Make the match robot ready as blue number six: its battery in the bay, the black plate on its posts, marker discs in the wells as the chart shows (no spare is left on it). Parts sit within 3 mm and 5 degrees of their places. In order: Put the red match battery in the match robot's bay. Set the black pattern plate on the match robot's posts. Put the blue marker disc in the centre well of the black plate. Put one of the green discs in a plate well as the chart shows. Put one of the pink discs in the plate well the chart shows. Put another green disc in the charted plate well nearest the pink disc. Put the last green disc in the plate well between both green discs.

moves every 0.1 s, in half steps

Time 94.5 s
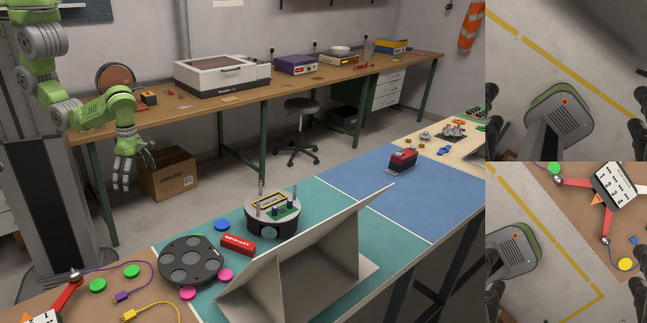C529 R363587384506600503496503400126t518426647i518574647m482574647r482426647e307552433 L412639478502600496467497406126t518574647i518426647m482426647r482574647e348601518

R495498503 L497498502
B500501500
B501505501
B502509502
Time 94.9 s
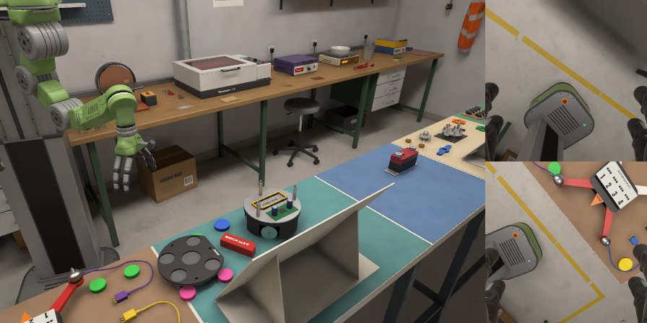C529 R364587385506600503496503400126t518426647i518574647m482574647r482426647e308552433 L413639478502600497467498405126t518574647i518426647m482426647r482574647e349601518

L501500502 B503514504
B504519505
B505524506
B506528506
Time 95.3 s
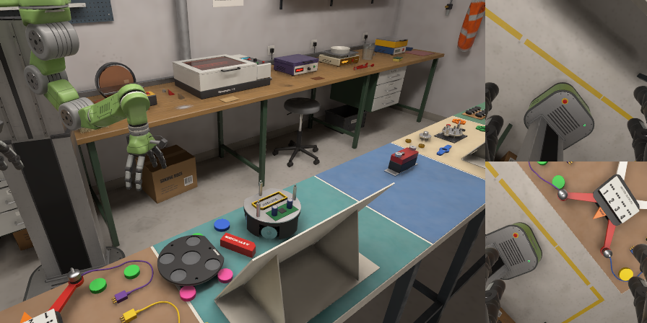C529 R375587387506600503498503400126t518426647i518574647m482574647r482426647e317552434 L423639481502600497469497405126t518574647i518426647m482426647r482574647e356601520

B507532507
B508537508
B508540510
B509544511
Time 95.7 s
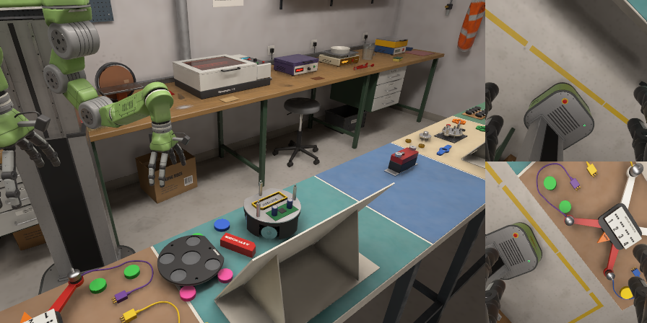C529 R395587391506600503501503400126t518426647i518574647m482574647r482426647e334552437 L440639486502600497471498404126t518574647i518426647m482426647r482574647e372601523

B510547511
B511550511
B511553512
B511556513
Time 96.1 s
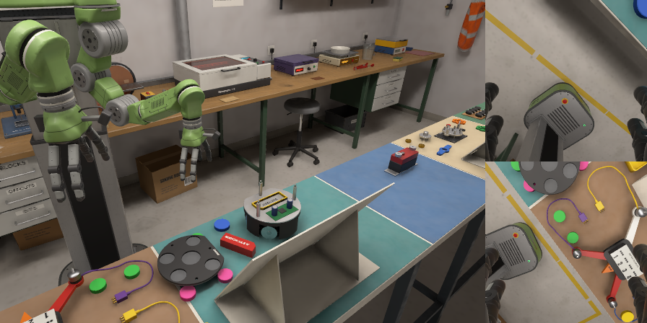C529 R418587397506600503504503400126t518426647i518574647m482574647r482426647e359552441 L460639493502600497474497403126t518574647i518426647m482426647r482574647e393601529

B511558514
B512559514
B513561515
B513562515
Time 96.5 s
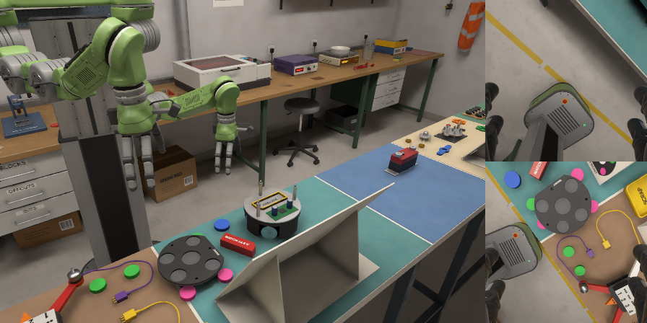C529 R453587407506600503508503400126t518426647i518574647m482574647r482426647e387552448 L490639506502600497479497402126t518574647i518426647m482426647r482574647e418601536

B513563515
B513563514
B513563515
B513563515
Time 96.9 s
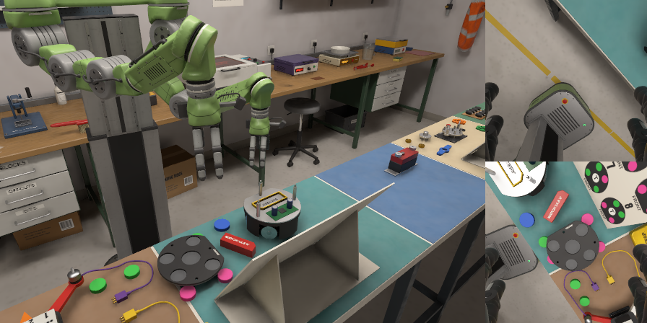C529 R481587416506600504512503401126t518426647i518574647m482574647r482426647e418552456 L515639516502600497483497402126t518574647i518426647m482426647r482574647e445601546

B513562515
B512561514
B512559514
B512558513
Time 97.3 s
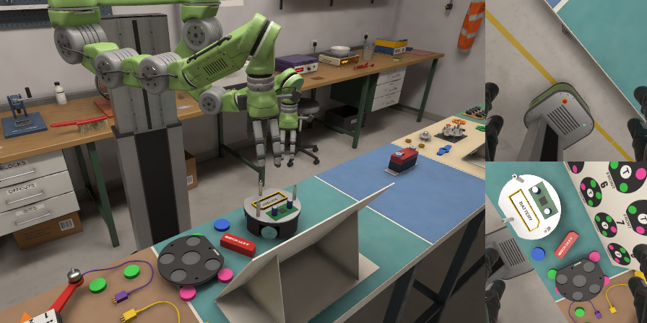C529 R516587430505600504517503401126t518426647i518574647m482574647r482426647e447552465 L545639531503600497487497401126t518574647i518426647m482426647r482574647e470601556

B511556513
B510553513
B510550512
B510547511
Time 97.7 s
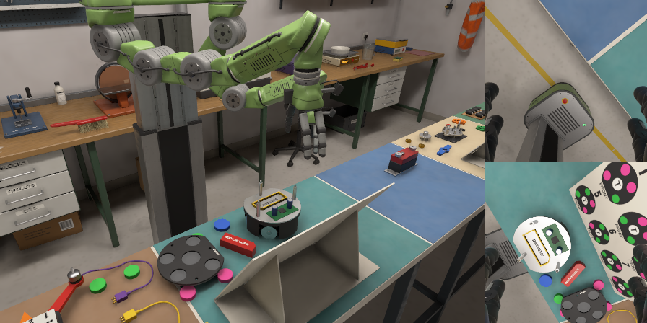C529 R542587441505600504520503402126t518426647i518574647m482574647r482426647e472552474 L567639543503600497491497400126t518574647i518426647m482426647r482574647e492601566

B509543510
B509540510
B508537509
B507532507
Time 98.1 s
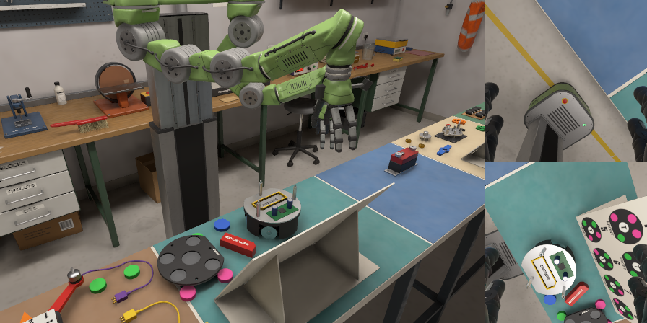C529 R561587450505600504523503403126t518426647i518574647m482574647r482426647e491552481 L583639553503600497494497400126t518574647i518426647m482426647r482574647e508601574

B506527506
B505523505
B504519505
B503514503
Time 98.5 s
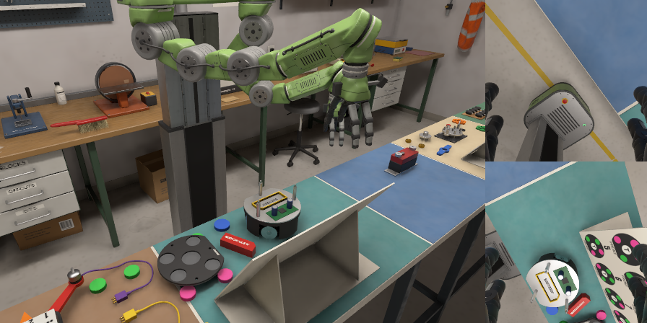C529 R571587455505600504525503403126t518426647i518574647m482574647r482426647e502552486 L592639559503600497495497400126t518574647i518426647m482426647r482574647e518601578

B502509502
B501505501
hold
hold
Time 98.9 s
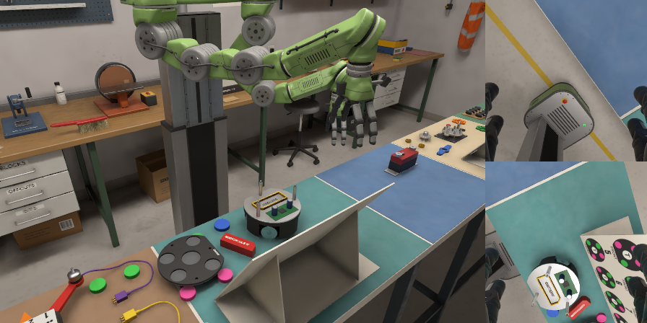C529 R573587456505600504525503403126t518426647i518574647m482574647r482426647e505552487 L594639560503600497496497400126t518574647i518426647m482426647r482574647e520601580

hold
hold
hold
R479504491500490500500t500501500i500499500m500499500r500501500
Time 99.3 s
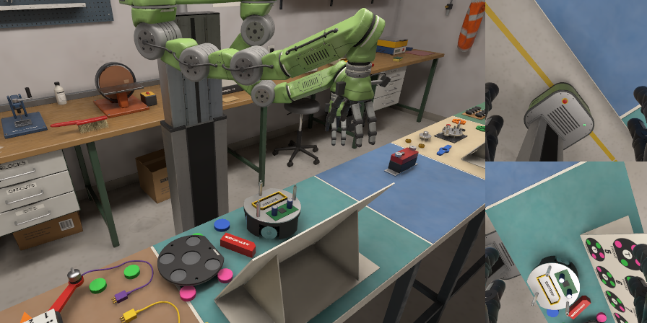C529 R573587456505600504526503403126t518426647i518574647m482574647r482426647e505552487 L594639560503600497495497400126t518574647i518426647m482426647r482574647e521601580

R458512476498478499500t500507500i500494500m500494500r500506500
R435526462498460499500t500512500i500488500m500488500r500512500
R419538454498442499500t500511500i500489500m500489500r500511500
R404550446496430501500t500509499i500490499m500490499r500511499
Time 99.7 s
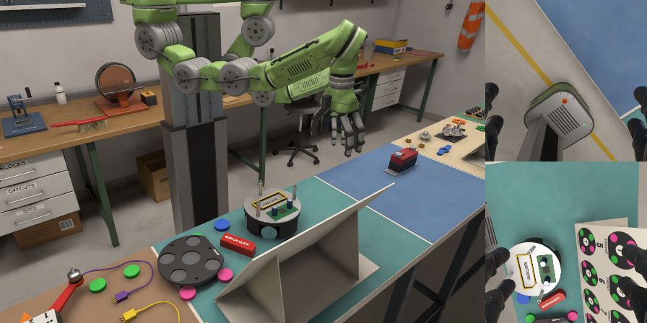C529 R559594447505600504556500417107t518438647i518561647m482561647r482439647e497559484 L594639559503600497496497400126t518574647i518426647m482426647r482574647e520601580

R396556442496422501500t500506500i500489500m500489500r500511500
R395560442496418501500t500505500i500489500m500489500r500511500
R395562444496418501500t500505500i500488500m500488500r500512500
R395562444496418501500t500507500i500489500m500489500r500511500
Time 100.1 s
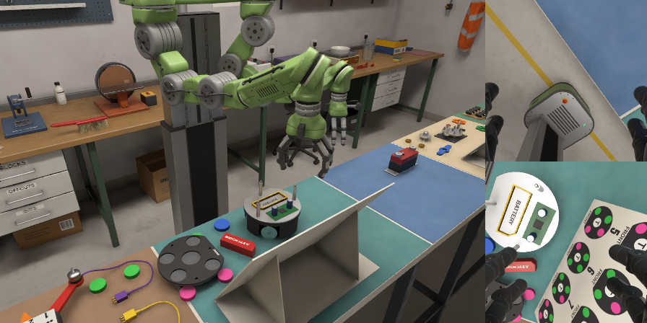C529 R537607435504600503593498463086t518446647i518548647m482548647r482452647e482569482 L593639560503600497496497400126t518574647i518426647m482426647r482574647e521601580

R395562444496418501500t500508500i500489500m500489500r500511500
R396562442496418501500t500508500i500488500m500488500r500512500
R398562441496420501500t500509500i500490500m500490500r500510500
R399566443496420501500t500509500i500495500m500495500r500505500
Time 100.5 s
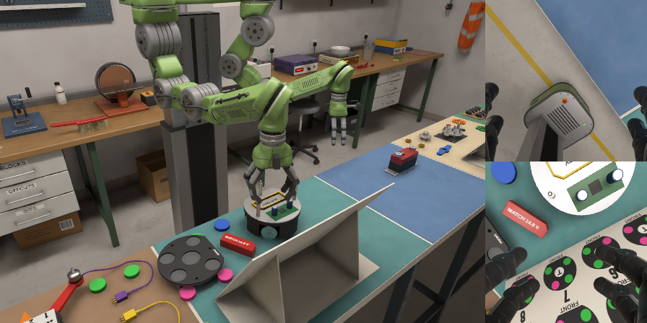C529 R516620423503600502598497522063t518456647i518536647m482536647r482465647e469576480 L593639560503600497496497400126t518574647i518426647m482426647r482574647e521601580

R405574452496418501500t500509500i500496500m500496500r500503500
R418590475497418503500t500502500i500498500m500498500
R432602500497420503500t500508499i500484497m500484497r500516497
R454600521496428501500t500502500i500499500m500499500r500501500
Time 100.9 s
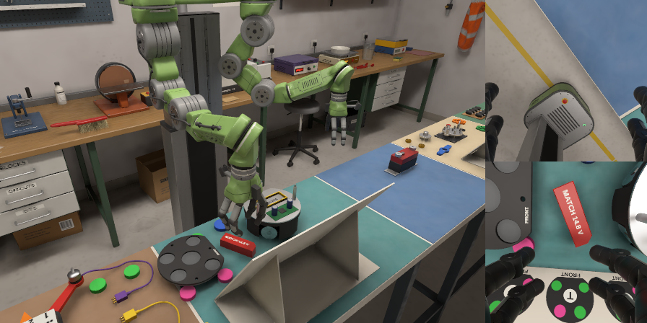C529 R500640418501600501569498573047t518464646i518527646m482527646r482473646e459585482 L593639559503600497496497400126t518574647i518426647m482426647r482574647e521601580

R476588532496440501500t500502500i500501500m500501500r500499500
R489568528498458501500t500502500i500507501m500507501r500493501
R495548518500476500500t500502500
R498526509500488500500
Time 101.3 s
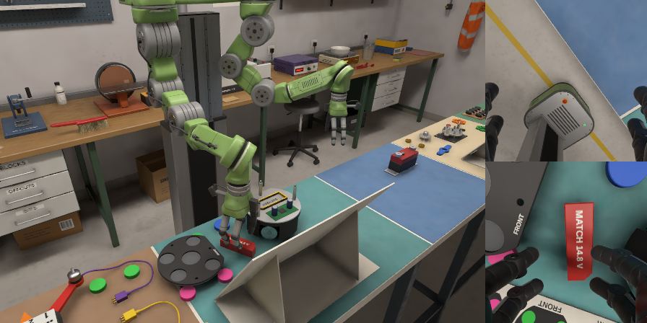C529 R498654423500600501546499589050t518467646i518532647m482532647r482468647e456593488 L593639560503600497496497400126t518574647i518426647m482426647r482574647e521601580

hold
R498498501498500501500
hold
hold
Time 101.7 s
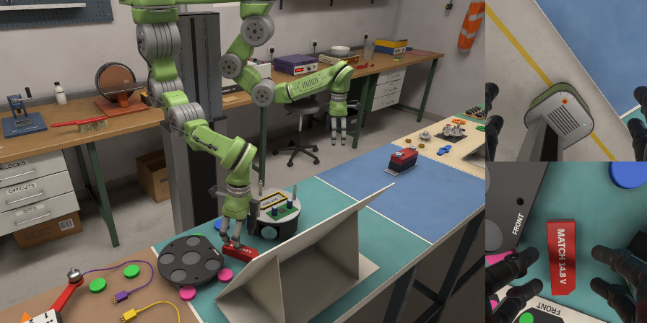C529 R498654423500600500545500589050t518467646i518533647m482533647r482467647e456594488 L593639559503600497495497400126t518574647i518426647m482426647r482574647e521601580

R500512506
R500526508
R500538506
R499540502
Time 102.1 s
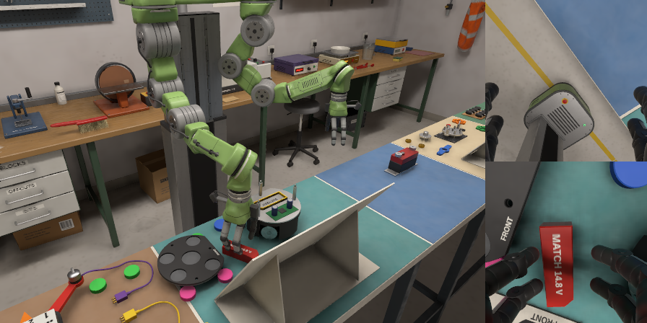C529 R498660424500600500546500589050t518467646i518533647m482533647r482467647e456596489 L593639559503600497496497400126t518574647i518426647m482426647r482574647e521601580

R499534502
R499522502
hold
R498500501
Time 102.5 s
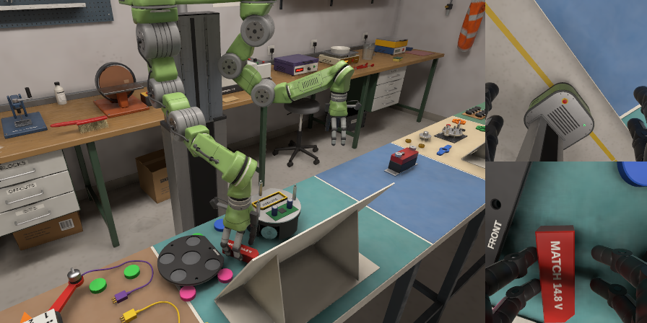C529 R498664424500600500546500589050t518467647i518533647m482533647r482467647e456598489 L593639559503600497495497400126t518574647i518426647m482426647r482574647e521601580

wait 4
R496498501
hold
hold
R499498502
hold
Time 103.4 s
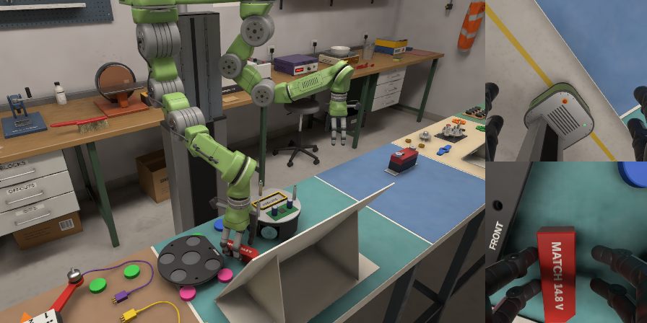C529 R498664424500600500546500589050t518467647i518533647m482533647r482467647e455598489 L593639559503600497496497400126t518574647i518426647m482426647r482574647e521601580

R498496501
R498484501
R500472500
R504468493500502500500
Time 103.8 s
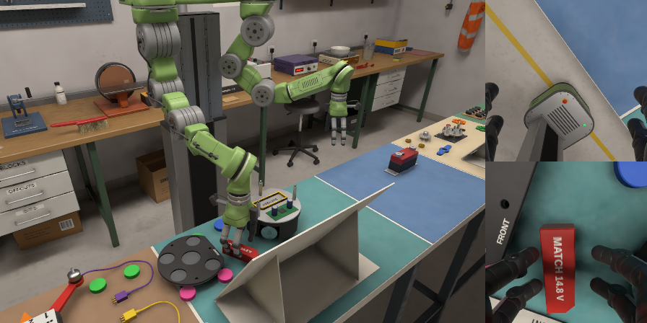C529 R498660424500600500546500589050t518467647i518533647m482533647r482467647e455597489 L593639559503600497496497400126t518574647i518426647m482426647r482574647e521601580

R506474484
R504502486
R500530494
R500532500
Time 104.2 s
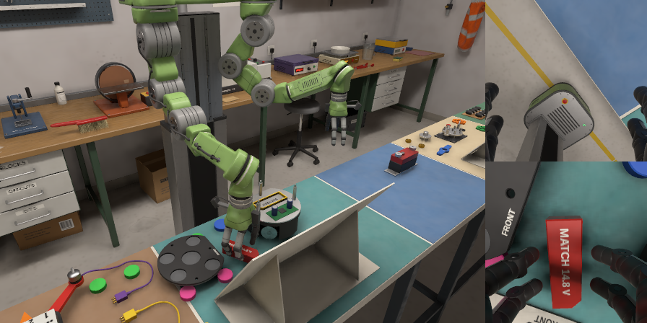C529 R499662421500600500546500589050t518467647i518533647m482533647r482467647e457596486 L593639559503600497496497400126t518574647i518426647m482426647r482574647e521601580

R499520502
R499508502
hold
hold
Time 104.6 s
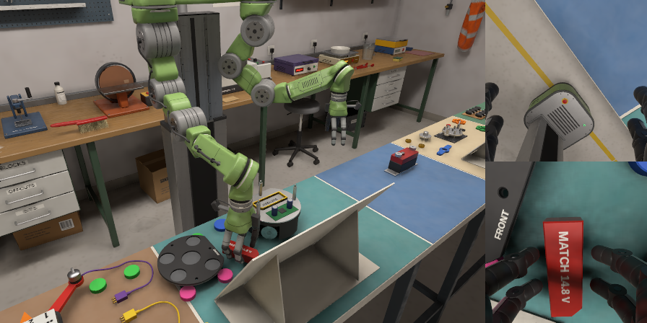C529 R499664422500600500546500589050t518467647i518533647m482533647r482467647e457597486 L593639560503600497496497400126t518574647i518426647m482426647r482574647e521601580

hold
E498500
E483500
E456500
E422500
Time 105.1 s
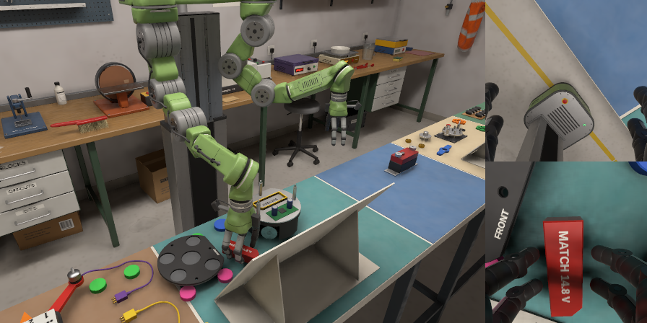C529 R499664422500600500546500589050t518467647i518533647m482533647r482467647e457597486 L593639559503600497496497400126t518574647i518426647m482426647r482574647e521601580

E390500
E369499
E361499
E368499
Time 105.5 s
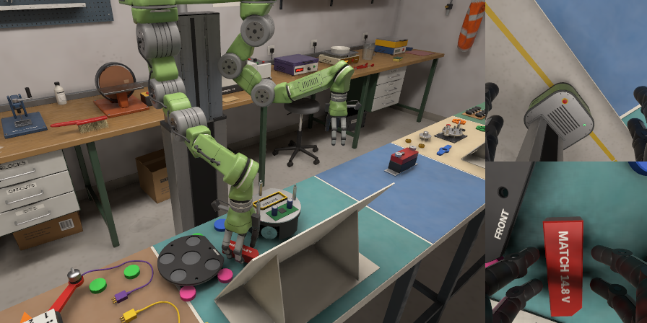C529 R499664422500600500546500589050t518467647i518533647m482533647r482467647e457597486 L593639559503600497496497400126t518574647i518426647m482426647r482574647e521601580

E389500
E422500
hold
hold
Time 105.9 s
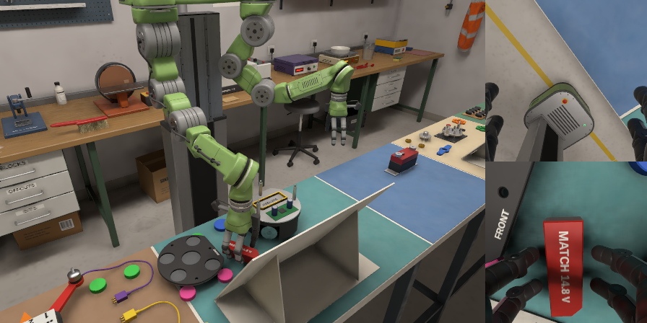C529 R499664422500600500546500589050t518467647i518533647m482533647r482467647e457597486 L593639559503600497496497400126t518574647i518426647m482426647r482574647e521601580

hold
hold
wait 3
Rt500505500i500495500m500495500r500505500
Rt500510500i500489500m500489500r500511500
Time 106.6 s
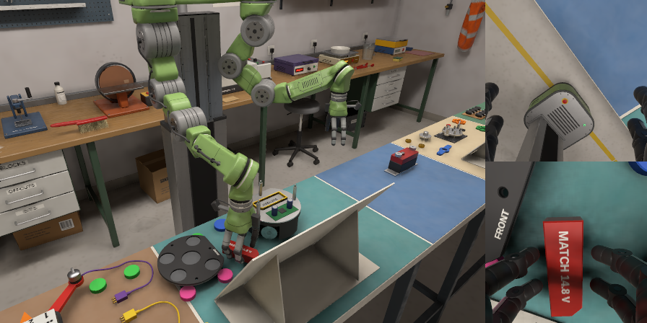C529 R499664422500600500546500589048t518468647i518532647m482532647r482467647e457597486 L593639559503600497496497400126t518574647i518426647m482426647r482574647e521601580

Rt500512500i500488500m500488500r500512500
Rt500504499i500494499m500494499r500506499
Rt500508497i500488496m500488496r500513496
Rt500514495i500480492m500480492r500520492
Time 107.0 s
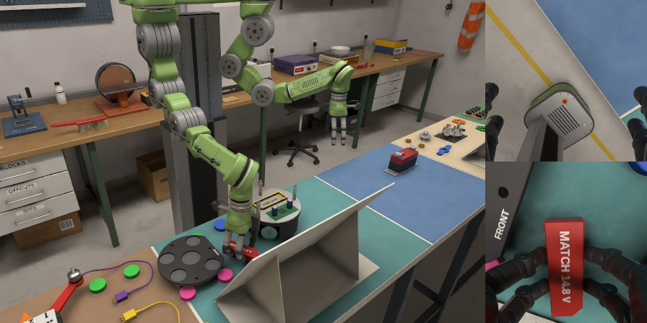C529 R499664422500600500546500589031t518476646i518523646m482523646r482476646e457597486 L593639559503600497496497400126t518574647i518426647m482426647r482574647e521601580

R497488501501504498500t500515495i500479492m500479492r500522492
R497468501501512498500
R494446498500526500500
R490428497500546500500r500520493
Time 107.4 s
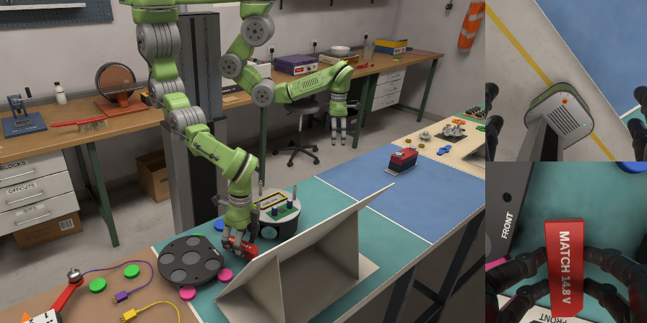C529 R498659421500600500554500584028t518478646i518522646m482522646r482478646e456596487 L593639559503600497496497400126t518574647i518426647m482426647r482574647e521601580

R490412499500562500500
R489402503500574500500
R491402510502580501500
R501404521502582501500
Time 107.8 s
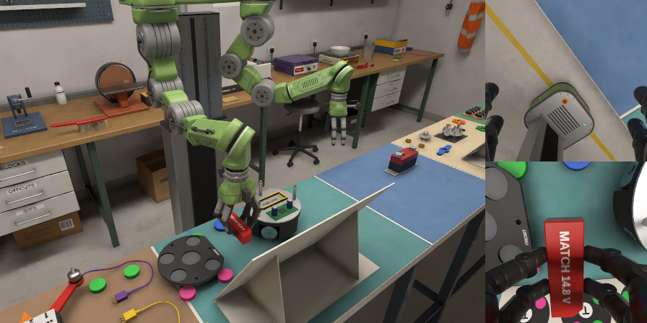C529 R497640422501600499588499547028t518478646i518522646m482522646r482478646e456591487 L593639559503600497496497400126t518574647i518426647m482426647r482574647e521601580

R517412537502582501500
R535426555502582501500e515466518 Le502502501
R547448568502582501500
R556474575502582501500
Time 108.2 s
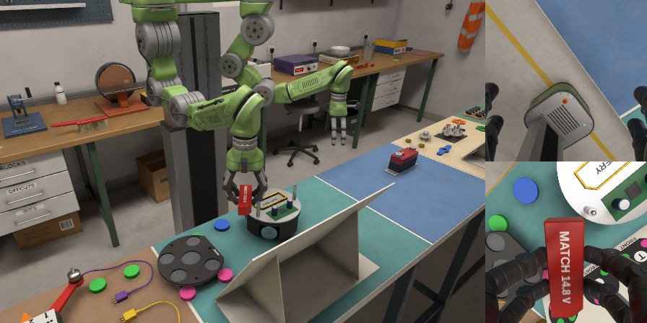C529 R503624432501600499599499488028t518477646i518522646m482522646r482478646e458585491 L593639559503600497496497400126t518574647i518426647m482426647r482574647e521601580

R559496578502582501500
R561508579502582501500
R558514574502576501500
R548516560503566499500
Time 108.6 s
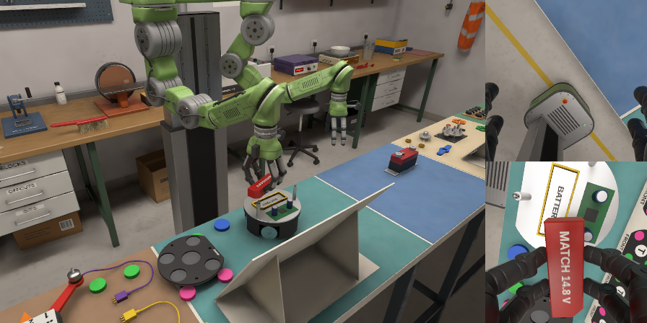C529 R516625448500600500576500435028t518477646i518522646m482522646r482478646e463590497 L594639559503600497496497400126t518574647i518426647m482426647r482574647e521601580

R535514547501550498500
R523514533500530500500
R513510519500514500500
R504504508
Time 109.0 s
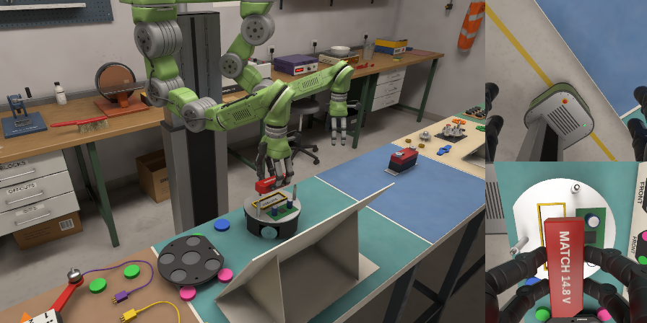C529 R522629455499600500557500418028t518477646i518522646m482522646r482478646e465594499 L594639560503600497495497400126t518574647i518426647m482426647r482574647e521601580

R499498504501500498500
hold
hold
R493508515501498498500
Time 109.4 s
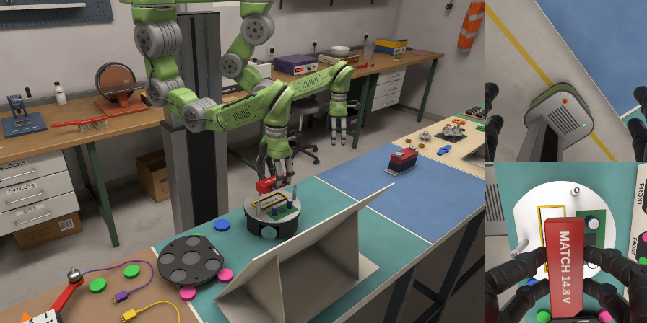C529 R523629456500600500557500418028t518478646i518522646m482522646r482478646e465594499 L593639559503600497496497400126t518574647i518426647m482426647r482574647e521601580

R489520526501496498500e484514516
R489542526e481520519
R493556516500498500500e484524518
R493558508
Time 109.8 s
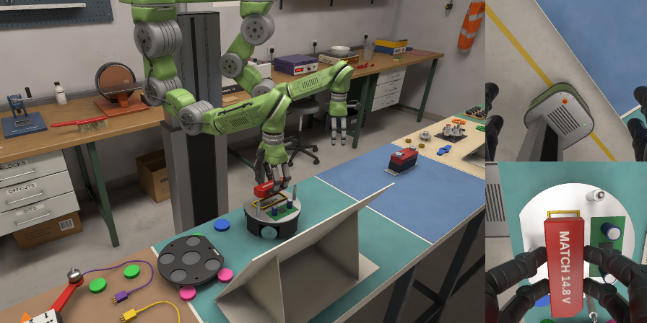C529 R521637460500600500558500419028t518477646i518522646m482522646r482478646e462599503 L593639560503600497496497400126t518574647i518426647m482426647r482574647e521601580

R497548501
R498534499
R497518501
R497506501
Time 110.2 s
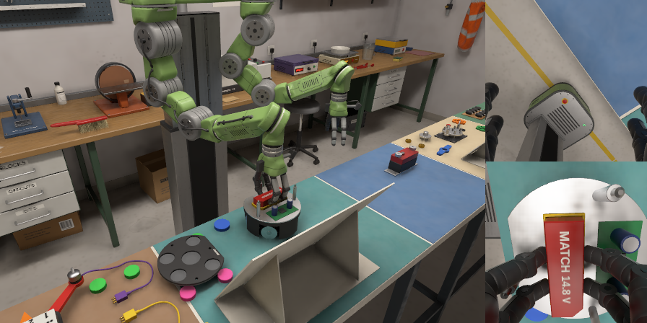C529 R521645460500600500558500419028t518477646i518522646m482522646r482478646e461603504 L594639559503600497496497400126t518574647i518426647m482426647r482574647e521601580

hold
hold
hold
R497500501t500510497i500485495m500484495r500516495
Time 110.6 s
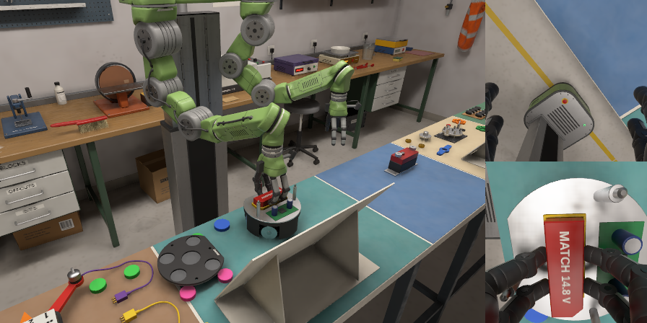C529 R521646460500600500558500419028t518477646i518522646m482522646r482478646e461603504 L593639560503600497496497400126t518574647i518426647m482426647r482574647e521601580

Rt500504499i500495499m500495499r500505499
R497498501t500499500i500501500m500501500r500499500
Rt500499500i500501500m500501500r500499500
Rt500498500i500501500m500501500r500498500
Rt500498500i500502500m500502500r500498500
Rt500496500i500503500m500503500r500497500
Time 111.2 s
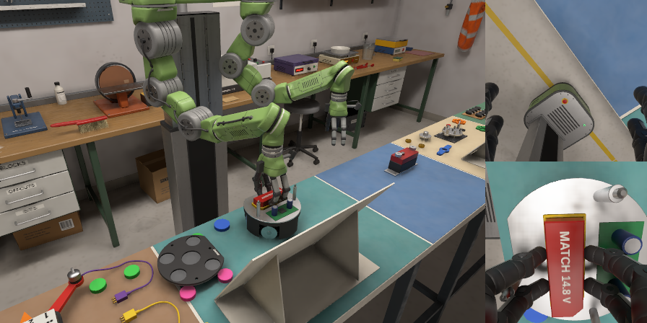C529 R521646460500600500558500419035t518474646i518525646m482525646r482475646e461603504 L594639560503600497496497400126t518574647i518426647m482426647r482574647e521601580

Rt500498500
Rt500498500i500503500m500503500r500497500
Rt500499500
Rt500498500i500502500m500502500
Rr500499500
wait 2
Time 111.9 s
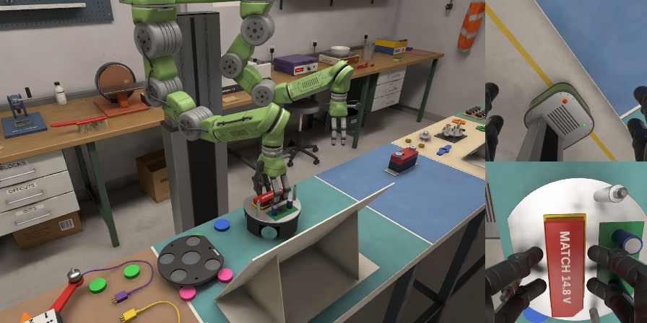C529 R521646460500600500558500419042t518471646i518529646m482529646r482471646e461603504 L593639560503600497496497400126t518574647i518426647m482426647r482574647e521601580

R497478501t500497500i500504500m500504500r500496500
R496456499500498500500t500491500i500510500m500509500r500490500
R486436491500490500500t500486500i500515500m500514500r500486500
R471428478500480500500t500483500i500517500m500517500r500483500
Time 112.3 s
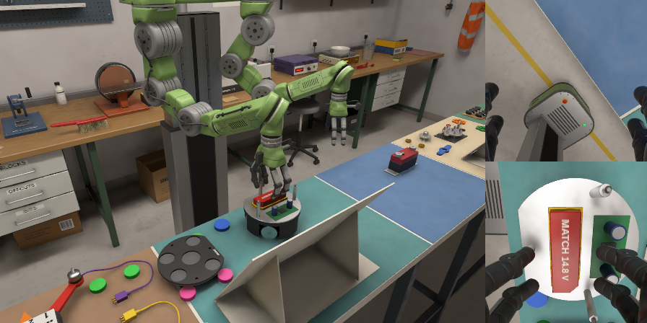C529 R519636459501600500562499422064t518460646i518540646m482539646r482461646e461599503 L594639560503600497496497400126t518574647i518426647m482426647r482574647e521601580

R443440454500460500500t500482500i500518500m500519500r500482500
R419460434500442500500t500481500i500518500m500519500r500481500
R405480423501434503500t500482500i500519500m500519500r500481500
R404496420499432502500t500482500i500519500m500518500r500481500
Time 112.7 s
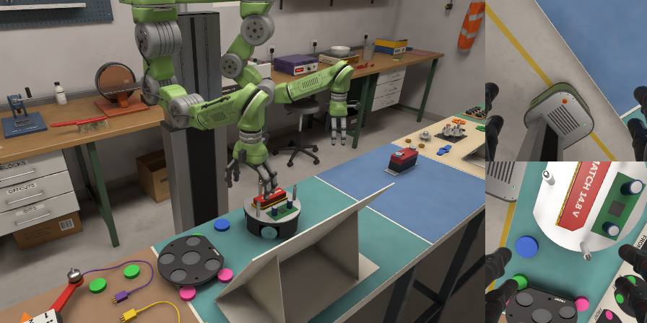C529 R503628445501600501589499454110t519436646i518563647m482563647r482437647e455591500 L593639560503600497496497400126t518574647i518426647m482426647r482574647e521601580

R406512419499432502500t500486500i500515500m500514500r500486500
R408522422499432502500t500493500r500492500
R409534424499432502500m500503500
R412544427497434501500
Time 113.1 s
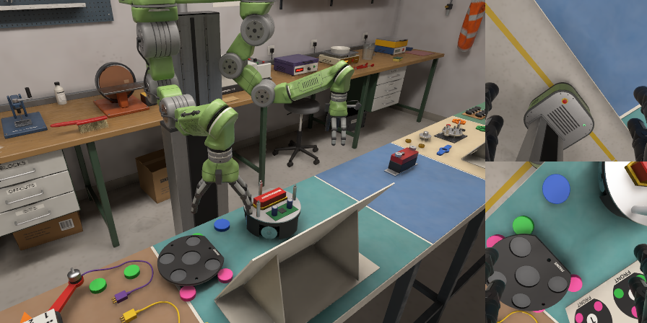C529 R484634428500600501600500502126t519426646i518575647m482574647r482426647e449589495 L593639559503600497496497400126t518574647i518426647m482426647r482574647e521601580

R416556428498434499500
R419562432498434499500
R430564444497440501500
R445560455497448501500e486490479 Le500502500
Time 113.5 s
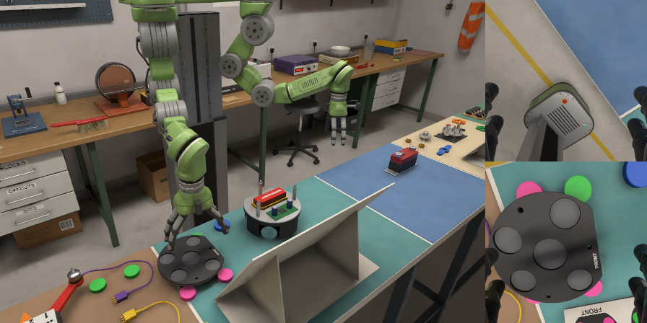C529 R468647415500600501589499546126t519426646i518574647m482574647r482426647e445591488 L593639559503600497496497400126t518574647i518426647m482426647r482574647e521601580

R463550471497464501500e490490484
R480536483496480499500e494502492
R491522495e498510499
R498506499498498499500
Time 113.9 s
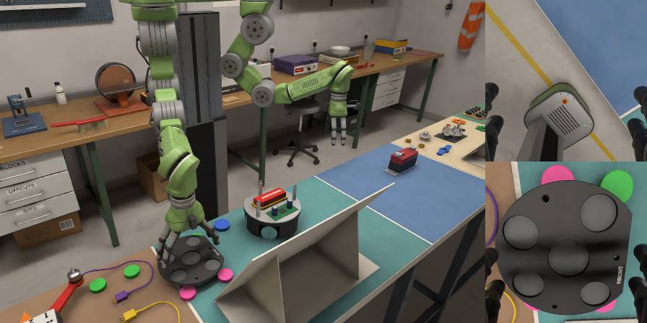C529 R464654411500600501582499558126t519426646i518574647m482574647r482426647e443590485 L593639559503600497496497400126t518574647i518426647m482426647r482574647e521602580

hold
hold
hold
Rt500495498i500504498m500505498r500495498
Rt500486492i500514492m500514492r500486492
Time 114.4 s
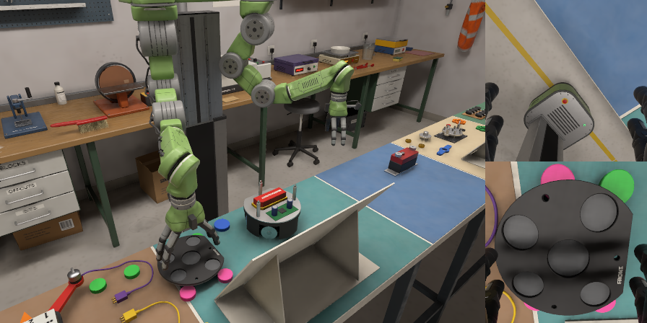C529 R464654411500600501582499558126t519424645i518576646m482576646r482424646e443591485 L593639559503600497496497400126t518574647i518426647m482426647r482574647e521602580

R497498501t500478485i500523486m500523486r500477486
Rt500478483i500523484m500523484r500477484
Ri500516488m500517488r500484488
hold
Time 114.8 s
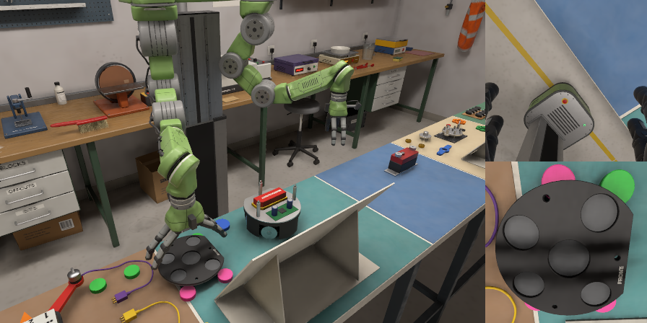C529 R464654411500600501582499558126t519400628i518600630m482601630r482400630e443591485 L593639559503600497496497400126t518574647i518426647m482426647r482574647e521602580

hold
hold
R498512499497498501500
R497526497
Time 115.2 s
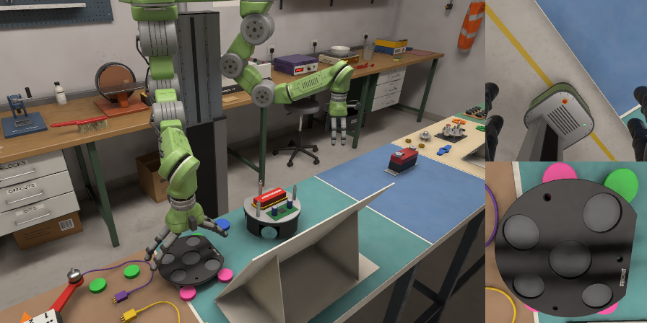C529 R464656411500600500581500558126t519399627i518601629m482603628r482399630e443591486 L593639559503600497496497400126t518574647i518426647m482426647r482574647e521602580

R496536499
R496540499
R497534501
R499520502
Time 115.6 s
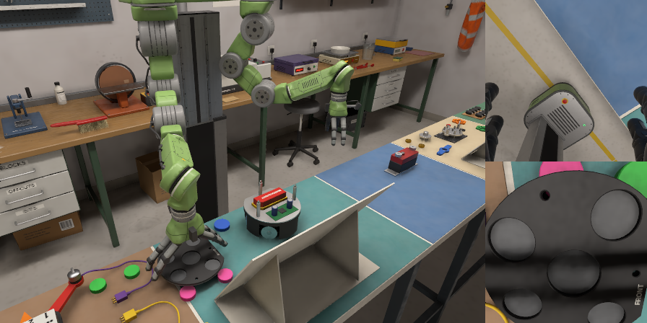C529 R464664411500600500581500558126t519399627i518601629m482603628r482399630e443594485 L593639559503600497496497400126t518574647i518426647m482426647r482574647e521602580

R499508502
hold
hold
Rt500503502i500497502m500496502r500503502
Rt500509507i500490506m500490506r500510506
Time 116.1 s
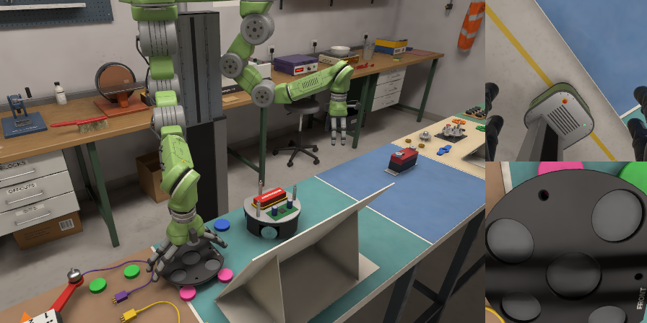C529 R464664411500600500581501559126t519400628i518600630m482600630r482401631e443594485 L593639559503600497496497400126t518574647i518426647m482426647r482574647e521602580

Rt500512510i500487509m500487508r500513509
Rt500512509i500487508m500487508r500512508
Rt500511509i500489507m500488508r500510507
Rt500505504m500495504r500507505
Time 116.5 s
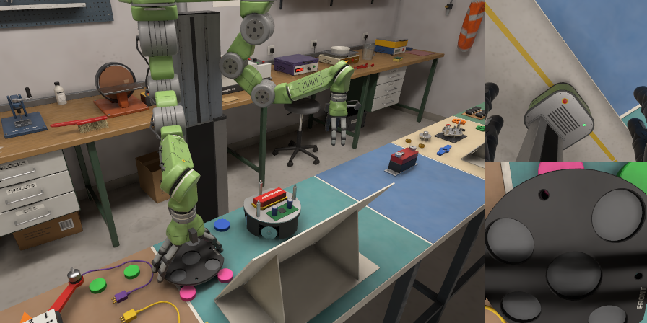C529 R464664410500600499581501559126t519413639i518587639m482587638r482412639e443594485 L593639559503600497496497400126t518574647i518426647m482426647r482574647e521602580

Rt500499499i500496502m500498501r500505503
Rt500504501i500489505m500491504r500513505
Rt500509504i500481508m500482507r500521508
Rt500512505i500478509m500480508r500524509
R499498504
R502482507500496500500m500482507
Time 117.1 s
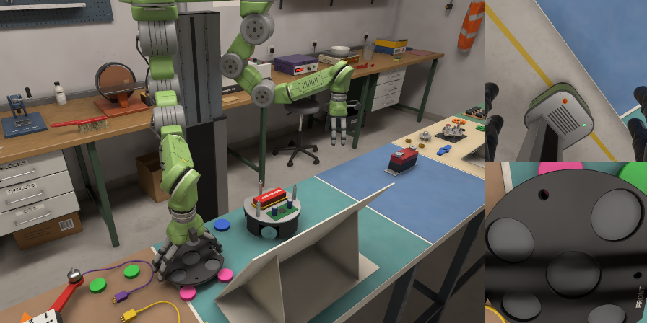C529 R464664411500600499581501559126t519414639i518585639m482585639r482414639e443594485 L593639559503600497496497400126t518574647i518426647m482426647r482574647e521602580

R509462511500490500500
R524440525500474500500
R537426541500456500500i500480508
R549416556500444500500
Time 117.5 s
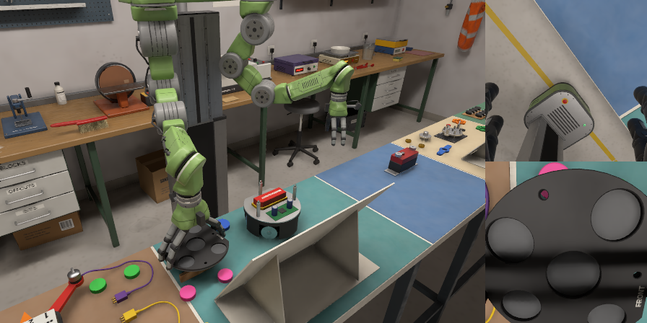C529 R468653415500600499569501572126t519414639i518585640m482585639r482414639e444591490 L593639559503600497496498400126t518574647i518426647m482426647r482574647e521602580

R557412563502438501500
R562412569502436501500
R564420569502436501500e517478526
R574436568504436501500e523492520
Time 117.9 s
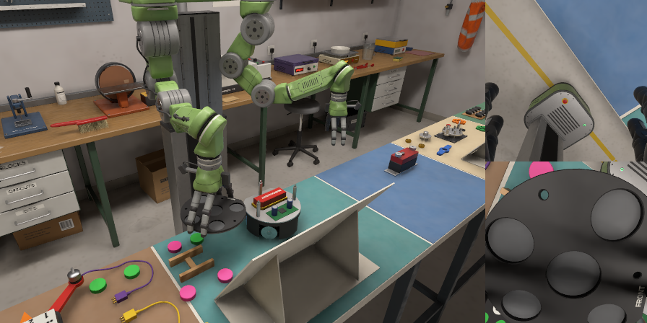C529 R481635429500600498530502595126t519414639i518585640m482585639r482414639e446585498 L593639560503600497496497400126t518574647i518426647m482426647r482574647e521602580

R589454569504436501500e530498512
R598474568502434501500e535496509
R604492568502434501500
R605504566503436499500
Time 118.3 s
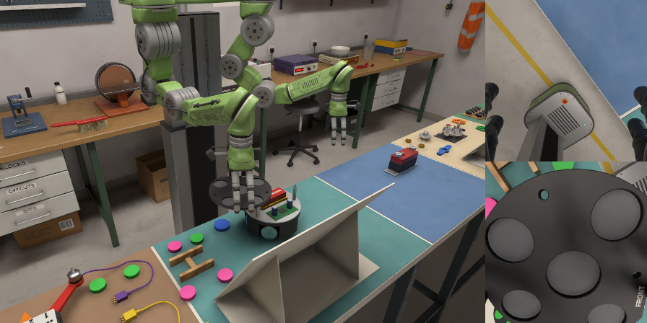C529 R501630443499600499482501598126t519414639i518585640m482585639r482414639e453585501 L593639559503600497495498400126t518574647i518426647m482426647r482574647e521602579

R604510563503438499500
R590514554501444498500e541492505
R572516543501456498500
R544518527501474498500
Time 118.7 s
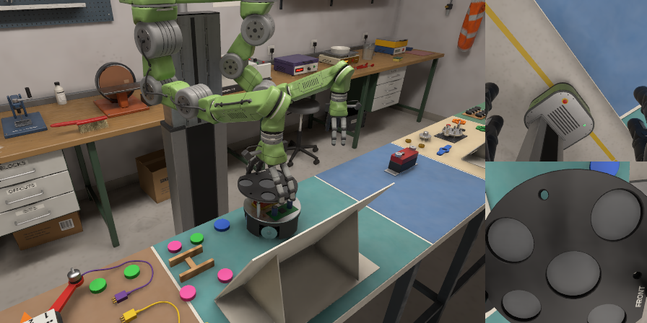C529 R521633454499600500445499584126t519414639i518585640m482585639r482414639e462583502 L594639560503600497496497400126t518574647i518426647m482426647r482574647e521602579

R520518515
R506512506t499511505m500484507r500524509
hold
R497498501501500498500
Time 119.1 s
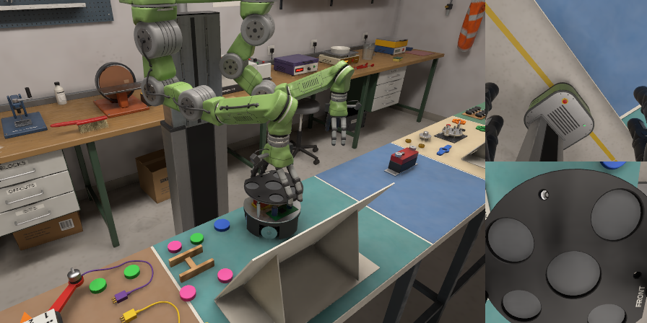C529 R524636456499600500442500581126t519414639i518585639m482585639r482414639e463585502 L593639560503600497496497400126t518574647i518426647m482426647r482574647e521602580

hold
R497500501
R497510501499498497500
R495518503
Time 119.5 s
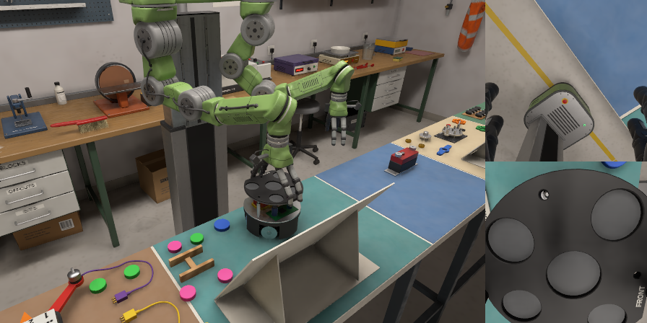C529 R524637456500600500441500581126t519414639i518585639m482585639r482414639e463586502 L594639560503600497496497400126t518574647i518426647m482426647r482574647e521602580

R495516503
R497510501501500498500
R497504501
hold
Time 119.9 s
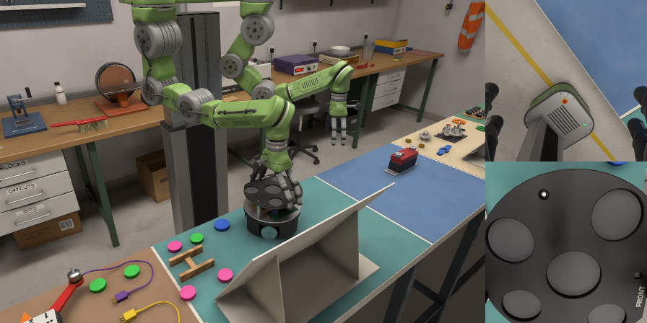C529 R524639456501600500441501581126t519414639i518585639m482585639r482414639e462587502 L593639559503600497496497400126t518574647i518426647m482426647r482574647e521602580

hold
R497500501t499508503i500485506m500488505r500518507
Rt500503501i500495502m500496502r500506503
Rt500499500i500501500m500501500r500499500
Rt500499499i500501499m500501499r500499499
Rt500498499i500501499m500501499r500499499
Rt500498498i500502498m500502498r500498498
Rt500494495i500506495m500506496r500494495
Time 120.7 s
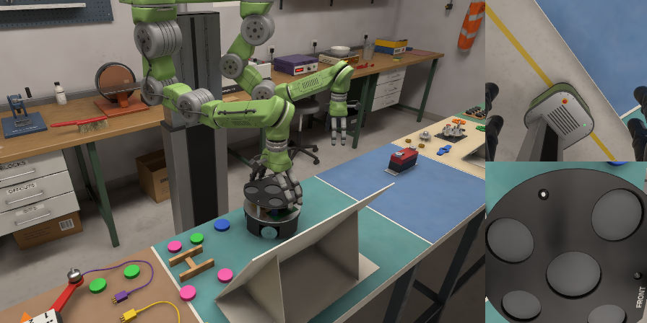C529 R524639456501600500441501581126t519412637i518588637m482588637r482411637e462587502 L593639560503600497496497400126t518574647i518426647m482426647r482574647e521602580

Rt500495496i500506496r500494496
hold
Rr500498499
Rt500499500m500501499
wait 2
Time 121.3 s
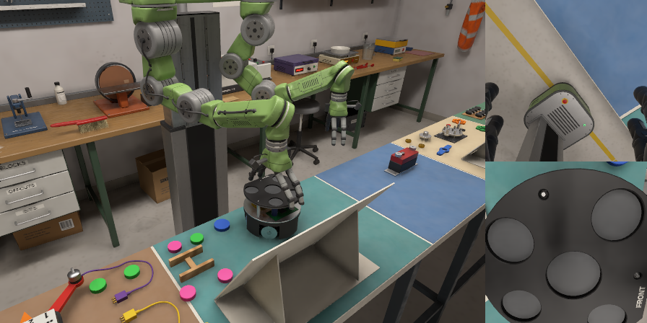C529 R524639456501600500441501581126t519406633i518594634m482593634r482406633e462587502 L593639560503600497496497400126t518574647i518426647m482426647r482574647e521602580

R492482498498498499500t500505504i500494504m500494504r500506504
R482468492498494499500t500511508i500488508m500489508r500511508
R454470479494476498500t500513509i500488508m500488508r500512508
R428478464490456497500t500511508i500488508m500488508r500511507
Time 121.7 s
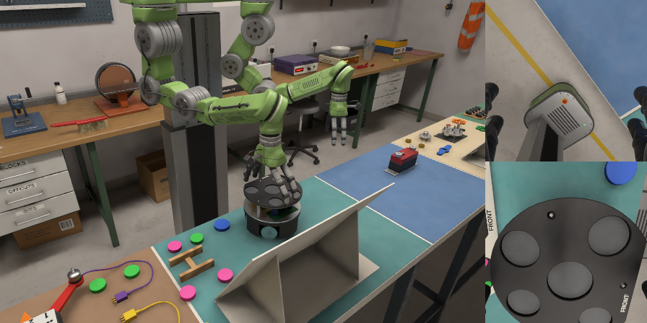C529 R520635454502600498435503576126t519415640i518585640m482585640r482414640e459586503 L594639560503600497496497400126t518574647i518426647m482426647r482574647e521602580

R408482453488442498500t500510507i500489507m500488507r500513507e448516512 Le500498500
R400484446485436499500t500509504i500489505m500489505r500512505
R398490437485434501500t500509502i500488502m500488502r500511503
R402498434483432501500t500508501i500489501m500489501r500510502
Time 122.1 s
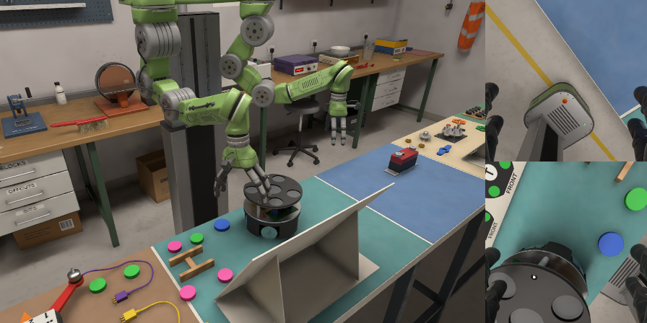C529 R497632441507599489406511533124t519429647i518569647m482568647r482430646e447588506 L593639560503600497496497400126t518574647i518426647m482426647r482574647e521601580

R409524445482434503500t500504500i500488500m500488500r500512501
R415552464479434506500t500503500i500488500m500489500r500512500
R432576501479434508500t500505500i500488500m500489500r500511500
R453586535479436508500t500510500i500488500m500489500r500511500
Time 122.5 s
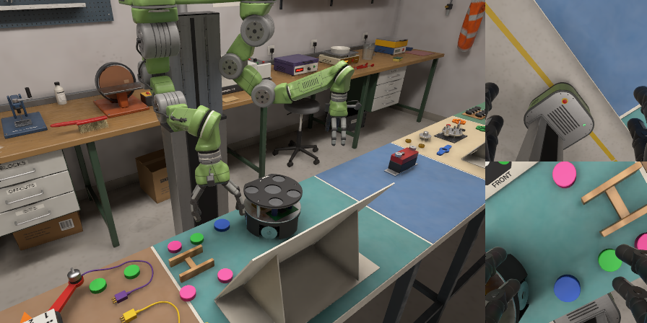C529 R481644436512597480402508483103t519436647i518555647m482555647r482444647e438592513 L593639559503600497496497400126t518574647i518426647m482426647r482574647e521601579

R473582556480442508500t500510500i500488500m500489500r500511500
R490568558483452507500t500509500i500488500m500489500r500511500
R500552546488466505500t500509500i500490500m500489500r500511500
R503536530493480502500t500509500i500495500m500495500r500504500
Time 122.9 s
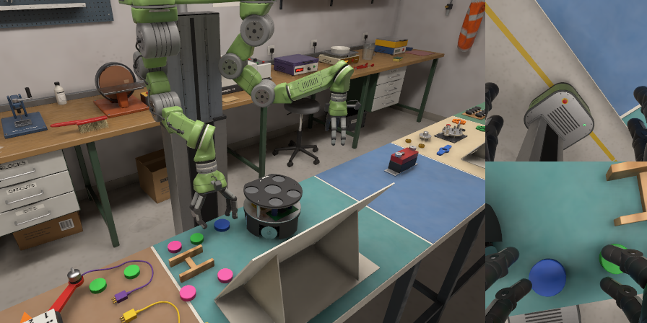C529 R480657446515595473412501453077t519448647i518541647m482542647r482457647e431597527 L593639560503600497496497400126t518574647i518426647m482426647r482574647e521601579

R503518516t500510500i500497500m500496500r500505500
R501506504t500510500i500498500m500498500r500504500
R497500501500500500500t500499500i500497500m500497500r500502500
R497500501t500503499i500490499m500489499r500510499
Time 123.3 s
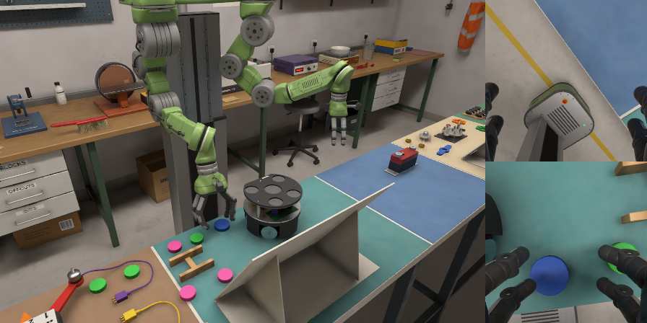C529 R480658447515595473413500451067t519455647i518539647m482539647r482460647e429598529 L593639559503600497496497400126t518574647i518426647m482426647r482574647e521601579

Rt500503500i500499500m500499500r500501500
Rt500504500i500502500
R505500504t500503500
R518502508
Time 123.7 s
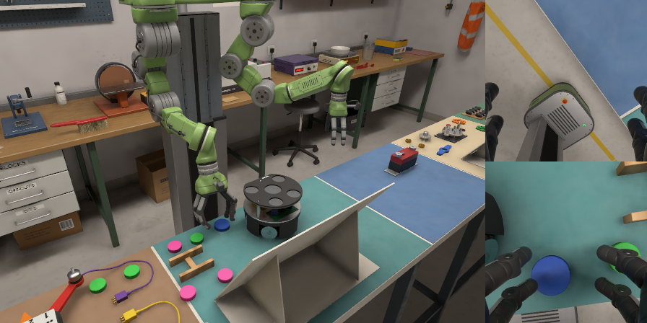C529 R481659448515595473413500451062t519460647i518538646m482538647r482462647e429598529 L593639560503600497496497400126t518574647i518426647m482426647r482574647e521601579

R524512510
R521526507t500501500
R513530506
R505524504
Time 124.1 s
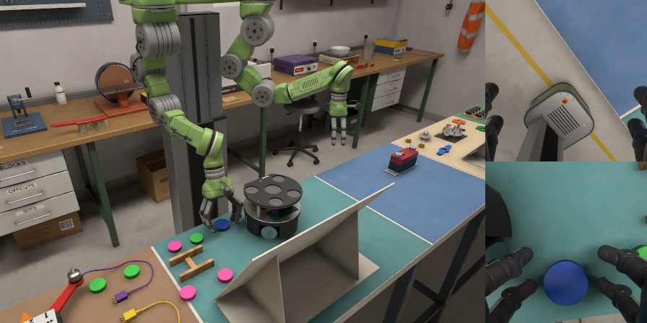C529 R485664449515595473413500451062t519461647i518539646m482538647r482461647e430600528 L593639559503600497496497400126t518574647i518426647m482426647r482574647e521601579

R501514503
hold
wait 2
Rm500501500
Rt500503500i500497500m500497500r500503500
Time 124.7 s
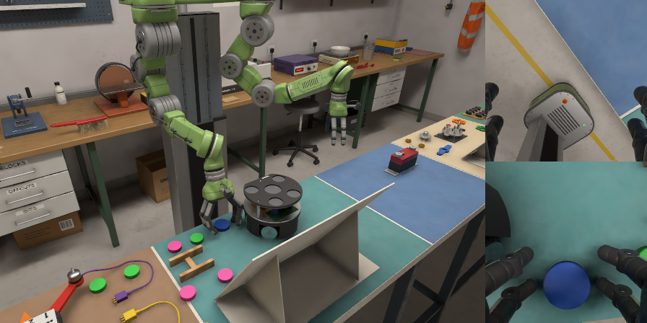C529 R485665449515595473413500451061t519461647i518539646m482539647r482461647e430601528 L593639559503600497496497400126t518574647i518426647m482426647r482574647e521601579

Rt500505500i500495500m500495500r500505500
Rt500505500
Rt500505500i500495500m500495500r500505500
Rt500505500i500495500m500495500r500505500
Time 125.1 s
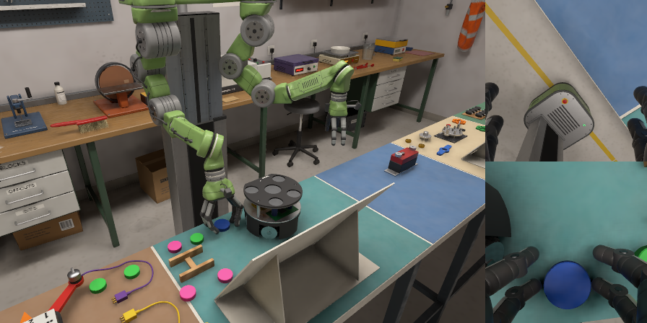C529 R485665449515595473413500451050t519467647i518533647m482534647r482466647e430601528 L593639560503600497496497400126t518574647i518426647m482426647r482574647e521601579

Rt500501500i500499500m500499500r500501500
Rt500505499i500493499m500493499r500507499
Rt500509498i500487497m500487497r500513497
R498496499t500513496i500482495m500481495r500519495
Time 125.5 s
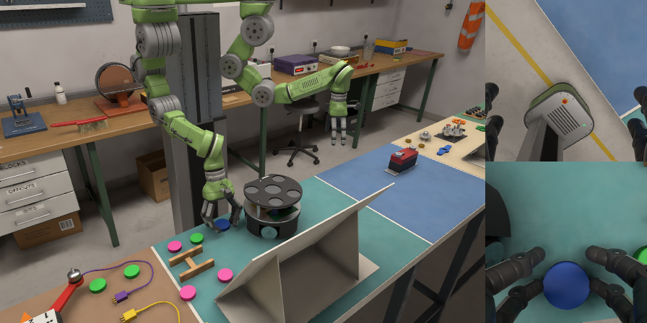C529 R485665449515595473413500451033t519475646i518524645m482530646r482469646e430601528 L593639559503600497496497400126t518574647i518426647m482426647r482574647e521601579

R496482492t500498501i500503501m500499500r500502500
R498462480498498499500
R500442460500492500500t500492502m500499500
R503424444500486500500m500497500r500503500
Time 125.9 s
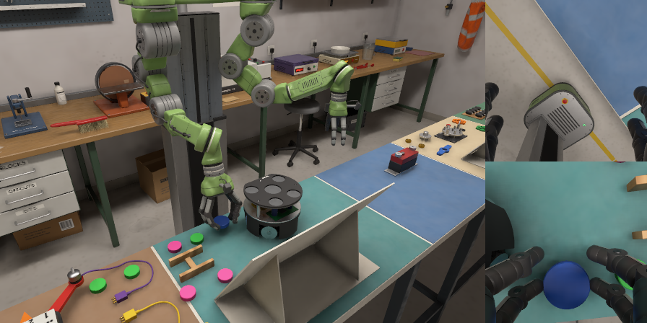C529 R485656443516595474415500448042t519471647i518529646m482531647r482469647e432599525 L593639560503600497496497400126t518574647i518426647m482426647r482574647e521601579

R511406440500482500500e533480445
R522394451501480503500r500504500e536486440
R537386478501480503500m500496499e534490446 Le500500500
R553394511500480500500
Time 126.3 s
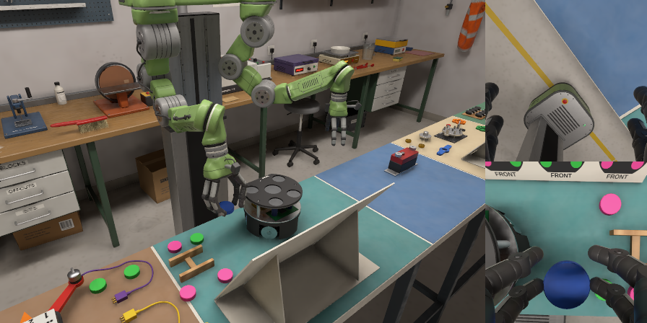C529 R492634435519595476423500436043t519471646i518529647m482531647r482469647e439596514 L593639559503600497496498400126t518574647i518426647m482426647r482574647e521602579

R575420535500480500500m500495499r500504499
R595452552500480500500r500505499
R607482560501480498500
R606504562501480498500m500495500r500505499
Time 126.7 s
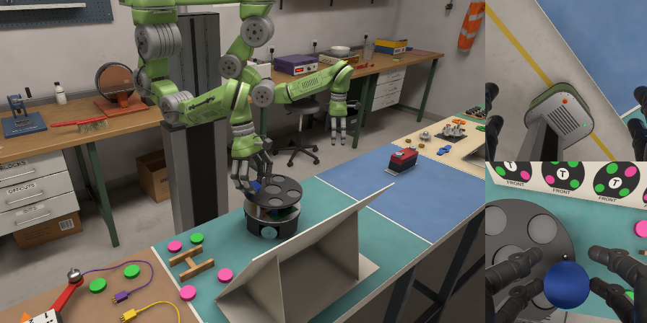C529 R512625446522595479433499426043t519471646i518529647m482531647r482469647e446592510 L593639560503600497496497400126t518574647i518426647m482426647r482574647e521602580

R591516557501482498500m500494499
R570518550501486498500r500506498
R541520536501490498500
R518520521m500493499
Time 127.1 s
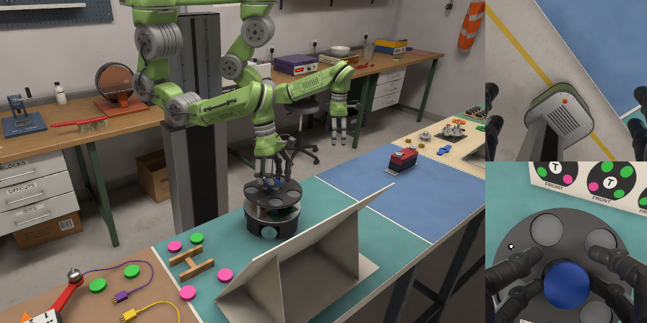C529 R525630455524595481440499420043t519471646i518529647m482531647r482469646e451593510 L594639559503600497495497400126t518574647i518426647m482426647r482574647e521602580

R503514509r500506499
Rr500507499
hold
R498498499m500493499
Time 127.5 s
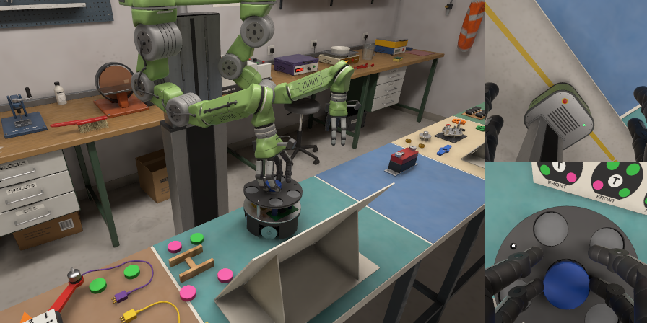C529 R526631455525595482440500420043t519471646i518529647m482531647r482469646e451594511 L593639560503600497496497400126t518574647i518426647m482426647r482574647e521602580

hold
Rm500492498r500508499
hold
R497504501
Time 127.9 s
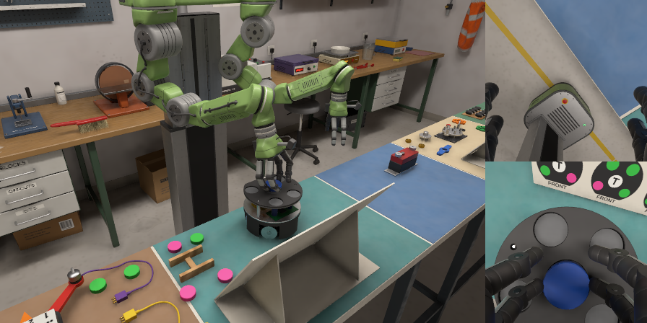C529 R526631455525595482440500420043t519471646i518529647m482530647r482469647e451594511 L593639560503600497496497400126t518574647i518426647m482426647r482574647e521602580

R497510501m500492498
R497510501r500509498
R500506500
Rm500491498
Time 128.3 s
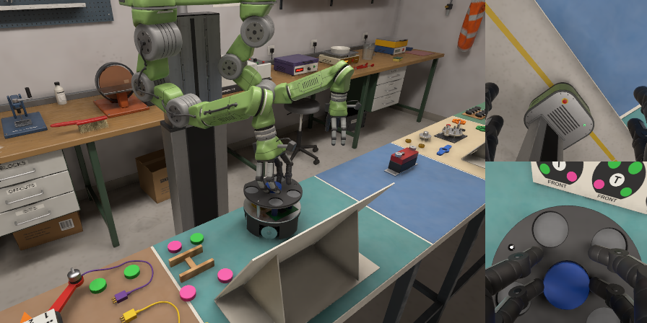C529 R526632455525595482440500420043t519471646i518529647m482531646r482470646e451595511 L593639560503600497496497400126t518574647i518426647m482426647r482574647e521601580

R497502501r500509498
Rr500509499
Rr500510499
Rt500498500i500502500m500493499r500507499
Rt500492500i500508500m500499499r500501499
Rt500491500i500509500m500502499r500498499
Rm500503499r500496499
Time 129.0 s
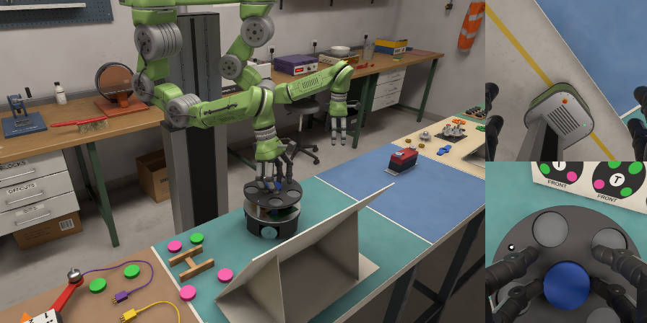C529 R526633455525595482440500420055t519464646i518535647m482532646r482469646e451595511 L593639560503600497496497400126t518574647i518426647m482426647r482574647e521602580

R497502501m500504500r500495500
Rm500505501r500494501
Rm500506501r500494501
Rm500506501r500494501
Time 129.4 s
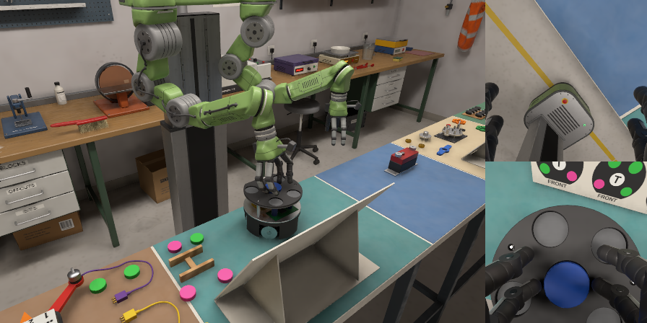C529 R526633455525595482440500420061t519461646i518538646m482535646r482465646e451595511 L593639560503600497496497400126t518574647i518426647m482426647r482574647e521602579

Rm500506501r500494501
hold
Rm500505500r500495500
Rm500504500
hold
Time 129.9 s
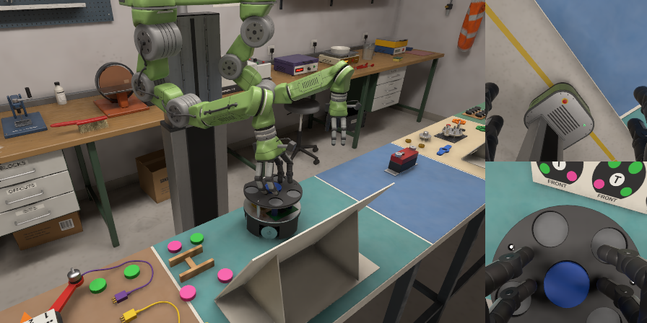C529 R526633455525595482440500420061t519461646i518538646m482540646r482460646e451595511 L593639560503600497496497400126t518574647i518426647m482426647r482574647e521602579

Rt500502500i500498500m500500501r500499500
R492488499500502500500t500505500i500496500m500496500r500504500
R485470495500504500500m500495500r500505500
R461460485500510500500t500503500i500497500m500495500
R430462475500518500500t500502500i500497500
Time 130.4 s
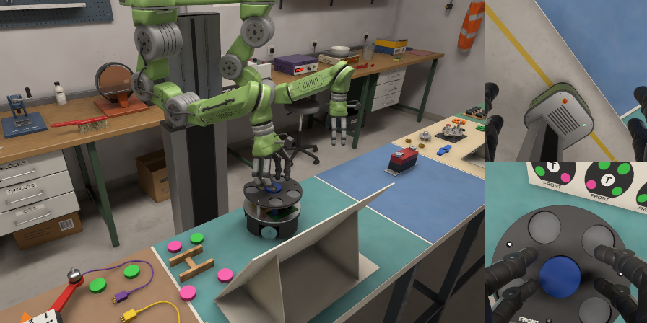C529 R522628454524595481437500422053t519466646i518535647m482536646r482464646e450593511 L594639559503600497496497400126t518574647i518426647m482426647r482574647e521602580

R404478466502526501500t500506499i500491499m500492499r500508499
R389494460501530503500t500499500i500499500m500499500r500502500
R386514457501532503500t500498500i500502500
R388530457499532502500r500498501
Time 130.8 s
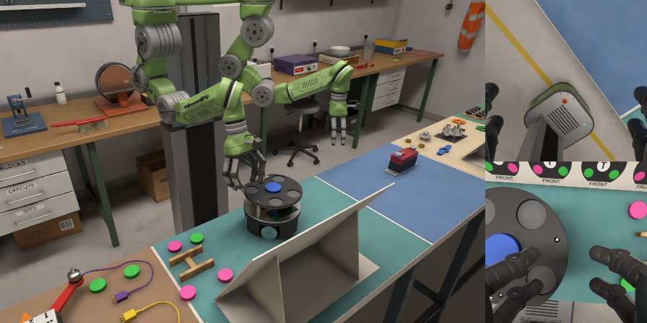C529 R500626446519595477423501436049t519467646i518532646m482533646r482467646e441593514 L593639560503600497496497400126t518574647i518426647m482426647r482574647e521601580

R391548460499532502500
R397560462499532502500
R404572465499532502500
R497498501500500500500
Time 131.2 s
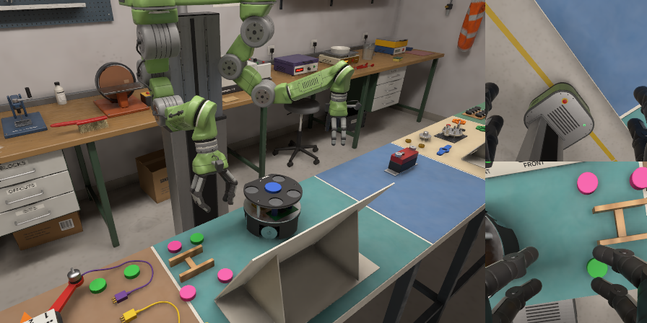C529 R479638437514596474411500455052t519466646i518534646m482534647r482466647e435599519 L593639559503600497496497400126t518574647i518426647m482426647r482574647e521601579

hold
hold
hold
hold
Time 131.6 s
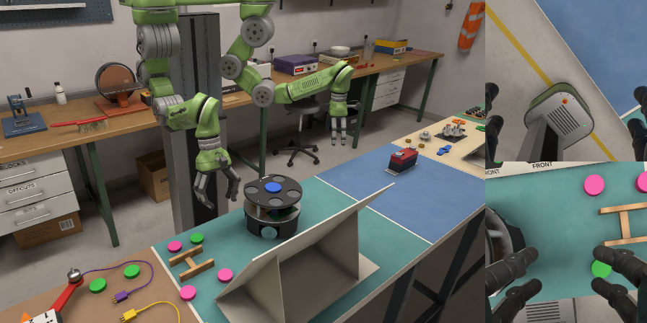C529 R484634439515596475413500450052t519466646i518534646m482534647r482466647e436597518 L594639559503600497496497400126t518574647i518426647m482426647r482574647e521602579

R498502499500502500500
R492512493500510500500
R486526485502520501500
R478542476502530501500
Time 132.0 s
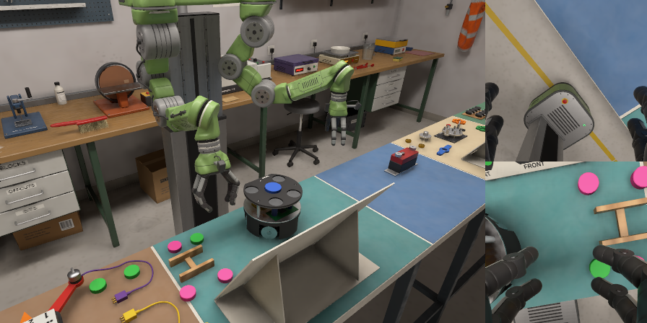C529 R482637438513596474410501457052t519466646i518534646m482534647r482466647e436598517 L593639559503600497496497400126t518574647i518426647m482426647r482574647e521602579

R471554472504536501500
R462558475502534501500
R457558484499524502500
R451556495499514502500
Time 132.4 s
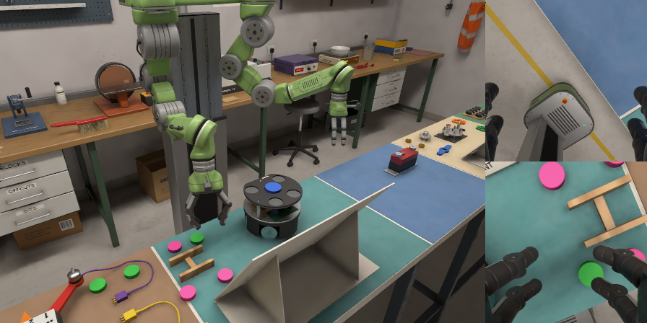C529 R475649432506596474402500479052t519466646i518534646m482534647r482466647e437602516 L594639559503600497495497400126t518574647i518426647m482426647r482574647e521602580

R451552503
R460540506
R472526503498500499500
R485514501
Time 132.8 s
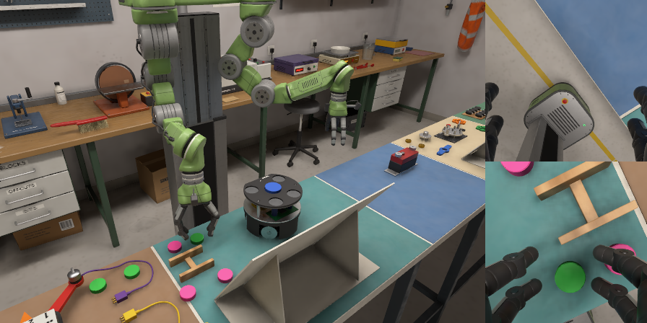C529 R467658432505596474402500481052t519466646i518534646m482534647r482466647e434605520 L593639560503600497496497400126t518574647i518426647m482426647r482574647e521602580

hold
hold
R499498502
R499500504
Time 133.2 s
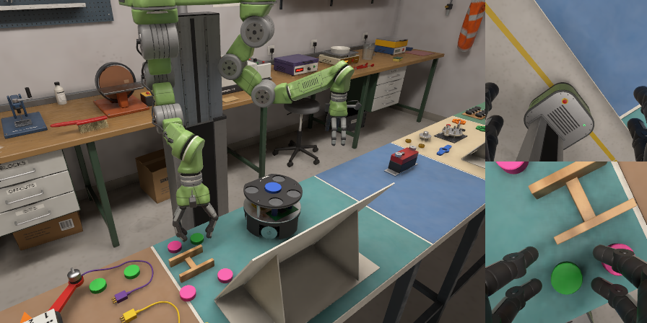C529 R466659433505596474402500481052t519466646i518534646m482534647r482466647e434605520 L593639559503600497496497400126t518574647i518426647m482426647r482574647e521602579

R499514504
R499528502
R499530502
R497522501
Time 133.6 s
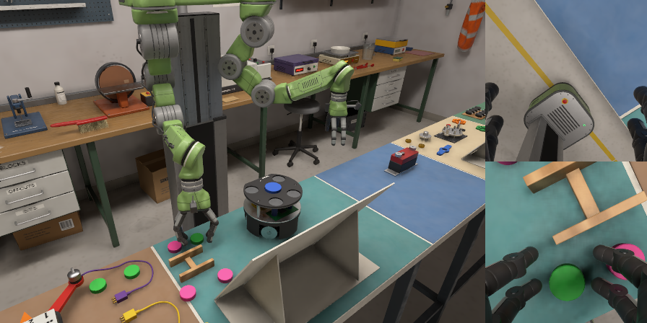C529 R466664433505596474402500481052t519466646i518534646m482534647r482466647e434607520 L593639559503600497496497400126t518574647i518426647m482426647r482574647e521602579

R497512501
hold
hold
Rt500502500i500497500m500497500r500503500
Rt500508500i500495500m500495500r500505500
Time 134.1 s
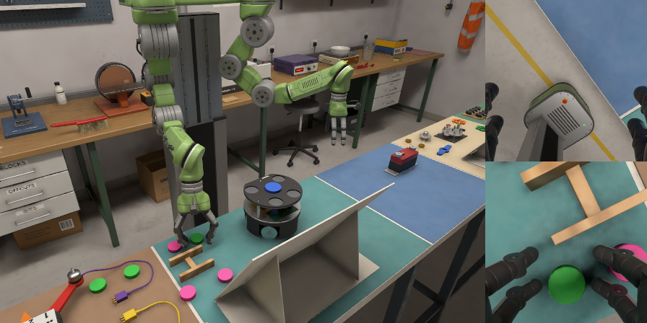C529 R466665433505596474402500481050t519467646i518533646m482533647r482467647e434607521 L593639559503600497496497400126t518574647i518426647m482426647r482574647e521602579

Rt500506500r500505500
Rt500505500i500495500m500495500r500505500
Rt500504500i500495500m500495500r500505500
Ri500495500m500495500r500505500
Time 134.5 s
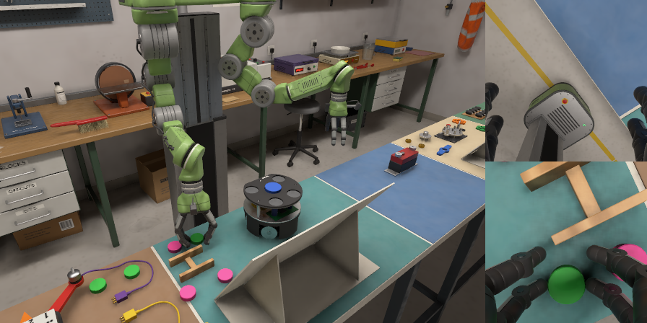C529 R466665433505596474402500481037t519474646i518527646m482527647r482473647e434607521 L593639559503600497496497400126t518574647i518426647m482426647r482574647e521602579

Rm500496499r500504499
Rt500505499i500492498m500491498r500509498
R499496502t500508497i500487496m500485495r500515495
R503478503t500509497i500487496m500484495r500516495
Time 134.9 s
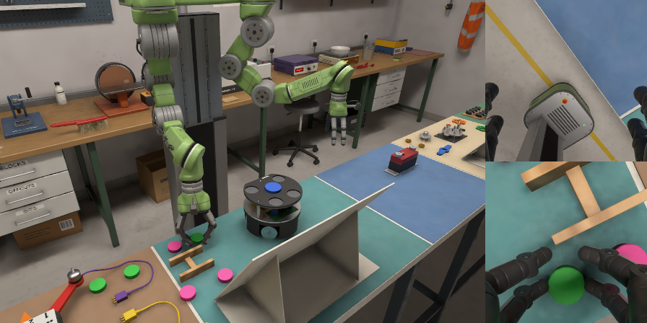C529 R466665433505596474402500481020t519481644i518517644m482525646r482475646e434607521 L593639559503600497496497400126t518574647i518426647m482426647r482574647e521602579

R509456505502496501500t500496501i500505502m500499500r500501500
R522432511502486501500
R536416520502478501500
R553404530502472501500m500497500r500503500
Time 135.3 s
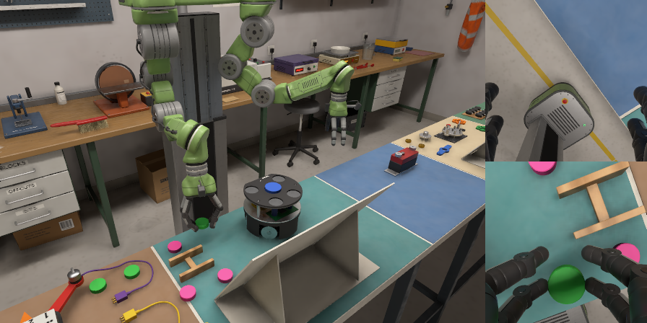C529 R473649436508596475405500470032t519476646i518523647m482526647r482474647e434603520 L593639559503600497496497400126t518574647i518426647m482426647r482574647e521602579

R566400536502470501500e513474485
R577404540500468500500m500496500r500504500
R587414543501468498500
R595430550503468499500r500504499e530478478
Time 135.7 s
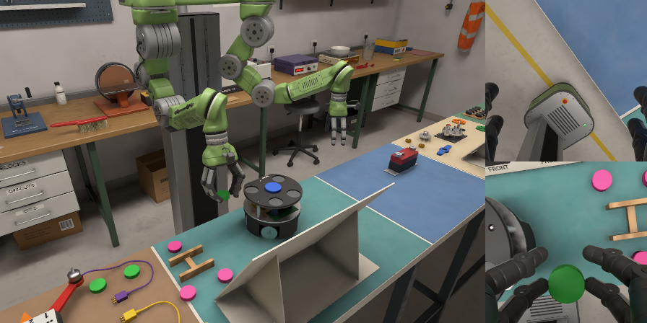C529 R490630444513596477414500449032t519476646i518524647m482526647r482474647e438598517 L593639559503600497496497400126t518574647i518426647m482426647r482574647e521601579

R599448551503470499500m500495499r500505499e535488478
R592478547501472498500
R576506539501478498500
R544524525501486498500m500494499
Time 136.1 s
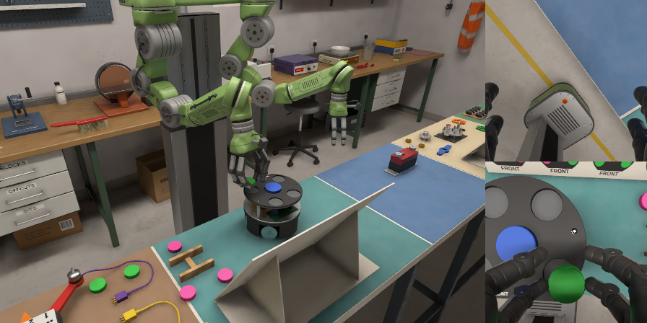C529 R508628453517596480424500434032t519476646i518524647m482526647r482474647e444596514 L594639559503600497495497400126t518574647i518426647m482426647r482574647e521602579

R517526512m500494498r500506498
R503518505
Rm500494498
hold
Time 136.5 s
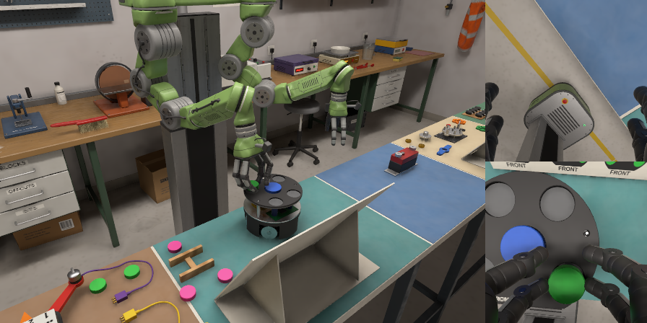C529 R509631454518596480425500433032t519476646i518524647m482526647r482474647e444598514 L593639560503600497496497400126t518574647i518426647m482426647r482574647e521602580

Rm500493498r500506498
Rr500507498
R496506501
R496512501m500493498
R496512501
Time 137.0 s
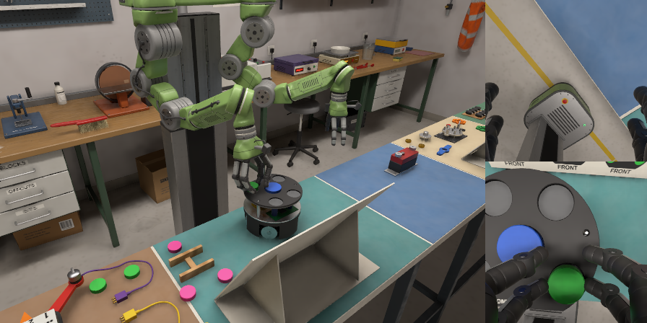C529 R509632454518596480425500434032t519476646i518524647m482525647r482474647e444599514 L593639560503600497496497400126t518574647i518426647m482426647r482574647e521602580

R497506501r500508498
R497502501m500492498
hold
Rm500492499r500509499
hold
Rt500496501i500504500m500496499r500505499
Rt500491500i500510500m500502499r500499499
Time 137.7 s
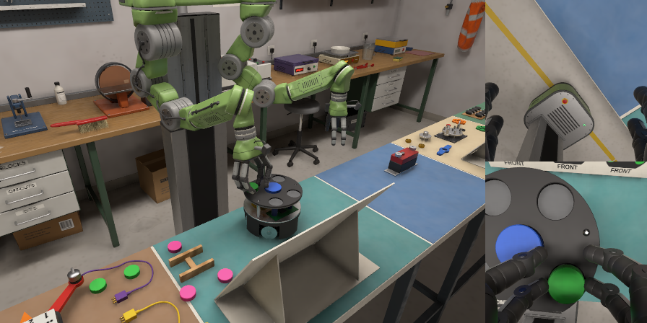C529 R509633454518596480425500434036t519474647i518526647m482526647r482474647e444599514 L593639560503600497496497400126t518574647i518426647m482426647r482574647e521602579

Rt500491500m500504499r500497499
Rm500505499r500495499
Rm500506500r500494500
Rm500505501r500493500
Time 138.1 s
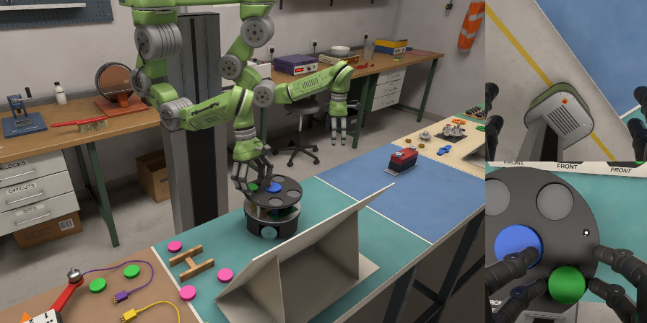C529 R509633454518596480425501434052t519466646i518534647m482531646r482471645e444599514 L593639559503600497495497400126t518574647i518426647m482426647r482574647e521602579

R497500501r500493500
Rr500494501
Rr500495501
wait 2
R497484497r500496501
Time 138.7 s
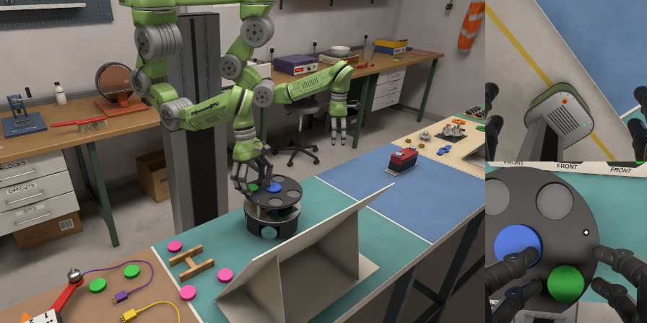C529 R509633454518596481425501433052t519466646i518534647m482534647r482466646e444599514 L593639559503600497496497400126t518574647i518426647m482426647r482574647e521602579

R494468487
R486462460498506499500r500500501
R476468433496510499500r500502500
R468486412496512499500r500503500
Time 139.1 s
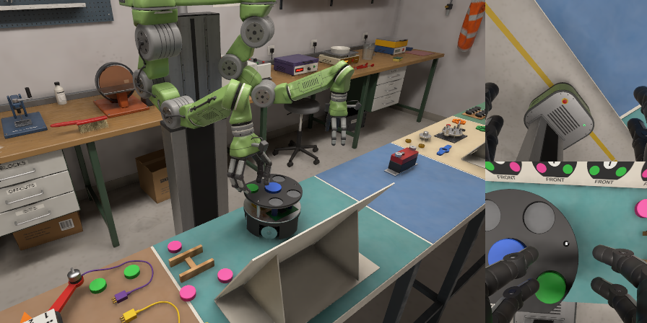C529 R506626446518596479423500436052t519466646i518534647m482534647r482464647e446596510 L594639560503600497496497400126t518574647i518426647m482426647r482574647e521602579

R463506400496514499500
R462526397494514498500
R465540402494514498500
R467552409494514498500
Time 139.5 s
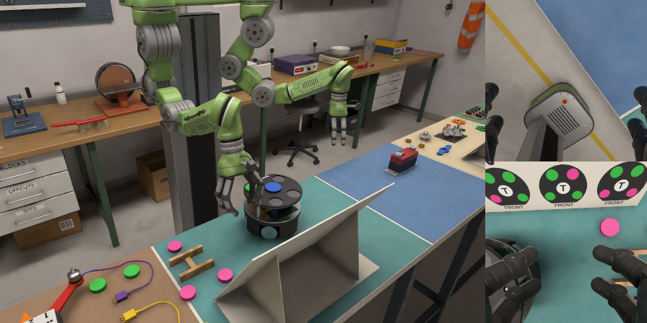C529 R499631424516596475417500444052t519466646i518534647m482534647r482466647e448597500 L593639559503600497496497400126t518574647i518426647m482426647r482574647e521602580

R467560414493514496500
R470570419493514496500
R472576424493514496500
R476574438494512498500
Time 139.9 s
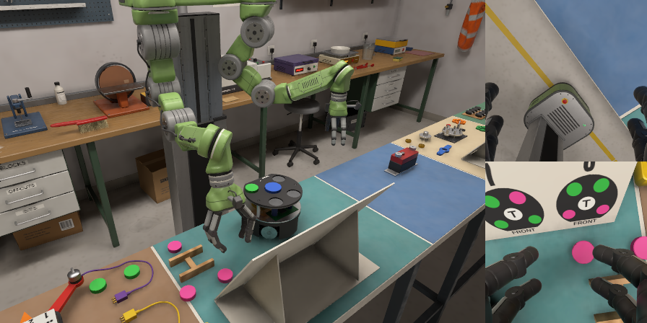C529 R493646406516594471412500453052t519466646i518534647m482534647r482466647e449600492 L593639559503600497496497400126t518574647i518426647m482426647r482574647e521602580

R481568454494512498500
R488554471495508496500
R494538485
R497520495496502499500
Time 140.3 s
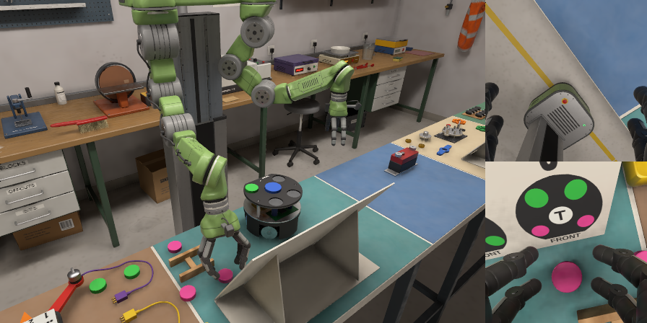C529 R490658398515594469409501458052t519466646i518534647m482534647r482466647e449603488 L593639559503600497496497400126t518574647i518426647m482426647r482574647e521602580

hold
R499500502
hold
R499502502
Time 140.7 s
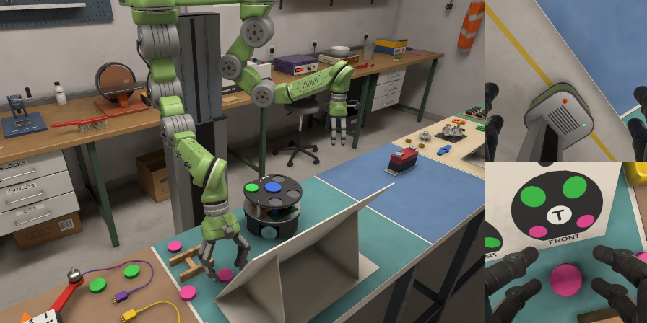C529 R490659398515593467409500458052t519466646i518534647m482534647r482466647e448603489 L593639560503600497496497400126t518574647i518426647m482426647r482574647e521602580

R499516502
R499530502
R499530502
R499520504
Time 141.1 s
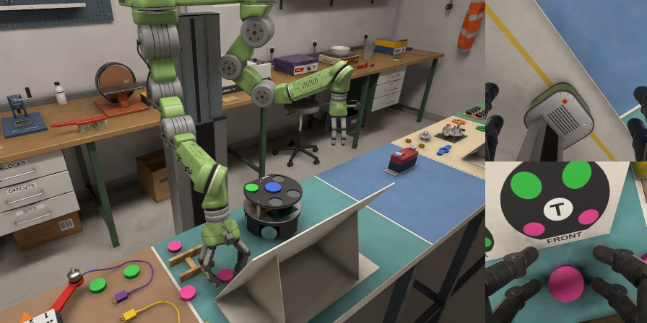C529 R490664398515593468409500458052t519466646i518534647m482534647r482466647e449604489 L593639559503600497496497400126t518574647i518426647m482426647r482574647e521602580

R499510504
hold
hold
Rt500505500i500495500m500495500r500505500
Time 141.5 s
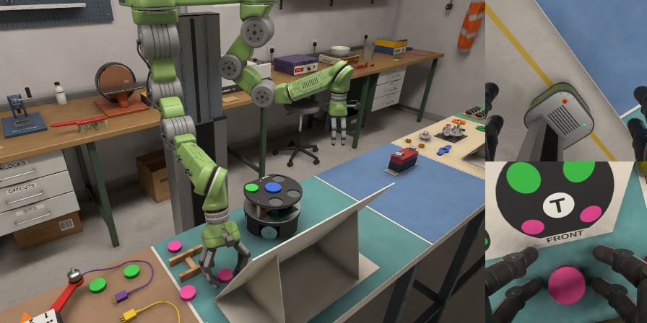C529 R490665399515593467409500458052t519466646i518534647m482534647r482466647e448605489 L593639560503600497496497400126t518574647i518426647m482426647r482574647e521602580

hold
Rt500505500i500495500m500495500r500505500
Rt500505500i500495500m500495500r500505500
Rt500505500i500495500m500495500r500505500
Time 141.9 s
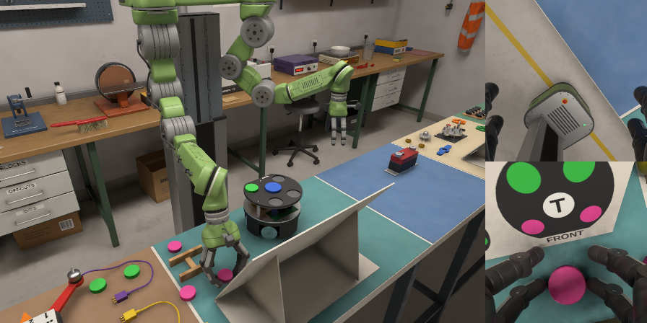C529 R490665399515593467409500458039t519473646i518528647m482528647r482471647e448605489 L593639559503600497496497400126t518574647i518426647m482426647r482574647e521602580

Rt500501500i500499500m500498500r500502500
Rt500504499i500494498m500493498r500507498
Rt500507498i500488497m500488497r500512497
R499488502t500512497i500483495m500482495r500518495
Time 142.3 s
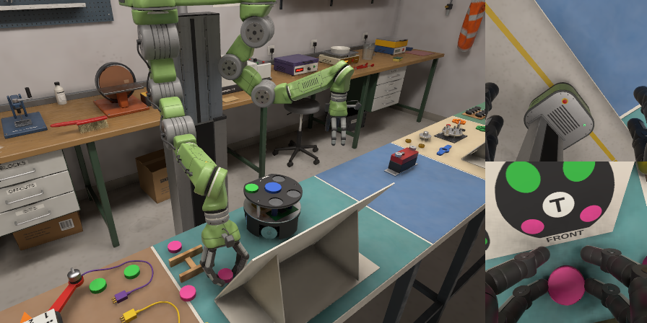C529 R490665399515593468409500458024t519479645i518519645m482525646r482474646e448605489 L593639559503600497496497400126t518574647i518426647m482426647r482574647e521602580

R499468502500498500500m500483495
R502442507t500495502i500508503m500499501r500501501
R508420515500496500500t500491503i500513504r500501501
R517408533502494501500
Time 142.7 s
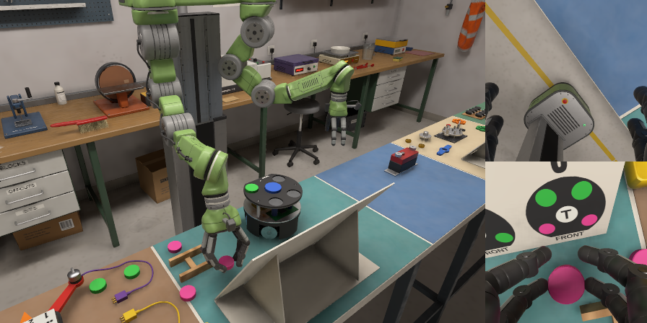C529 R491652401516593468410500456028t519477646i518521646m482526647r482473647e448603490 L593639559503600497496497400126t518574647i518426647m482426647r482574647e521602580

R528402551502492501500r500503500
R538406569500490500500m500497499r500504499
R545416582500490500500
R551430590502492501500m500496499r500504499
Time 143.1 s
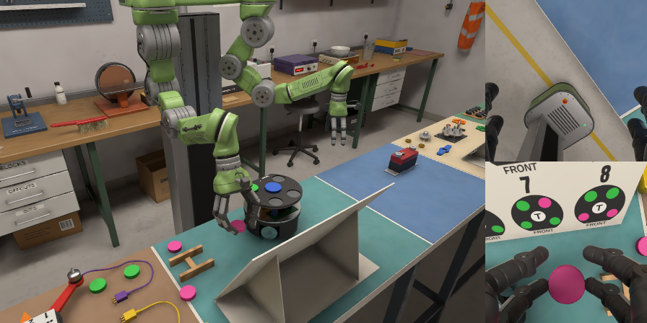C529 R500633416518593468413500451032t519476647i518524646m482526647r482474647e449599497 L593639560503600497496498400126t518574647i518426647m482426647r482574647e521602580

R553442595502492501500r500504499
R558454601502490501500r500505499
R558466605502490501500m500495499
R560474608502490501500
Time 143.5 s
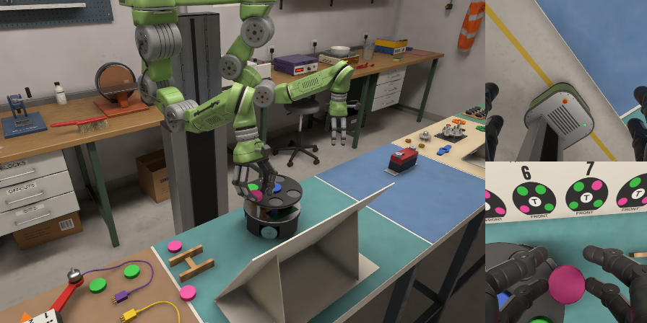C529 R512625437520593469416499445032t519476647i518524646m482526647r482474647e450598505 L593639559503600497496498400126t518574647i518426647m482426647r482574647e521602580

R559484610502492501500
R559494610503492499500m500494498r500506498
R559504610503490499500
R554514600502490501500
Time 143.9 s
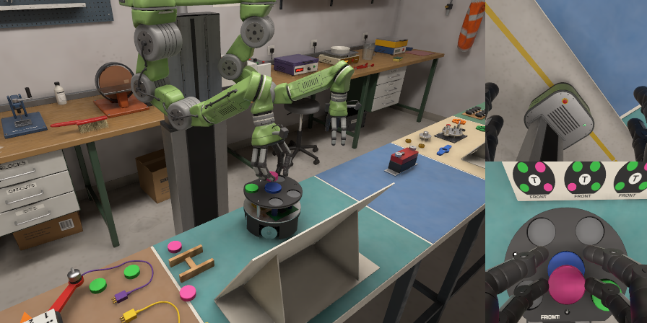C529 R525624459521593471420500440032t519476647i518524646m482526647r482474647e451598513 L593639560503600497496497400126t518574647i518426647m482426647r482574647e521602579

R544522584500492500500m500493498
R531528559
R515528530503498499500r500507498
R503522511m500493499
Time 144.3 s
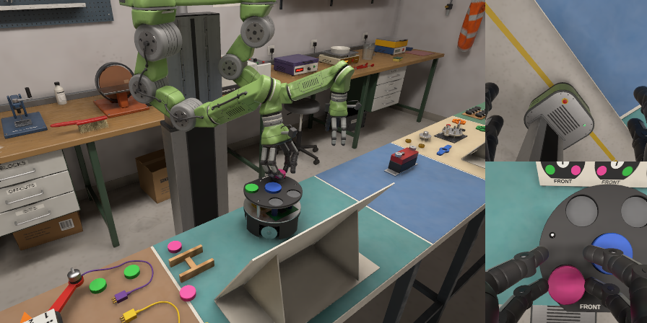C529 R531630470522593472422499438032t519476647i518524646m482526646r482474647e452600516 L594639560503600497496497400126t518574647i518426647m482426647r482574647e521602579

hold
Rm500492499
hold
Rr500508499
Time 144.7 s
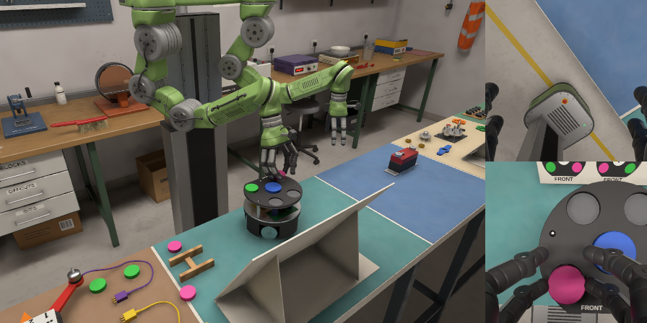C529 R531631470522594472422500438032t519476647i518524646m482526647r482475646e451601516 L593639560503600497496497400126t518574647i518426647m482426647r482574647e521602579

R499502502m500491498
R497508501
R497510501
R497506501r500509498
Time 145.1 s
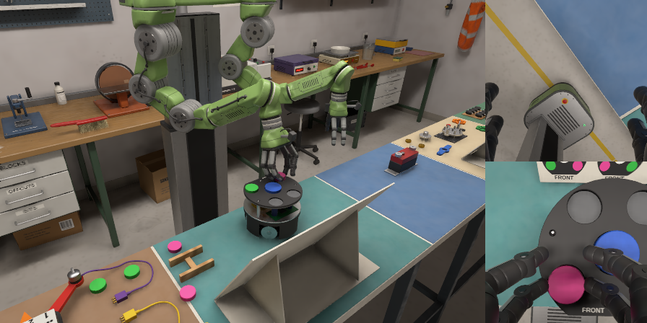C529 R531632470522593472422500438032t519476647i518524646m482525647r482474647e451602516 L594639560503600497496497400126t518574647i518426647m482426647r482574647e521602579

R497502501m500491497
Rr500509497
hold
Rr500510497
Rm500491498
Rt500494500i500506500m500497498r500504498
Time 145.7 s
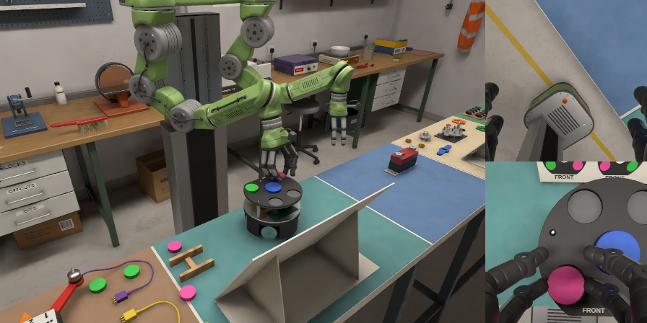C529 R531632470522594472422500438032t519476647i518524646m482525646r482474647e451602516 L594639560503600497496497400126t518574647i518426647m482426647r482574647e521602579

Rt500490500i500510500m500502499r500499498
Rm500504499r500498498
Rm500505500r500497499
Rm500506500r500496500
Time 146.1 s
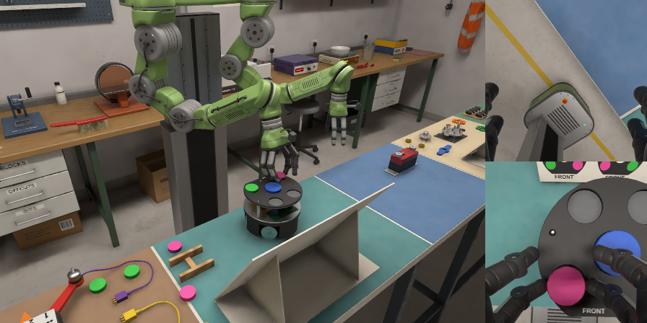C529 R531633470522594472422500438051t519466647i518533646m482528645r482472645e451602516 L594639560503600497496497400126t518574647i518426647m482426647r482574647e521602579

Rm500506501r500495501
Rm500505501r500495501
Rr500497501
Rm500503501r500498501
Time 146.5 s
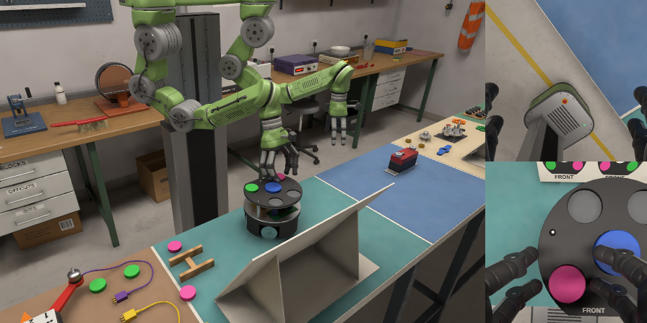C529 R531632470522594472422500438052t519466647i518534646m482533646r482466646e451602516 L593639560503600497496497400126t518574647i518426647m482426647r482574647e521602579

Rm500503501
Rm500503501
R495492496m500503501
R489476490
R471468474500506500500m500501500
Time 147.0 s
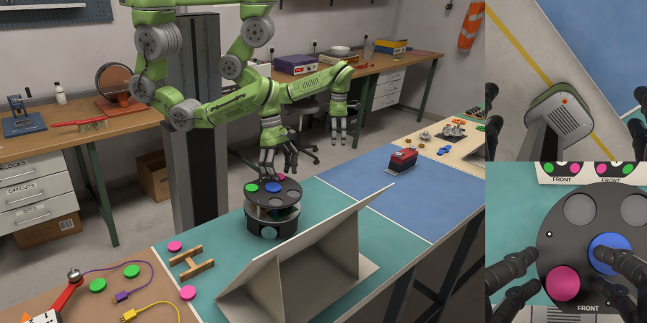C529 R529629468522593472422500438052t519466647i518534646m482536647r482466647e451601516 L594639559503600497495497400126t518574647i518426647m482426647r482574647e521602579

R448470454500512500500m500499500
R429478435502516501500
R415484424502518501500
R406492419502518501500
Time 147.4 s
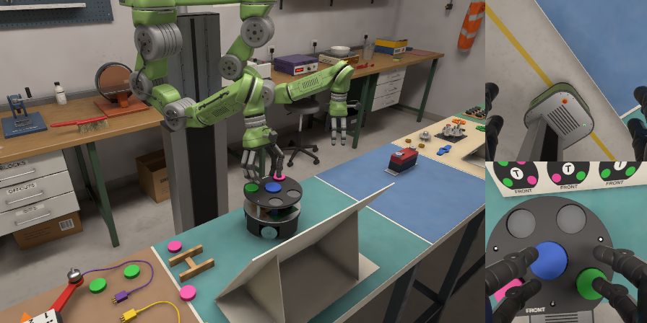C529 R514625454519594471415501448052t519466647i518534646m482535647r482466647e447599514 L593639560503600497496497400126t518574647i518426647m482426647r482574647e521602580

R402498420501520503500
R400504421501520503500e478496491
R398512425501520503500e478498491
R399516429499520502500e481502494
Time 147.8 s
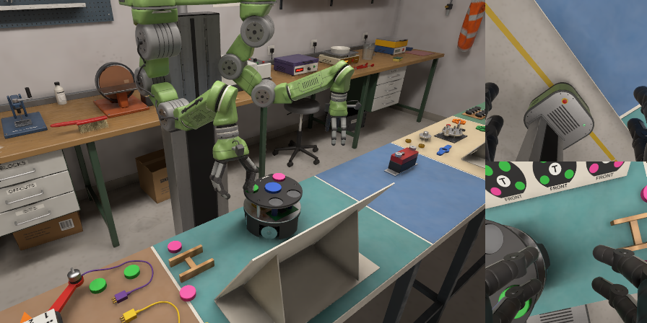C529 R493627438514595471408501460052t519466647i518534646m482535647r482466647e442599512 L593639559503600497496497400126t518574647i518426647m482426647r482574647e521601579

R398520431499520502500
R396526432499522502500
R396530432499522502500
R396534437497520501500
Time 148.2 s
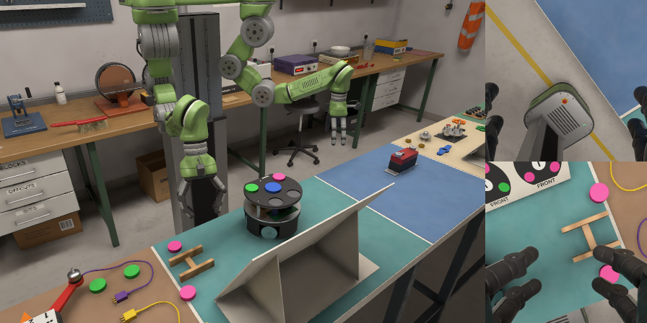C529 R471633423509595469403501475052t519466647i518534646m482535647r482466647e439600510 L593639559503600497496497400126t518574647i518426647m482426647r482574647e521601580

R397538441497520501500
R397542443497520501500
R398546446497520501500
R397550449497520501500
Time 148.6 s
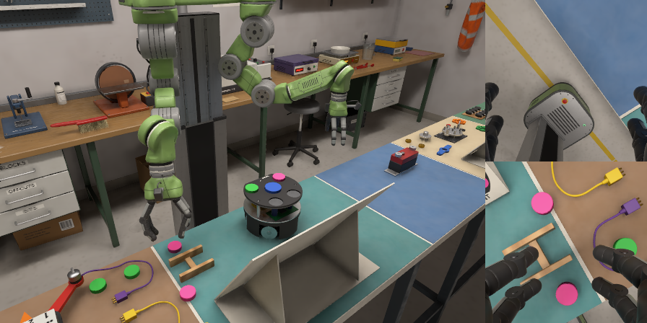C529 R449642411505595468401501489052t519466647i518534646m482535647r482466647e435603505 L593639559503600497496497400126t518574647i518426647m482426647r482574647e521601580

R398554452497520503500
R407556457497520503500
R421556466497518501500
R438548476497512501500
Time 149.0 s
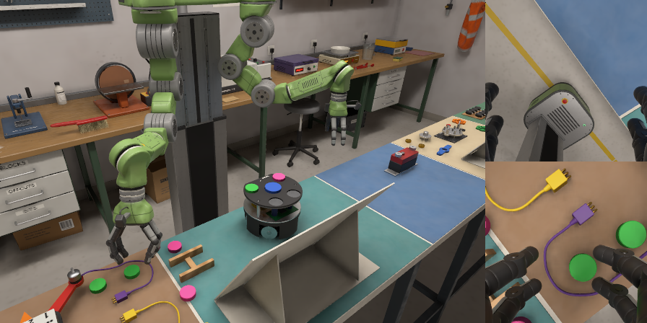C529 R430654402500594467400501502052t519466647i518534646m482535647r482466647e432606500 L593639559503600497496497400126t518574647i518426647m482426647r482574647e521601580

R458538486497508501500
R477524494
R492512499
hold
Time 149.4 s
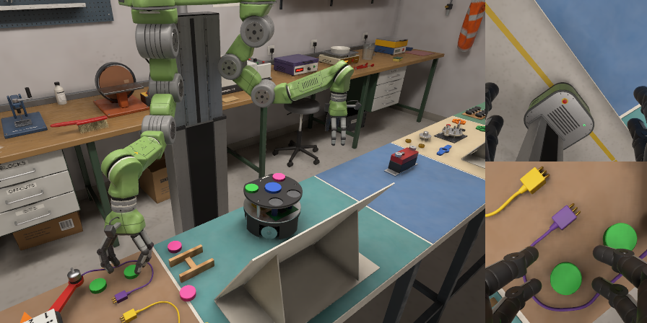C529 R426658401499594466400500504052t519466647i518534646m482535647r482466647e431607499 L593639559503600497496497400126t518574647i518426647m482426647r482574647e521601580

hold
R499498502
R499508502500502500500
R500524500
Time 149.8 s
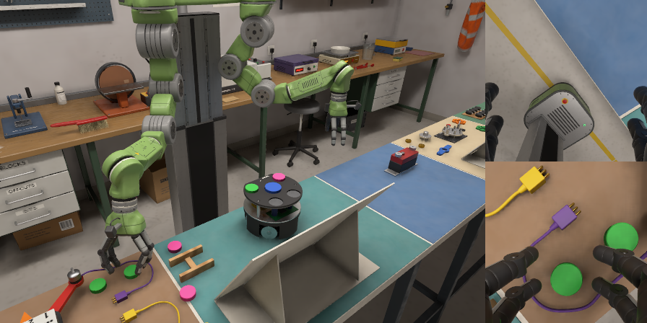C529 R426660401498594466400500505052t519466647i518534646m482535647r482466647e431607499 L593639559503600497496497400126t518574647i518426647m482426647r482574647e521601580

R502532501
R500526500498500499500
R499516502
hold
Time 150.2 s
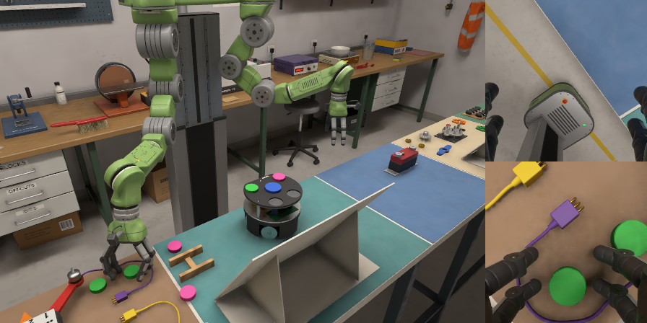C529 R426665401499594466400500505052t519466647i518534646m482535647r482466647e431609499 L593639559503600497496497400126t518574647i518426647m482426647r482574647e521601579

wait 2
R499500502
Rt500505500i500495500m500495500r500505500
hold
Rt500505500i500495500m500494500r500505500
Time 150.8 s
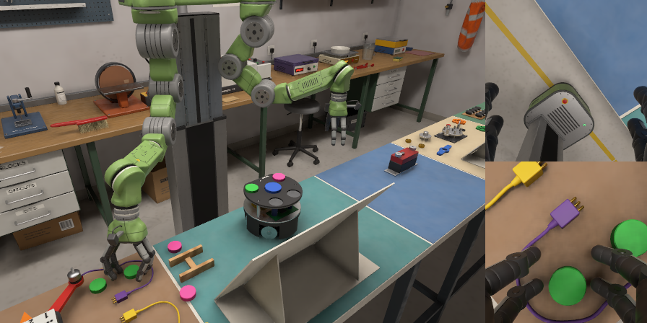C529 R426665401498594466400500505046t519469647i518531647m482532647r482469647e431609499 L593639559503600497496497400126t518574647i518426647m482426647r482574647e521601579

Rt500505500i500495500m500494500r500505500
Rt500505500i500495500m500494500r500505500
Rt500501500i500499500m500498500r500501500
Rt500505498i500494498m500492498r500507498
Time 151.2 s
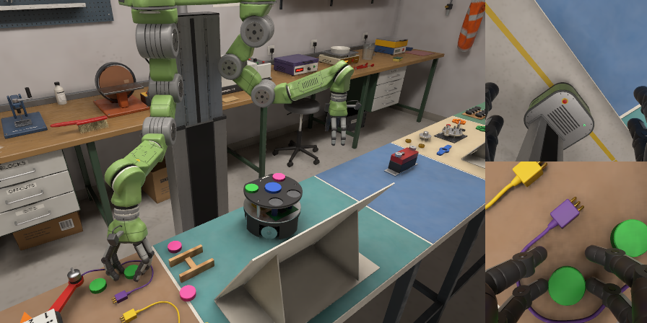C529 R426665401498594466400500505036t519474647i518526646m482527647r482473647e431609499 L593639559503600497496497400126t518574647i518426647m482426647r482574647e521601579

Rt500508497i500488497m500487496r500513496
R503490503t500512496i500483495m500482494r500518494
R510470508500498500500t500508498m500483495r500517495
R527452513502492501500t500494503i500508503m500499501r500501501
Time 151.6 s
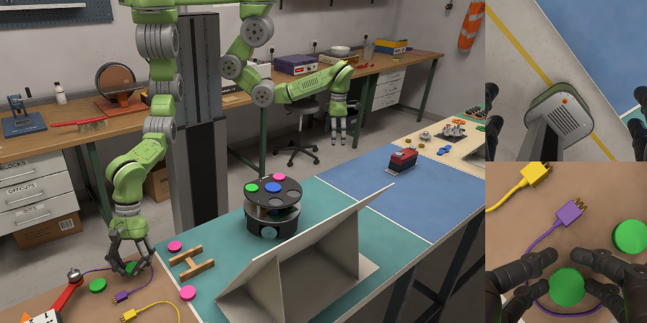C529 R428661402499594466400500504010t519485643i518511642m482525646r482475646e431608500 L593639559503600497496498400126t518574647i518426647m482426647r482574647e521601579

R551442523502484501500
R575438535504478501500
R589434542504474501500m500497500
R600436543504472499500t500499500r500503500
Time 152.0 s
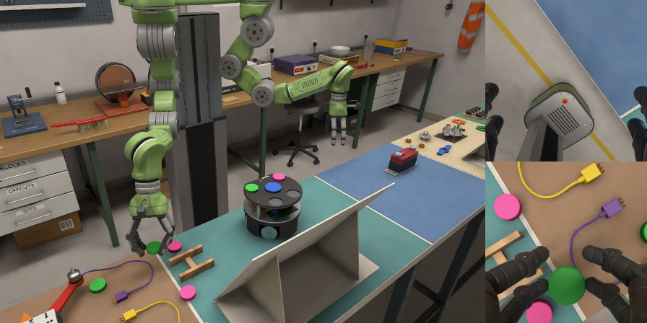C529 R445648409503595468401499487032t519476647i518524647m482526647r482474647e434606503 L593639559503600497496498400126t518574647i518426647m482426647r482574647e521601580

R603438544504472499500m500496499
R607444547504470499500r500504499
R608448548503470499500m500496499
R608454548503470499500m500496499
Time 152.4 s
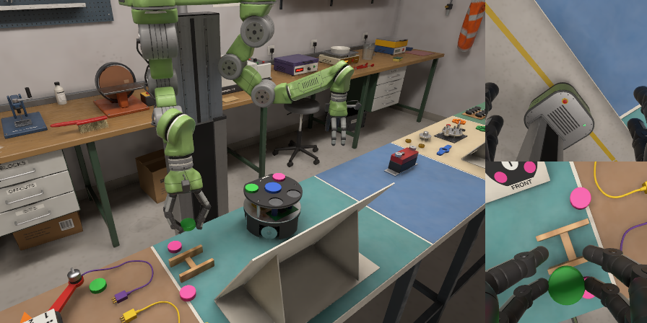C529 R467637418509595470406499467032t519476647i518524647m482526647r482474647e438602506 L593639559503600497496498400126t518574647i518426647m482426647r482574647e521601579

R610456549503470499500m500495499r500505499
R612462551503470499500m500495498
R614464552503472499500
R614470550501472496500m500494498r500506498
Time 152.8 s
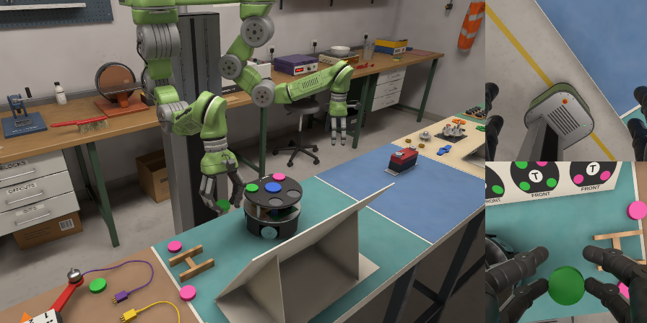C529 R492629429515595474415499448032t519476647i518524647m482526647r482474647e443599506 L593639559503600497496498400126t518574647i518426647m482426647r482574647e521601580

R614474550501470496500
R614478552499470497500
R615482552499470497500r500506498
R615492552499470496500
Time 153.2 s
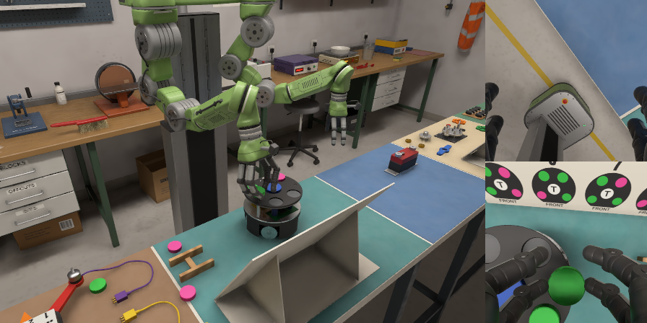C529 R516625439521595477428500431032t519476647i518524647m482526647r482474647e452596504 L593639559503600497496498400126t518574647i518426647m482426647r482574647e521601580

R616498550497470495500m500493499r500507499e546490494
R607506547497474495500r500507499e546492496
R589512542497478495500e538496500
R562520531499484496500m500493498r500508498
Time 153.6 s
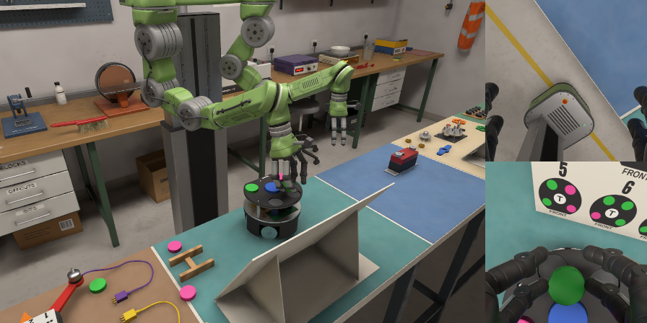C529 R536627448526594480440500420032t519476647i518524647m482526647r482474647e461594503 L594639559503600497495497400126t518574647i518426647m482426647r482574647e521602580

R532524517
R513518506499496497500m500492498
R502508501
Rr500509498
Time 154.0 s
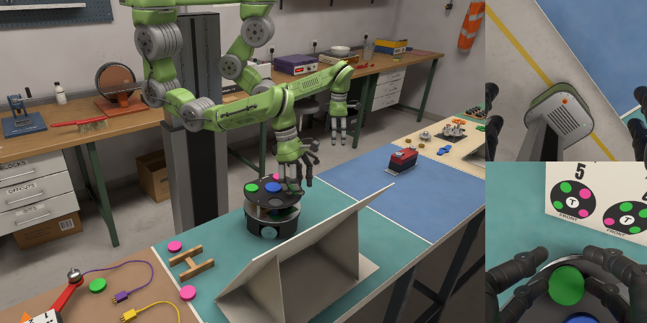C529 R541630450528594481443500418032t519476647i518524647m482525647r482474647e463595504 L593639560503600497496497400126t518574647i518426647m482426647r482574647e521602580

hold
hold
R496506501m500491498
R496512501
R496510499
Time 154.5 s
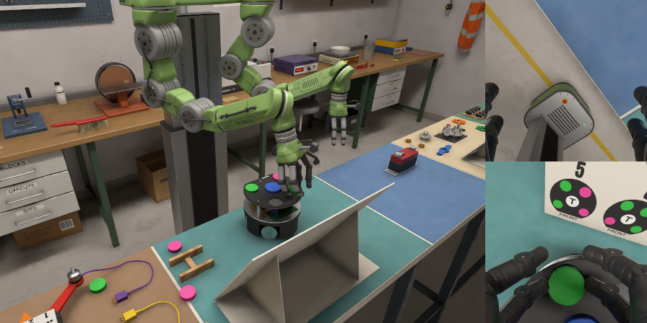C529 R541632450528594481443500418032t519476647i518524647m482525647r482474647e463596504 L594639560503600497496497400126t518574647i518426647m482426647r482574647e521602580

R496504499r500510498
hold
R497502501m500490497r500510497
hold
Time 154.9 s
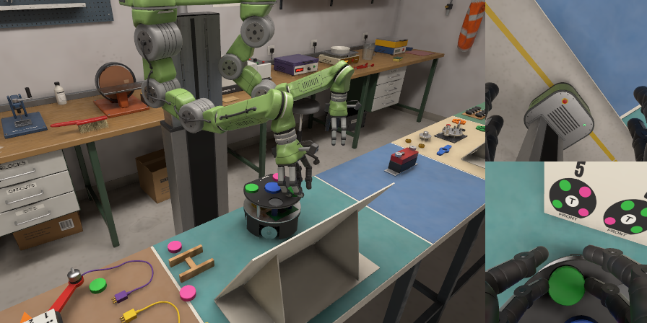C529 R541632450528594481443500418032t519476647i518524647m482525647r482475647e462596504 L593639560503600497496497400126t518574647i518426647m482426647r482574647e521602580

Rr500510497
Rt500497500i500503500m500492498r500508498
Rt500492500i500508500m500499498r500501498
Rt500491500i500509500m500502499r500498499
Ri500507500m500503499r500497499
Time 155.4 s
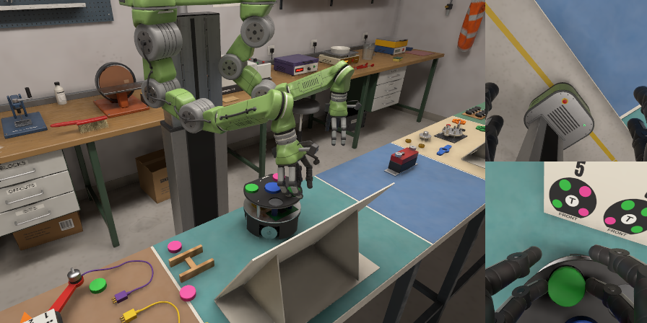C529 R541633450528594481443500418048t519468647i518531647m482527645r482473645e462596504 L594639560503600497496497400126t518574647i518426647m482426647r482574647e521602580

Rm500504500r500496500
Rm500505500r500495500
Rm500505501r500495501
Rm500505501r500495501
Rm500505501r500495501
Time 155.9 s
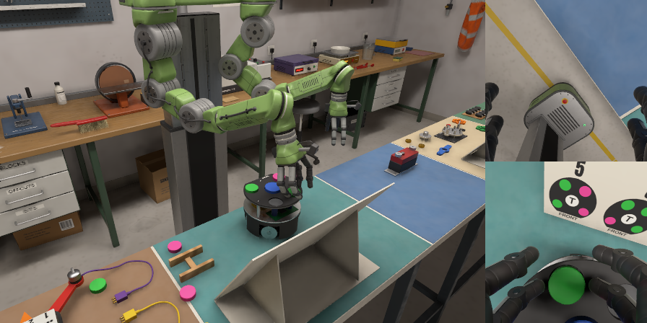C529 R541632450528594481443500418051t519466647i518534647m482532646r482468646e462596504 L593639560503600497496497400126t518574647i518426647m482426647r482574647e521602580

Rr500495501
hold
Rm500503501
Rr500497501
R496498499t500501500i500499500m500499500r500500501
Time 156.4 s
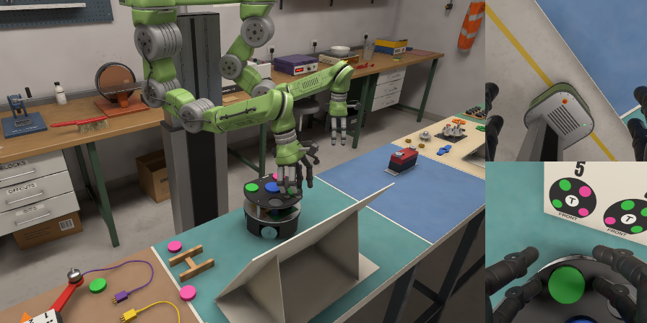C529 R541632450528594481443500418051t519466647i518534647m482536647r482466646e462596504 L593639560503600497496497400126t518574647i518426647m482426647r482574647e521602580

R490484497501504498500t500504499i500494499m500494499r500505500
R478472491503510497500t500508498i500488498m500488498r500512498
R451466478510526495500t499500500i500501500m500499500r500501500
R423474466516544495500t500497501i500504501
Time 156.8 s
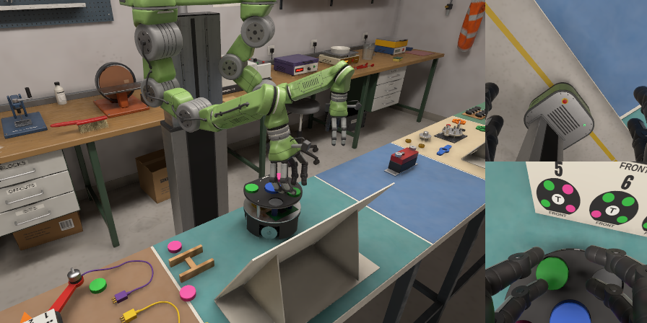C529 R536628447528594481436504423038t518472646i518526646m482528646r482473646e460595503 L594639560503600497496497400126t518574647i518426647m482426647r482574647e521602580

R403480456520558492500
R390486450522564490500
R385494446522566490500i500501500
R385500446521568492500
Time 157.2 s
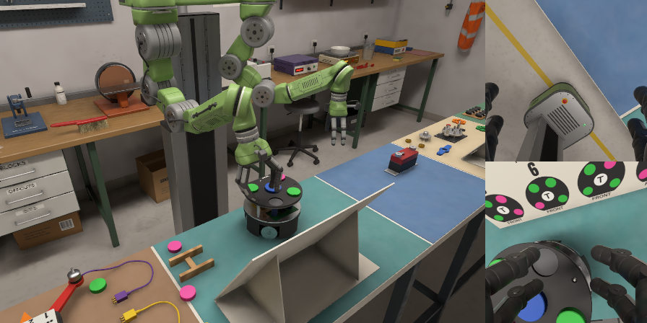C529 R511625436527595484408520466049t519467647i518532647m482532646r482468647e451596502 L593639560503600497496497400126t518574647i518426647m482426647r482574647e521601580

R387506446521570494500
R387510446521570494500
R385514446521568494500
R386516448521568494500
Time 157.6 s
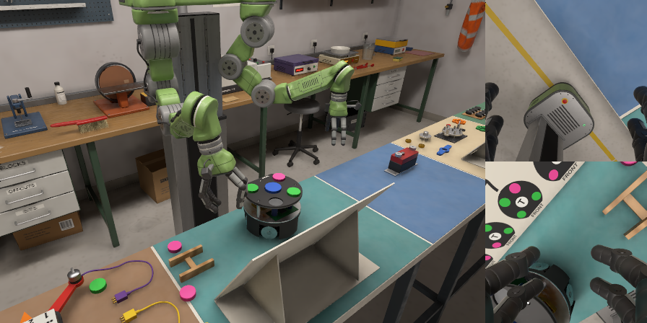C529 R487628424525596486405527518049t519467647i518532647m482533646r482468647e444598499 L593639559503600497496497400126t518574647i518426647m482426647r482574647e521602580

R386520448521568494500
R388524449521568494500
R388528449520570496500
R390530450518570497500
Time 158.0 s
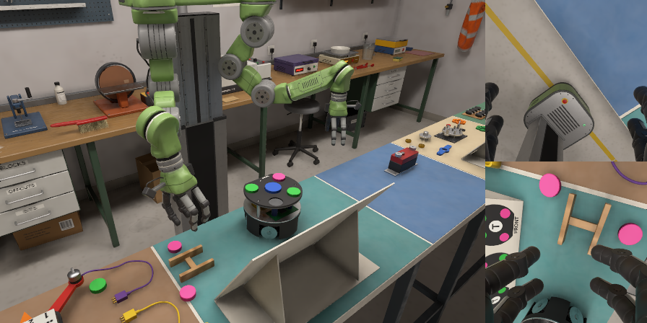C529 R464633413523597489428524566049t519467647i518532647m482533646r482468647e438598493 L593639559503600497496497400126t518574647i518426647m482426647r482574647e521602580

R392534450518568497500
R394536451518568497500
R394540451516568497500
R396544451516568497500
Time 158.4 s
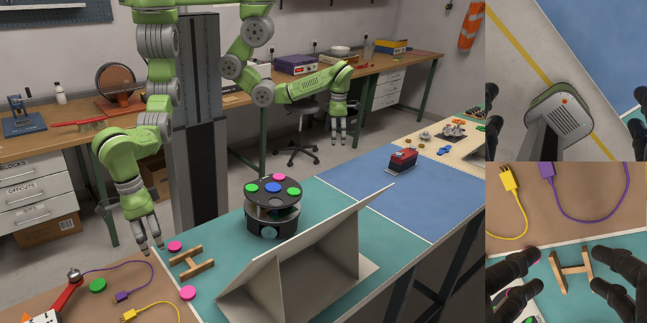C529 R441642403521597492470515594049t519467647i518532647m482533646r482468647e431599484 L593639559503600497496497400126t518574647i518426647m482426647r482574647e521602580

R398548452515570499500
R400550453515568499500
R414550461513562500500
R428546468511552499500
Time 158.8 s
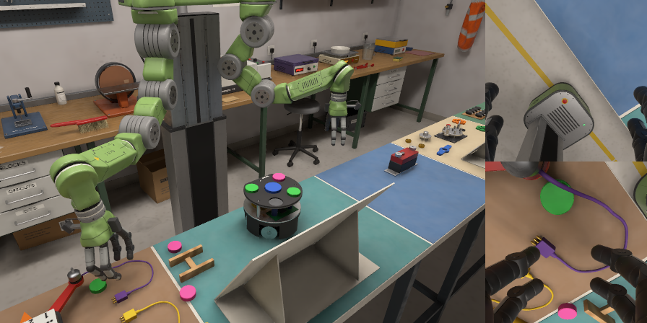C529 R421653394519598494517502599049t519467647i518532647m482533646r482468647e423598474 L593639559503600497496497400126t518574647i518426647m482426647r482574647e521602580

R451538478506536500500
R471528486504522501500
R487516496
hold
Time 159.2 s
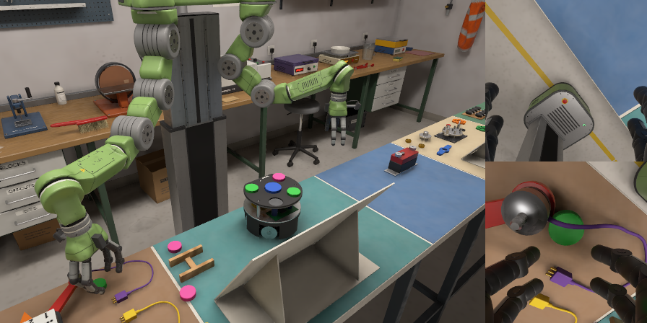C529 R415658391519598495531499595049t519467647i518532647m482533646r482468647e420596469 L593639559503600497496497400126t518574647i518426647m482426647r482574647e521602580

R501498503497500501500
hold
R501500503
R501510503
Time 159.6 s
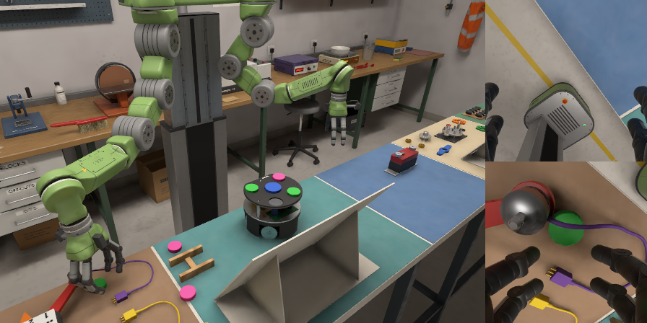C529 R415659391518598494531500595049t519467647i518532647m482533646r482468647e420597470 L593639559503600497496497400126t518574647i518426647m482426647r482574647e521602580

R501522504
R496530505
R491530508497500501500
R489520507
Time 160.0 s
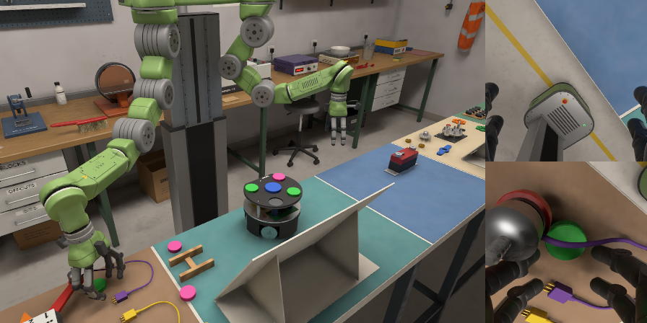C529 R414665391518598494531501595049t519467647i518532647m482533646r482468647e420598470 L593639559503600497496498400126t518574647i518426647m482426647r482574647e521602580

R489508507
hold
hold
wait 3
R501498504
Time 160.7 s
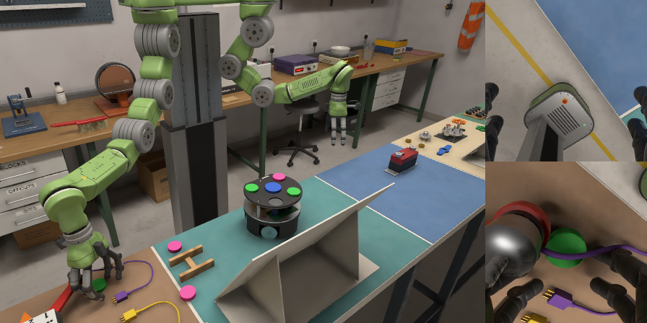C529 R413665392518598493531501595049t519467647i518532647m482533646r482468647e419599471 L593639559503600497496498400126t518574647i518426647m482426647r482574647e521602580

hold
hold
hold
Rt500505500i500495500m500495500r500505500
R499498504
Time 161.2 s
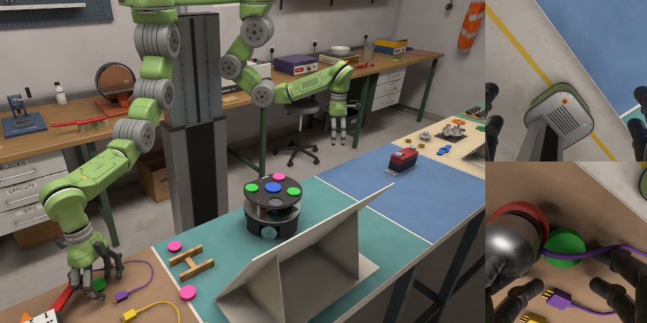C529 R413665392518598493531501595045t519470647i518531647m482531646r482470647e419599471 L593639559503600497496497400126t518574647i518426647m482426647r482574647e521602580

Rt500506500i500495500r500505500
Rt500505500i500495500m500495500r500505500
R499498502t500503499i500496499m500497499r500504499
R502496501t500507498i500490498m500491498r500510498
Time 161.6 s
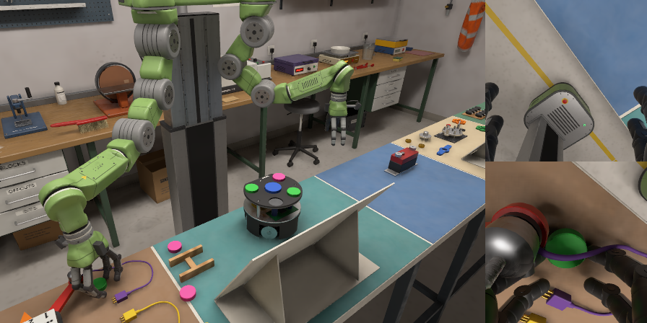C529 R413665392518598493531501595037t519474647i518527647m482526646r482475646e419599471 L593639559503600497496497400126t518574647i518426647m482426647r482574647e521602580

R511492499t500511496i500483495m500485496r500515495
R522486497t500513496i500481494m500484495r500516495
R535468507500504500500i500482495m500490497r500510497
R552446521500508500500t500510497i500486496m500499500r500501500
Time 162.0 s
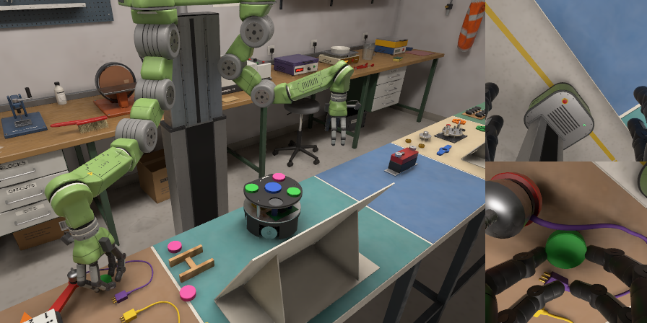C529 R419661392517598493533501595034t519475646i518525646m482510642r482491642e421599472 L593639559503600497496498400126t518574647i518426647m482426647r482574647e521602580

R573434534500512500500t500507499i500490498m500506503r500494503
R592428540501514498500t500506499i500492498m500508503r500492503
R603430546503516499500t500505500i500494499m500508503r500492503
R608434548503516499500t500504499i500495499m500506502r500494502
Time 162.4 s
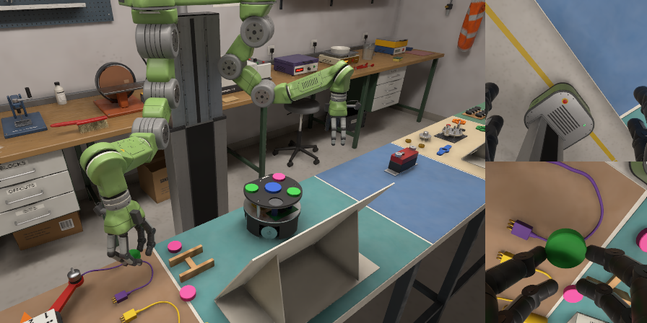C529 R438646401516598491543501590035t519475647i518526647m482519645r482483645e429602480 L593639559503600497496498400126t518574647i518426647m482426647r482574647e521602580

R610442549503516499500t500503499i500496499m500505501r500495501
R610446549503514499500
R612450549503516499500i500496499m500503500r500497500
R614454552503516499500t500503499i500497499
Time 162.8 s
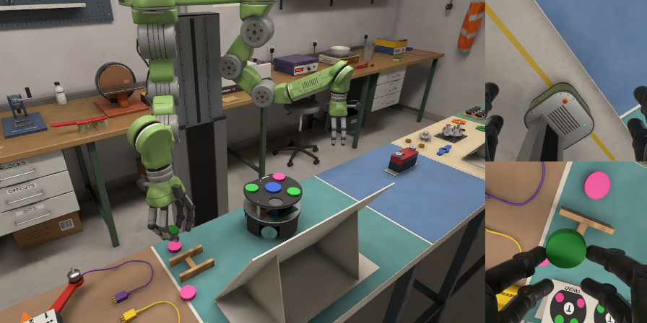C529 R461636410515598489553501585036t519475647i518526647m482523646r482478646e438602487 L593639559503600497496498400126t518574647i518426647m482426647r482574647e521602580

R617458553503516499500i500496499
R618462551503516499500t500505499i500493499m500497500r500502500
R618468551501516498500t500507498i500489497m500494498r500506498
R617472553501514498500t500508498i500487497m500492498r500508498
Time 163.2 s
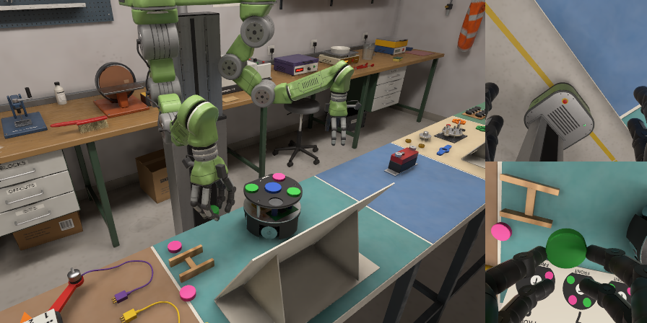C529 R486628421514598488563501578035t519475647i518526647m482520645r482481645e447601491 L593639559503600497496498400126t518574647i518426647m482426647r482574647e521602580

R617478553501514498500t500507498i500490497m500496499r500504499
R617484553501516498500t500505499i500492499m500501501r500499501
R619492554501516498500t500504499i500494499m500504501r500496501e555492505
R615500552501514498500i500495499m500505501r500495501e556490508
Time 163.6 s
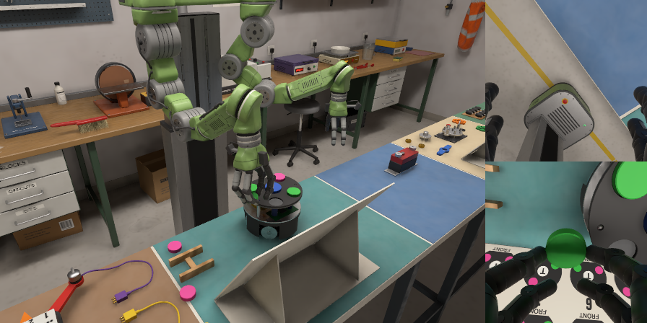C529 R509626431512598486570501571035t519475647i518526647m482518645r482482645e458600492 L593639559503600497496498400126t518574647i518426647m482426647r482574647e521602580

R599508545501514498500t500503499i500496499m500504501
R579516536501512498500m500503501r500497501
R548522522t500502500i500496499m500502501
R520522511t500503499i500495499
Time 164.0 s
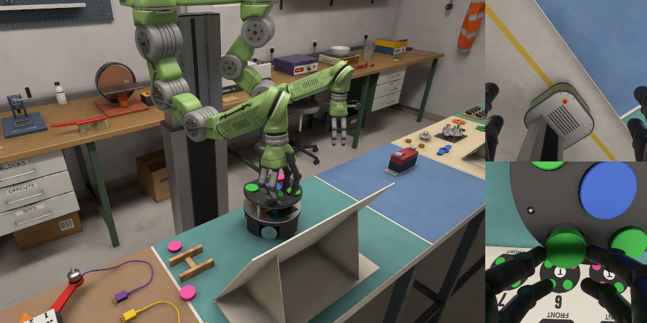C529 R527630438511598486576501565036t519474647i518527647m482523646r482478646e467599494 L594639560503600497495497400126t518574647i518426647m482426647r482574647e521602580

R503514503t500504499i500494498m500499499r500501499
Rt500504499i500495499m500499500r500501500
hold
Rt500504499i500494499m500499500r500501500
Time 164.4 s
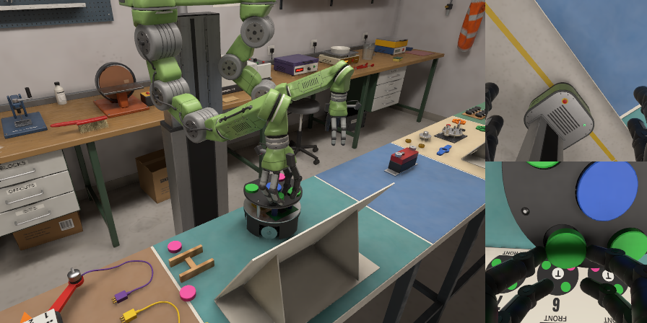C529 R527631438512598486576500565036t519475647i518526647m482522646r482479646e467601494 L593639560503600497496497400126t518574647i518426647m482426647r482574647e521602580

hold
Ri500495499m500500499r500499500
R496500501t500503499m500501500
R494500500i500496499m500502500r500498500
Rr500499500
Rt500505499i500493499m500499500r500502500
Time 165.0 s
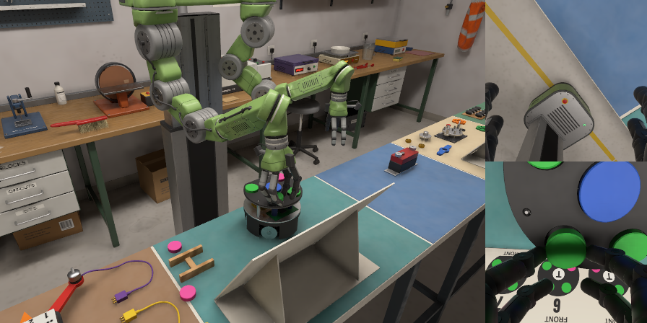C529 R527631438512598486576500565036t519475647i518527647m482523646r482478646e467601494 L593639560503600497496497400126t518574647i518426647m482426647r482574647e521602580

Rt500507499i500490498m500495499r500506499
Rt500508498i500488497m500493498r500507498
R498502499t500507498i500490497m500496499r500504499
R496506499t500505498i500492498m500501500r500499500
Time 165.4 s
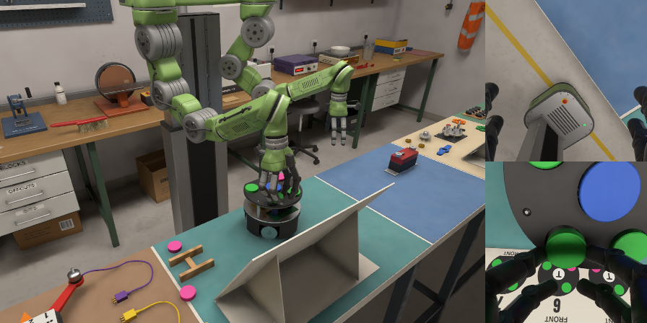C529 R527631438512598486576500565035t519475647i518526647m482518644r482484645e467601494 L593639560503600497496497400126t518574647i518426647m482426647r482574647e521602580

R494508498t500504499i500494498m500504501r500496501
R496506501t500503499i500495499m500504501r500495501
Ri500496499m500504501r500496501
R497500501r500497501
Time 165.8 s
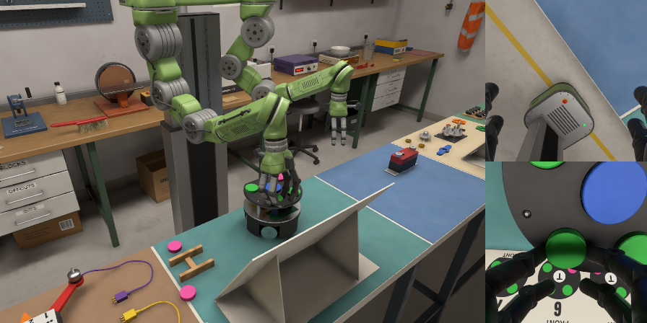C529 R527633438512598486576500565036t519475647i518526647m482522645r482479646e466602494 L593639559503600497496497400126t518574647i518426647m482426647r482574647e521602580

Ri500495499m500501500r500499500
Rt500505499i500493499m500498500r500502500
Rt500506499i500491498m500496499r500504499
Rt500503499i500496499m500498499r500502499
Rt500499500i500501500m500502500r500498500
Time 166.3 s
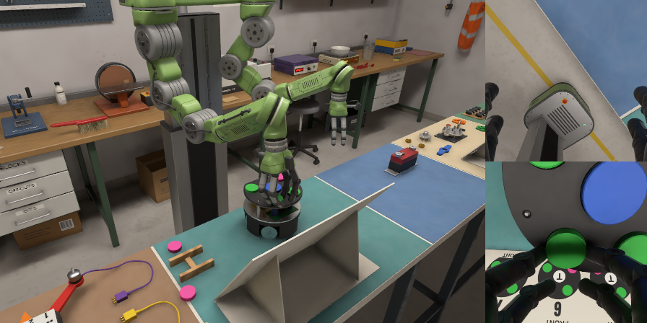C529 R527633438512598486576500565036t519475647i518526647m482520645r482481645e466602494 L593639560503600497496497400126t518574647i518426647m482426647r482574647e521602580

Rm500504501r500496501
Rt500498500i500502500m500504501r500495501
Rt500498500i500503500m500504500
Rt500497500i500504500m500504500r500496500
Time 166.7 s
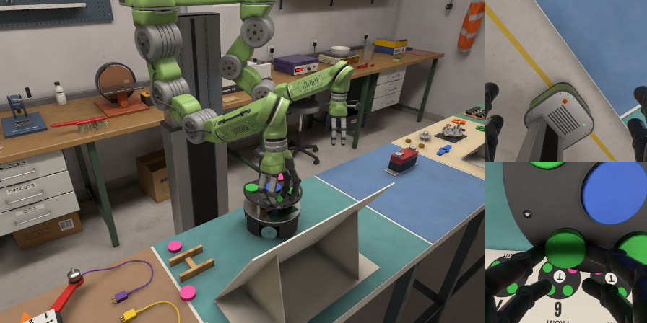C529 R526633438512598486576500565040t519472647i518528647m482524646r482477646e466602494 L593639559503600497496497400126t518574647i518426647m482426647r482574647e521602580

Rt500494500i500509500m500509500r500490500
Ri500510500m500508501
Ri500509500m500507501
Ri500506500r500496501
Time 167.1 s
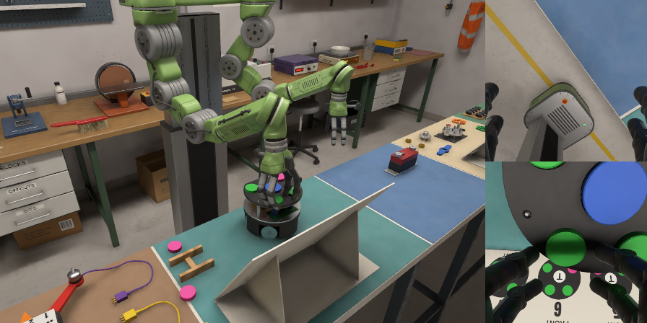C529 R526633438512598486576500565054t519467647i518537646m482533646r482468646e466602494 L593639560503600497496497400126t518574647i518426647m482426647r482574647e521602580

hold
Rr500499500
Ri500501500
Ri500499500
hold
R496490501i500498500
R494472500498502499500i500497501
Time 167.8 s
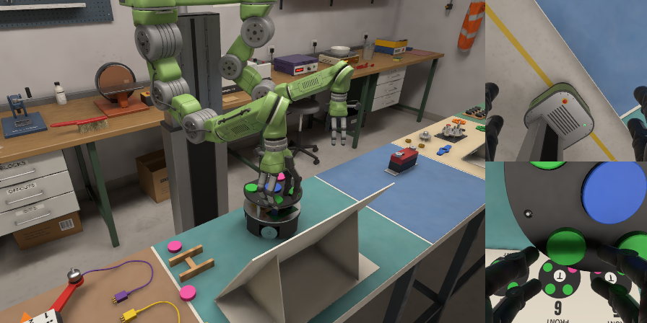C529 R526632438512598486576500565055t519466647i518538646m482534647r482466646e466601494 L594639559503600497496497400126t518574647i518426647m482426647r482574647e521602580

R486450498497506497500i500496500
R473430493497510495500
R458420488496512494500
R442414485494514494500
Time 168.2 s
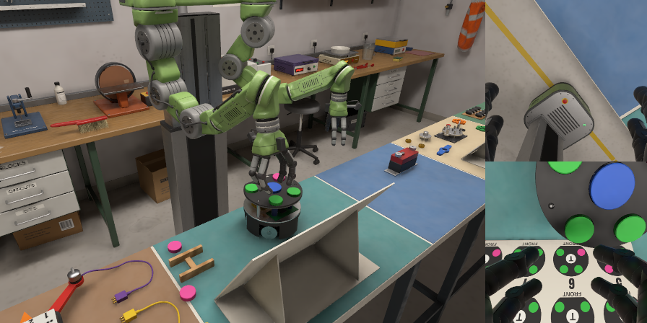C529 R520617436515597481580499559052t519466647i518534646m482534647r482466646e464597494 L594639560503600497496497400126t518574647i518426647m482426647r482574647e521602580

R427418480494518494500
R415428477494518494500
R413454476494516494500
R418486475496514494500
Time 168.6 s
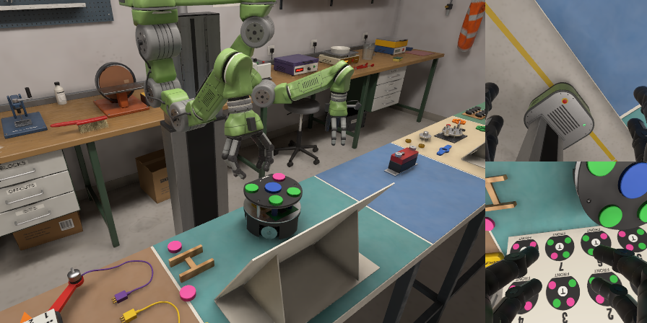C529 R503604431518595474587497549052t519466647i518534646m482534647r482466646e456592495 L593639560503600497496497400126t518574647i518426647m482426647r482574647e521602580

R433510480497512495500
R458524488497508497500
R478522495
R492512499
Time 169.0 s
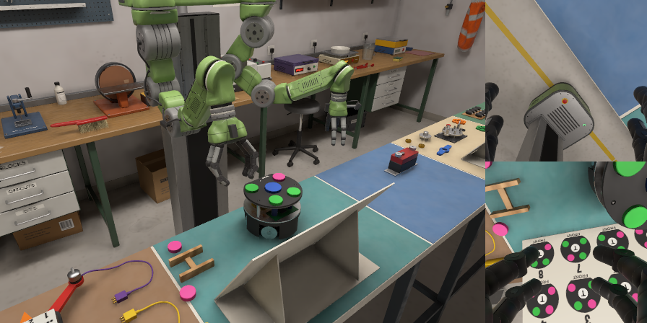C529 R495609428518594472589496545052t519466647i518534646m482534647r482466646e451598496 L593639559503600497496497400126t518574647i518426647m482426647r482574647e521602580

hold
hold
hold
hold
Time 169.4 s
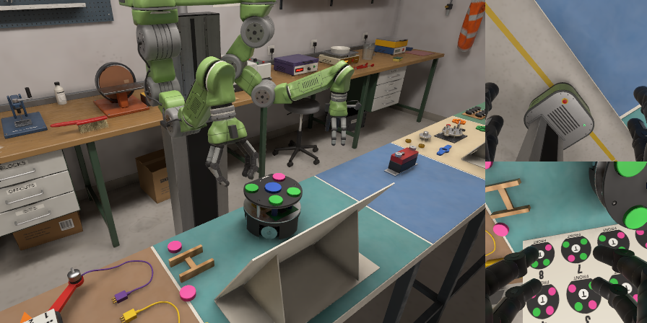C529 R495609428518594472589496545052t519466647i518534646m482534647r482466646e451598496 L593639559503600497496497400126t518574647i518426647m482426647r482574647e521602580

hold
hold
hold
hold
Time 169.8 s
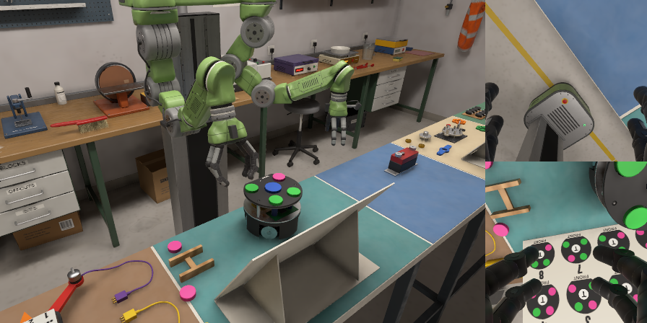C529 R495609428518594472589496545052t519466647i518534646m482534647r482466646e451598496 L593639559503600497496497400126t518574647i518426647m482426647r482574647e521602580

hold
hold
hold
hold
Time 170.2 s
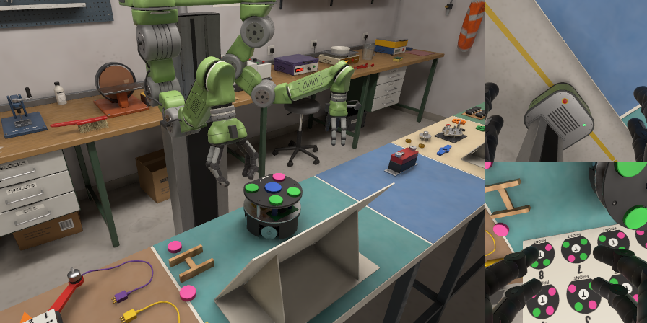C529 R495609428518594472589496545052t519466647i518534646m482534647r482466646e451598496 L593639559503600497496497400126t518574647i518426647m482426647r482574647e521602580

done
